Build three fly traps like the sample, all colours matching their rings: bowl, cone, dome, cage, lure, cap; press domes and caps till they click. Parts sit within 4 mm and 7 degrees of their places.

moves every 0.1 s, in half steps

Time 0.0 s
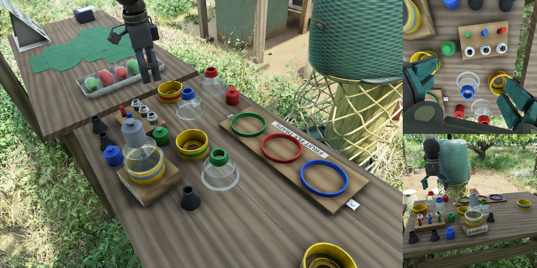C542 R453595428499600500472500596112e536485499

hold
B500500503
B500500513
B500500525
R502500494 B500500537
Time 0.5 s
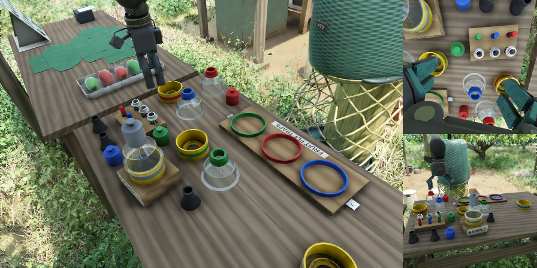C542 R458595418500600500467500594112e536485495

B500500548
R503500497 B500500558
B500500565
B500500571
B500500575
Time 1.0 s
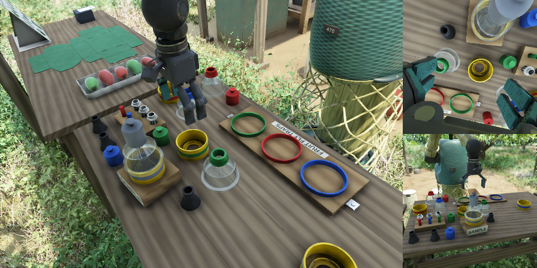C542 R485595375500600500445500584112e543485470

R502498499 B500500576
B500500575
B500500571
B500500566
R498500501 B500500559
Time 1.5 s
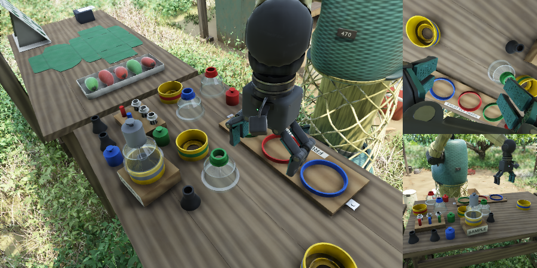C542 R523595338499600500427500568112e558485442

B500500550
B500500540
R499500504 B500500528
R497500503 B500500516
R495498503
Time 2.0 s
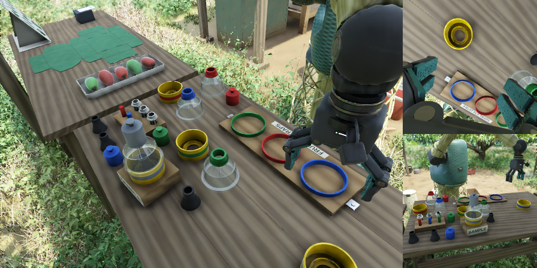C542 R547595323499600500418500557112e567485430

hold
hold
hold
hold
R500496492500506500500
R501498484500512500500
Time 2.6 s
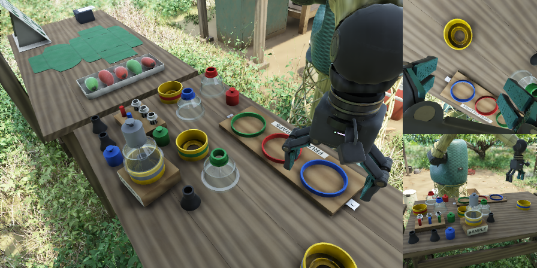C542 R547595323500600500419500559112e567485430

R504520468500514500500e486532477
R504546453500516500500e478554462
R503570442500516500500e475576451
R504584439500516500500e477588447
R506590441500514500500e485594447
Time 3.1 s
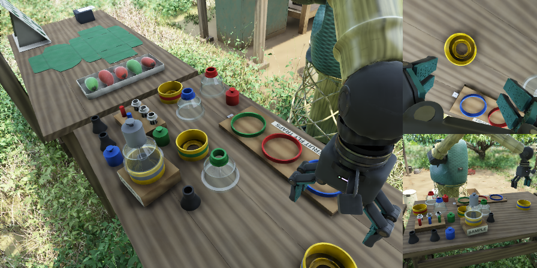C542 R548606312500600500428500569112e562502419

R506592447498514499500e481592454
R503588461498514501500e484580464
R499576475498516501500
R500554487498516501500
R502534494500514500500
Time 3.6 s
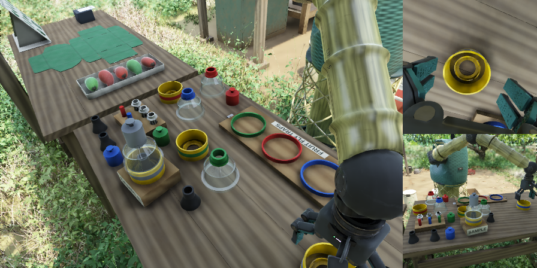C542 R548630301500600500439500580112e560521410

R503516497
hold
hold
R499498502
hold
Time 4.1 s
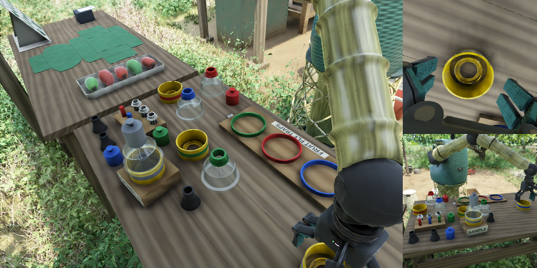C542 R549632300500600500442500581112e561523409

hold
R504510501e496504501
R508520500e490512499
R506528500e484518499
R502530499e486520498
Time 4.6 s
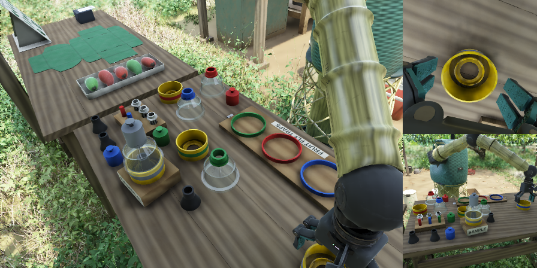C542 R550635300500600500442500581112e559525408

R500526500
R500518500
R500508500
hold
R500498500498500501478
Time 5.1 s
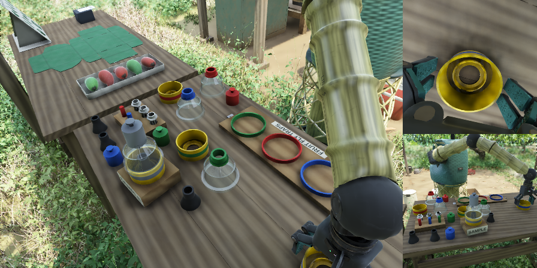C542 R550640300500600500442500581112e558528408

hold
hold
hold
R502500501
R503490505
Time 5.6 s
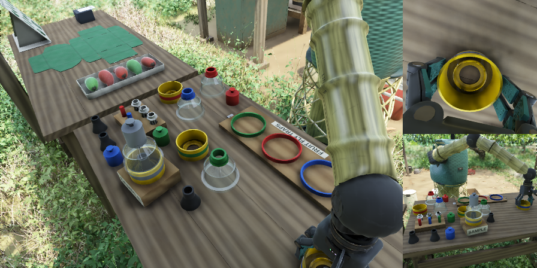C542 R550640300500600499442500581093e558527408

R503478511
R509466532
R518464558
R525466577
R527470588502500499500
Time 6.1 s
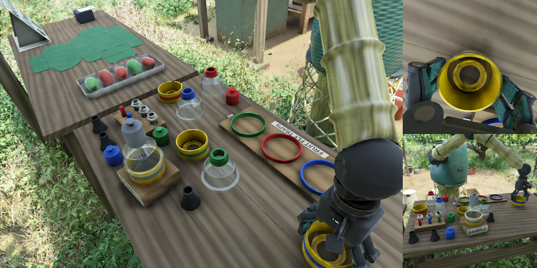C542 R552633309499600499442501581093e559511415

R528476592e502416549
R528478594e501422551
R529480595e506426550
R531482595e510432549
R529486595e513438548
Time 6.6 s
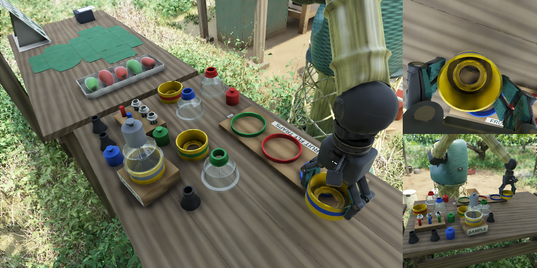C542 R561626337500600499442501581093e561489429

R528492592e513446546
R524502579e511460533
R519514562e509476519
R512522537e505492506
R505522516e501504496
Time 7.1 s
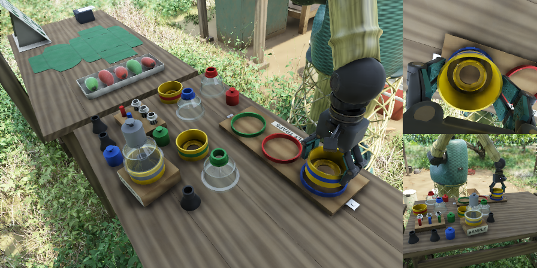C542 R566628356500600500442500581093e564479436

R501512504e499506496
Re499502498
hold
hold
hold
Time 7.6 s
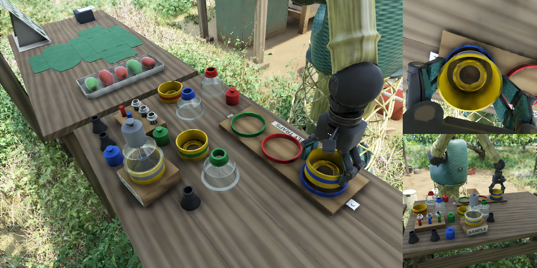C542 R566630357500600500442500581093e563480436

hold
R502500501
hold
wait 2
R501500498
R499502498
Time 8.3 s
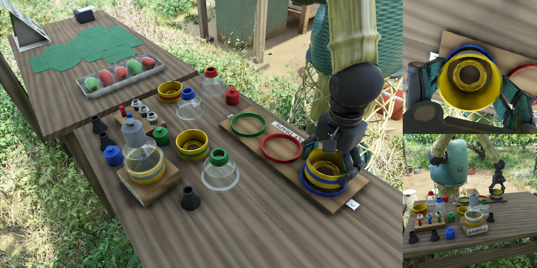C542 R567630357500600500442500581093e564480435

R499506498
R501510498
R500512500
R500512500
R500510500
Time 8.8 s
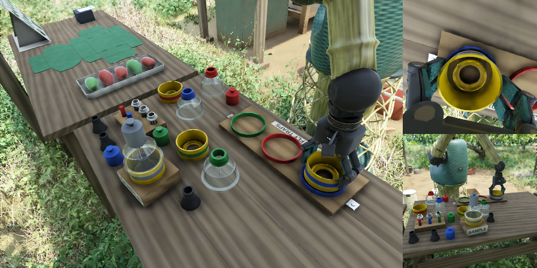C542 R566632356500600500442500581093e563482434

R500510500
R500510500
R502510501
R502508501
R500506500
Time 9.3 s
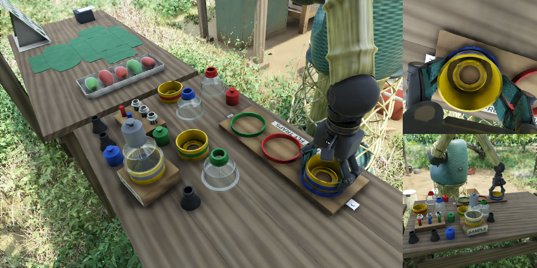C542 R567635356500600500442500581093e564484432

R500506500
R500500500
hold
hold
hold
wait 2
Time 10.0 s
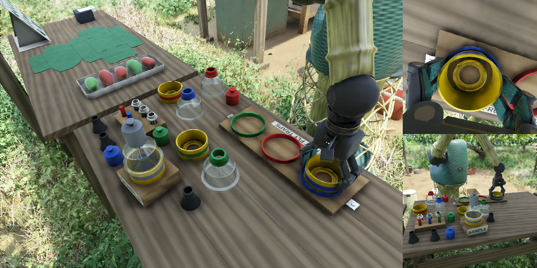C542 R567636356500600500442500581093e564484432

R500500500500500500517
hold
hold
hold
hold
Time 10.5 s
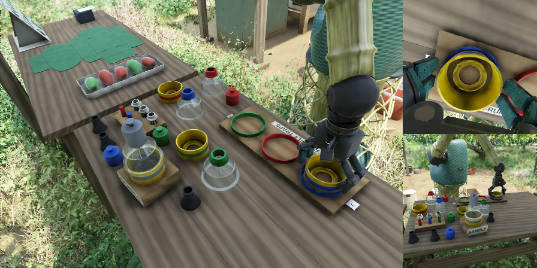C542 R566636356500600500442500581110e564484432

R502490501
R500476500
R490464505
R476460511
R451462523
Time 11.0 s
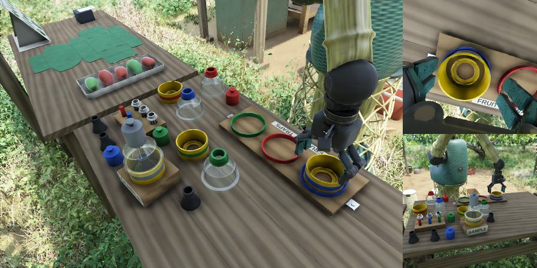C542 R563628358500600500442500581110e563479437

R427468534
R414476541
R409482543e440486544
R407486543e440490544
R407486543e443492543
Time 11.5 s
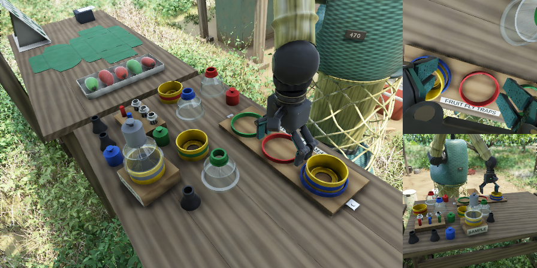C542 R541622368500600500442501581110e548475449

R407486543e447494544
R407486543e449496545
R407486543e448498547
R407486543e450498547
R407486543e450500545
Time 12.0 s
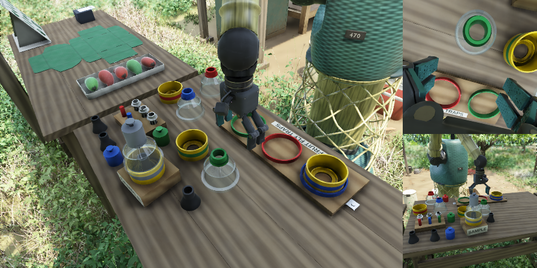C542 R513618381500600500442501581110e532474462

R408486541e452502546
R407492543e453506544
R407500543e454512542
R410514539e453520532
R417532537
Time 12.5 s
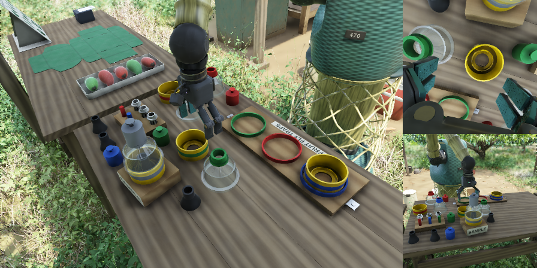C542 R487619392500600500442500581110e518477474

R437550529
R461560519
R483552509
R495536503
R500518500
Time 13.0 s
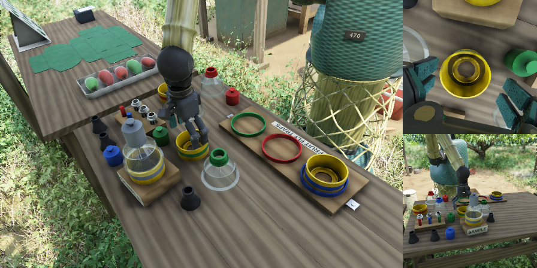C542 R479631396500600500442500581110e510485472

R500506500
hold
hold
R507506496
R513514491
R512524493
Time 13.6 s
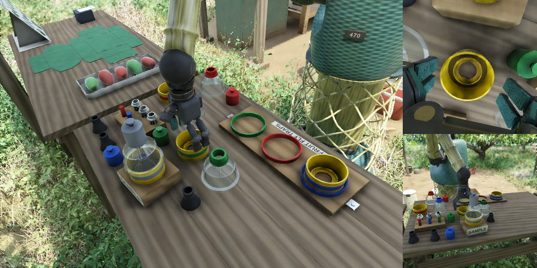C542 R480634395500600500442500581110e511486470

R507530496
R502526499
R500518500
hold
hold
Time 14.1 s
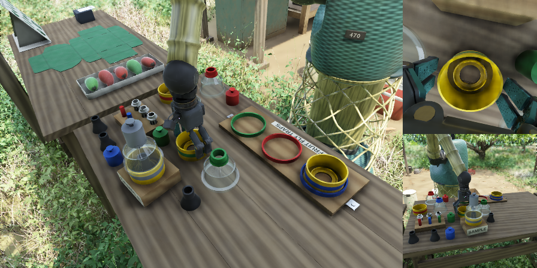C542 R481639395500600500442500581110e510489467

R500500500500500500480
hold
hold
hold
R502496501
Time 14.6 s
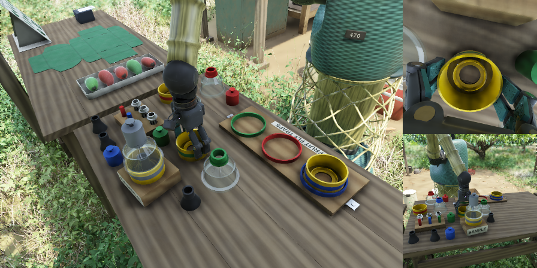C542 R481639395500600500442500581094e510489467

R502486501e498492512
R506472502
R522454509
R543442515
R568450525
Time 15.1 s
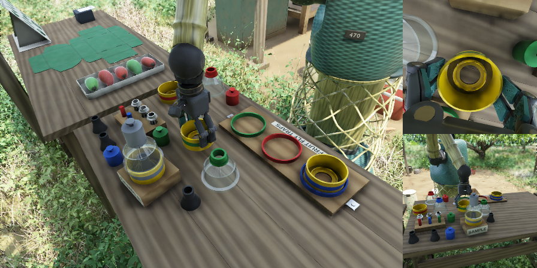C542 R486631397500600500442500581094e514482471

R586466535
R593484539e548454515
R595494539e546462508
R597500538e550466501
R595502538e552468495
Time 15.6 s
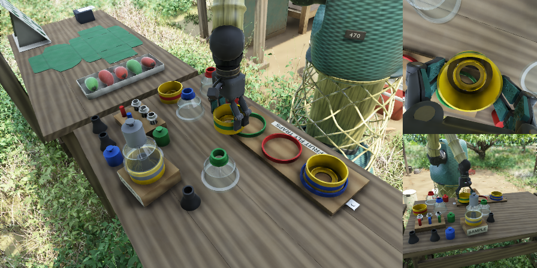C542 R513626408500600500442500581094e529469474

R584506532e545476491
R567510527e535484488
R543516517e521496487
R524516510e508502488
R511510505e502502492
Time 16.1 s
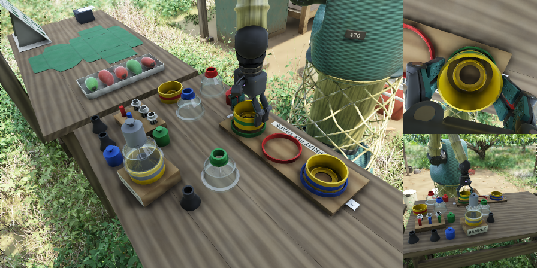C542 R526629413500600500442500581094e538465470

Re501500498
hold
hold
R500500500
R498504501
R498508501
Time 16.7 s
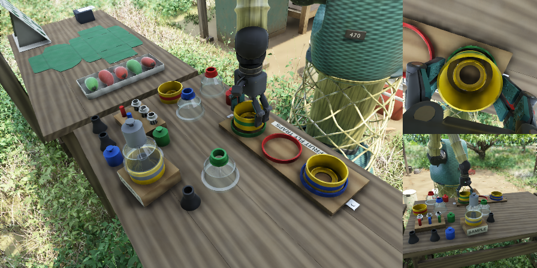C542 R527630414500600500442500581094e537466470

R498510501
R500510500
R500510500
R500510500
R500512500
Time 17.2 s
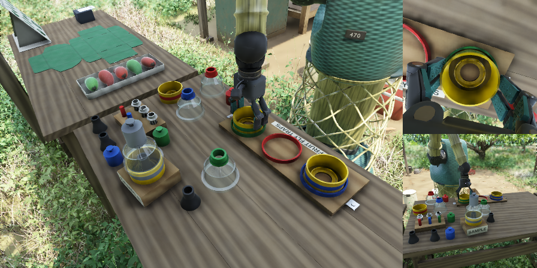C542 R526633414500600500442500581094e537467468

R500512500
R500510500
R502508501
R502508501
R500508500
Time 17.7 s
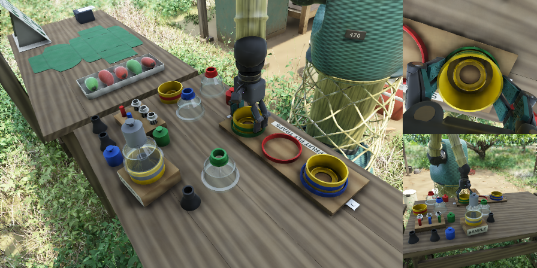C542 R526635414500600500442500581094e536469465

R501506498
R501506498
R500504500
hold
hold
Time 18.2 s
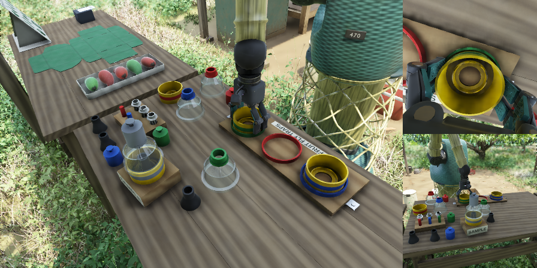C542 R526637414500600500442500581094e536470464

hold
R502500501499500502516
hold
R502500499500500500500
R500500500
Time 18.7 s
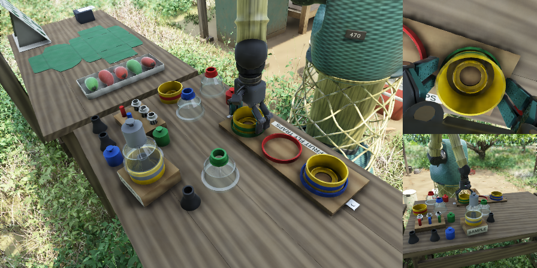C542 R526637414500600500442500581110e537470464

R500498500
R500486500
R500470500
R494446506e496472553
R483428516
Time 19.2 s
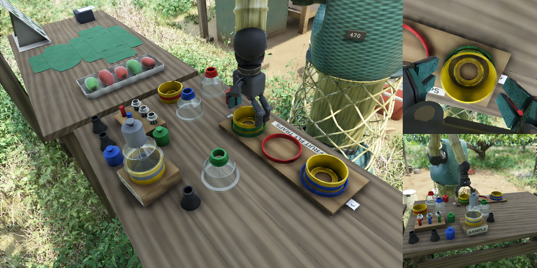C542 R525628415500600500442500581110e537466470

R460432536
R437448554
R424466563
R419478567
R416486570e456504581
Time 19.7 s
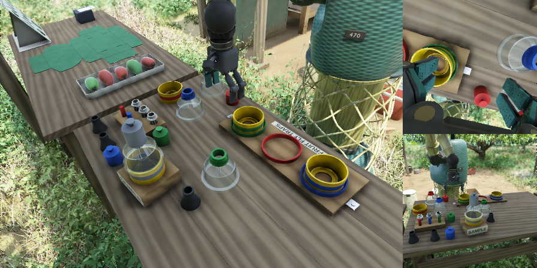C542 R506617430500600499442501581110e530460494

R416492570
R416494570
R414494568
R416494568
R416496570e466518571
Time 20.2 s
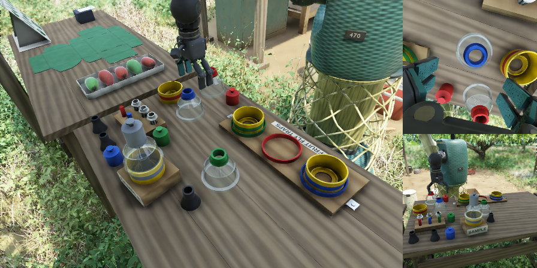C542 R485615448500600499442501581110e519463515

R414500570e464522570
R414506570e467524561
R417522567e465528546
R425540561e460536529
R444556546e458536506
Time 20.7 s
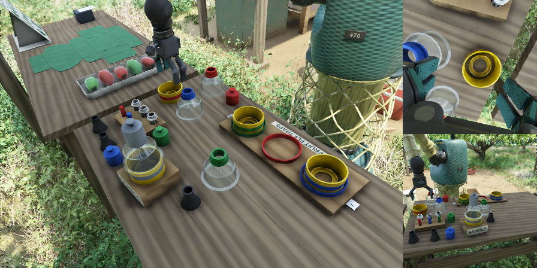C542 R461621467500600500442500581110e508471531

R464564529e460534488
R481556513e471528479
R494538505e482518478
R499518502500500500500e492506485
Re498500493
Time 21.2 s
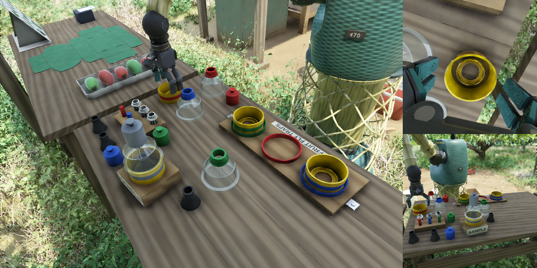C542 R457632470500600500442500581110e501478528

hold
hold
R503508503
R505516506
R505524506
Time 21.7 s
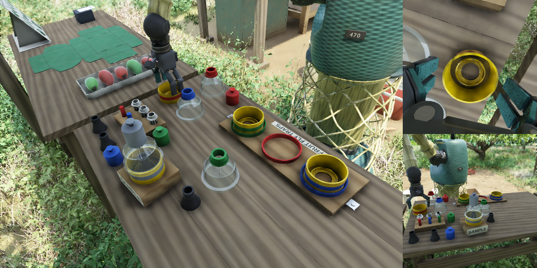C542 R458634471500600500442500581110e500478527

R501526502
R502522501
R502516499
hold
R500500500
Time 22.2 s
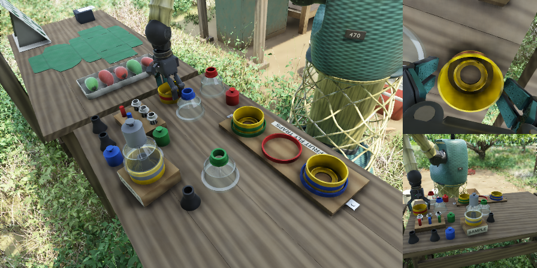C542 R458639471500600500442500581110e498481524

R500498500499500502480
hold
hold
hold
R502498501
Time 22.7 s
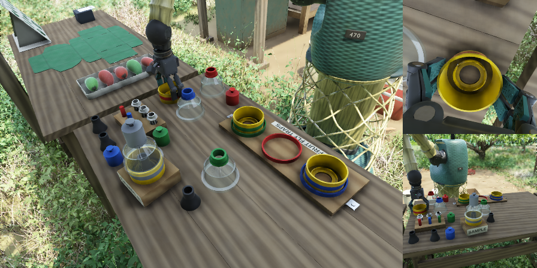C542 R458639471499600500442500581093e498480524

R502486501
R502468499e512488522
R506442495
R512422493
R526410485
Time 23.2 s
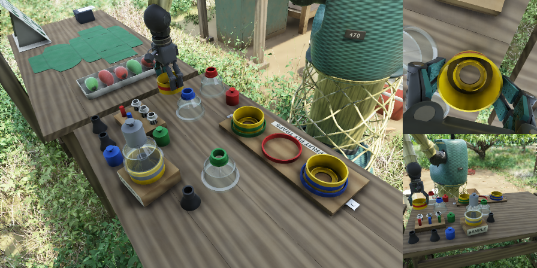C542 R460625470499600499442500582093e504475530

R541410475
R557424463e553458506
R573442453e549464492
R581464447501500498500e544468474
R587480443e538472459
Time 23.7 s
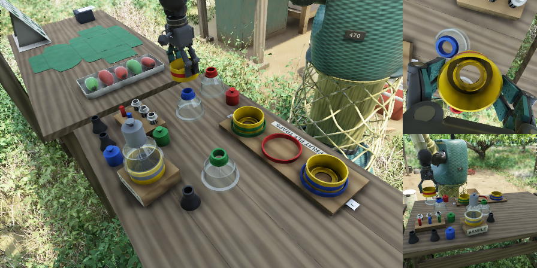C542 R478609458499600500442499582093e519462529

R587494441e532476449
R588502439e530482442
R588506439e530486438
R585508434e528488435
R582506431e529492434
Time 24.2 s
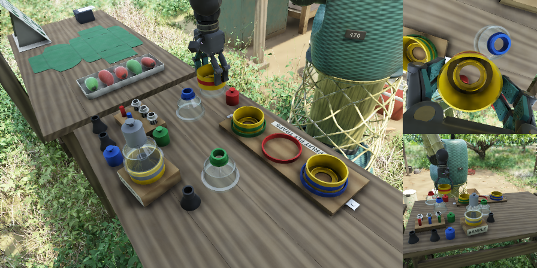C542 R499610443499600500442499582093e529457512

R579508428e529496432
R577508425e527500431
R574506422e527502431
R571506419e528504429
R568508416e528508429
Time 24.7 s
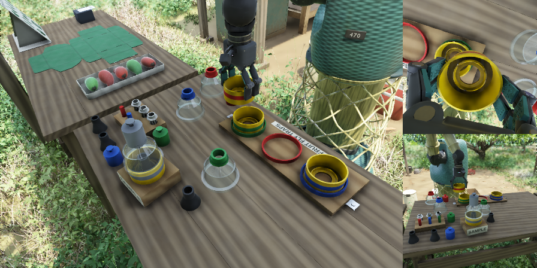C542 R522612421500600500442499582093e539456492

R564508413e526512430
R563508411e526516430
R559510409498500499500e526518429
R559518411e525524424
R557530415e524530422
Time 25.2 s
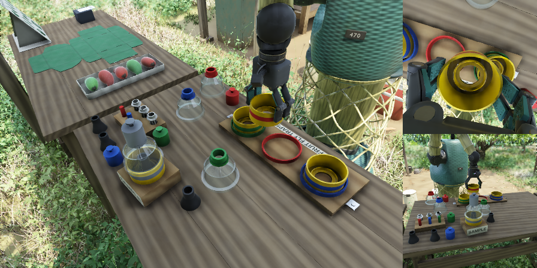C542 R538615397500600500442499582093e547460471

R554540420e523536419
R540550437e517538426
R526556458e509538438
R515548477e501532456
R505532491
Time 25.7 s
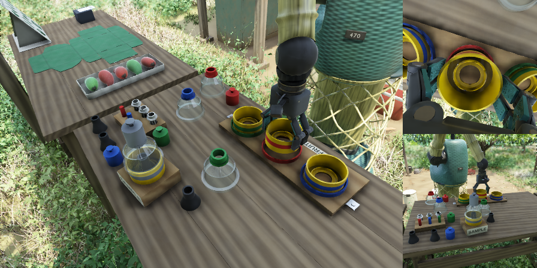C542 R547628385500600500442500582093e552469453

R501516498
hold
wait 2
R500502500
R500506500
R500510500
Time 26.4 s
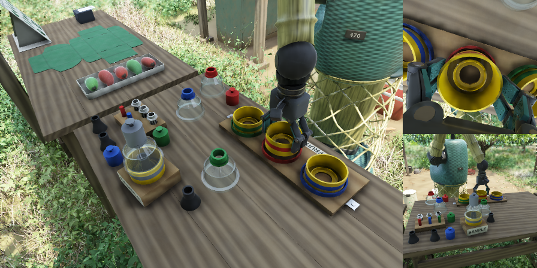C542 R546630385500600500442500582093e551471451

R500510500
R500510500
R500510500
R500512500
R500510500
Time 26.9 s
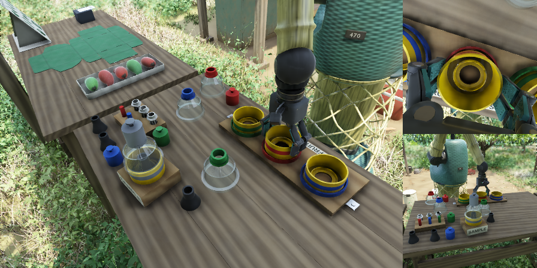C542 R546633385500600500442500582093e551473449

R499510502
R499510502
R500508500
R501506498
R502506501
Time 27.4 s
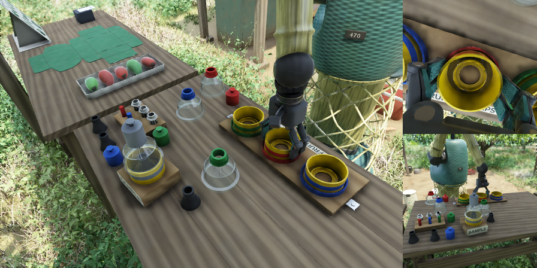C542 R546635385500600500442500581093e551474448

R502510501
R500500500
hold
hold
hold
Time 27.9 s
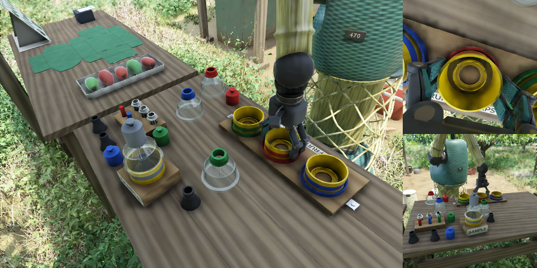C542 R546635385500600500442500582093e551474448

hold
hold
R502500501500500500517
hold
hold
hold
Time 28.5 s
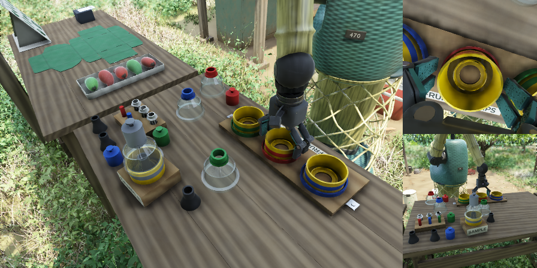C542 R546636385500600500442500582110e551474448

R500494500
R500482500
R500462500
R498438501
R488420498500500500485
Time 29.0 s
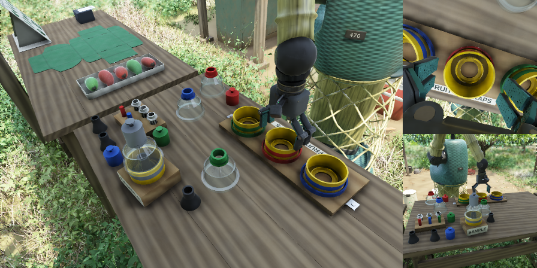C542 R546625385500600499442500582110e552469453

R472412496
R450418491502500501473
R427440486e456494541
R410468481500500500483e440512525
R400494478e439526507
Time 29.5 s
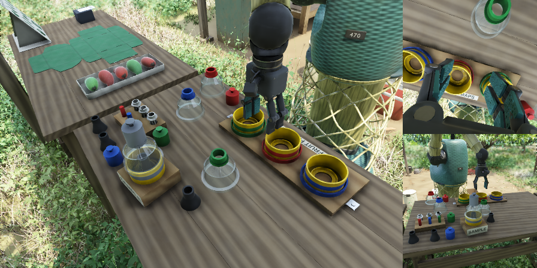C542 R530609382500600500442500581069e543465466

R399506473500500500483e444534493
R402508466
R405510456
R411510448
R416510439
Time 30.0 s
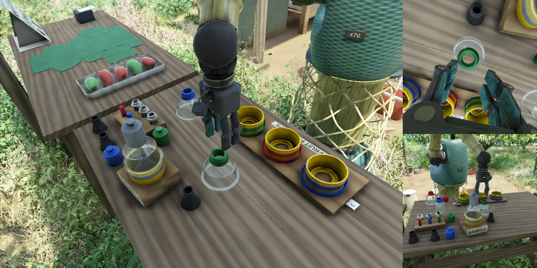C542 R501612370500600500442500581052e529476461

R422510432e462560461
R428514428e463566457
R431524426
R441534434
R457546449
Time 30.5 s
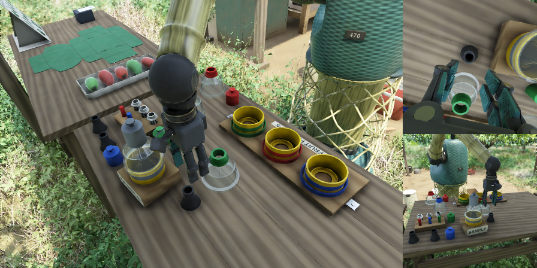C542 R484617353500600501442500581052e519495449

R473548465
R487540481
R498526493
R502510499
R502502501
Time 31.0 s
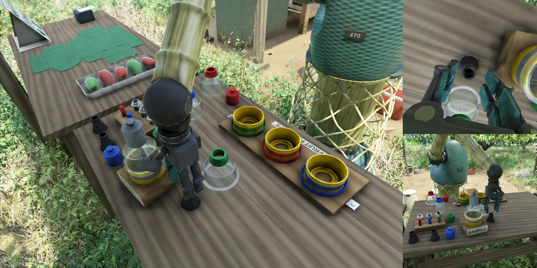C542 R480626348500600500442500581052e517503443

hold
hold
R502508499
R505518497
R503526497
R501526498
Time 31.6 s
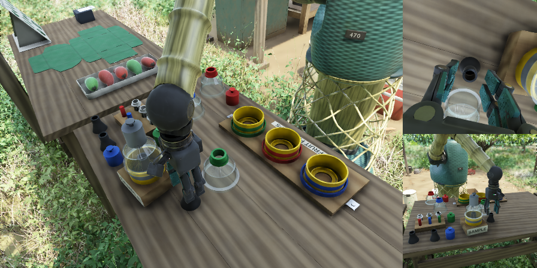C542 R480629348500600500442500581052e517505442

R500520500
R502514501
hold
hold
R500500500500500500469
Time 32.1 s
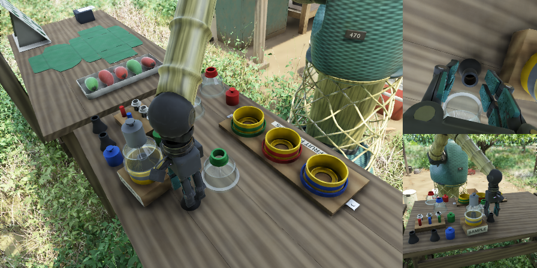C542 R480633348500600500442500581052e517507441

hold
hold
hold
hold
hold
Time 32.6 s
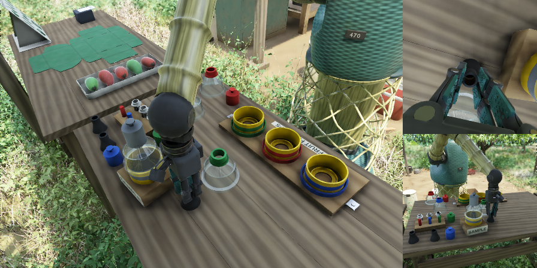C542 R480633348500600500442500581024e517507441

R500496500500500500496
R502486501
R504470501
R508446500
R518424501e512458522
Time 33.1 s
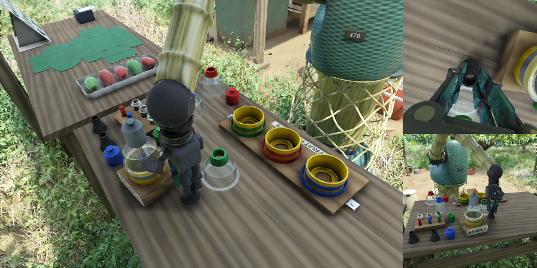C542 R481624348499600500442500581024e518503443

R539416503
R556420507
R577434507
R592452507
R598472509
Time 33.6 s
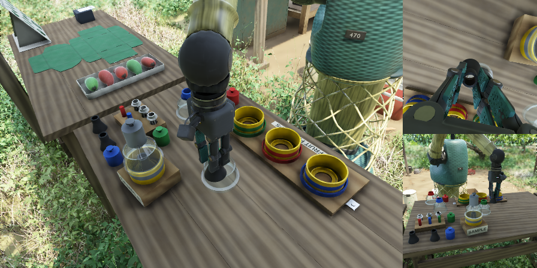C542 R498607350499600499442500581024e529487449

R601488510
R603500511e544468501
R604506509
R602510508
R603514511
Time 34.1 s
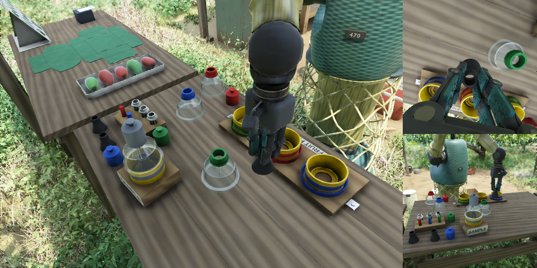C542 R529608353499600500442500581024e543478448

R603512511
R604514509
R602516508
R600518510e550490488
R589520509e543494488
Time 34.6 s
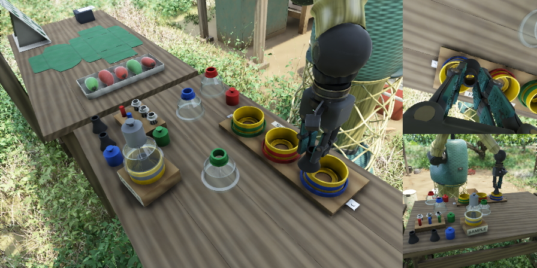C542 R557612356499600500442500581024e559473445

R577524507e538500485
R551532505
R527538502
R510536501
R502528501
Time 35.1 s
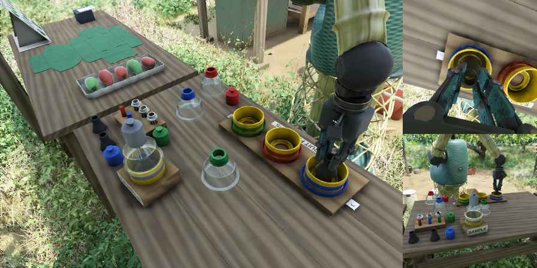C542 R567621357500600500442500581024e566475440

R500514500
hold
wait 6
R500502500
R500506500
R500510500
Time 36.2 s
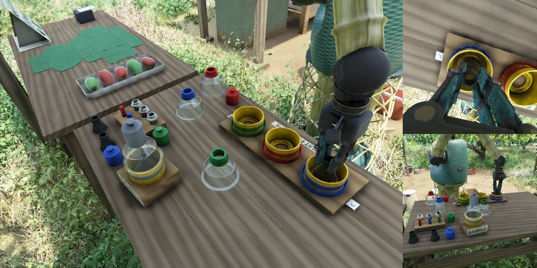C542 R567623357500600500442500581024e566476439

R500510500
R500510500
R500510500
R500510500
R500512500
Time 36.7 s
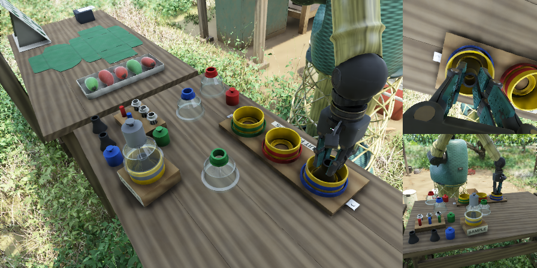C542 R566626356500600500442500581024e566478437

R500510500
R500508500
R500508500
R502508501
R500500500
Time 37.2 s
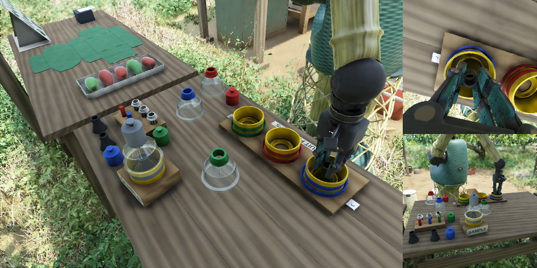C542 R566628356500600500442500581024e566479436

hold
hold
hold
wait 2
R502500501500500500512
hold
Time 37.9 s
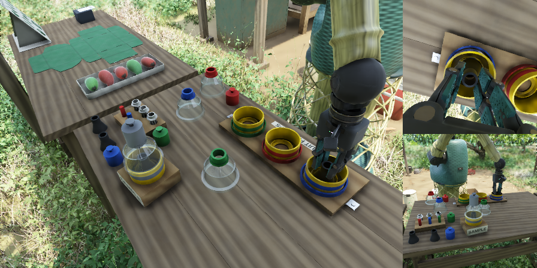C542 R567628356500600500442500581029e566479436

hold
hold
hold
R500490500
R500476500500500500504
R489460507
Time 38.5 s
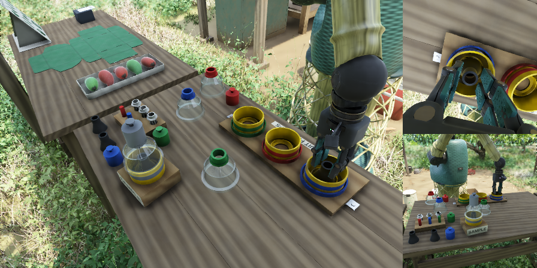C542 R567626356500600500442500581037e566478437

R470446516500500500507
R446446527
R423460539500500500504
R411476546
R406486547502500501504e436490545
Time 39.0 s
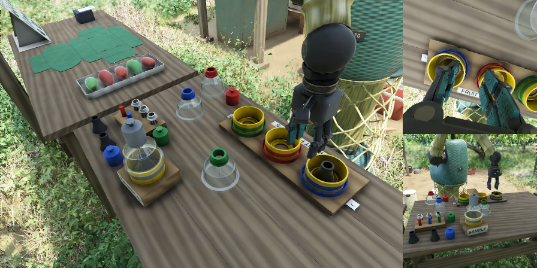C542 R553614363500600499442500581048e557470450

R406494548e435496543
R406500548e442498541
R406500547500500500500e446500540
R404502546
R404504546
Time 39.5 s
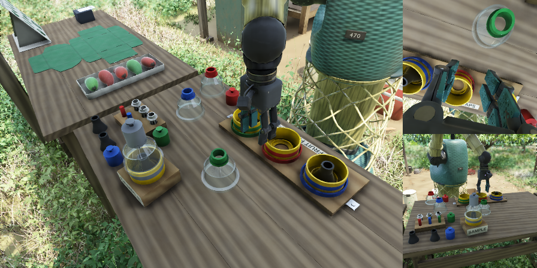C542 R527613376500600500442500581052e539470461

R405504544
R404504540
R402504539e443514537
R401504537
R400504534
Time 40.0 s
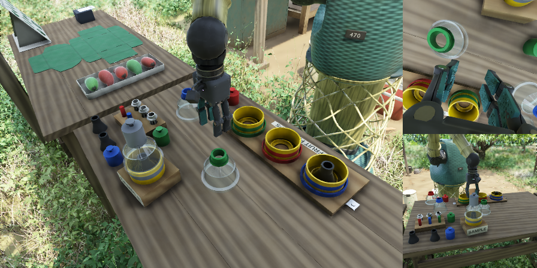C542 R497615389500600500442500581052e524473472

R400504532
R401504530
R398504527e446530532
R398504525e447534530
R396504525
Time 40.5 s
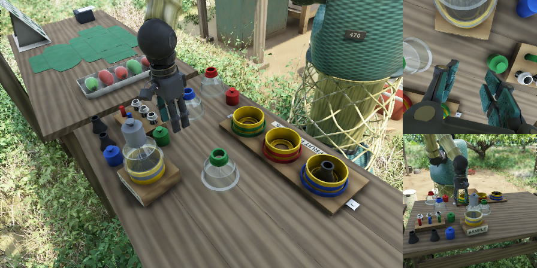C542 R471616396500600500442500581052e509481480

R397502521
R398502519
R399504517
R397506516
R397508516e454552513
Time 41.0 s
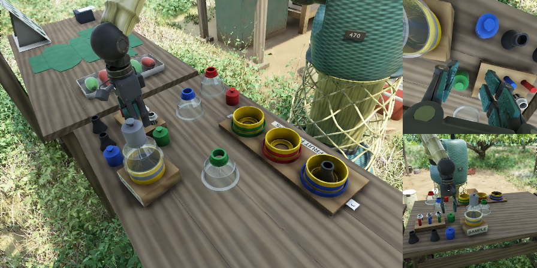C542 R439617402500600500442500581052e497492484

R397512516500500500500e453558511
R398514519
R408520514
R424524510
R447524509
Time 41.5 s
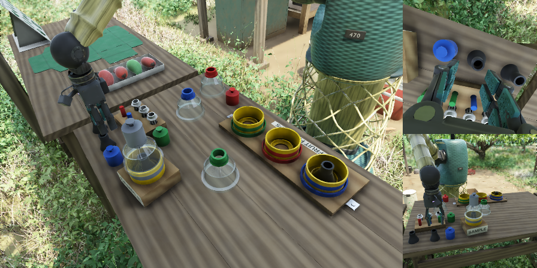C542 R415621406501600501442500581052e486509484

R471522506
R489516501
hold
hold
hold
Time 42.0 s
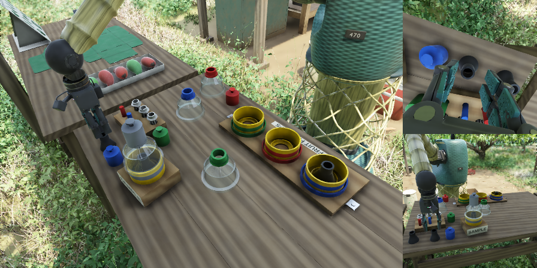C542 R409626407500600500442500581052e484513483

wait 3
R502498499
hold
R502498499
hold
hold
R503508497
R506516495
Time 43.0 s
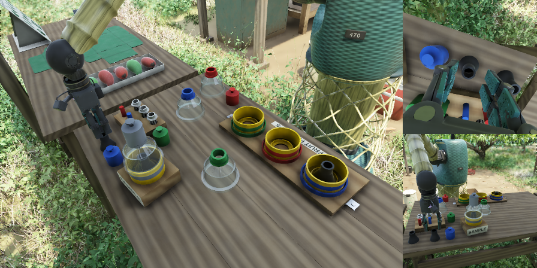C542 R409626407500600500442500581052e484513483

R503524497
R502524499
R502520501
R502514501
hold
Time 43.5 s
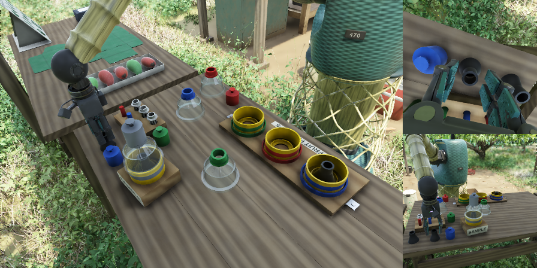C542 R410632406500600500442500581052e484516481

hold
R501498498498500501469
hold
R502498501500500500500
hold
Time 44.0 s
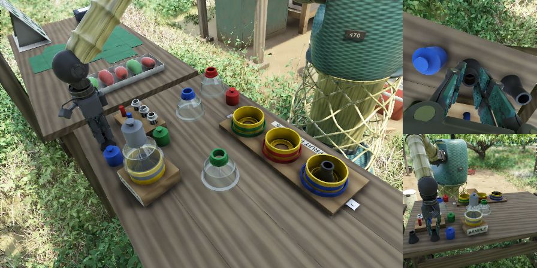C542 R410632406500600499442500581026e484515482

R500496500
R502484501
R506466500500500500496
R518442497
R535424494e522448517
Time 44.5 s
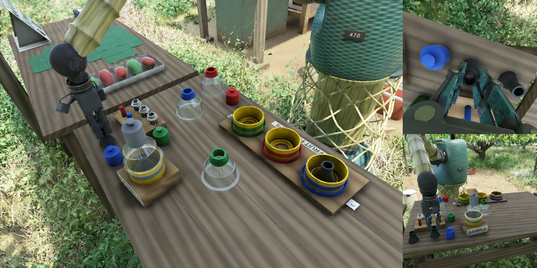C542 R411626406500600499442500581025e485511483

R564426490e530436518
R586440487e538430514
R599458484e542432507
R608474481e544438501
R610486482e543446496
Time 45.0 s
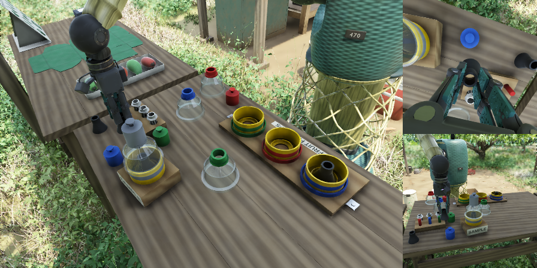C542 R434612402499600499442500581025e496492487

R610494482e544452493
R610498483e543456488
R610498483e544458486
R610496482e546462485
R610496482e547464483
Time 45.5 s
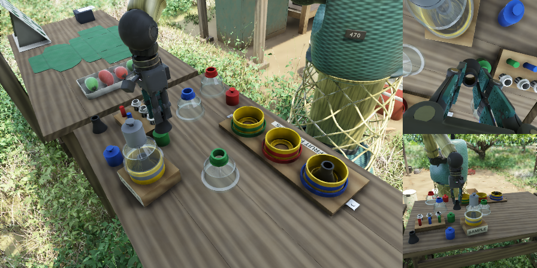C542 R464611398499600499442500581024e509479483

R610498482e550466480
R610496482e551468478
R610498483e551470478
R610496483e553472478
R610498483e553474477
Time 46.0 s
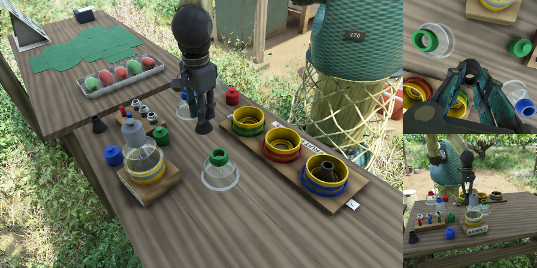C542 R494610393500600499442500581024e524470477

R610498482e554476475
R610496482e556478473
R608498483e558480474
R608498483e558482474
R608500481500500500500e558486474
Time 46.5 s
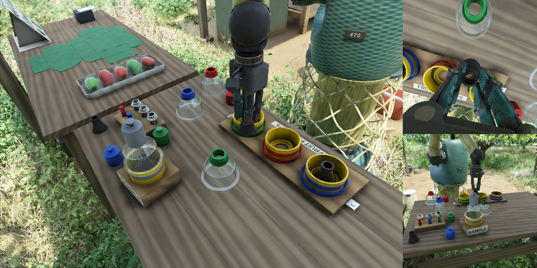C542 R524610389500600499442500581024e541464470

R605510484e556492469
R597522484e551498463
R569538488501500498500e533510460
R540550493e512520460
R515548498
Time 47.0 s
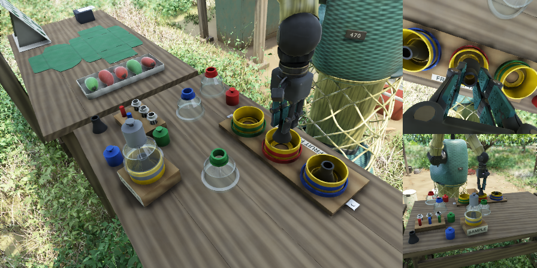C542 R546616385499600500442499581024e553465459

R502534501
R500516500
R500504500
hold
hold
hold
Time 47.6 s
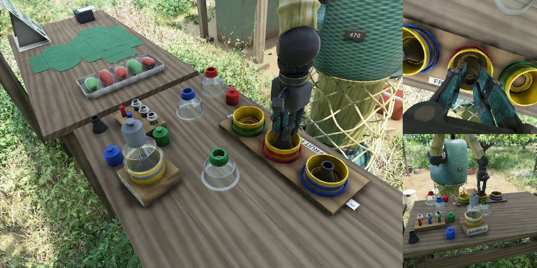C542 R547622385500600500442500581024e553467456

hold
R500500500
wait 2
R500502500
R500506500
R500510500
R500510500
R500510500
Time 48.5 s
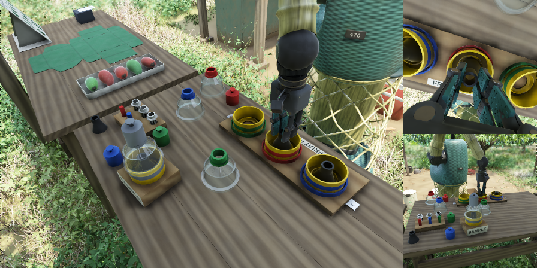C542 R546624385500600500442500581024e552468455

R500510500
R500512500
R500512500
R502510501
R502508501
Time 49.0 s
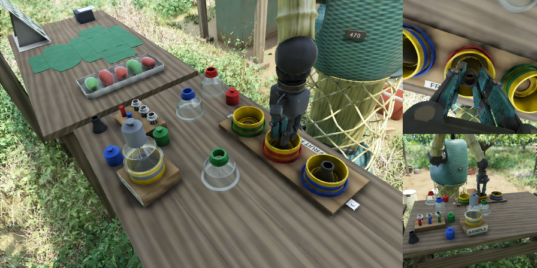C542 R546627385500600500442500581024e552469453

R500506500
R500500500
hold
hold
hold
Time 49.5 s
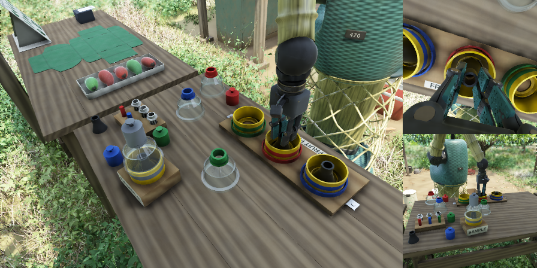C542 R546627385500600500442500581024e552469453

hold
hold
R500500500500500500511
hold
hold
hold
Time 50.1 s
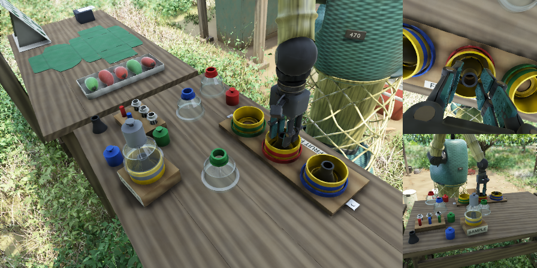C542 R546627385500600500442500581036e552469453

R500494500
R500480500
R493464504500500500504
R472452510
R447454517500500500508
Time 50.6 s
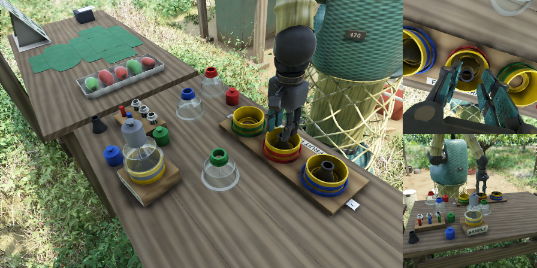C542 R544620386500600500442500581039e551466458

R420468523
R403484529500500500504
R396494531e435508541
R396500531500500500504e434514538
R396502531e441516536
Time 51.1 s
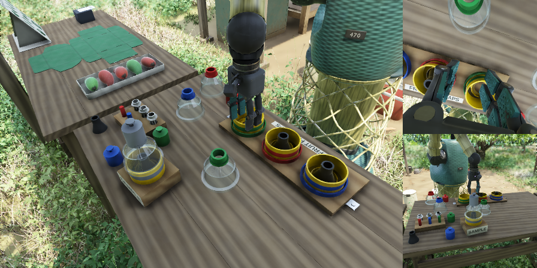C542 R521616393500600500442501581051e535466471

R398502532e446516534
R398502532e446518534
R398502532e446520534
R396502531e448522534
R397502529e450524533
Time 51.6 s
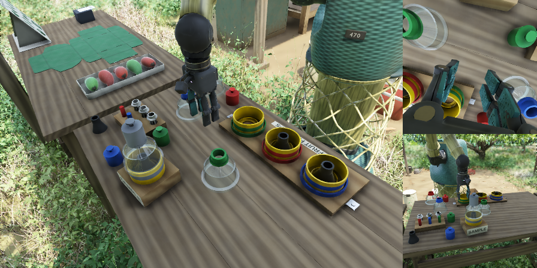C542 R489616402501600500442501581052e519472481

R398502532e450526533
R398502532e453526532
R398502532e453528530
R399500530e455532530
R398500532e456534528
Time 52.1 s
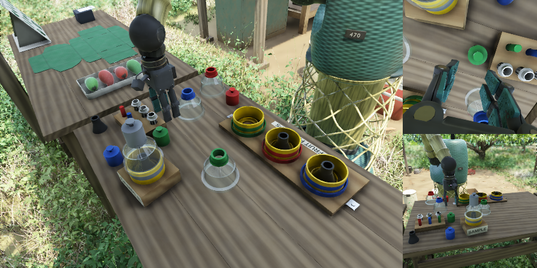C542 R461617411501600500442501581052e505480490

R398502532e456536526
R399502530e459536525
R399502530e460540521
R398502532e461542519
R398500532e461542517
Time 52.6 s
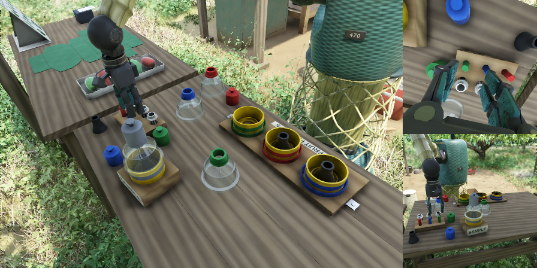C542 R432617419501600500442500581052e493491497

R398502532e462546514
R399504530e464550510
R399508530e465554506
R405512529e466556502
R420522523
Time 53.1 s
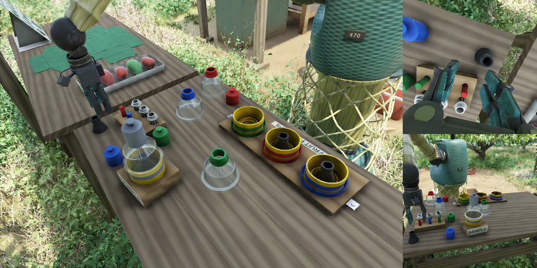C542 R404619428501600500442500581052e483506500

R443528516
R469528507
R489520503499502502500
R498508499
R502500499
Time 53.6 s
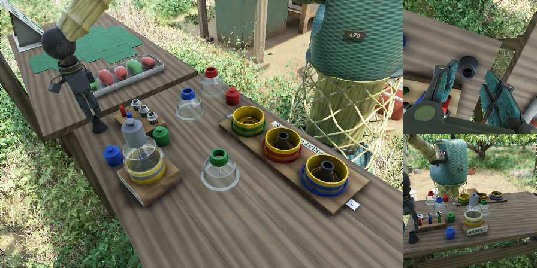C542 R395626430500600500443500582052e479514499

hold
hold
hold
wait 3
R505506497
R506514495
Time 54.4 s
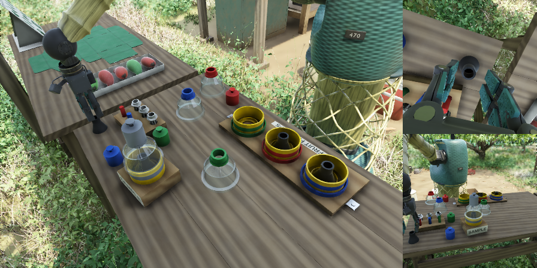C542 R396627430500600500443500582052e479514498

R504522495
R503524497
R502520501
R502512501
hold
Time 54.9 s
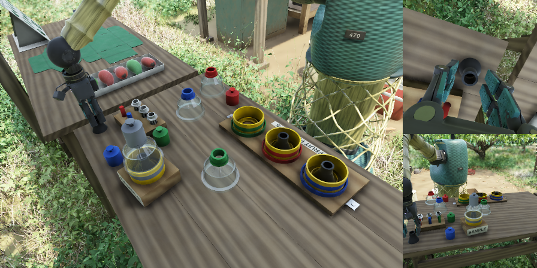C542 R396632430500600500443500582052e478516497

R501500498
R500500500500500500469
R502500501
hold
hold
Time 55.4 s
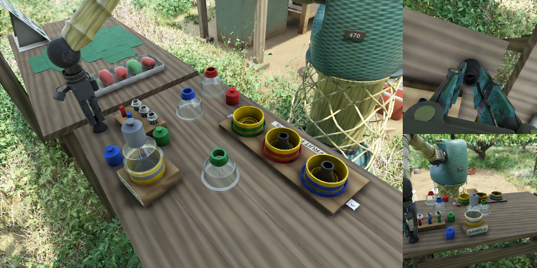C542 R396632430500600500443500582025e478517497

R501496498
R502484499500500500496
R504466499
R515442498
R528424496e519450520
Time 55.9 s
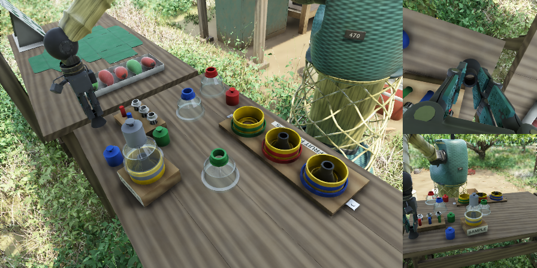C542 R397626429500600500443500582024e480512498

R552422495
R574430491
R591446488
R603462486
R607478487
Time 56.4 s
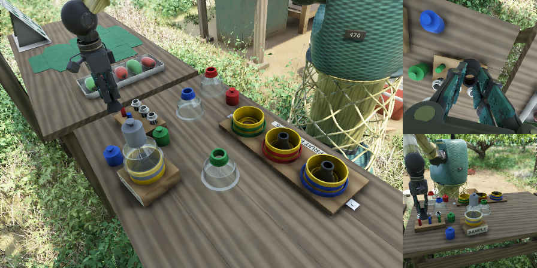C542 R418609427499600499443500582024e491493504

R607488487e540448506
R607496487e539454503
R609500485e540456498
R609500485e542458492
R609500485e543460490
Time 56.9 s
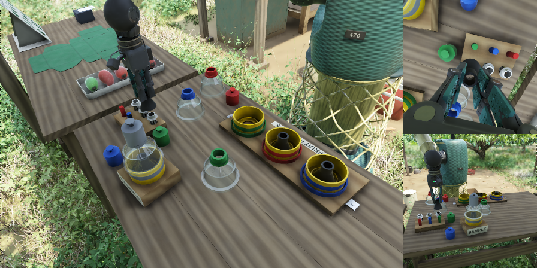C542 R450608423499600500443500582024e503479504

R609500485e542462486
R607500485e545462484
R607502487e545466482
R607502487e546468481
R609500487e548468479
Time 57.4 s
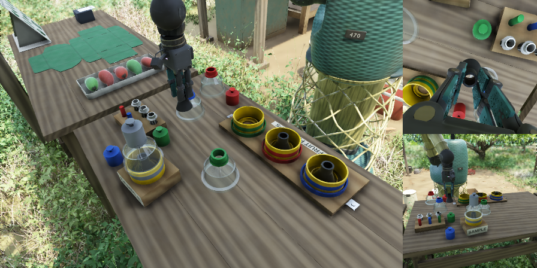C542 R479609420500600500443500582024e516468499

R607500485e549470477
R607500485e549472475
R607500487e551474476
R607502487e552476474
R607506487e551480470
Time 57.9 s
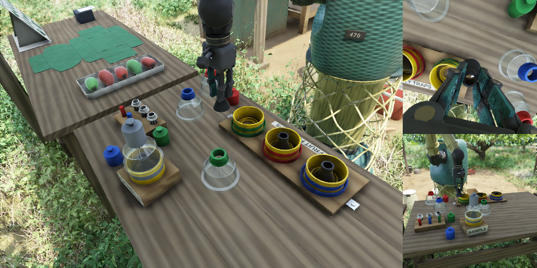C542 R509609416500600500443500582024e531460492

R602514487e548486465
R592524486e542494459
R564540490500498500500e522506455
R535550494
R513548498501500498500
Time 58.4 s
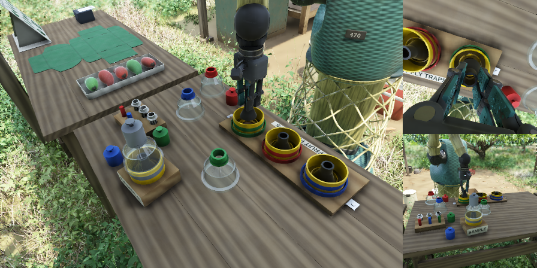C542 R526618414499600500442500582024e541459479

R502534499
R500516500
hold
hold
hold
hold
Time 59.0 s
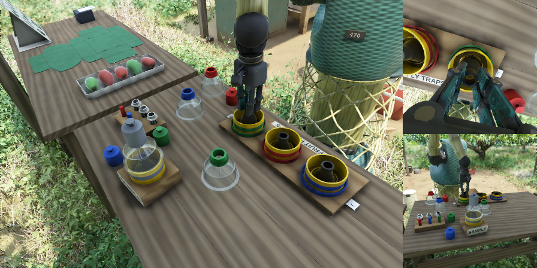C542 R526622414500600500442500582024e540461476

R500500500
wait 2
R500502500
R498506499
R498510499
R500512500
R502512501
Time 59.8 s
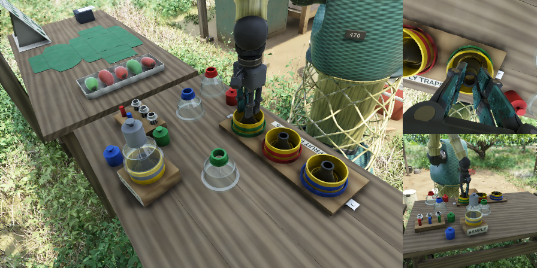C542 R526624414500600500442500582024e539463474

R500510500
R500510500
R500510500
R500510500
R500508500
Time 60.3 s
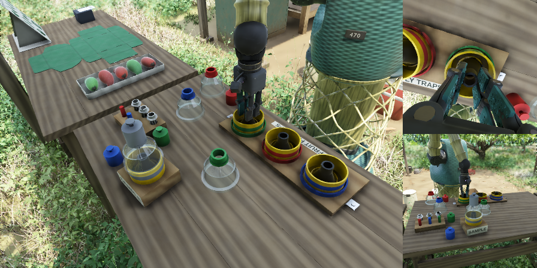C542 R526627414500600500442500582024e539464472

R500506500
R500500500
hold
hold
hold
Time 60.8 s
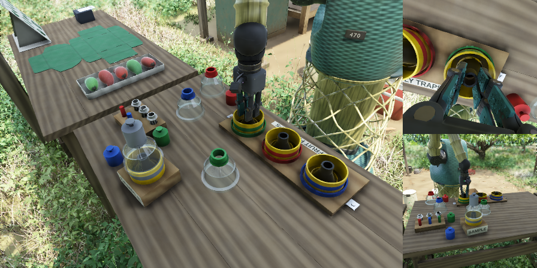C542 R526627414500600500442500582024e539464471

hold
hold
R502500501500500500512
hold
hold
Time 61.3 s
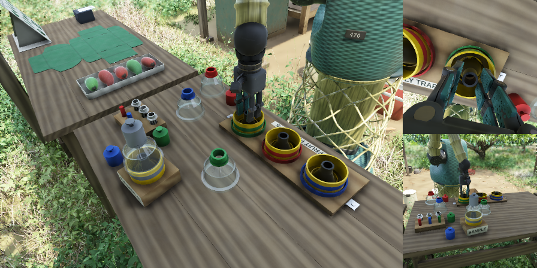C542 R526627414500600500442500582036e539464471

hold
R500496500
R500484500
R497470503
R484454512
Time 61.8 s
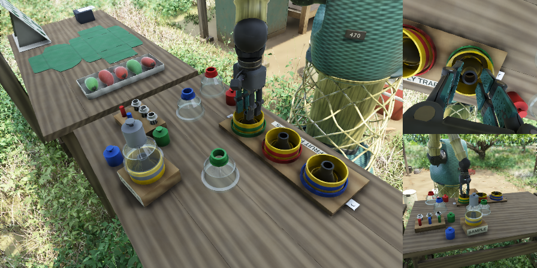C542 R526624414500600500442500582036e539462474

R466448521500500500507
R443456535
R426470544500500500509
R416482549e457502566
R417488552500500500506e455506564
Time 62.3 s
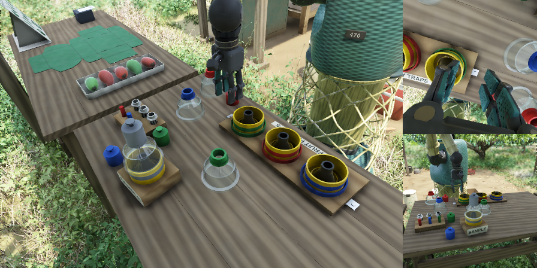C542 R509614424500600500442500582049e532459493

R417490552e459508559
R418492550502500501506e463510553
R416496548e464514550
R421500547e467514546
R431502542e470512537
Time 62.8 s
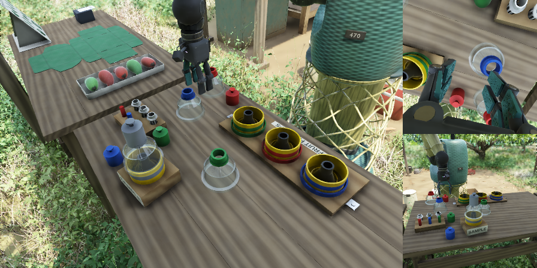C542 R486612438501600500442501581062e520463508

R448506534e476512524
R467510519
R483512509
R493508502
R500502500
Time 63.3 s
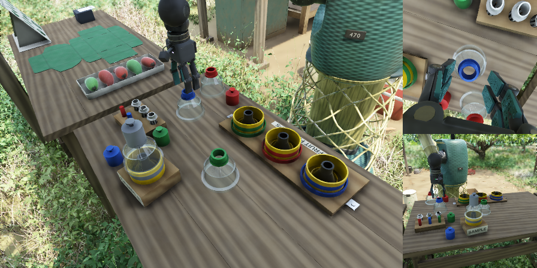C542 R478615443500600500442500582062e516466512

hold
hold
hold
R501508498
R501516496
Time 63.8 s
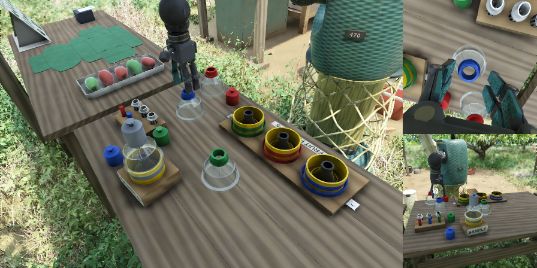C542 R478615443500600500442500582062e516466511

R501524496
R501526498
R501522498
R500516500
hold
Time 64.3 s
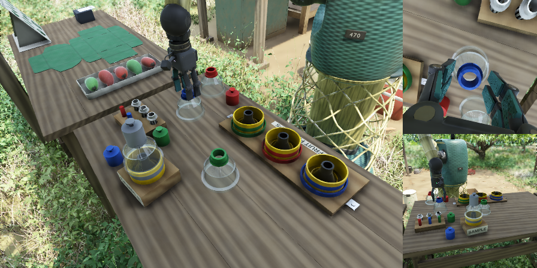C542 R478621442500600500442500582063e513468507

hold
R502498499499500502468
hold
R500500500500500500500
hold
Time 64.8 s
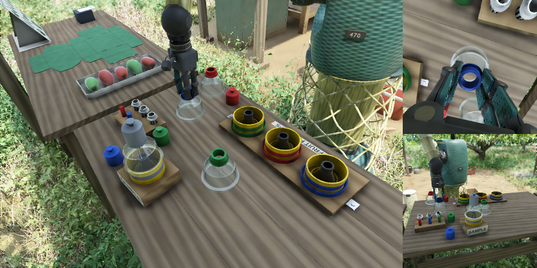C542 R478622442500600500442500582037e514468506

R500500500
hold
R502498499500500500493
R502486501500500500504
R502468499
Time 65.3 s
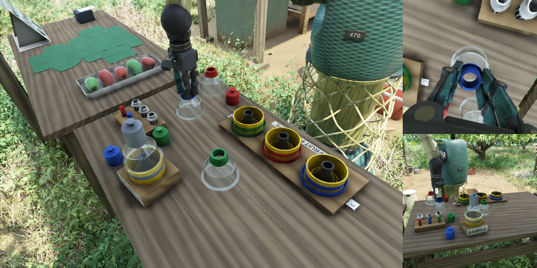C542 R478621442500600500442500582036e514467507

R509444492e520480531
R520426481
R536422465
R551430449
R563446438
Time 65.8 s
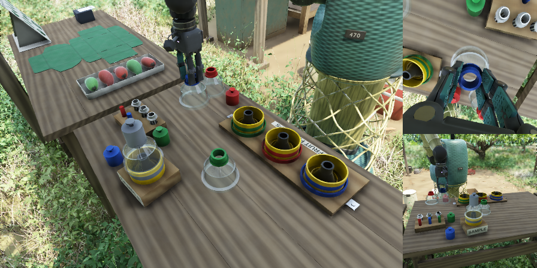C542 R483604437499600500442500582036e524460511

R571462432e539482468
R574476429
R575486427
R575494425
R577496425
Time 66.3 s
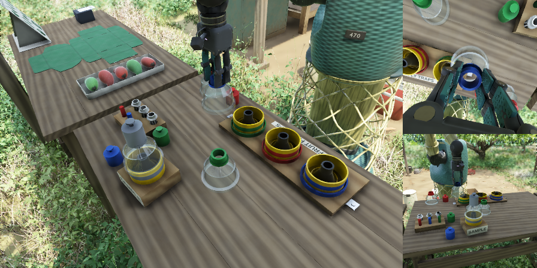C542 R505597416499600501442499582036e536456498

R577498425e529500446
R575498427
R575500427
R575498425
R577498425
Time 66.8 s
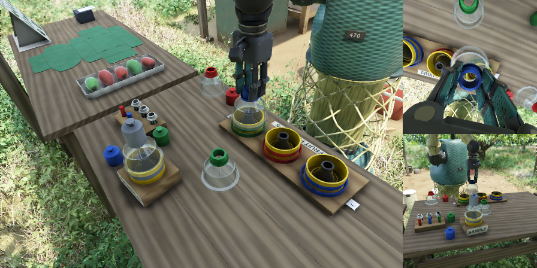C542 R526596395500600501442499582036e547456481

R577498425e536508444
R575498427e535510446
R575498427e537512447
R577498425e542514446
R577500425e542516446
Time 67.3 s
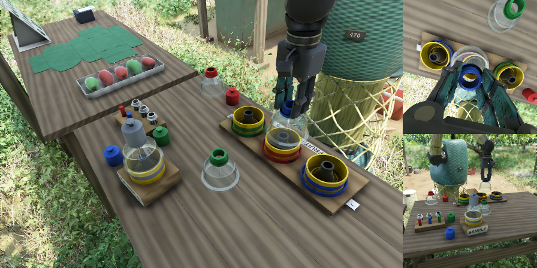C542 R548596375500600501442499582036e558459465

R575504427e542520446
R570510429e540524445
R561522439e533526447
R546532453e523526453
R527532475e512520468
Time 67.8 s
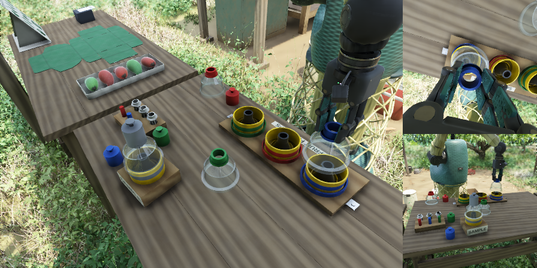C542 R564599359500600501442499582036e569466450

R509528490e501514482
R500516500
hold
hold
hold
R500500500
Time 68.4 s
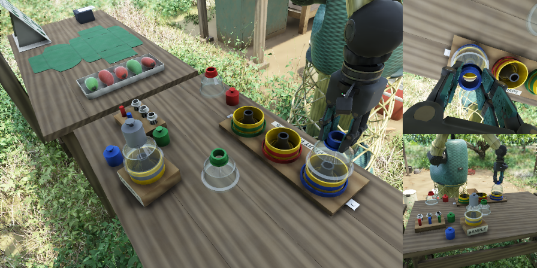C542 R567604356500600500442500582036e569468448

R500506500
R500510500
R500510500
R500510500
R501510502
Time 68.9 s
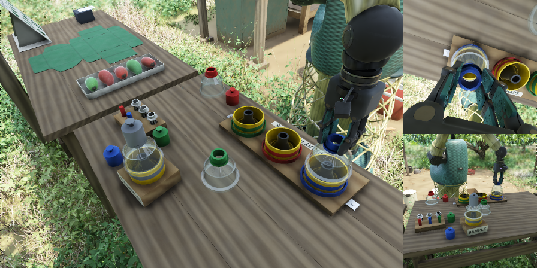C542 R566607356500600500442500582036e569469447

R502510501
R500510500
R500510500
R500512500
R500518500
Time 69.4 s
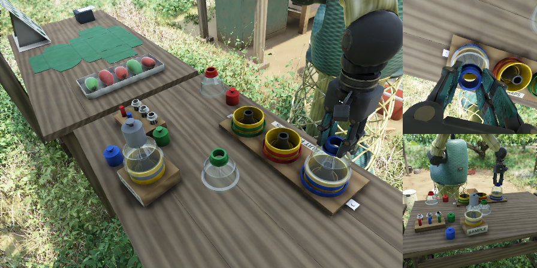C542 R567609356500600500442500582036e569469445

R500522500
R500528500
R500532500
R500536500
R500540500
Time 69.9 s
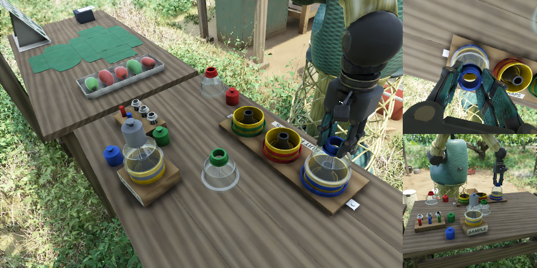C542 R567609356500600499442500581036e569470445

R499502496500500500500
R499500498
R500502500
hold
hold
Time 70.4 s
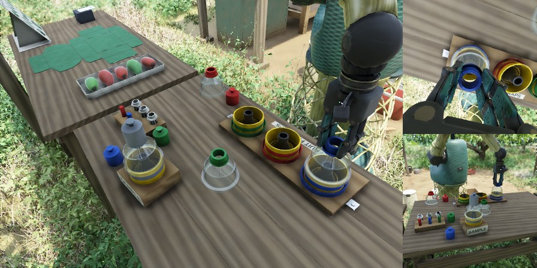C542 R567609356500600499442500581036e569470445

hold
hold
R500500500500500500516
R499500502
hold
R502500501
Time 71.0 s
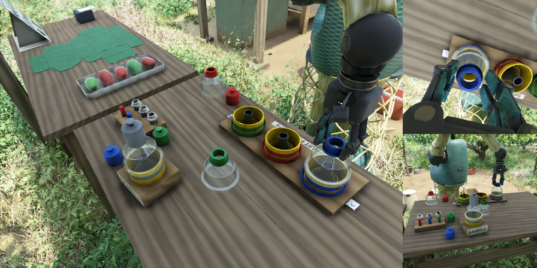C542 R566609356500600499442500581053e569469445

hold
R500492500
R500478500
R493464502
R480454504502502501503
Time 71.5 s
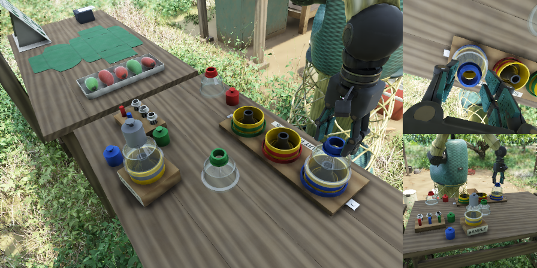C542 R566606356500600499442500581052e569467448

R453462509
R425482513
R405500515
R401512516500500500504e431512512
R401520516e430518510
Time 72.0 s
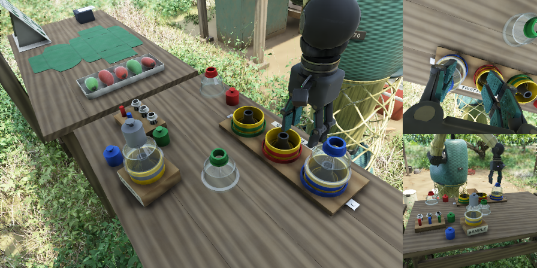C542 R548600359500600500443500582059e557467453

R401522516500500500503e439520508
R400522518
R403522516
R403524516
R405526517
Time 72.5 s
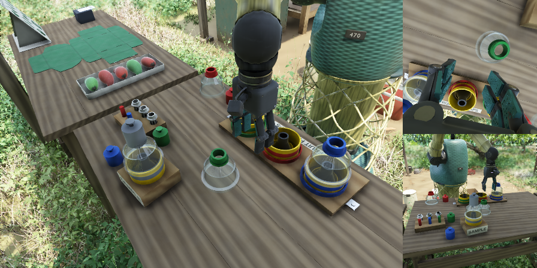C542 R521607364500600500442500582063e540473455

R414524513
R428526511
R450524508
R471522506
R489514503e485510500
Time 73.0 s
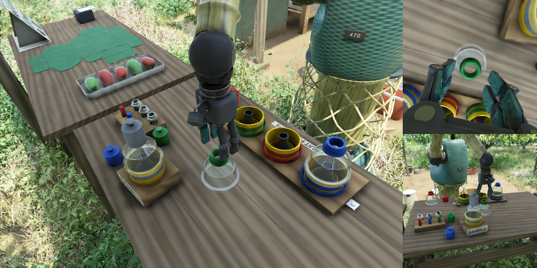C542 R501614367500600500442500582063e530480455

Re489504501
R500500500
hold
hold
R501504498
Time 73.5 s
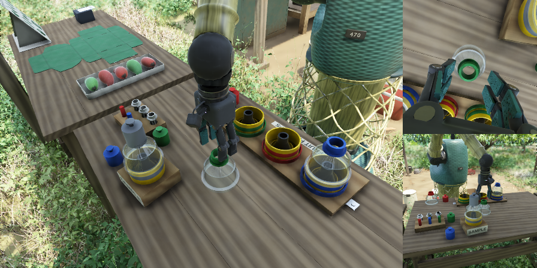C542 R501615367500600500442500582063e529480456

R501514496
R502522494
R501526496
R500524500
R502518501
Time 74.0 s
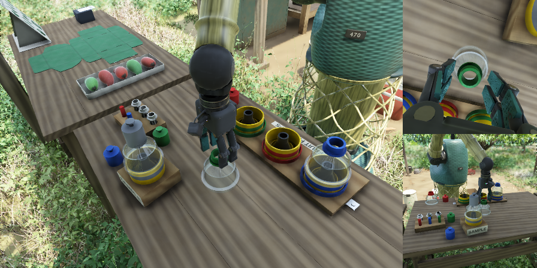C542 R501620366500600500442499582063e528483453

R502510501
R500504500
R500500500
R500500500500500500468
hold
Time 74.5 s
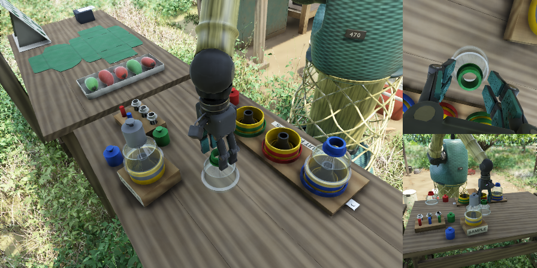C542 R501622366500600500442500582062e528484452

hold
hold
hold
hold
R502496501500500500492
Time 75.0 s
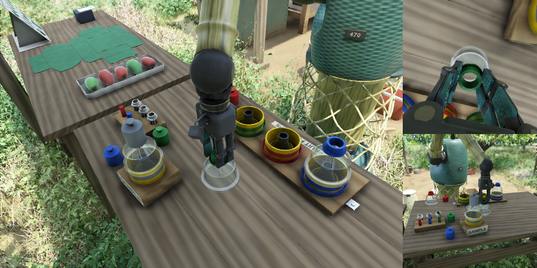C542 R501622366500600500442500582037e528484452

R502484501
R505468506
R513452525
R526442546
R535440563
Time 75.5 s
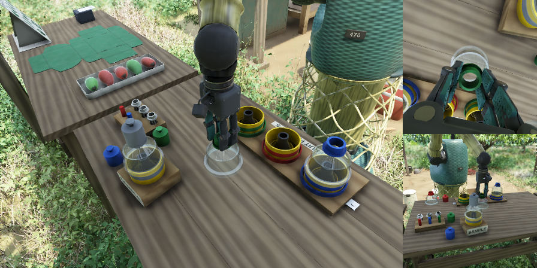C542 R504611373499600500442500582037e531476459

R542448576
R546456583e526444573
R547460586
R547462586
R549466586
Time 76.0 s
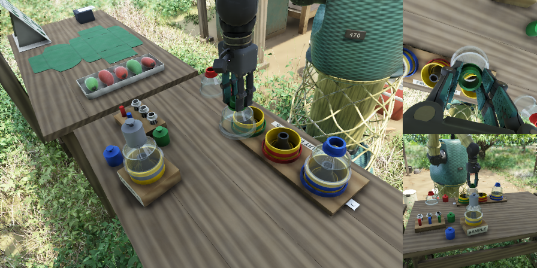C542 R515600393499600499442500582037e540460479

R548476588
R545488585
R536512566
R526532546e499498510
R513536521e490506493
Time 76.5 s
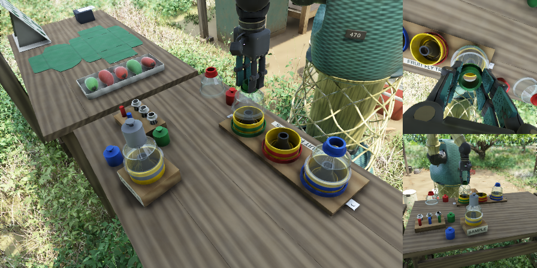C542 R526601414500600500443500582037e546452491

R504528507e492508485
R501514502e495504488
Re499502496
R500500500
hold
hold
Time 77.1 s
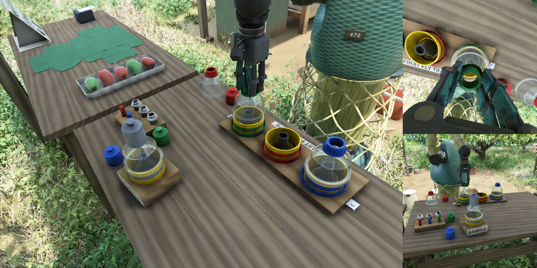C542 R526604414500600500443500582037e545454489

R500504500
R500508500
R498510499
R500510500
R502510501
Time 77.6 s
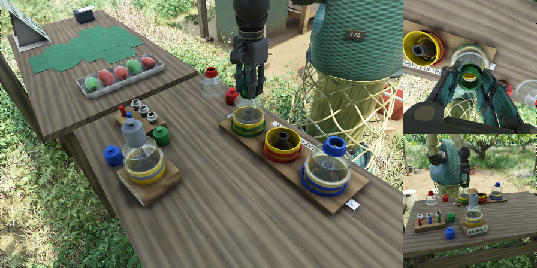C542 R526606414500600500443500582037e545454487

R502510501
R501510498
R501510498
R500510500
R500514500
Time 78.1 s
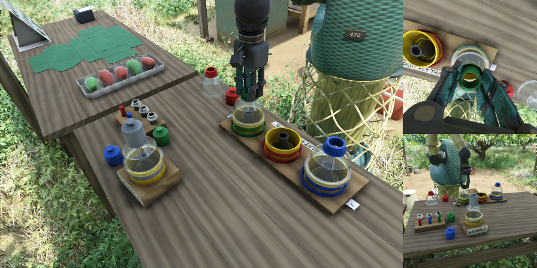C542 R526608414500600500443500582037e544455485

R500520500
R500524500
R500530500
R500534500
R499502498
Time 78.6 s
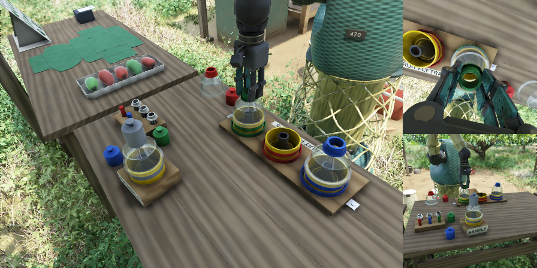C542 R526609414499600500443500582037e545455485

hold
R500502500
hold
hold
hold
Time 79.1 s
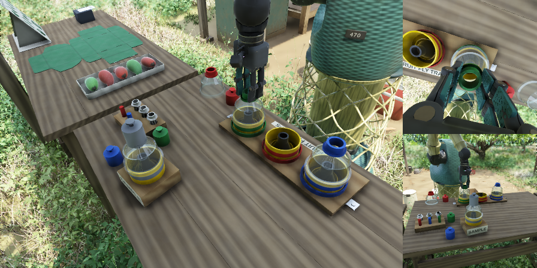C542 R526609414500600500442500582037e545455485

R500500500
hold
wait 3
R500500500500500500515
hold
hold
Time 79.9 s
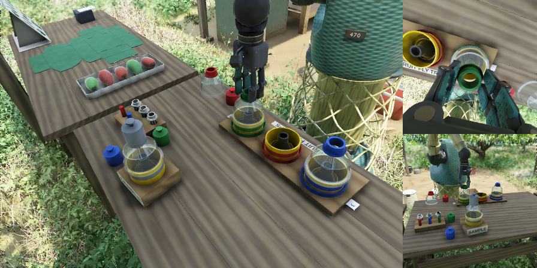C542 R526609414500600500442500582053e544455485

hold
R502494501
R502482501
R500468506
R494456519
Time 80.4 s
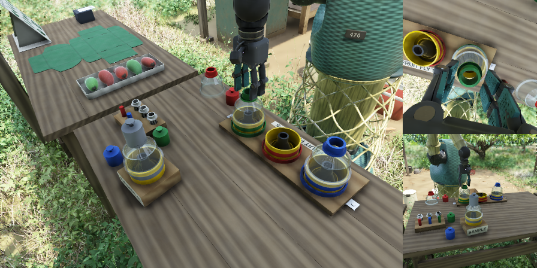C542 R526605414500600500442500582052e546454488

R483460543500500500503
R471478568
R463498587501500498505
R461512593e475498568
R461520593e477500562
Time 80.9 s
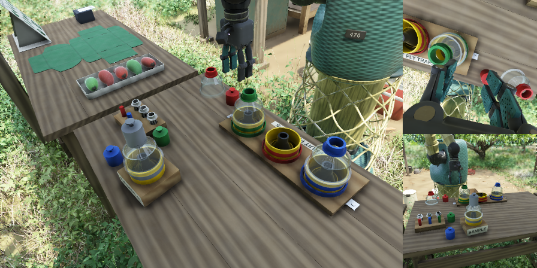C542 R519600431501600500442501582057e542450507

R461522593e480502557
R461522593501500502505e484502554
R459522592e484502552
R459524592502500501500e485506550
R461526593e485508550
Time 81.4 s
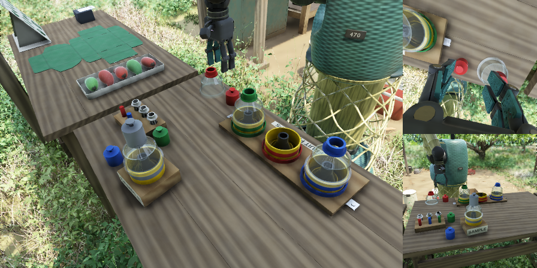C542 R507607458501600499442501582062e536452524

R465526586e485508541
R469526572
R475526553
R486524533
R493516517
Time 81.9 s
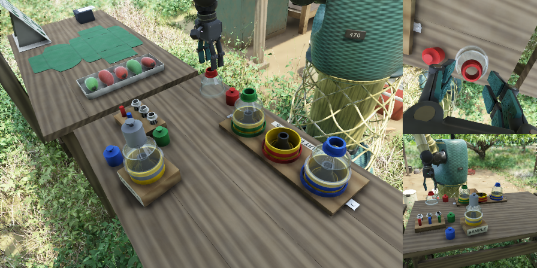C542 R499614476501600500442501582062e532454532

R498506506
hold
R500500500
hold
R501504498
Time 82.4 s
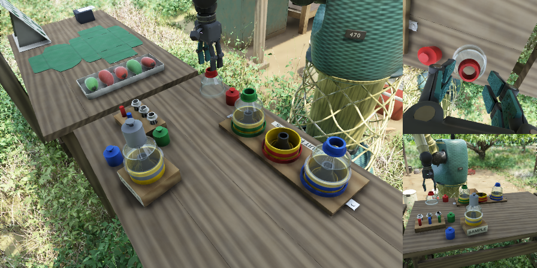C542 R499615477500600500442500582062e532454530

R499512496
R499520496
R499526496
R501524498
R500520500
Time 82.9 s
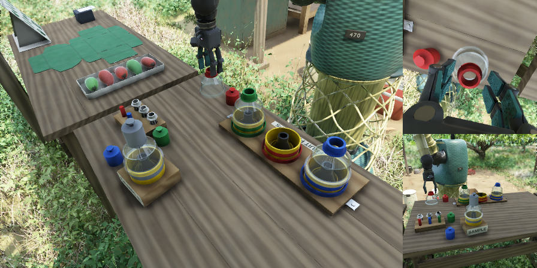C542 R499620476500600500442500582062e528456524

R500512500
hold
hold
R502500501500500500468
hold
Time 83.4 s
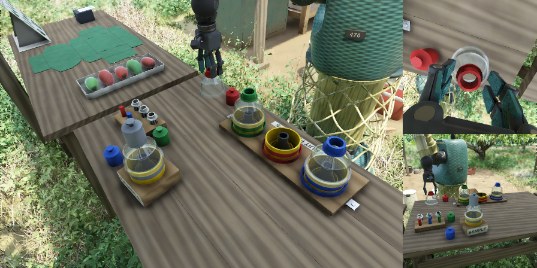C542 R499622476500600500442500582062e527457523

hold
hold
R501496498
R501486498
R502472499500500500492
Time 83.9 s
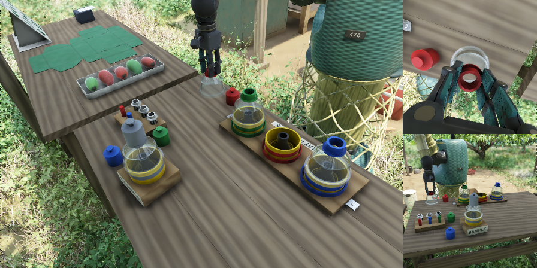C542 R498621476500600500442500582037e528456524

R505456497
R504444493
R505440489e558470509
R512440483e595456450
R517436472e621452407
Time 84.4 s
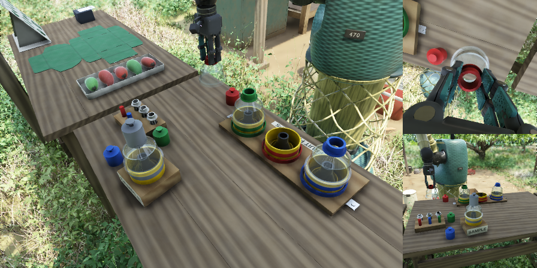C542 R500607474500600500442500582037e543449526

R520432462e630460396
R523432453498498499500e632472398
R528434442e632486403
R536438430e624496410
R544444419e613504418
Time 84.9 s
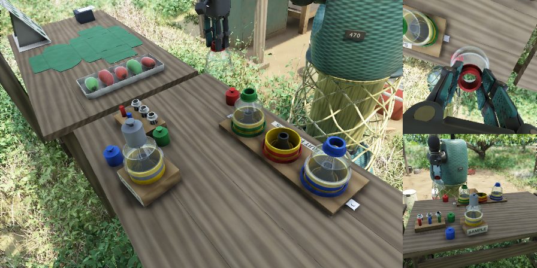C542 R506590462500600500442500581037e579442498

R547454416e599510430
R546462412e585516442
R547468410e568516454
R549474408e553514464
R550480406e534510477
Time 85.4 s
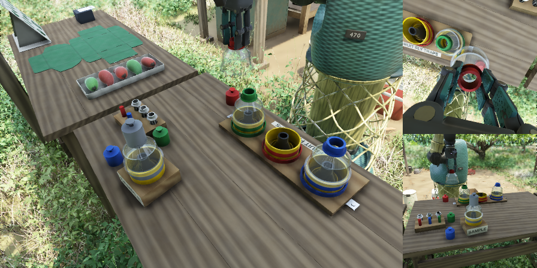C542 R520578435499600500442499581037e603446482

R550484406e509504492
R550488406e481496509
R550492406e456492514
R548502406e441494507
R548512406e430500495
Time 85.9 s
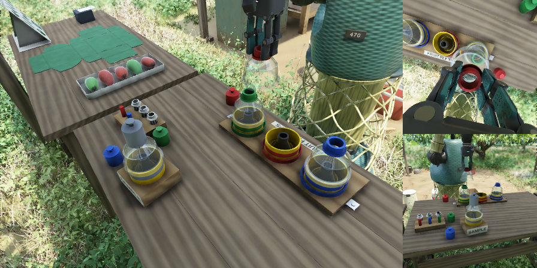C542 R532576412500600500442499581037e599446481

R547526410e426506483
R543540415500502500500e443518462
R537560428e445526448
R531578440e451530441
R519582460
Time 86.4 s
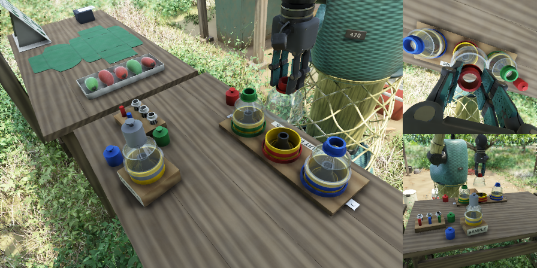C542 R545590388500600501442499581037e585452469

R508578480
R504560493
R501540498
R500518500
hold
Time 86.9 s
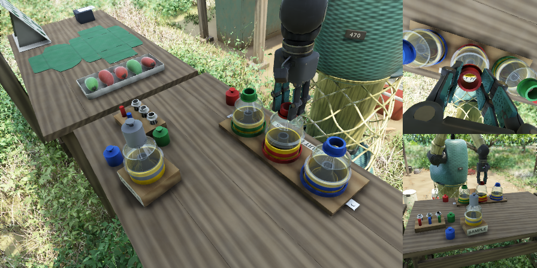C542 R546604385500600500442500582037e581457459

hold
hold
R500500500
R498504499
R498508499
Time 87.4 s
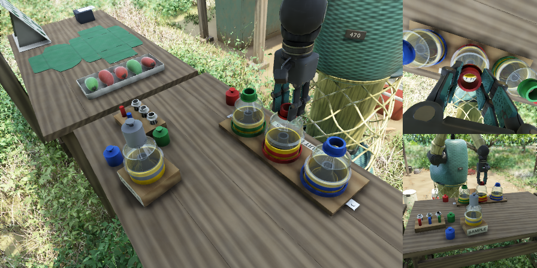C542 R546605385500600500442500582037e581458459

R498510499
R500510500
R500510500
R500510500
R500510500
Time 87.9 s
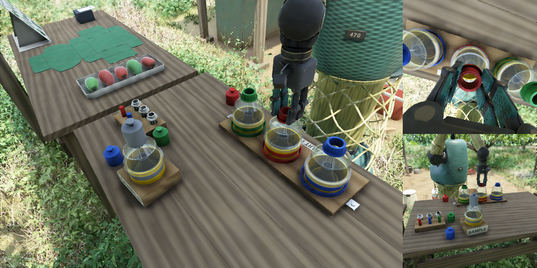C542 R546608385500600500442500582037e580459457

R500510500
R502510501
R502510501
R500514500
R500520500
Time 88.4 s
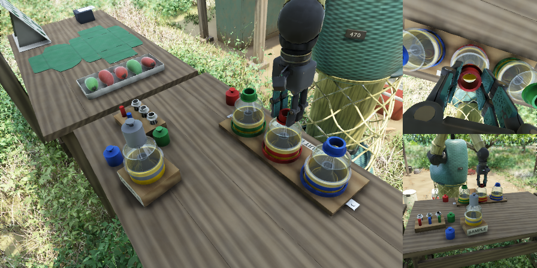C542 R546609385500600500442500582037e579460456

R500524500
R500530500
R500534500
R500538500
R501500498
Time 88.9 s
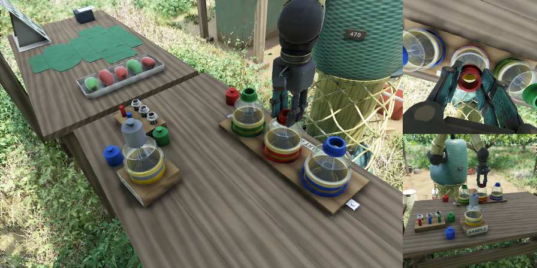C542 R546609385500600500442500582037e579460456

hold
R500502500
hold
hold
hold
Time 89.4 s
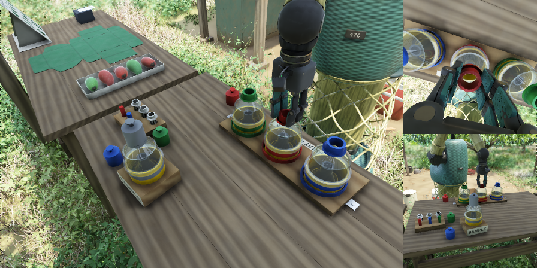C542 R546609385500600500442500582037e579460456

R502502501500500500515
hold
hold
R500500500
R500490500
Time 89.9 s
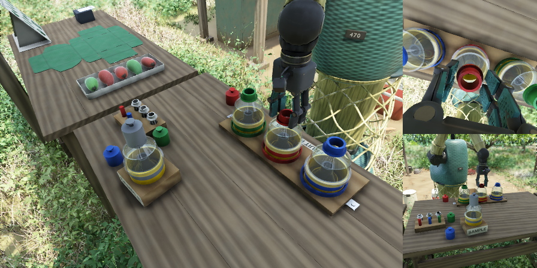C542 R546609385500600500442500582052e579460456

R500476500
R492462506
R478452512
R451458523500500500496
R424478535
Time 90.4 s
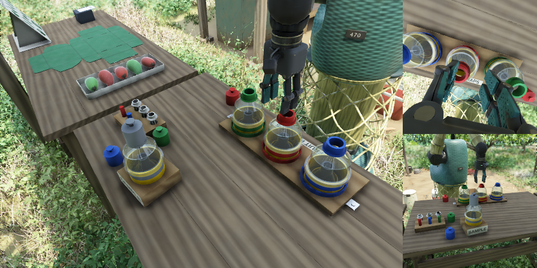C542 R538599389500600500442500582048e578456463

R405498542500500500495
R400510545
R402514545500500500496
R404516546
R404518546499500502497
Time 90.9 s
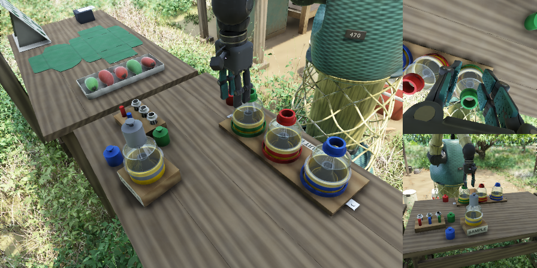C542 R512602401501600500442501582039e560456469

R402520545
R402518545
R404518546
R405518544
R404518546
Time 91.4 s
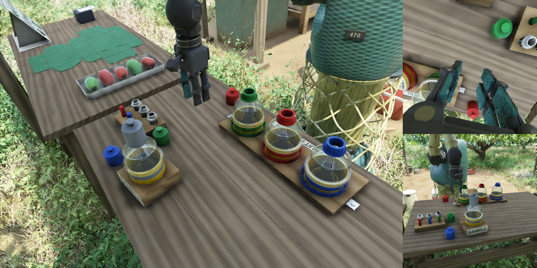C542 R485607414501600500442501582039e541461475

R402516545
R402518545
R403518543
R405516544
R405518544
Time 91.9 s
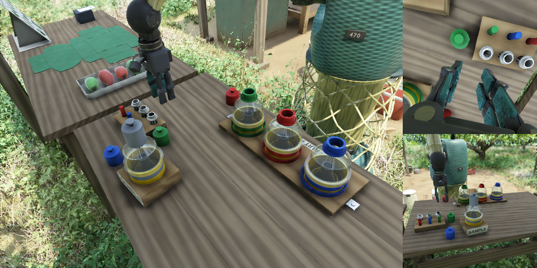C542 R460612425501600500442500581039e523468482

R405522544
R414530541
R429538533
R453538523
R476532511
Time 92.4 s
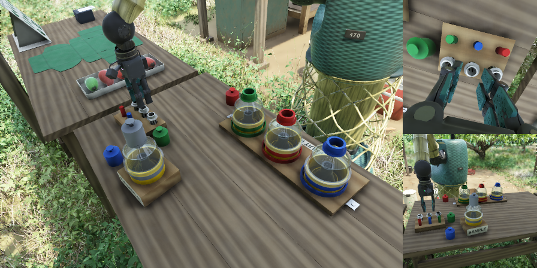C542 R438621435501600500442500581039e509479486

R493520502
hold
R502500501
hold
hold
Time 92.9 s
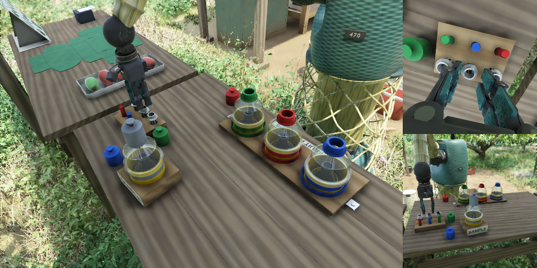C542 R438623435500600500442500581039e507480486

R502512499
R502524499
R502526499
R500520500
R500510500
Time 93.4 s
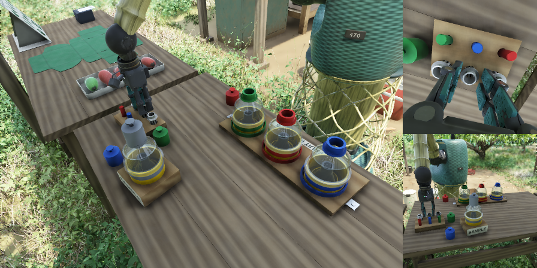C542 R438629435500600500442500581039e505483484

hold
hold
R502500501500500500479
hold
hold
hold
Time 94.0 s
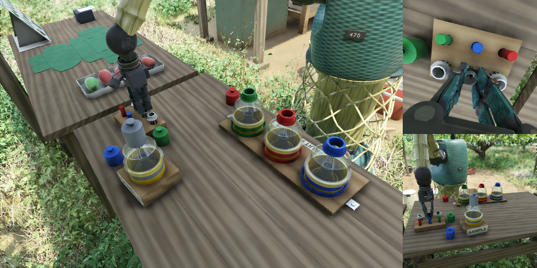C542 R438629435500600500442500581020e505483484

R501496498
R501484498
R504468499
R518446497
R533430494
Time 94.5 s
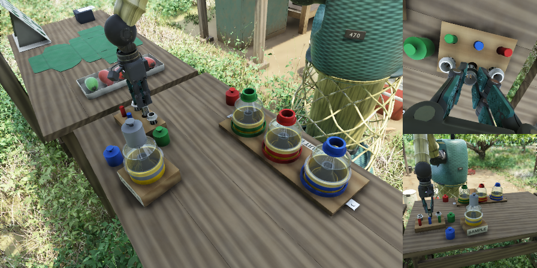C542 R439622435500600500442500582020e508479486

R559430487e550448513
R582440479
R593452476
R597460476
R599464476
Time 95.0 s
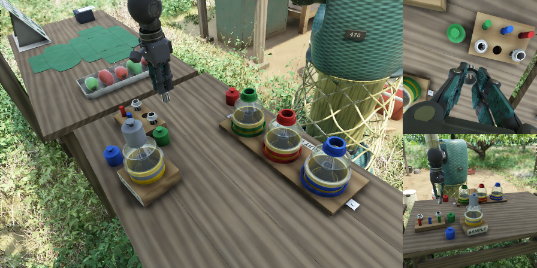C542 R463606429499600500442500581020e526465487

R599464476
R599464476
R600464474
R600464474
R600464474
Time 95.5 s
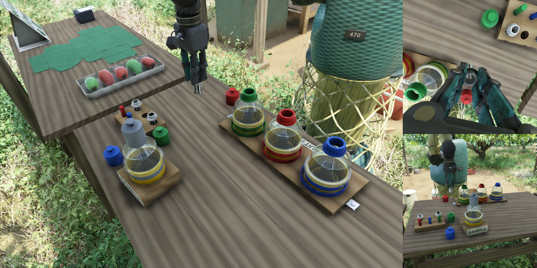C542 R490596423499600500442500582020e547454486

R599464476
R599466476
R600468474
R598472474
R591486478
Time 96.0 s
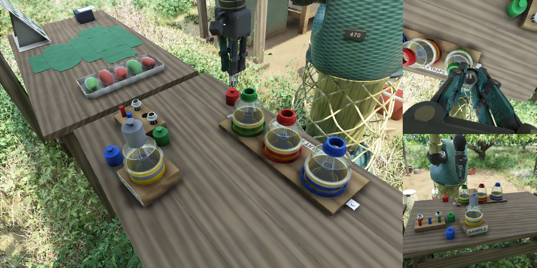C542 R517588416499600500442500582020e568447486

R575500481
R546514487
R521520492
R507516498
hold
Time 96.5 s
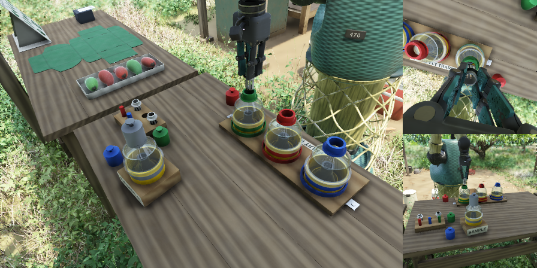C542 R526591414500600500442500582020e574447484

hold
hold
R501500498
R499502498
R499506498
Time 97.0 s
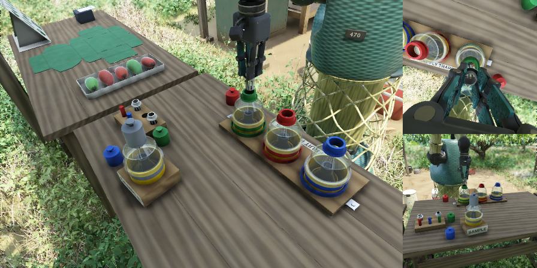C542 R526592414500600500442500582020e573447484

R499508498
R501510498
R500512500
R502512501
R500510500
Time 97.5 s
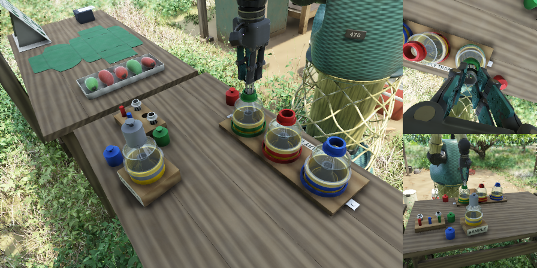C542 R526595414500600500442500582020e572448482

R500510500
R500510500
R500512500
R500512500
R500510500
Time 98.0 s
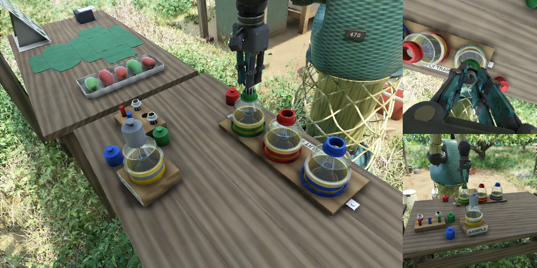C542 R526598414500600500442500582020e570449480

R502510501
R502510501
R500512500
R501512498
R501510498
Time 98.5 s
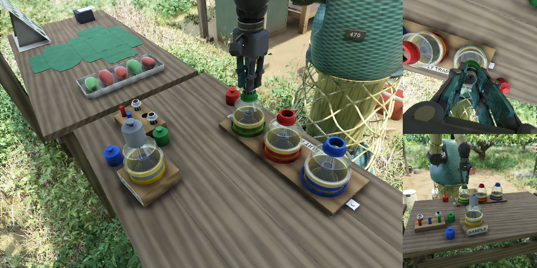C542 R526601414500600500442500582020e569450478

R500510500
R500510500
R500510500
R502510501
R502508501
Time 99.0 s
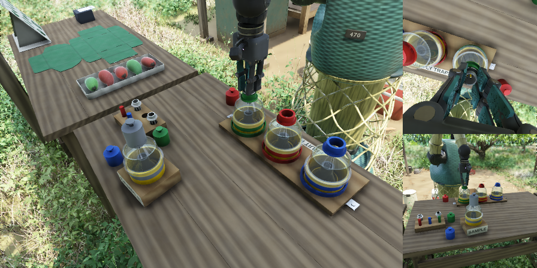C542 R526604414500600500442500582020e568451476

R500506500
R500500500
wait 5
R500500500500500500514
hold
hold
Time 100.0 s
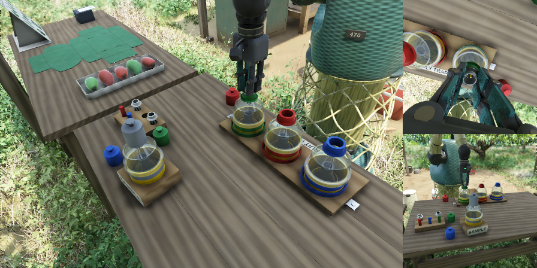C542 R526604414500600500442500582024e568451476

hold
hold
R502490501
R500476500
R486464506
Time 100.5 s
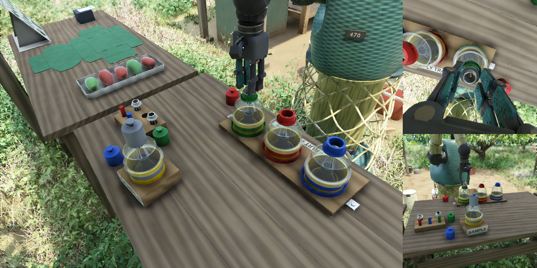C542 R526602414500600500442500582034e569450477

R465460512
R437474520
R414494528500500500503
R405510531
R403518531500500500504
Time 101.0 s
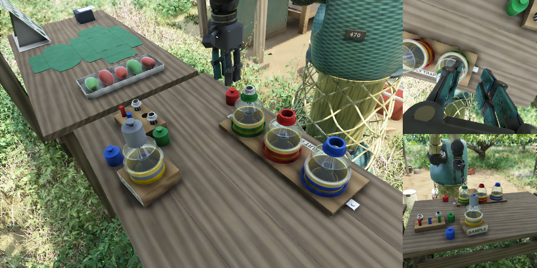C542 R508597420500600499442501582037e559450484

R405522531
R405524531
R405524531
R404522533
R404522533
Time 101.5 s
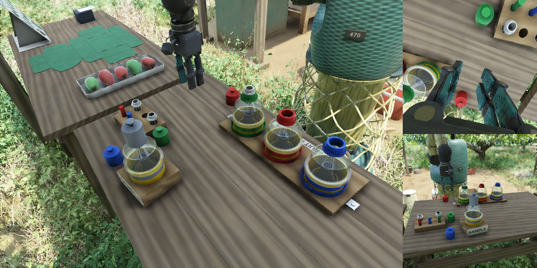C542 R481603428501600500442501581038e539457487

R405522531
R405522529
R405522531
R407524532
R407524532
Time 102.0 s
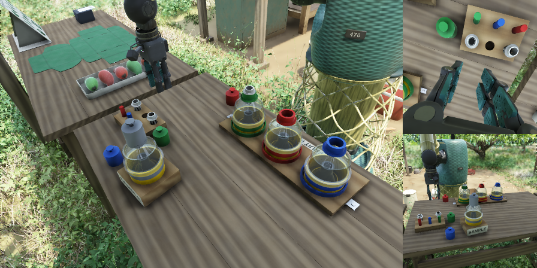C542 R455609437501600500442501581038e521466490

R407526530
R409530531
R421536526
R437540520
R463536512
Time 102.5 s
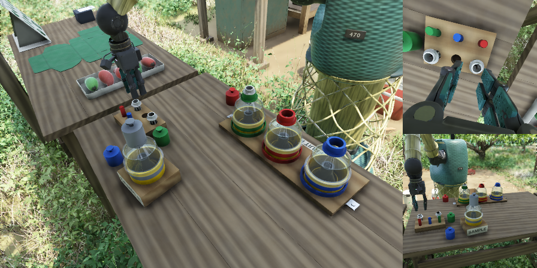C542 R432619445501600500442501581038e505479493

R484528505
R496514501
hold
R502500499
hold
hold
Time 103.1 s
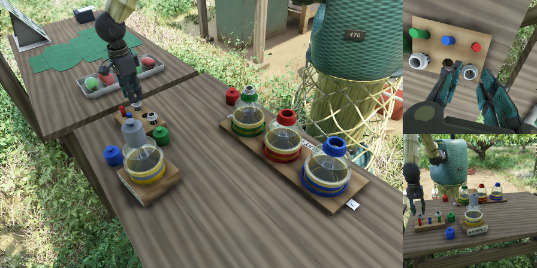C542 R429623446500600500442500581038e503482492

hold
hold
R502498499
hold
R502498499
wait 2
R501512502
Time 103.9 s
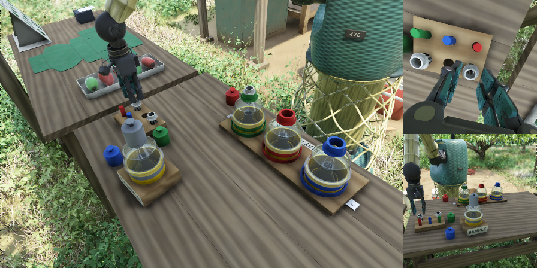C542 R429623445500600500442500581038e503481492

R501524502
R499528502
R500522500
R502512501
hold
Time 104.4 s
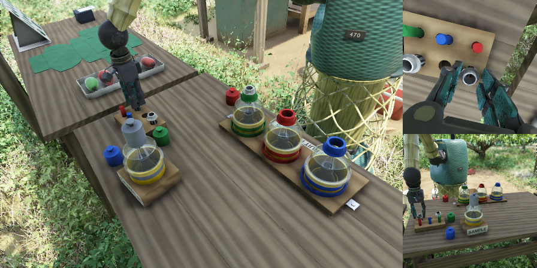C542 R429629446500600500442500581038e501484491

hold
R501498498500500500479
hold
hold
hold
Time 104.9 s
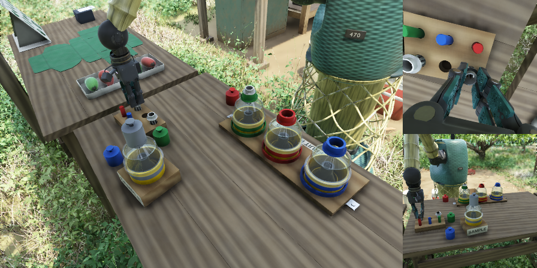C542 R429629446500600500442500581020e501485491

R502496501
R502484501
R502468499
R517456493
R534450483
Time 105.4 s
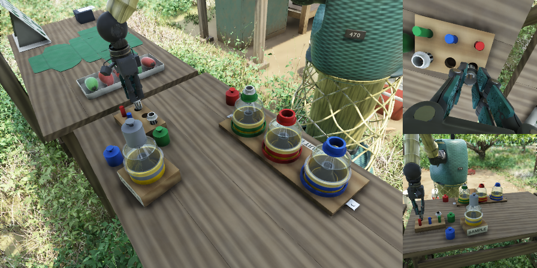C542 R431623445500600500442500581020e504481492

R560450468e546458493
R582458458e555456485
R592464453e561456477
R594468452e563460473
R595470450e563462473
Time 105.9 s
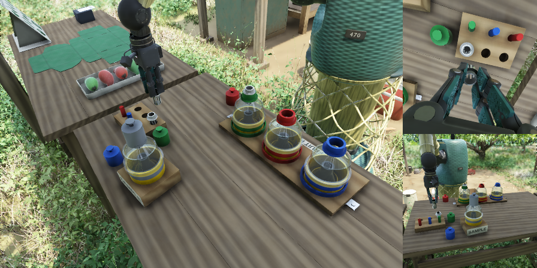C542 R452612434500600500442500581020e519469487

R595470450e562466475
R594470452e563468478
R597470450e565470478
R595472450e565472478
R595472450e565476480
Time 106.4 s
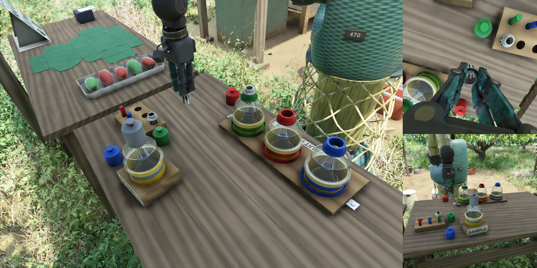C542 R481603419500600500442500582020e538460481

R595472450e566476483
R594470452e565478485
R594470452e565480485
R595470450e565484485
R595470450e567486487
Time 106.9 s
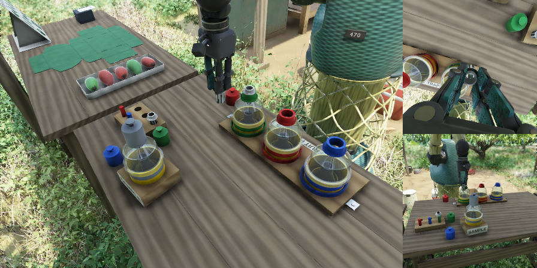C542 R507596406500600500442500582020e558454475

R594472452e564488488
R594470452e564488490
R595470450e564490490
R596474448e562494488
R595478450e560498487
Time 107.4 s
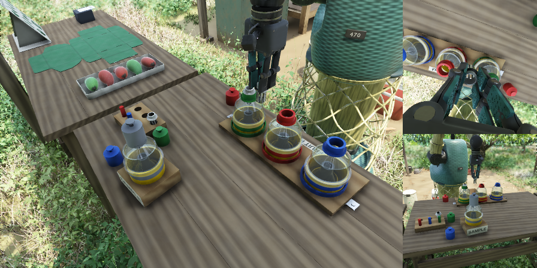C542 R530589394500600500442500582020e577451472

R584490457e549502484
R570504463500500500500e536506480
R543518476e517510480
R521522487e501510484
R506514495e494506492
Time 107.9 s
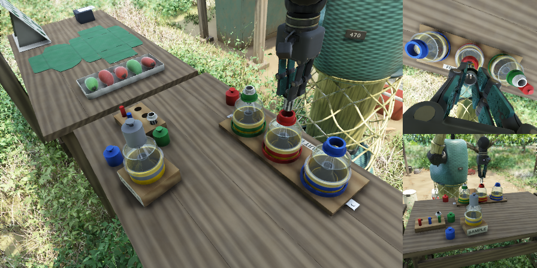C542 R546591385499600500442499582020e586453467

R500504500e495502496
Re496500499
hold
hold
hold
R499500502
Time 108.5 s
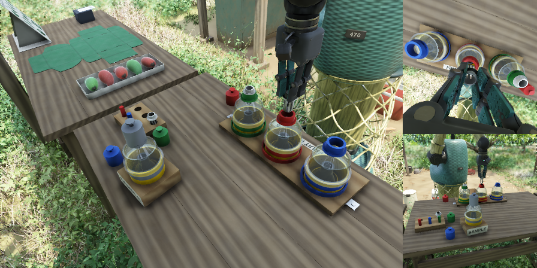C542 R546591385500600500442500582020e586453466

hold
hold
R500500500
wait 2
R500502500
R501504496
R501506496
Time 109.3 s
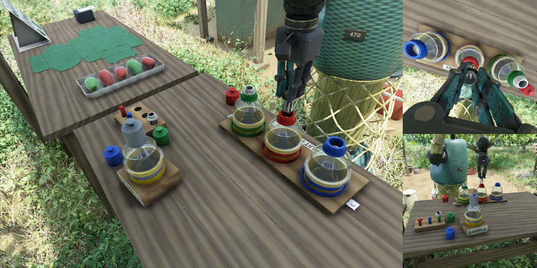C542 R546592386500600500442500582020e585453466

R501510498
R500512500
R500512500
R500510500
R500510500
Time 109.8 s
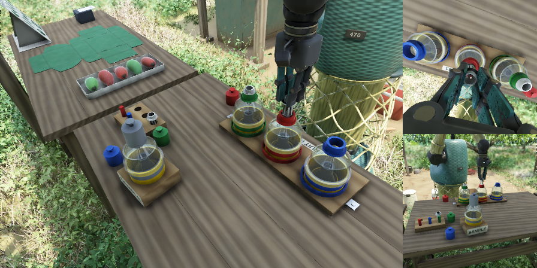C542 R546595385500600500442500582020e585454464

R500510500
R500510500
R502510501
R502510501
R500512500
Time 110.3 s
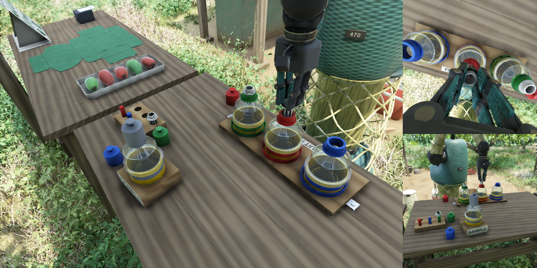C542 R546598385500600500442500582020e584455463

R500512500
R500512500
R500510500
R500510500
R500510500
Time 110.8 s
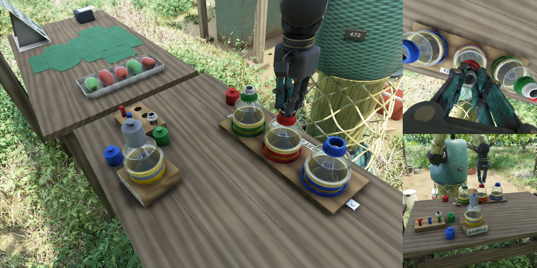C542 R546601385500600500442500582020e583456461

R500510500
R500510500
R500508500
R502508501
R502508501
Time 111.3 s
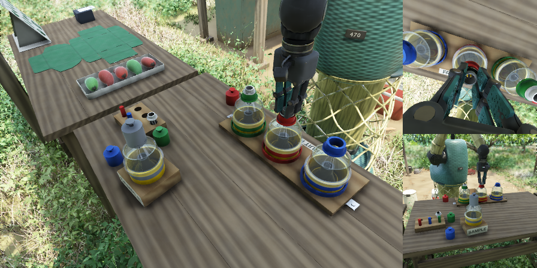C542 R546603385500600500442500582020e582457459

R500506500
R500500500
hold
hold
hold
hold
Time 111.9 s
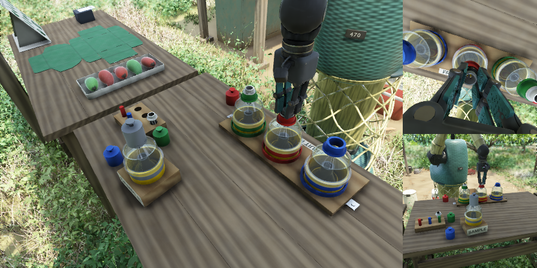C542 R546604385500600500442500582020e582457459

hold
R500500500500500500514
hold
hold
hold
R501494498
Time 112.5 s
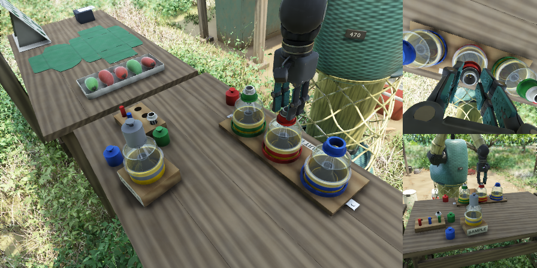C542 R546604385500600500442500582034e582457459

R500482500
R493470504
R474462511
R450466520
R424486531
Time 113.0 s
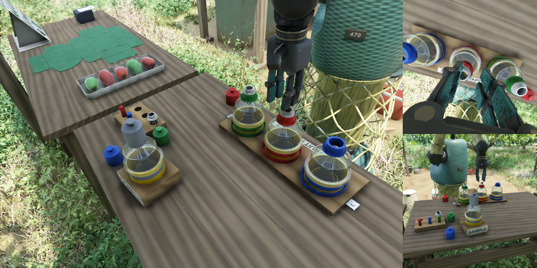C542 R540596387500600500442500582034e580454464

R407508536501500498503
R402520539
R402524539500500500504
R407524538
R407524538501500502500
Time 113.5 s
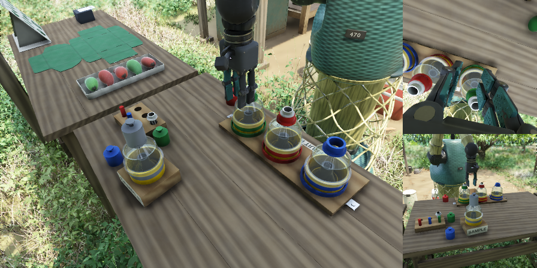C542 R514601398501600500442501581038e561457468

R405526538
R405526538
R405526538
R405524538
R405526538
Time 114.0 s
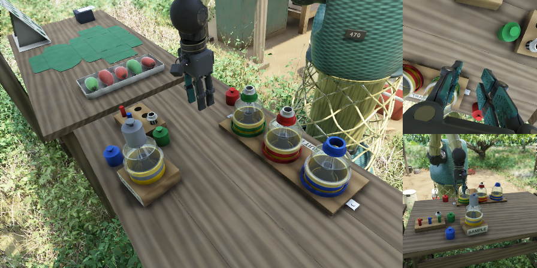C542 R488608408501600500442500581038e542463471

R405526538
R407526538
R405524538
R407526538
R412528536
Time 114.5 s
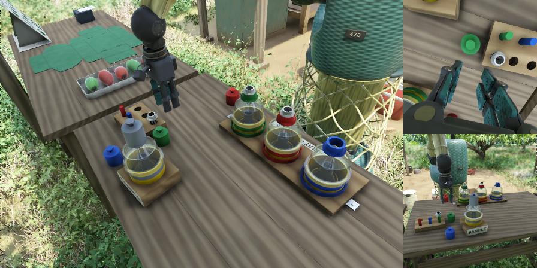C542 R461615419501600500442500581038e523471476

R424530531
R439526523
R462524515
R481518507
R495510503
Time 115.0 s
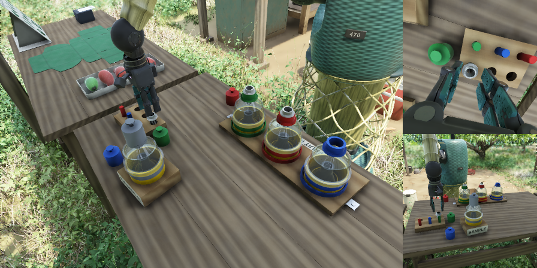C542 R447623425501600500442500581038e513479477

hold
hold
hold
hold
R502498499
hold
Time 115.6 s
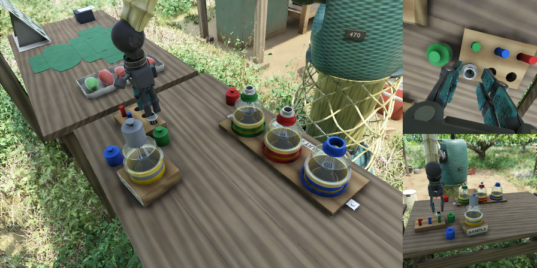C542 R447623424500600500442500581038e513479477

hold
hold
R502512501
R502526501
R502528499
R501522498
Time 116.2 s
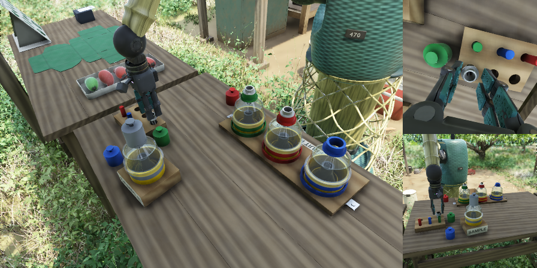C542 R447626425500600501442500581038e511481476

R502512501
hold
hold
R500498500498500499479
hold
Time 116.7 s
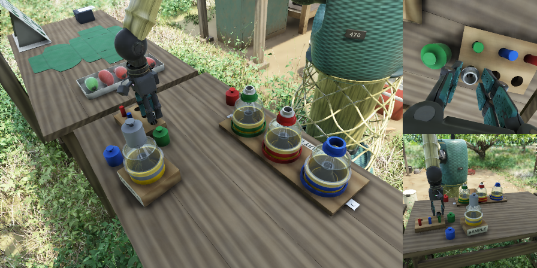C542 R447629424500600500442500581036e510482476

R500500500500500500500
hold
R502498499
R502486501
R502470499
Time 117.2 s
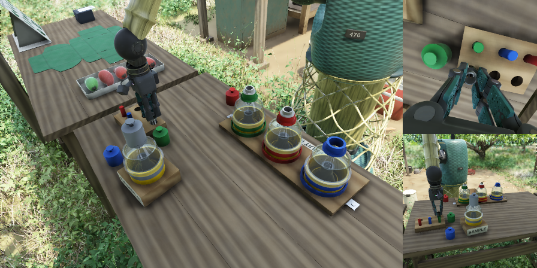C542 R447628424500600500442500581020e511481476

R513458491
R528452484
R553452470
R576458458
R587464449
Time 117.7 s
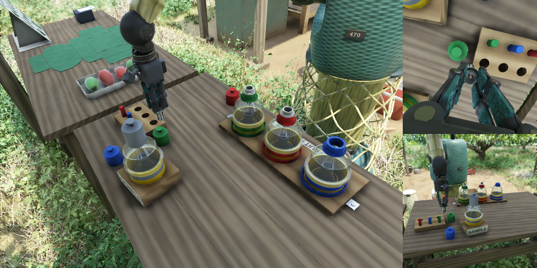C542 R458616418500600500442500581020e522473475

R589470448
R591474448
R591474450
R589472448
R589472448
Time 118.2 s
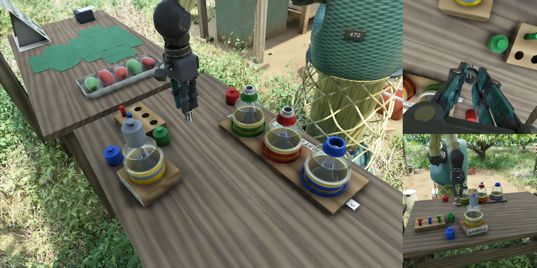C542 R482608404500600500442500581020e540465468

R591474448
R591474448
R589474450
R589472450
R589472448
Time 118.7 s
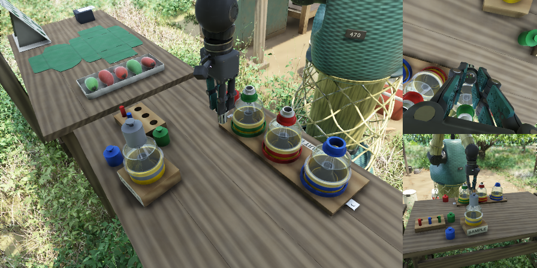C542 R507601390500600500442500581020e558461462

R589474448
R589474448
R591472448
R591472450
R589474450e547498491
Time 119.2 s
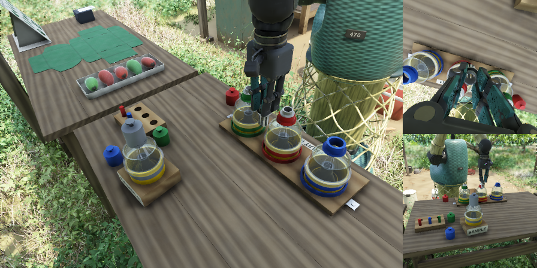C542 R532594376500600500442500581020e577459458

R589474450e523498499
R587474447e505498504
R589476450e500500500
R587482449500500500500e494504494
R579496455e491508487
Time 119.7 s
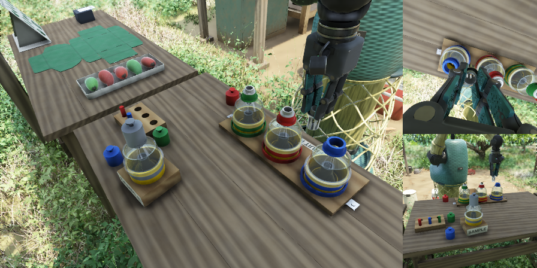C542 R557588362500600500442500581020e581459457

R564508463e486512483
R538518478e486514483
R516520488
R505516497
R502506501
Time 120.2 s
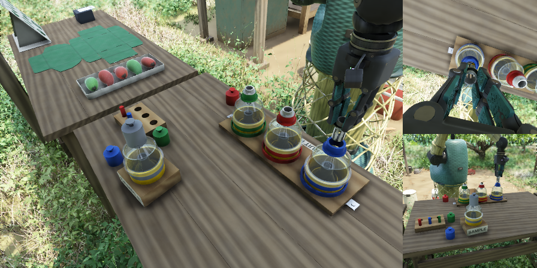C542 R567591356500600500442500581020e579462453

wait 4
R500500500
hold
hold
R498502499
R499504498
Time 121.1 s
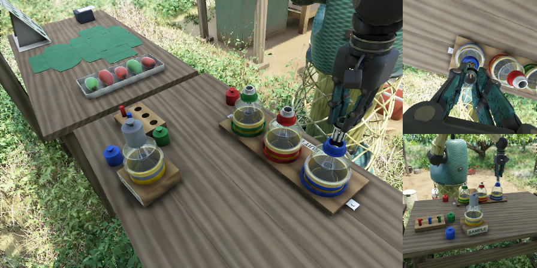C542 R567592356500600500442500581020e579462453

R499508496
R501510498
R500510500
R500510500
R500510500
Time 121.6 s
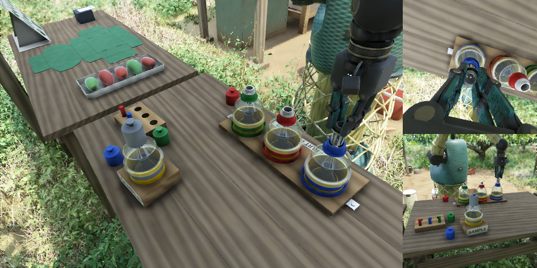C542 R566594356500600500442500581020e579463451

R500512500
R500512500
R500510500
R500510500
R502512501
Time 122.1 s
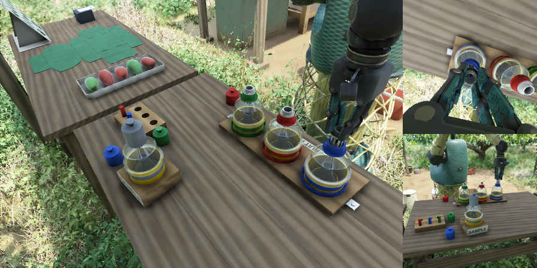C542 R566597356500600500442500581020e579464450

R502512501
R500510500
R500510500
R500510500
R500510500
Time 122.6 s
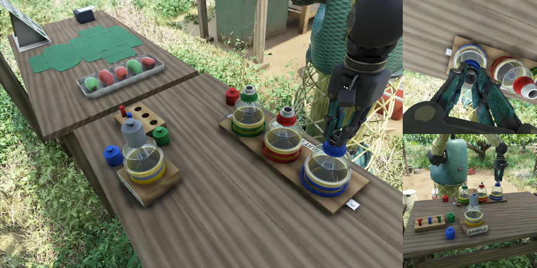C542 R566601356500600500442500581020e578465448

R500510500
R500512500
R500512500
R500510500
R500508500
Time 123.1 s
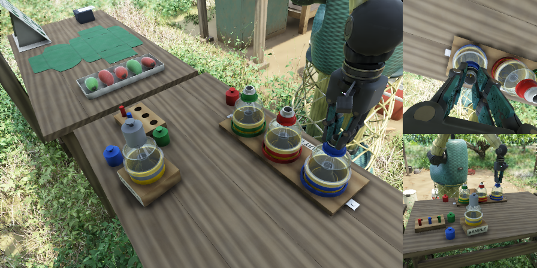C542 R566604356500600500442500581020e578467446

R502506501
R500500500
hold
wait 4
R502500501500500500514
hold
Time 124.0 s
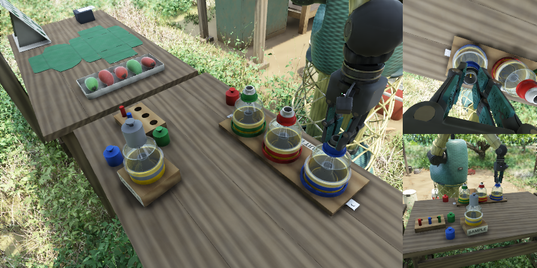C542 R566604356500600500442500581030e578467446

hold
hold
R500496500
R500484500
R495472503
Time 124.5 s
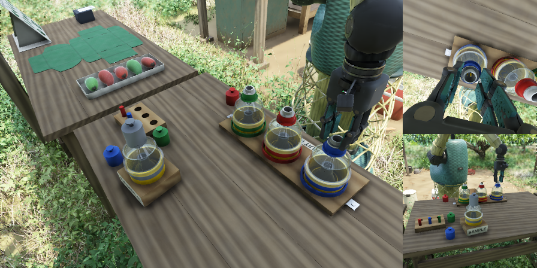C542 R566602356500600500442500581034e578466447

R475464513
R453462523
R429478535
R412498542
R403510543
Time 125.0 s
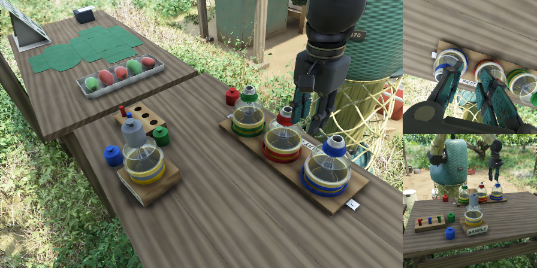C542 R549596364500600500442500581034e570462455

R405514542
R407518545
R407518545
R405518544e436508524
R405518544
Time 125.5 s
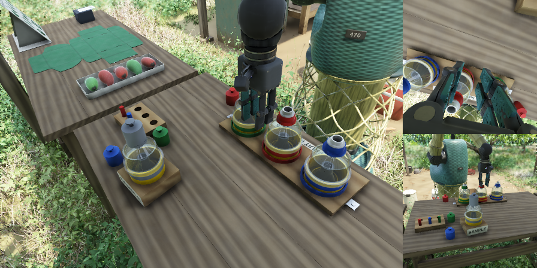C542 R522601376501600500442500581034e553463461

R405518544
R407518543
R407518543
R407518543
R407518545
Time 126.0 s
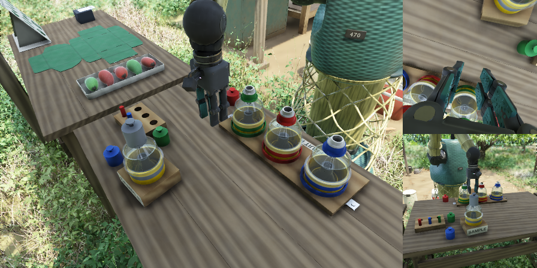C542 R496606388500600500442500581034e537467468

R407518545
R407516543e441522530
R405518542
R405520544
R407518543
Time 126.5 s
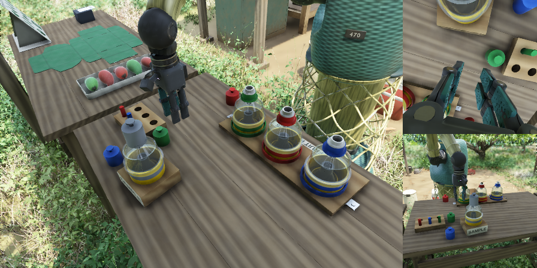C542 R473611399500600500442500581034e520473476

R407516543
R407518543
R407520543
R410520541
R421522539e452536527
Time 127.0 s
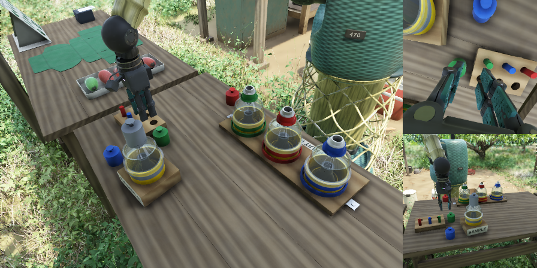C542 R444617412500600500442500581034e506482483

R436522531e458534523
R459522519e474526509
R479518508e485516500
R493510504e494508498
R499502502e499502498
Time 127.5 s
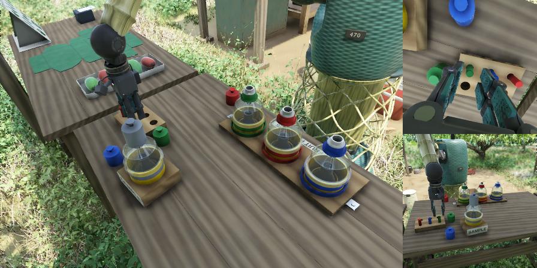C542 R436622416500600500442500581034e499489486

Re501500498
hold
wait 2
R502498499
hold
R502498499
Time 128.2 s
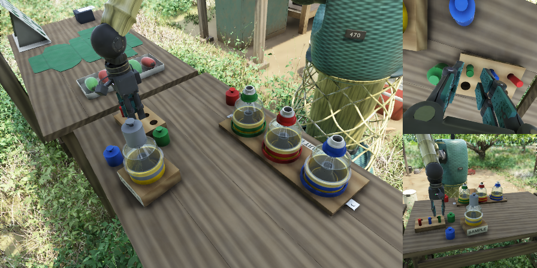C542 R436622416500600500442500581034e499488486

hold
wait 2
R502512501
R501526502
R500530500
R500522500
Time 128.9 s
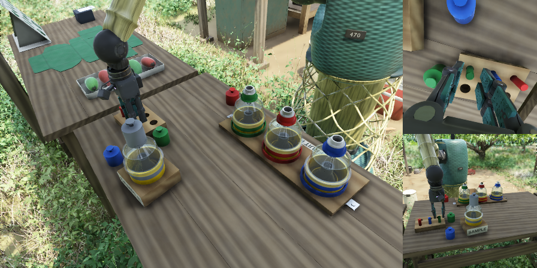C542 R436626416500600500442500581034e498491484

R502510501
hold
hold
R500500500500500500474
hold
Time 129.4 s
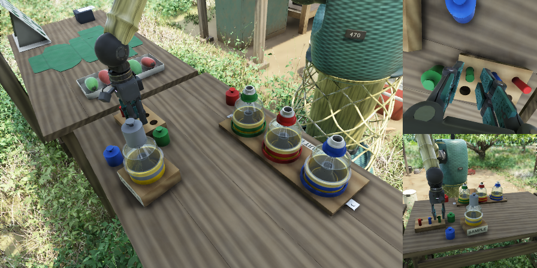C542 R436628416500600500442500581034e498491484

hold
R502498499
hold
hold
R500492500
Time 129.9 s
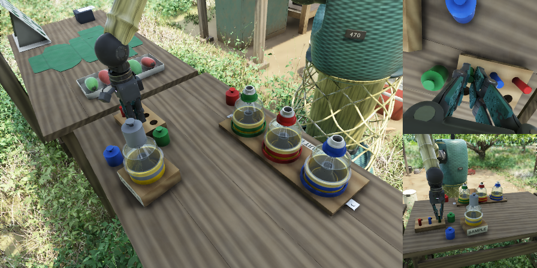C542 R436628416500600500442500581011e498491484

R500478500
R510460501
R525448499
R547444498
R572444497
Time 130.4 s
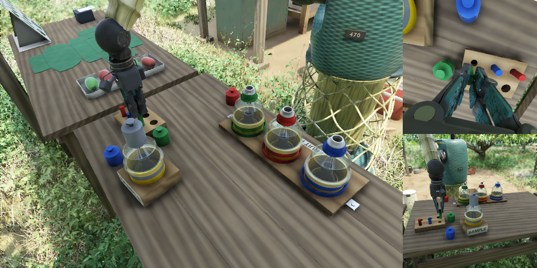C542 R442617416500600500442500581011e503483487

R590448498
R597452498
R599454497501500498500
R599456497
R599458497e560452516
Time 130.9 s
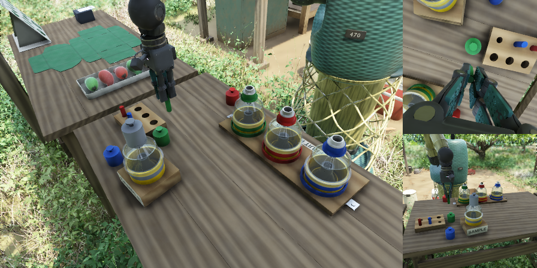C542 R465605415500600500442500581011e521467489

R601458498e560454516
R601456498e564454516
R601456498e564458516
R602458496
R599458497
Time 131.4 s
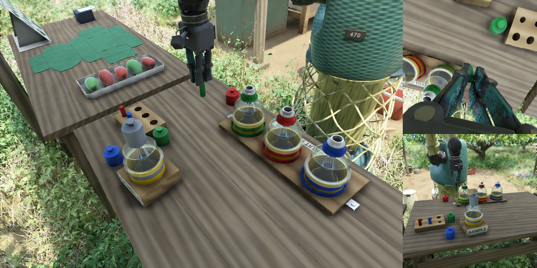C542 R492594415500600500442500581011e539455494

R599458497
R602460496
R597470496
R587486497
R564502497
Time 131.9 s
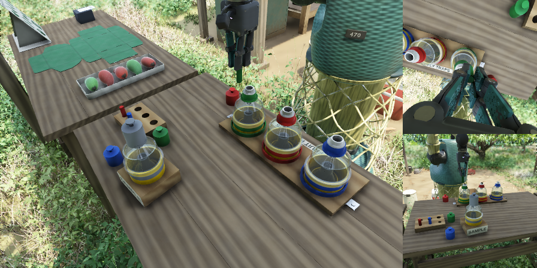C542 R521584414499600500442500581011e558447497

R535516496
R513520498
hold
hold
R502498501
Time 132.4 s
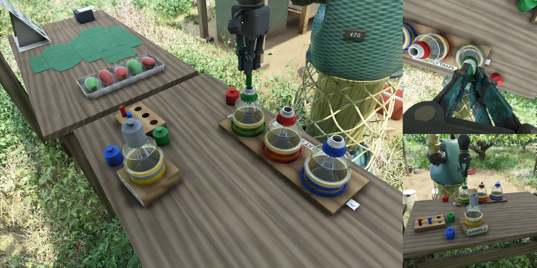C542 R525587414500600500442500581011e559447495

hold
R502502499
R502504499
R504506499
R502508499
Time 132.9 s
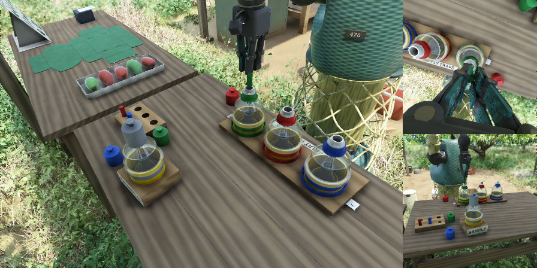C542 R526588414500600500442500581011e559447495

R501510498
R500512500
R502512501e493504496
R502510501e493504496
R500510500e494502494
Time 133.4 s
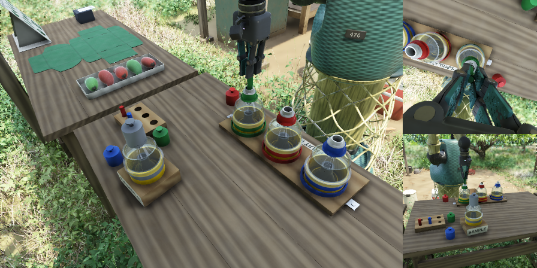C542 R526591414500600500442500581011e558448493

R500512500e496502493
R500512500e496504493
R500510500e498504493
R500510500e498502493
R502510499e496502493
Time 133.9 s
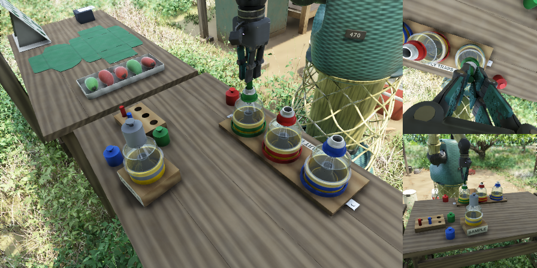C542 R526594414501600500442500581011e557449491

R502510499e496502493
R500510500e498504493
R500512500e498504493
R500512500e496504493
R500510500e496502493
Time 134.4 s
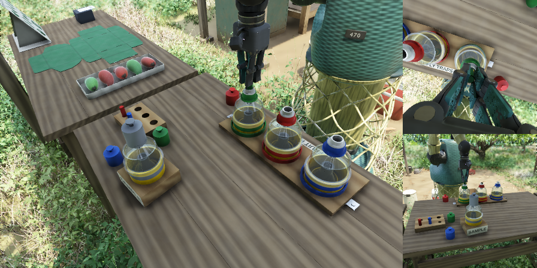C542 R526597414500600500442500581011e556450489

R500510500e496502493
R500510500e496504493
R500510500e498504493
R500510500e498504493
R502510501e496504493
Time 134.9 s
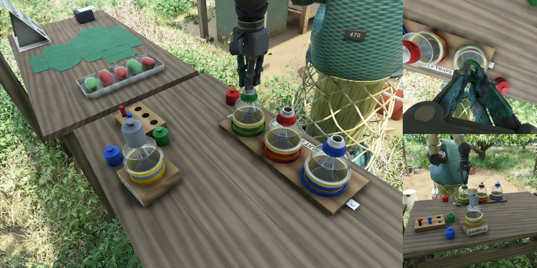C542 R526600414500600500442500581011e555451486

R502510501e496502493
R500508500e497502495
R500508500e497504495
R500506500e497504495
R500500500
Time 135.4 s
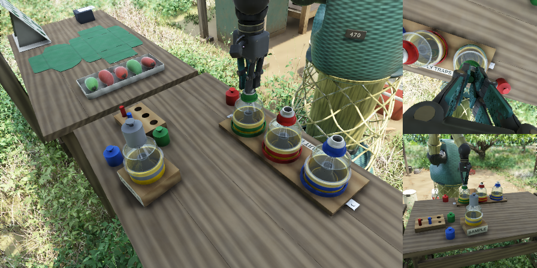C542 R526602414500600500442500581011e554451485

hold
hold
hold
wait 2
R502500501500500500513
hold
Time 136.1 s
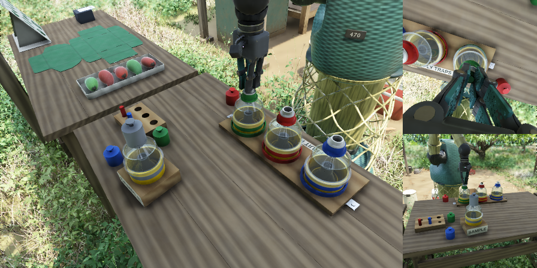C542 R526602414500600500442500581014e554451485

hold
hold
R501494498
R501480498
R491468501
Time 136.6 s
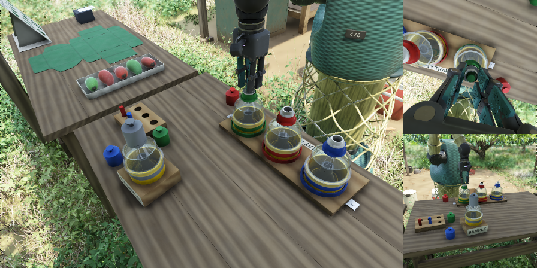C542 R526600414500600500442500581024e555450487

R468462509500500500503
R440470513500500500505
R415490518
R399510521500500500503
R397522523
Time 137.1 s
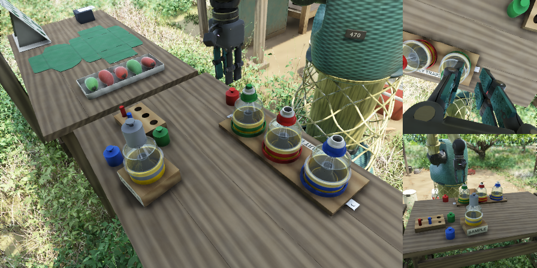C542 R508595417501600500442501581032e546452493

R397524523
R397526523e433530507
R397526523e433532509
R397528523e437534508
R399526521499500502503e439536507
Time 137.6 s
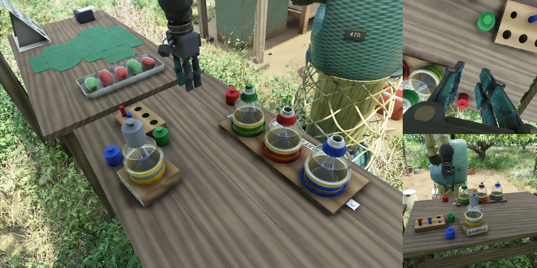C542 R479602424501600500442501581032e527461496

R399526521e441538509
R399526521e441540507
R397526523e441542507
R397526521e443544510
R399526523e443548508
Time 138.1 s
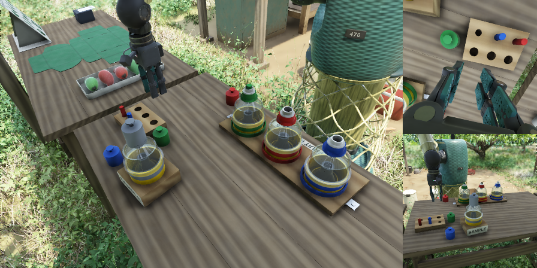C542 R451610430501600500442501581035e510472499

R399526523e445550508
R399528521e446552506
R406528519e448554505
R419528517
R436528512
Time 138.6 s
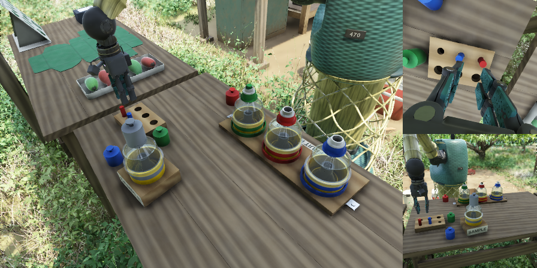C542 R425617436501600500442501581035e495487501

R460524507
R482518503
R496506501
hold
hold
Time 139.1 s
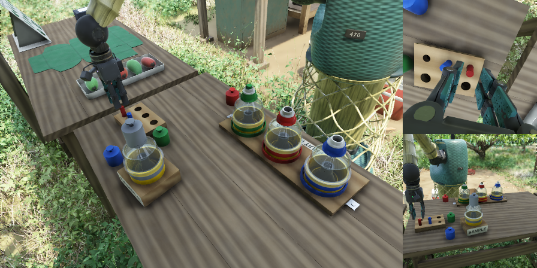C542 R419622437500600500442500581035e492492500

hold
R502514501
R502526501
R502528501
R502520499
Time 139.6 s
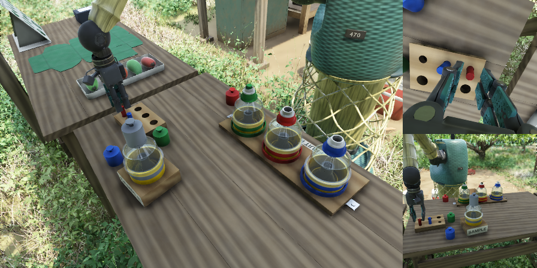C542 R419626437500600500442500581035e491493499

R502510501
R502502501
hold
R502500501500500500473
hold
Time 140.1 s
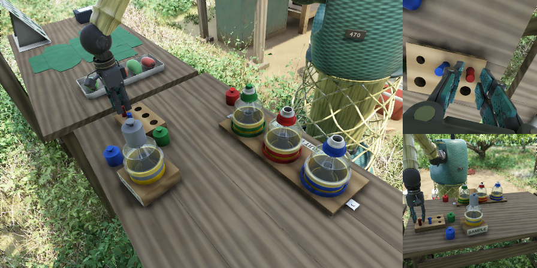C542 R419628437500600500442500581033e490494499

R501498498
hold
R502496501
R502484501
R502470499
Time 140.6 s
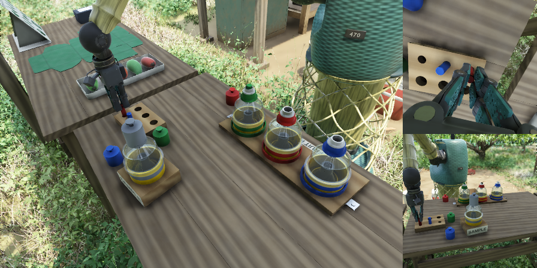C542 R419626437500600500442500581011e491494499

R514458494
R531450487
R558450476
R581456466e547450491
R593462462e550450488
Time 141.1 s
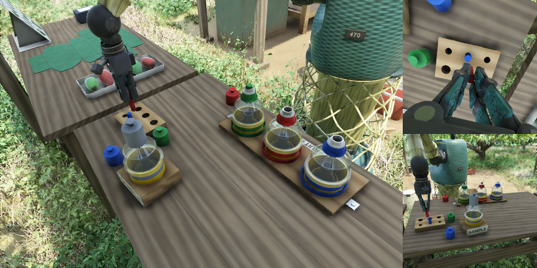C542 R433614431500600500442500581011e500483499

R596466460e551452484
R596470460e551456482
R596472460e552460480
R596470460e554460481
R596470460e554462481
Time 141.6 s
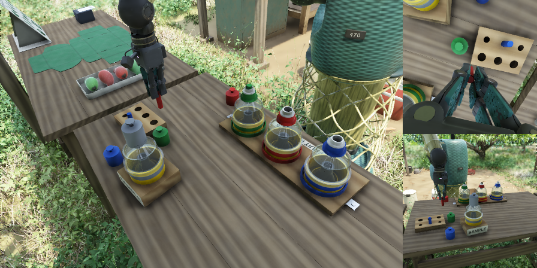C542 R457606422500600500442500581011e515470494

R596470460e554464481
R596470460e556466482
R596472460e556468482
R596472460e555472483
R595470462e557474484
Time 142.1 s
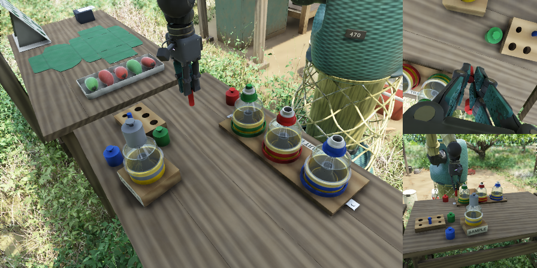C542 R483599411500600500442500582011e531461488

R596470460e557474484
R596470460e557476484
R596472460e557478484
R596472460e557482486
R596470460e556482488
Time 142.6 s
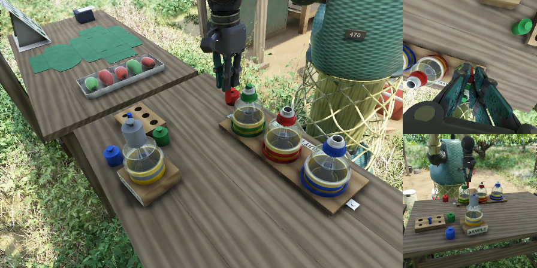C542 R512590399500600500442500582011e548454483

R595470462500500500500e558484488
R593472462
R594476460
R594478460
R584492465
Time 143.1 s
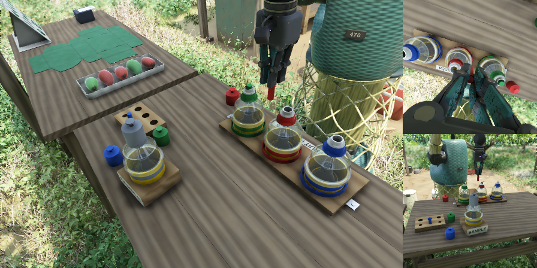C542 R536584390499600500442500582011e566450479

R570506471
R541516481
R517520491
R507514498
R502506501
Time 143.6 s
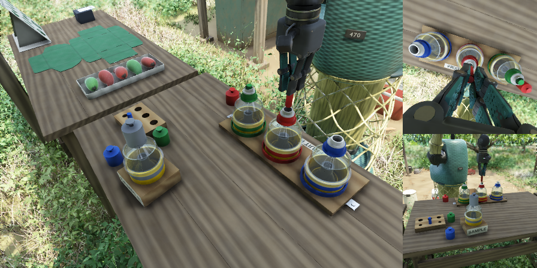C542 R546587385500600500442500582011e571451474

hold
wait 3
R500500500
R498500499
hold
R500500500
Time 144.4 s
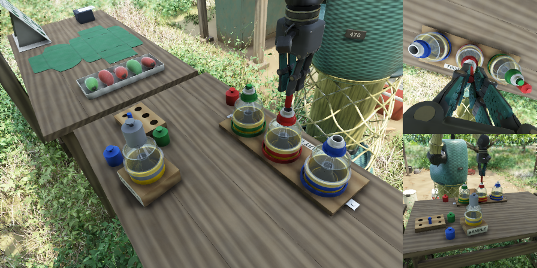C542 R546588385500600500442500582011e571451474

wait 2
R502502501
R502504499
R502506499
R502508499
R502510501
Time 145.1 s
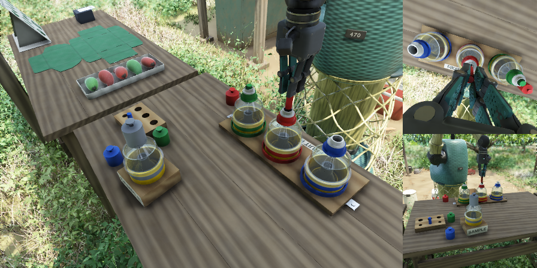C542 R547589385500600500442500582011e571452473

R500512500
R500512500
R500512500
R502510501
R502510501
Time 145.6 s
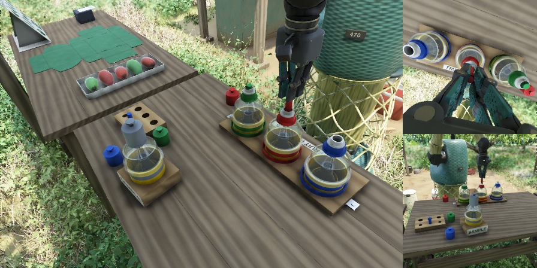C542 R547592385500600500442500582011e570453471

R500510500
R500512500
R500512500
R500510500
R500510500
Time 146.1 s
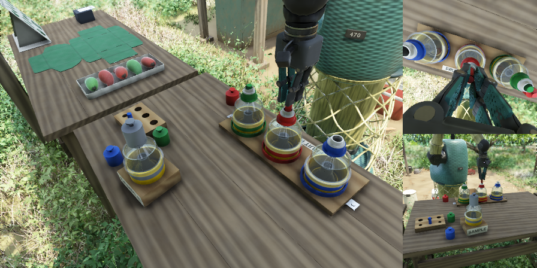C542 R547595385500600500442500581011e570454469

R500510500
R500510500
R502510501
R502512501
R500512500
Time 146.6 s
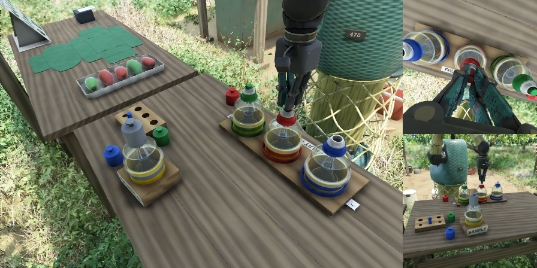C542 R547598385500600500442500581011e569455467

R500512500
R500510500
R500510500
R500510500
R500508500
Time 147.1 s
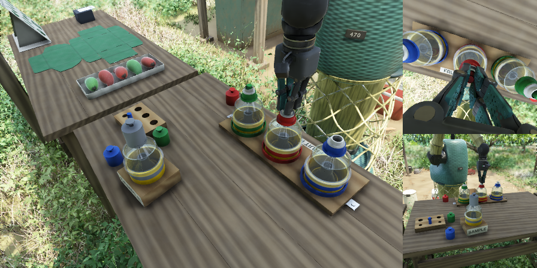C542 R547601385500600500442500581011e568456465

R500506500
R500506500
R500508500
R500500500
hold
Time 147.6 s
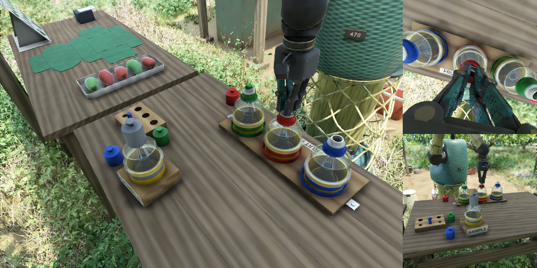C542 R547602385500600500442500581011e568456465

hold
hold
hold
hold
R500502500500500500513
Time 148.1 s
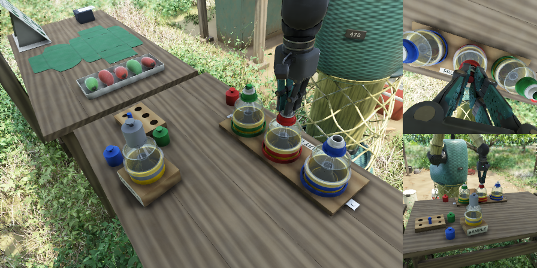C542 R547602385500600500442500581011e568456465

hold
R502500501
hold
R500496500
R500480500
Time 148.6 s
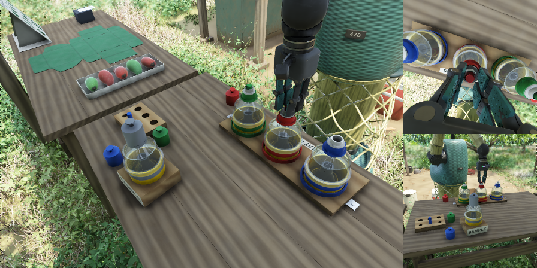C542 R547602385500600500442500581024e569456465

R491466503500500500503
R465462512
R437470522
R411490531
R399508536500500500505
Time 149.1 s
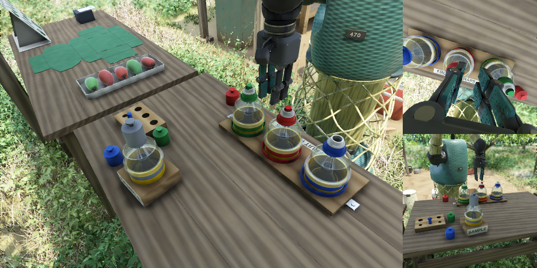C542 R534594390500600499442500582027e562454473

R399518536
R399522536
R397524535502500501500
R397524535e430522516
R399524536
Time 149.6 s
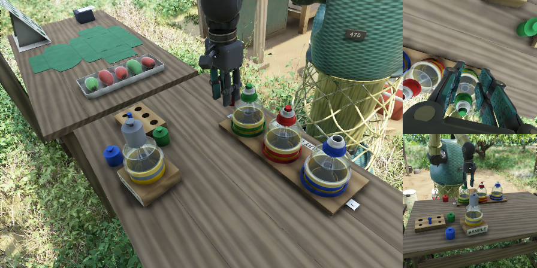C542 R508600398501600500442500581032e543459478

R397524535499500502503
R399524536
R400522534
R399524536
R399524536
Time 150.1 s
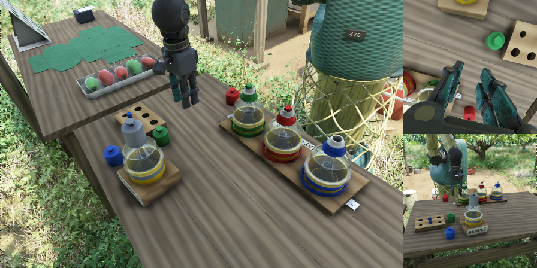C542 R480606408500600500442500581035e526466483

R400522534
R400522534e439538523
R399522536
R397524535
R400524534
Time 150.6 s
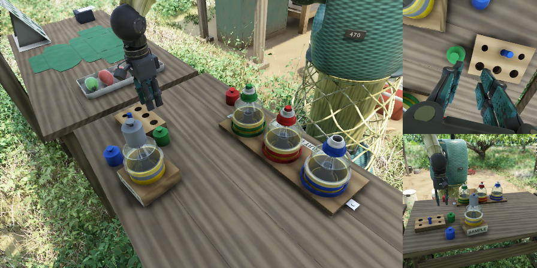C542 R449613419500600500442500581035e509477489

R407526532
R418528529
R435526522
R460524515
R481518507
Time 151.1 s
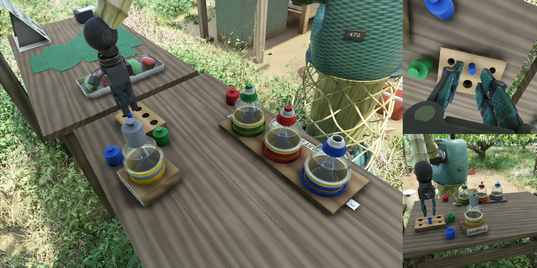C542 R429620426500600500442500581035e497488491

hold
hold
R502498499
hold
hold
hold
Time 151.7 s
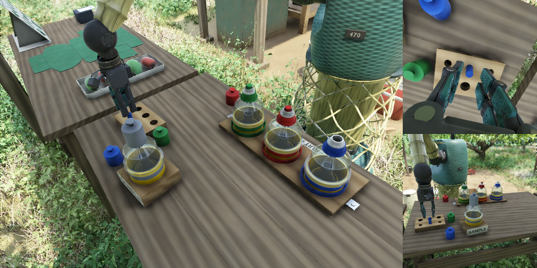C542 R427622426500600500442500581035e497489491

hold
hold
R504512499
R506524500
R504526499
R500520500
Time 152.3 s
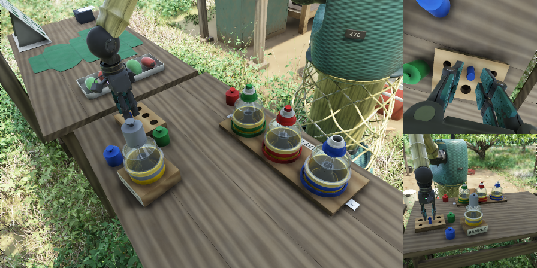C542 R428627426500600500442500581035e496491490

R500510500
R502502501
hold
R502498499500500500473
hold
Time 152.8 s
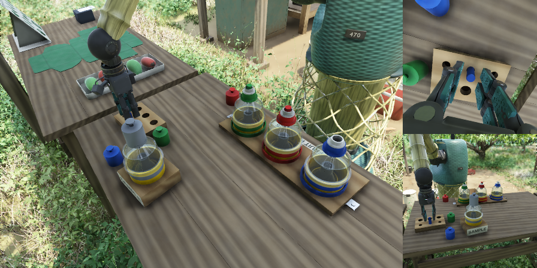C542 R428627426500600500442500581029e495491489

hold
hold
hold
hold
R500492500
R500476500e502492515
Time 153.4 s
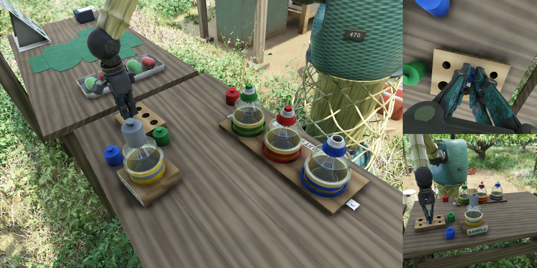C542 R428626426500600500442500581011e496491489

R509460497e510482516
R524452489e521470506
R547452477e533462494
R572456463
R589464456
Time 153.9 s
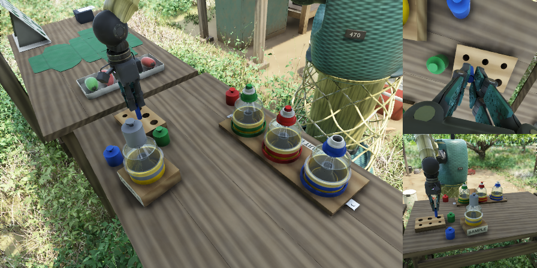C542 R440615420499600500442500581011e503482490

R594468452
R597470450
R597472450
R596472452
R596474452e550470480
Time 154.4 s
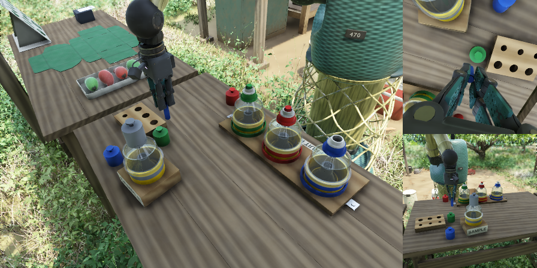C542 R467607407499600500442499582011e519471482

R597474450
R594474452
R594474452
R595472450
R596472452
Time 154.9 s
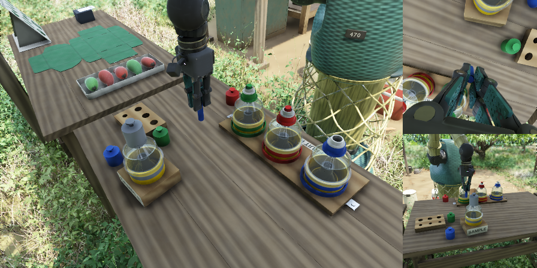C542 R493600394500600500442500581011e536464475

R597474450
R595472450
R594472452e551486482
R596474452
R594474452
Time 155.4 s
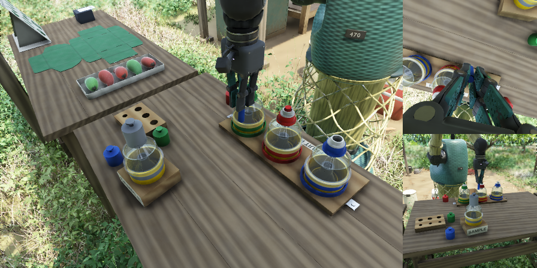C542 R519593380500600500442500581011e552459468

R594474452
R596474452
R596474452
R595472450
R595474450
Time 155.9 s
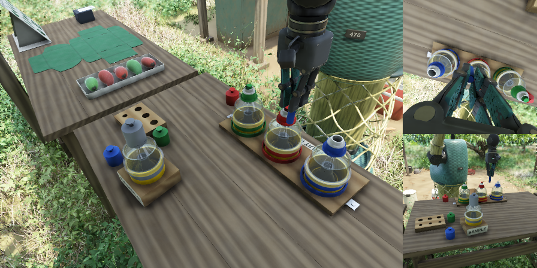C542 R543586368500600500442500582011e570457462

R596478452
R589488454
R577502461e528510477
R557514471e493512481
R530522484e479512485
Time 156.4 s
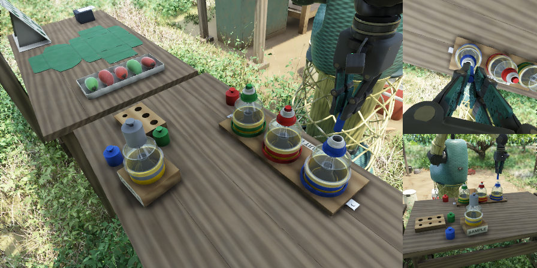C542 R566585357500600500442500582011e580459456

R510518495e484510491
R502508499e493504496
Re498500499
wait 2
R500500500
hold
R500502500
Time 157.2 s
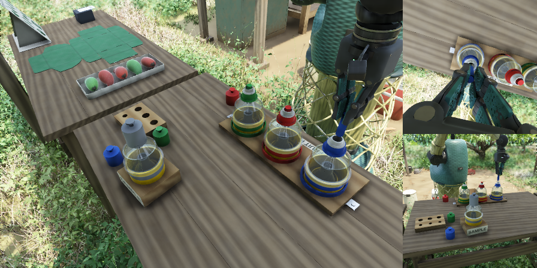C542 R567587356500600500442500581011e578460455

R498506499
R498510499
R500510500
R500510500
R500512500
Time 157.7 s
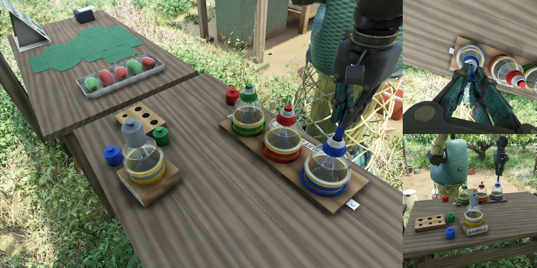C542 R567589356500600500442500581011e578461454

R500512500
R500510500
R502510501
R502510501
R500510500
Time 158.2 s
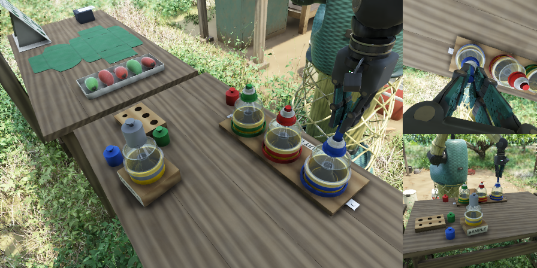C542 R567593356500600500442500581011e578462452

R500510500
R500512500
R500512500
R500510500
R500510500
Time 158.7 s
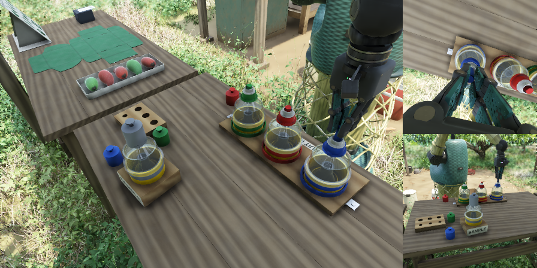C542 R567596356500600500442500581011e577463451

R500510500
R500512500
R500512500
R500510500
R500510500
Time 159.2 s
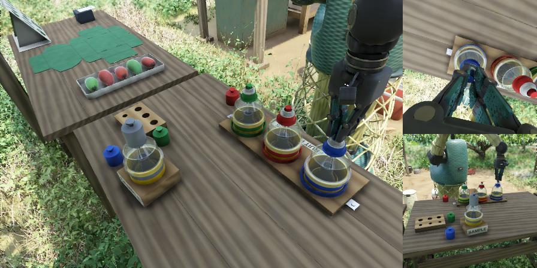C542 R566599356500600500442500581011e577465449

R500510500
R500510500
R500510500
R502508501
R502508501
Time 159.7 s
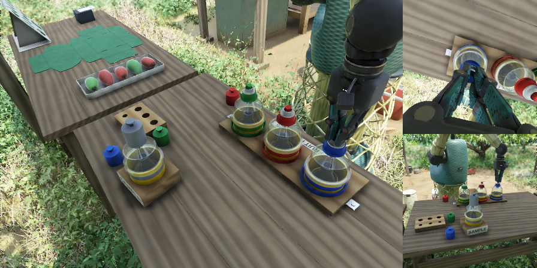C542 R566602356500600500442500581011e577466448

R500508500
R500500500
hold
hold
hold
hold
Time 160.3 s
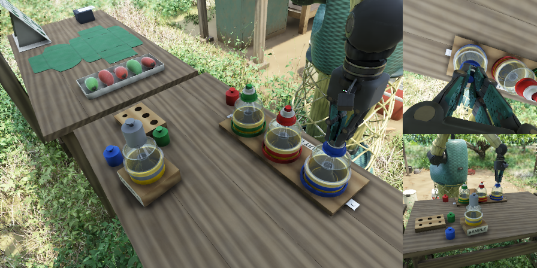C542 R567602356500600500442500581011e577466447

hold
R500500500500500500513
hold
hold
hold
R500498500
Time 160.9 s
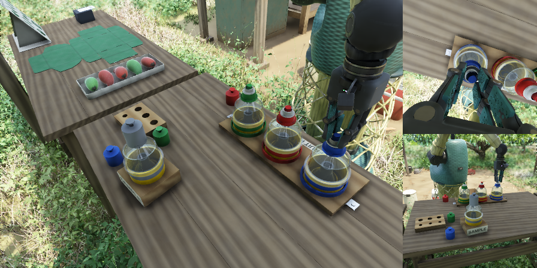C542 R567602356500600500442500581024e577466447

R500486500500510500500
R498470501500522500512e509488513
R483454509500528500500e503482526
R463448518500528500523e498476533
R434466530500528500500e484480531
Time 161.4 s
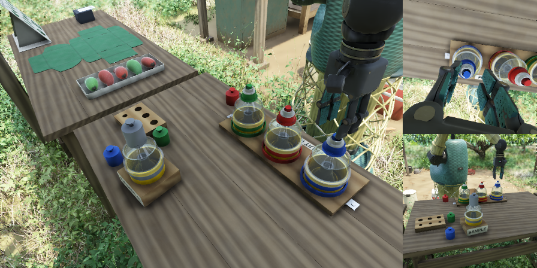C542 R564595357500600500456500590041e578462453

R412492540500528500511e470488524
R402516545502528501500e464498516
R402526547502528501512
R404530546500528500500
R405530544500528500500
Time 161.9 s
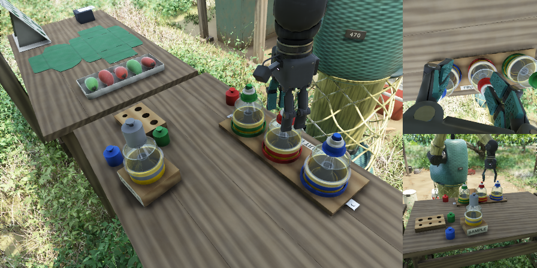C542 R537597370501600500484500599070e568461457

R402532545501528502500
R402532545501528502500
R405530544500528500500
R405530544500528500500
R402532545499528502500
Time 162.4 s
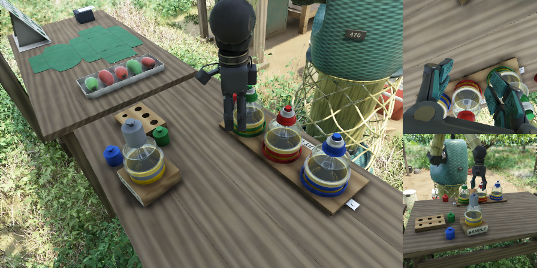C542 R510605382501600500511500599070e555465457

R403530543501528502500e449518501
R405530544501528502500e445522502
R402530545499528502500e449524501
R404532546500528500500e449526501
R405530544500528500500e448528501
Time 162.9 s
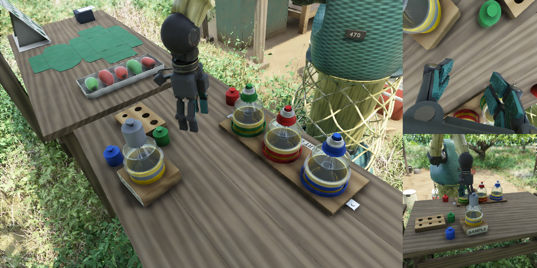C542 R483614395501600500537500593070e540471458

R405532544501526502500e448532501
R405532544501526502500e448534501
R417534539499528502500
R429532533499528502500
R454530521499528502500
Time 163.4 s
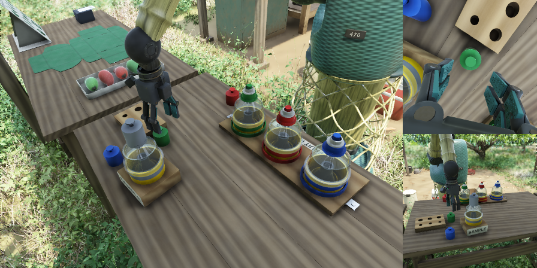C542 R459623406500600500560500580070e526480458

R476524511500526500500
R490512505502518501500
hold
R502500499499500502500
hold
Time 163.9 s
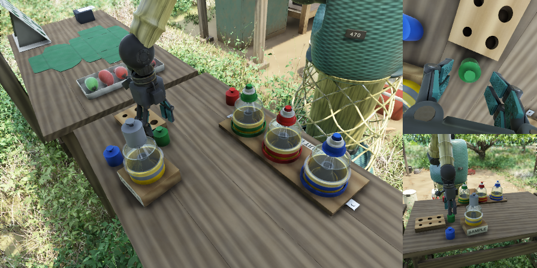C542 R455626407500600500570500571070e525483456

hold
R501512498
R499526498
R499538498
R499540498
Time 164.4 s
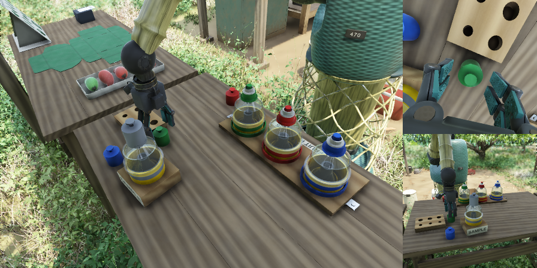C542 R455632407500600500570500571070e523486454

R502532501
R502520501
R502510501
hold
hold
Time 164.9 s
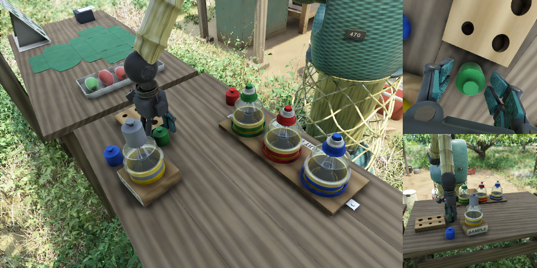C542 R455637407500600500570500571070e521489453

R500498500500500500460
hold
hold
hold
hold
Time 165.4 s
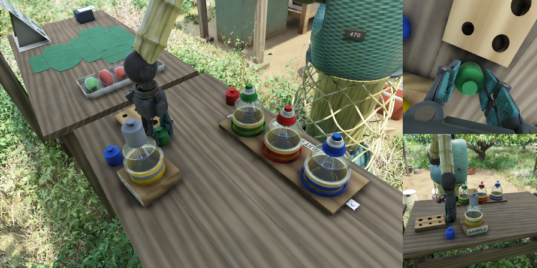C542 R455637407500600500570500571046e521489453

hold
R502498501500498500500
R502484499500484500500
R508466500500470500500
R526444504500466500500
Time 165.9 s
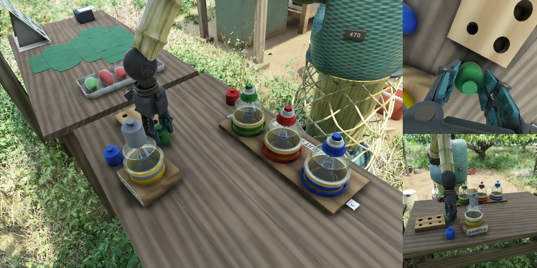C542 R455635407500600500564500577045e521487455

R547430504500464500500
R570426505500464500500
R584428507500464500500e549434546
R591434509501464498500e550436549
R593438510501464498500e552442547
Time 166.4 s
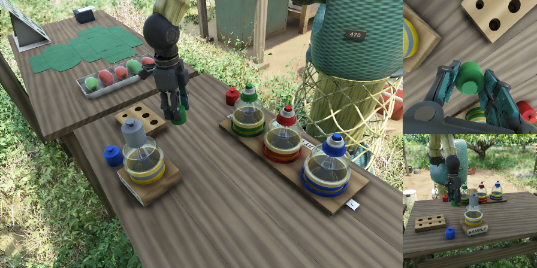C542 R474615409499600499531501595045e533469467

R594440508501464498500e554444548
R596440508502462499500e554448548
R596440508502462499500
R596440508501464498500
R596440508501464498500
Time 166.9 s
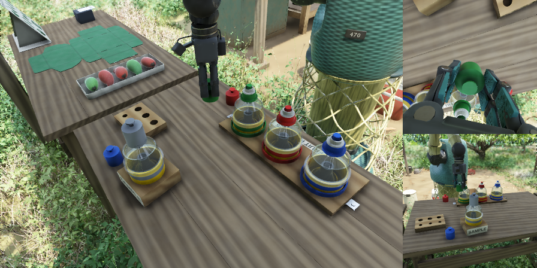C542 R500598411499600500496500600045e549455481

R596442508501464498500
R594454508501464498500
R587472508501464498500
R565506505501464498500
R541534502501464498500
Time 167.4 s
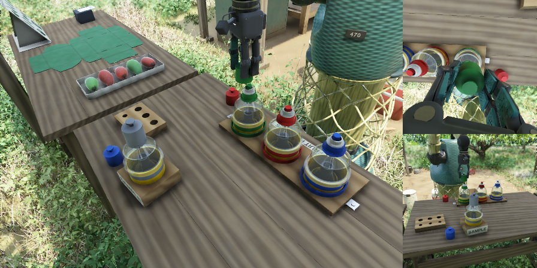C542 R523589414499600500462500593045e559447492

R519544500501464498500e455514497
R506534500501466498500e454514500
R502516501498480499500
hold
R502500501500500500500
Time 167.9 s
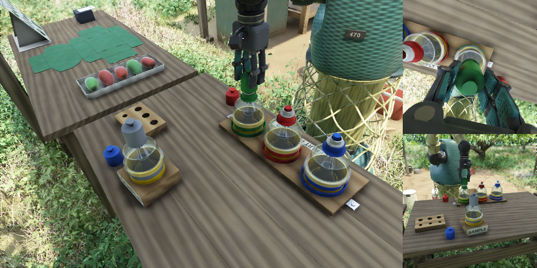C542 R526597414500600500442500581045e552450492

R500500500
hold
R500504500
R500508500
R500510500
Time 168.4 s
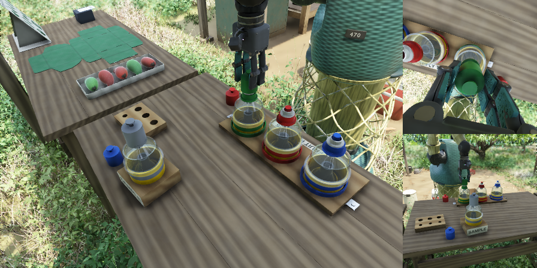C542 R526598414500600500442500582045e551450491

R500510500
R500510500
R500510500
R502512501
R502512501
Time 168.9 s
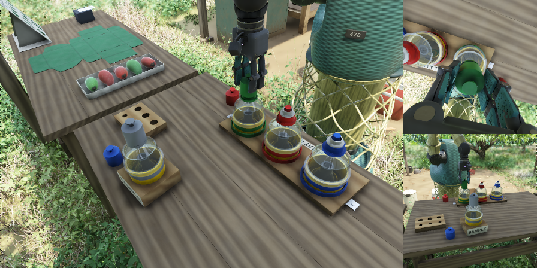C542 R526600414500600500442500582045e551451489

R500510500
R500510500
R500512500
R501510498
R501512498
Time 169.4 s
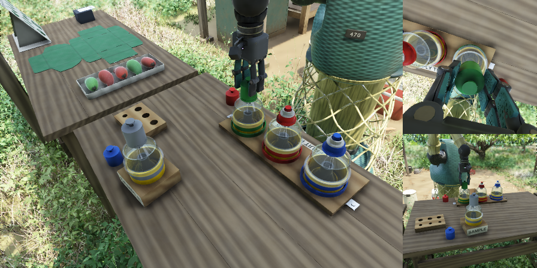C542 R526603414500600500442500582045e550452487

R501518498
R500522500
R500526500
R501530498
R501534498
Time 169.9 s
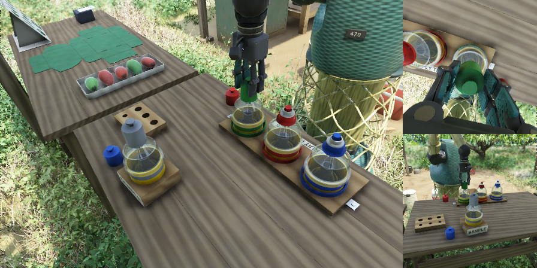C542 R526603414500600500442500582045e550452486

R499502498
hold
hold
hold
hold
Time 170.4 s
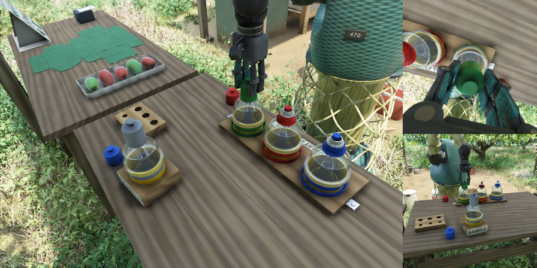C542 R526603414500600500442500582045e550452486

hold
R500498500
R502492501
hold
hold
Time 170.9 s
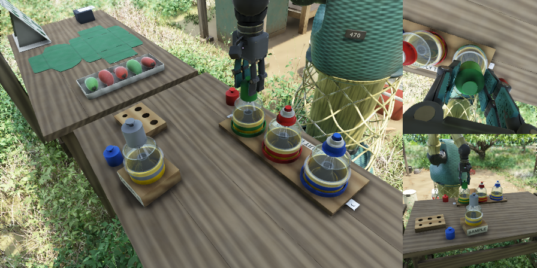C542 R526603414500600500442500582045e551452487

hold
hold
R500500500
hold
R500504500
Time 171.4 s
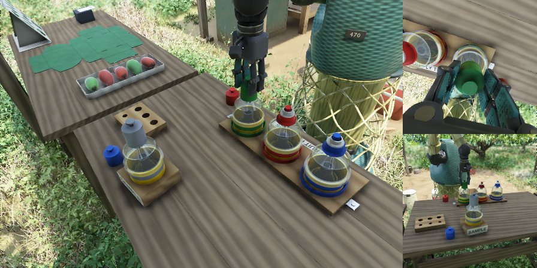C542 R526603414500600500442500582045e550452487

R500506500500500500515
hold
hold
hold
R502498501
R502488501
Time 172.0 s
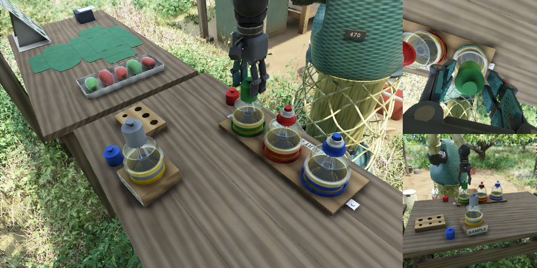C542 R526603414500600500442500582060e550452487

R502472501
R500450506
R497438516500500500503
R492446541
R486466567500498500504
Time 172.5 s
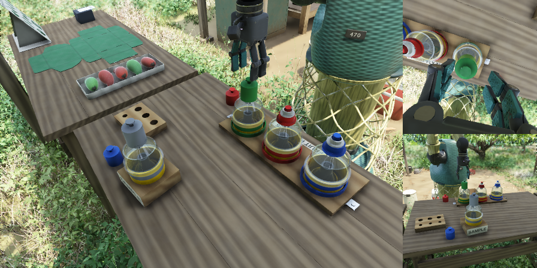C542 R525592417500600500442500582064e554447498

R482492586
R479512594e491492564
R482532593e485498550
R482546586502500501505e482502530
R483564574e476508503
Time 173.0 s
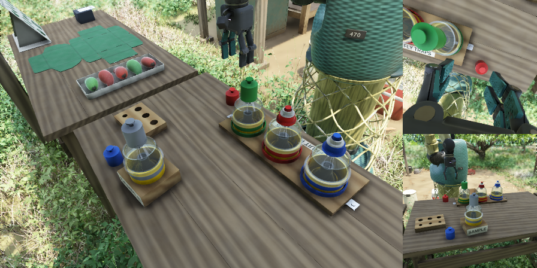C542 R520594440500600499442501581069e551446515

R486576560e470514476
R490588545e463520449
R495592530e458528431
R497584518
R497570510
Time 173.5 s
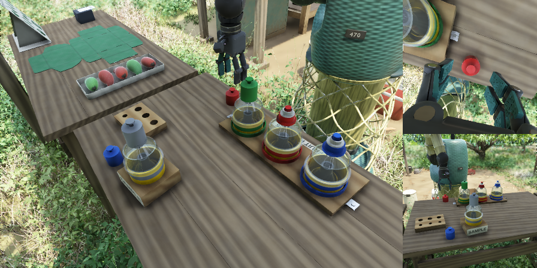C542 R517616454501600500441500581071e540452502

R501550504
R502532501
R502514501
hold
hold
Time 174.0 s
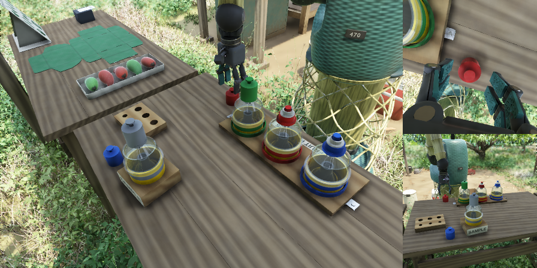C542 R517626455500600500441500581071e536456493

R500498500
hold
hold
R501512498
R501526498
R501538498
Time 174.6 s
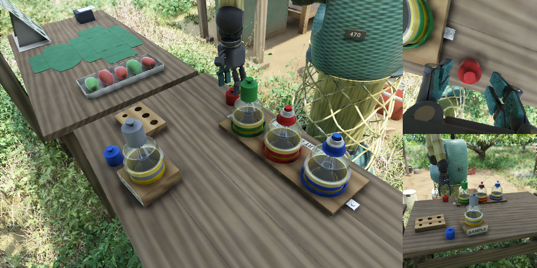C542 R517629454500600500441500581070e535458490

R501542498
R500534500
R500522500
hold
R502502501
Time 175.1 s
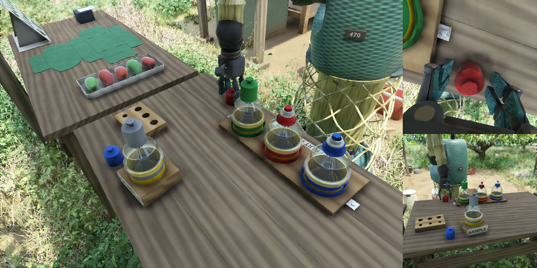C542 R517637454500600500441500581071e532463482

R502500501500500500460
hold
hold
hold
hold
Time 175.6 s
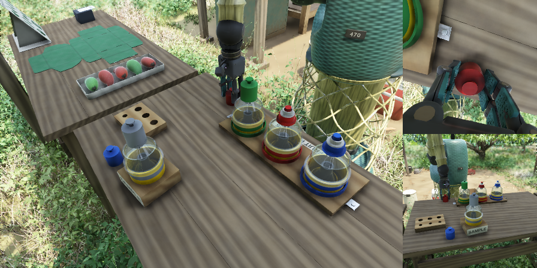C542 R517637454500600500441500581046e532463482

hold
R500496500
R505484497
R512470493
R531456480
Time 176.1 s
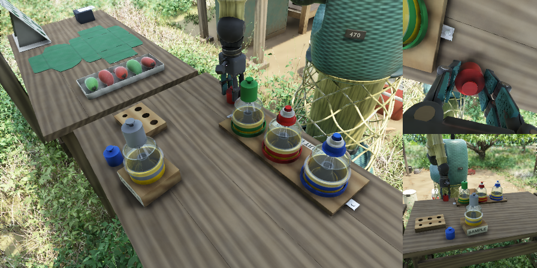C542 R517635454500600500441500581045e534460485

R550446465
R566442455
R576442450e566466516
R578444444e562470517
R576446442e558474516
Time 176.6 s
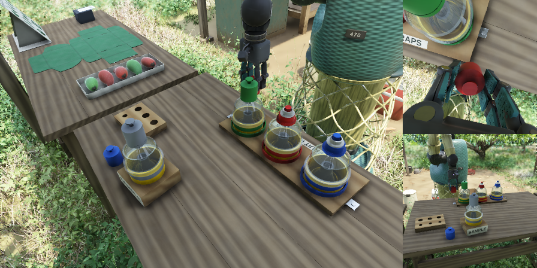C542 R536618442499600500441499581045e553451488

R570444436e550480515
R560442426e540484512
R546440420e529490507
R531440413e518494501
R516442407e508500494
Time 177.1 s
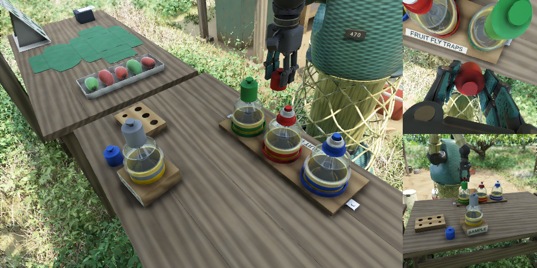C542 R550603422500600501441499581045e565446490

R504444405e502504486
R492448403e496508478
R484452403e493512469
R481464404e490516459
R484480409e490520451
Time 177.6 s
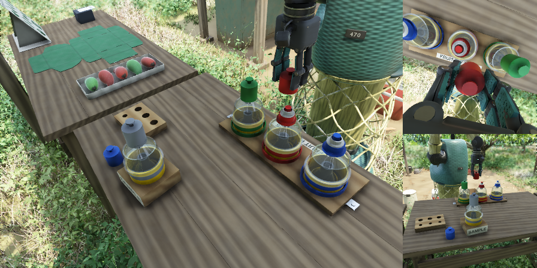C542 R548589395501600501442500581045e565449482

R488510431e489524448
R492536458e490524451
R495542482e492518464
R499532498e494512479
R501516502e497506491
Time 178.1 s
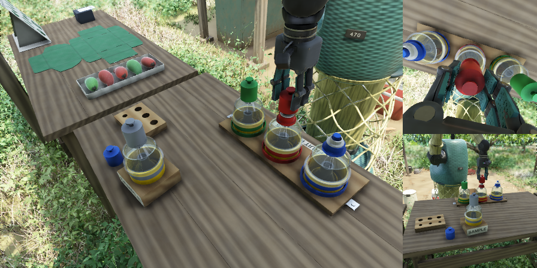C542 R546596385501600500441500581045e562455470

Re501502498
R500500500
hold
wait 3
R499500502
hold
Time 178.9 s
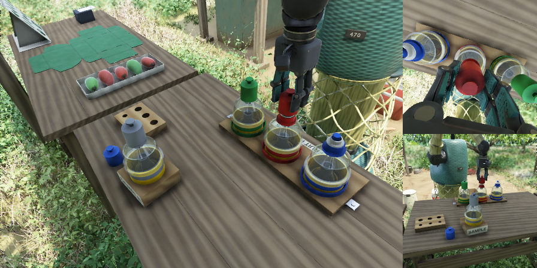C542 R546597385500600500441500581045e562455470

hold
hold
R502502501
R502506501
R502510501
R501510498499500502500
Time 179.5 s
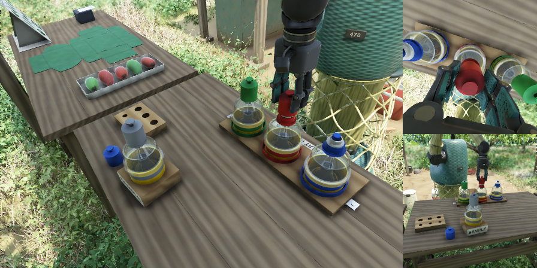C542 R546598385500600500441500581045e562455470

R501510498
R502510501
R501512502
R500512500
R501510498
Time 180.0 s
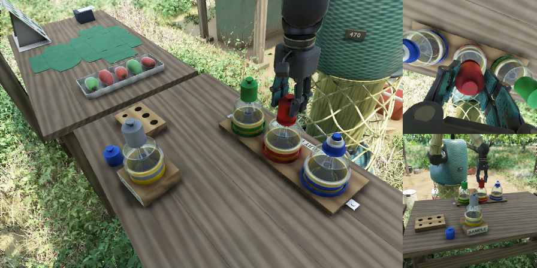C542 R546601385500600500441500581045e562456467

R501510498
R500510500
R499512502
R500510500
R500512500
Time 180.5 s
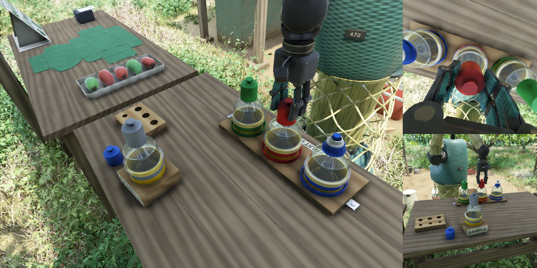C542 R546604385500600500441500581045e562457466

R500516500
R500522500
R500526500
R500530500
R500532500
hold
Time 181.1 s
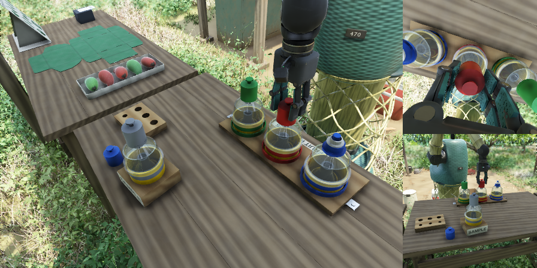C542 R546604385500600500441500581045e561458465

R499502498
hold
R500502500
hold
hold
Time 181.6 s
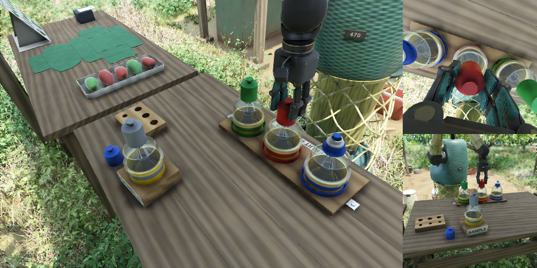C542 R546604385500600500441500581045e562457466

hold
hold
R504498501
R504494501
R502492501
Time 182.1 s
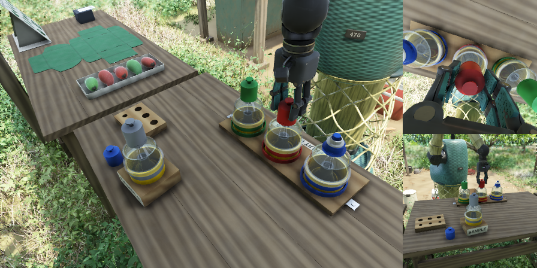C542 R547604385500600500441500581045e562457466

hold
hold
hold
R498500501
hold
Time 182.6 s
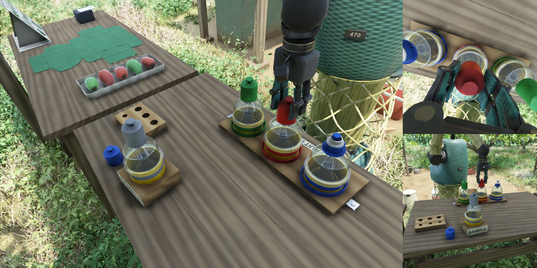C542 R546603385500600500441500581045e562457466

R498504501
R500506500500500500515
hold
hold
hold
R500498500
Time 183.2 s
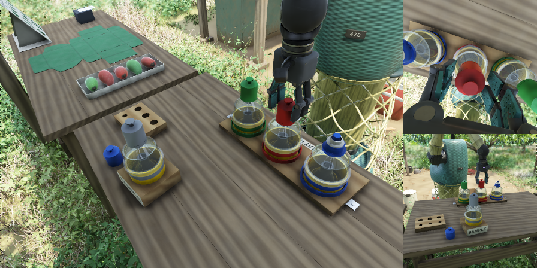C542 R546604385500600500441500581061e562457466

R500484500
R498466501
R489446503
R475434507500500500503
R443440514
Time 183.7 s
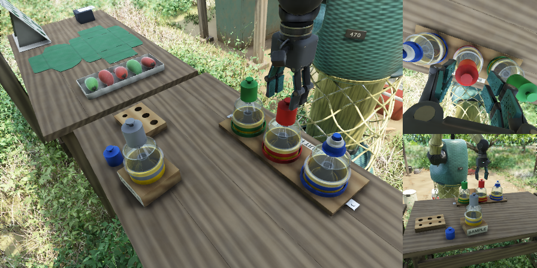C542 R543593386499600500441500581063e562453473

R412458521
R394478524e438506533
R392494525501502498504
R392500525
R394504524
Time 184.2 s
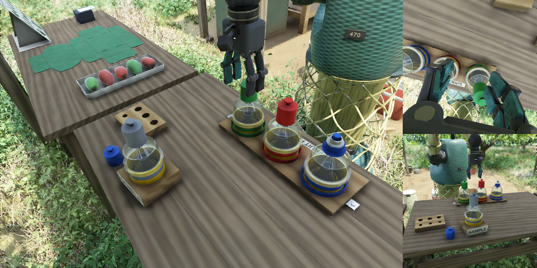C542 R516587392501600500442501582068e546455483

R393506522
R390508517
R390508512e439530507
R391508508501500502503e440532505
R389508506
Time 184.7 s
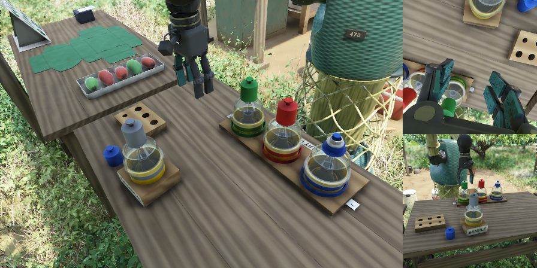C542 R485589396501600500442500581068e529463486

R391506500
R390506496
R390506491
R391508487
R392510484
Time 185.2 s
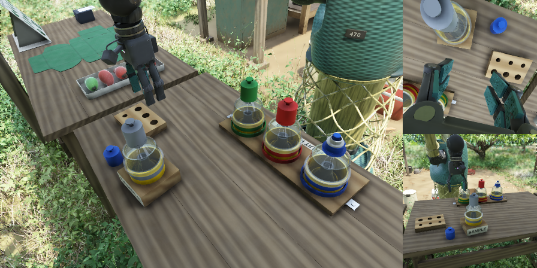C542 R455591395500600501442500581071e514475482

R393520482
R396532483e442572476
R407550484
R417568485
R436584484498500501500
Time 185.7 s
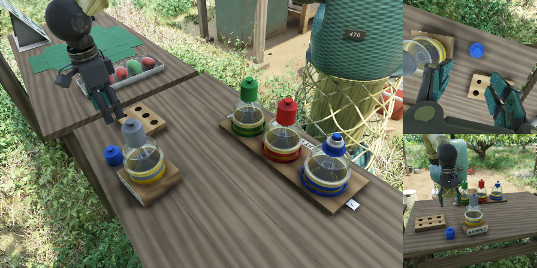C542 R427602391501600501442499581071e499495475

R454594488
R473592494
R487582496
R497560495
R503536497
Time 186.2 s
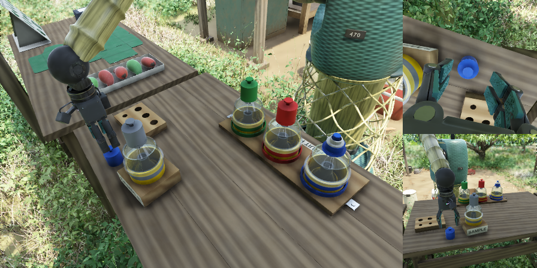C542 R420624390501600500442500582071e492511468

R502516499
hold
hold
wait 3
R502498499
hold
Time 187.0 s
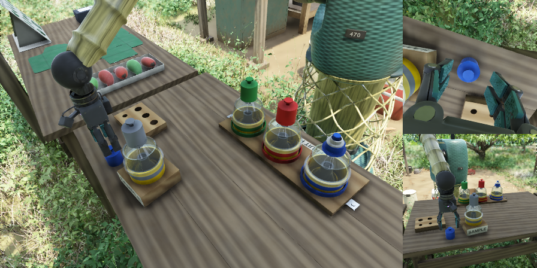C542 R420627389500600500442500581071e492512468

hold
hold
R502510499
R505524497
R505536497
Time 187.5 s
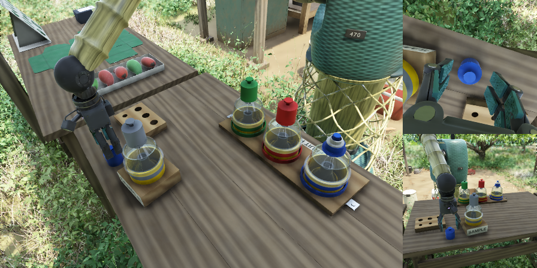C542 R420629389500600500442500581071e492513467

R502540499
R500534500
R500522500
R500508500
hold
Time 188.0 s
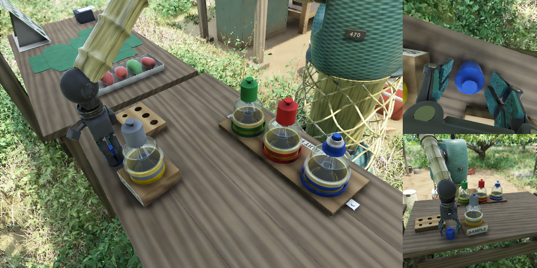C542 R420637389500600500442500581071e491517465

R502498501500500500460
hold
hold
hold
hold
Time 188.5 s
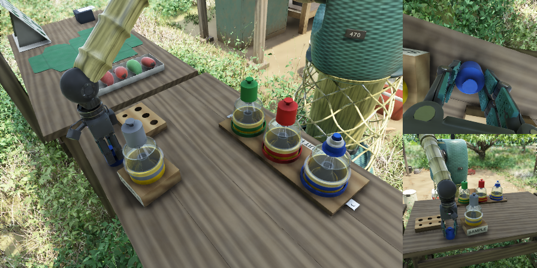C542 R420637389500600500442500581045e491517465

hold
R500496500
R500484500
R502468499e503484509
R506442500e508468515
R510418501e514454517
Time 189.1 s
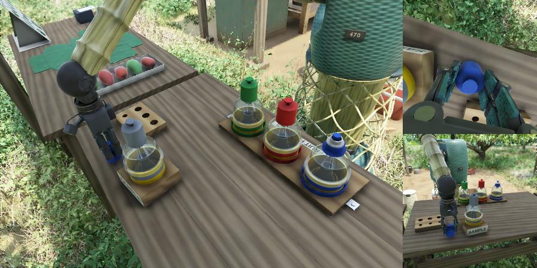C542 R421630389500600500442500581045e492513467

R521402500e523440520
R533400502e529434521
R545402503e534430525
R557410505e538428526
R573422508e544426526
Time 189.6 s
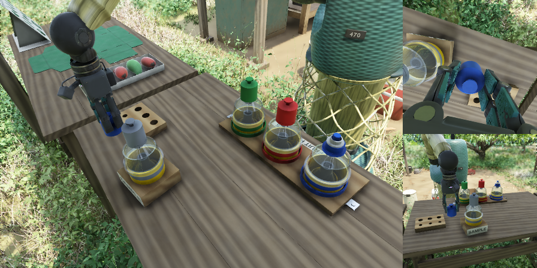C542 R430604390500600499442500582045e500494474

R586434507e549426525
R596450508e551430524
R604464509e552436522
R608478508e553444518
R608488508e552448514
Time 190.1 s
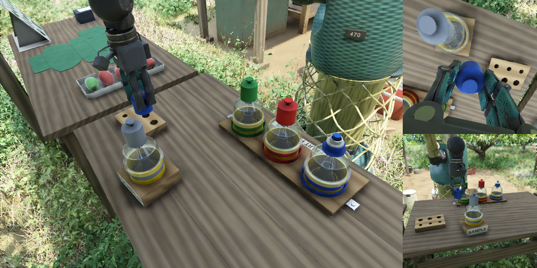C542 R456592392499600500442500582045e515475481

R610492504e552454508
R608494502e553458506
R610496496e554464500
R609494492e554466496
R607494485e554470489
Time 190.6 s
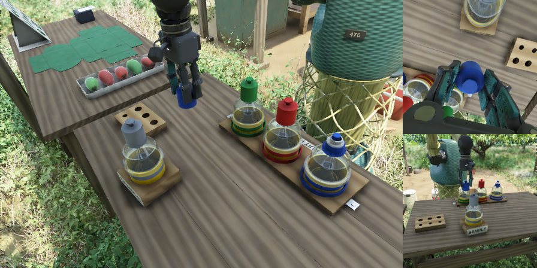C542 R486590393500600500442500582045e530464482

R606494480e555474485
R604496475e554480481
R604494469e553484478
R601494464e552488474
R601494458e553490470
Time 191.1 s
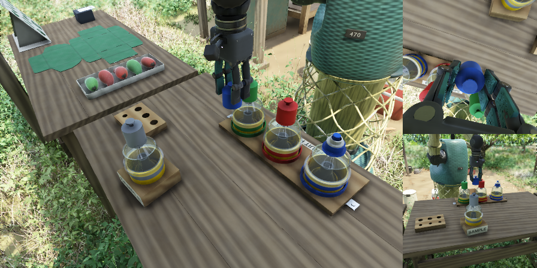C542 R512589386500600500442500582045e546458476

R598492453500500500500e552494466
R595494450e550498465
R592496447
R590496444
R592498445
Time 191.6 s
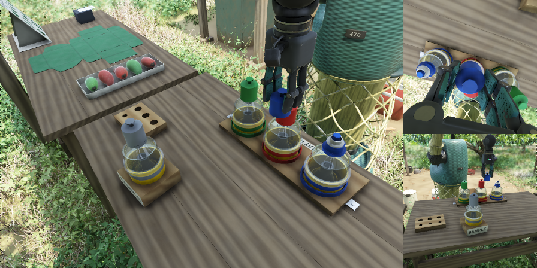C542 R540587371499600500442500582045e561457466

R592500445
R588506445
R583514448
R567526458e527520460
R546534472
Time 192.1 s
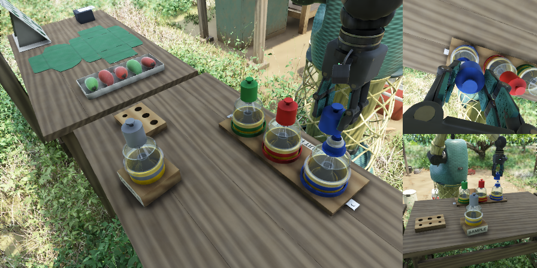C542 R564591357499600500442499582045e575461454

R521534487
R505530497
R500518500
hold
hold
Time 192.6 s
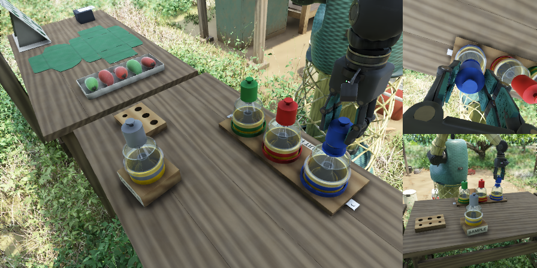C542 R566597355500600500442500582045e575464450

hold
hold
hold
R498500501
hold
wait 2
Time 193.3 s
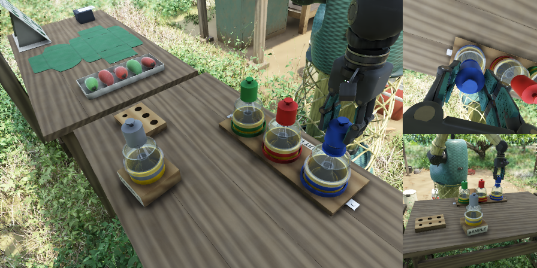C542 R566597356500600500442500582045e575464450

R502500501
R504502501
R503506503
R501508502
R502510501
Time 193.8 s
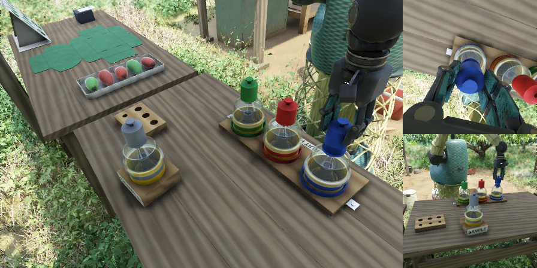C542 R566598356500600500442500582045e575464450

R500510500
R500512500
R500512500
R500512500
R502510501
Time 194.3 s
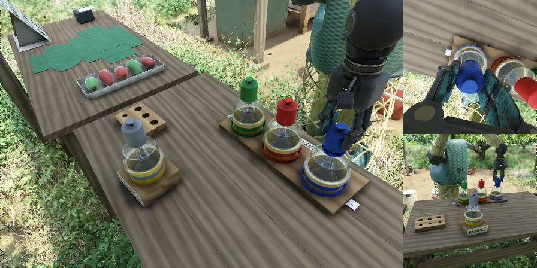C542 R566602356500600500442500582045e575465448

R502510501
R500510500
R500510500
R500512500
R500516500
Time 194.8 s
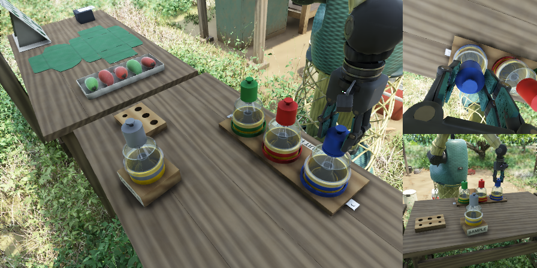C542 R566603356500600500442500582045e575466447

R500522500
R500526500
R500530500
R500534500
hold
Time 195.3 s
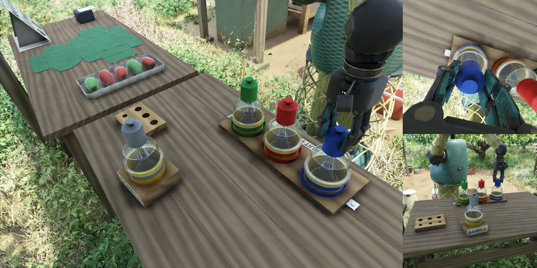C542 R566603356499600499442500582045e575466447

R499504496
R499502498
R500504500
hold
hold
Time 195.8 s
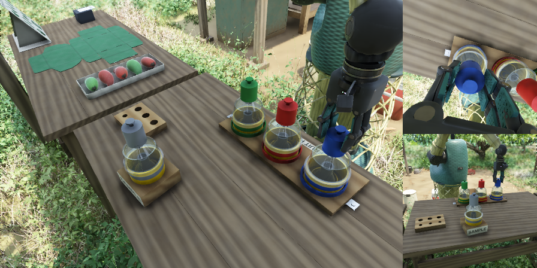C542 R566603356499600500442500582045e576466447

hold
R500498500
R502494501
R502492501
hold
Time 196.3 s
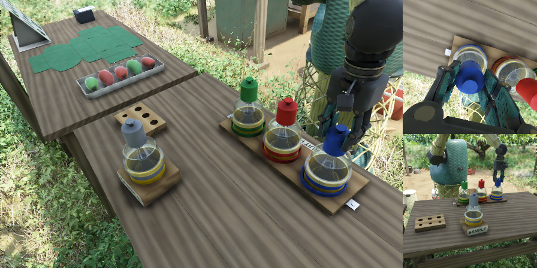C542 R567603356500600500442500582045e575466447

hold
hold
R498500501
R497502503
R498504501
R500504500500500500515
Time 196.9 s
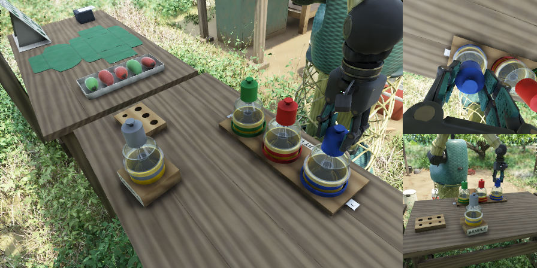C542 R566603356500600500442500582046e575466447

R500502500
hold
hold
R502498501
R502486501
R500466500
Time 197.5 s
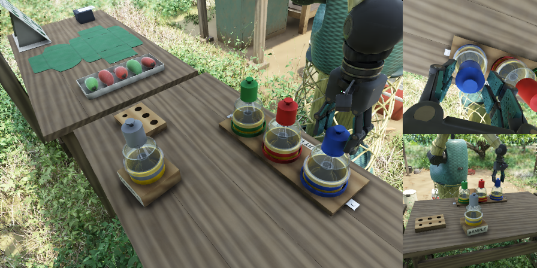C542 R566603356500600500442500582061e575466448

R500436500
R502416501502500501540
R502408501502500501540
R500418500500500500540
R498440499500500500527
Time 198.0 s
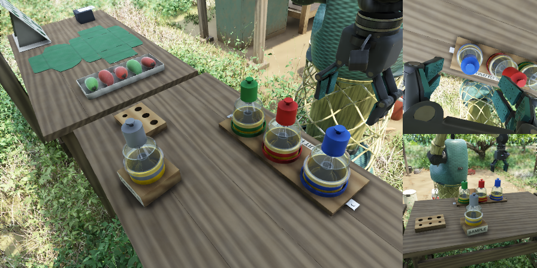C542 R566581356500600500442500582102e578458458

R498460499
R500482500
hold
R502500501
hold
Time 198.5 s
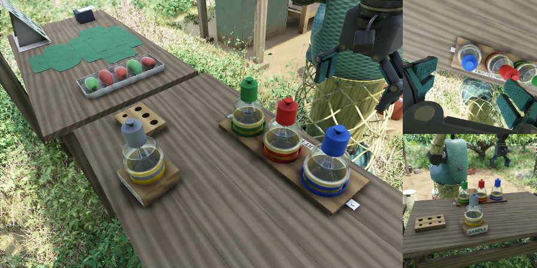C542 R566576356500600500442500582112e578457460

hold
R500500500
hold
hold
hold
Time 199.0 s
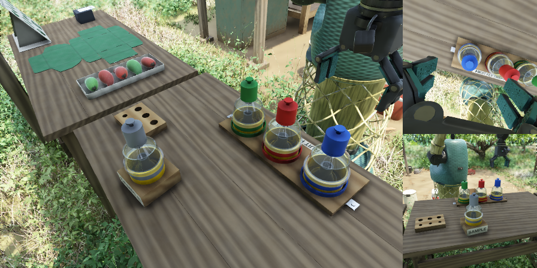C542 R566576356500600500442500582112e578457460

done
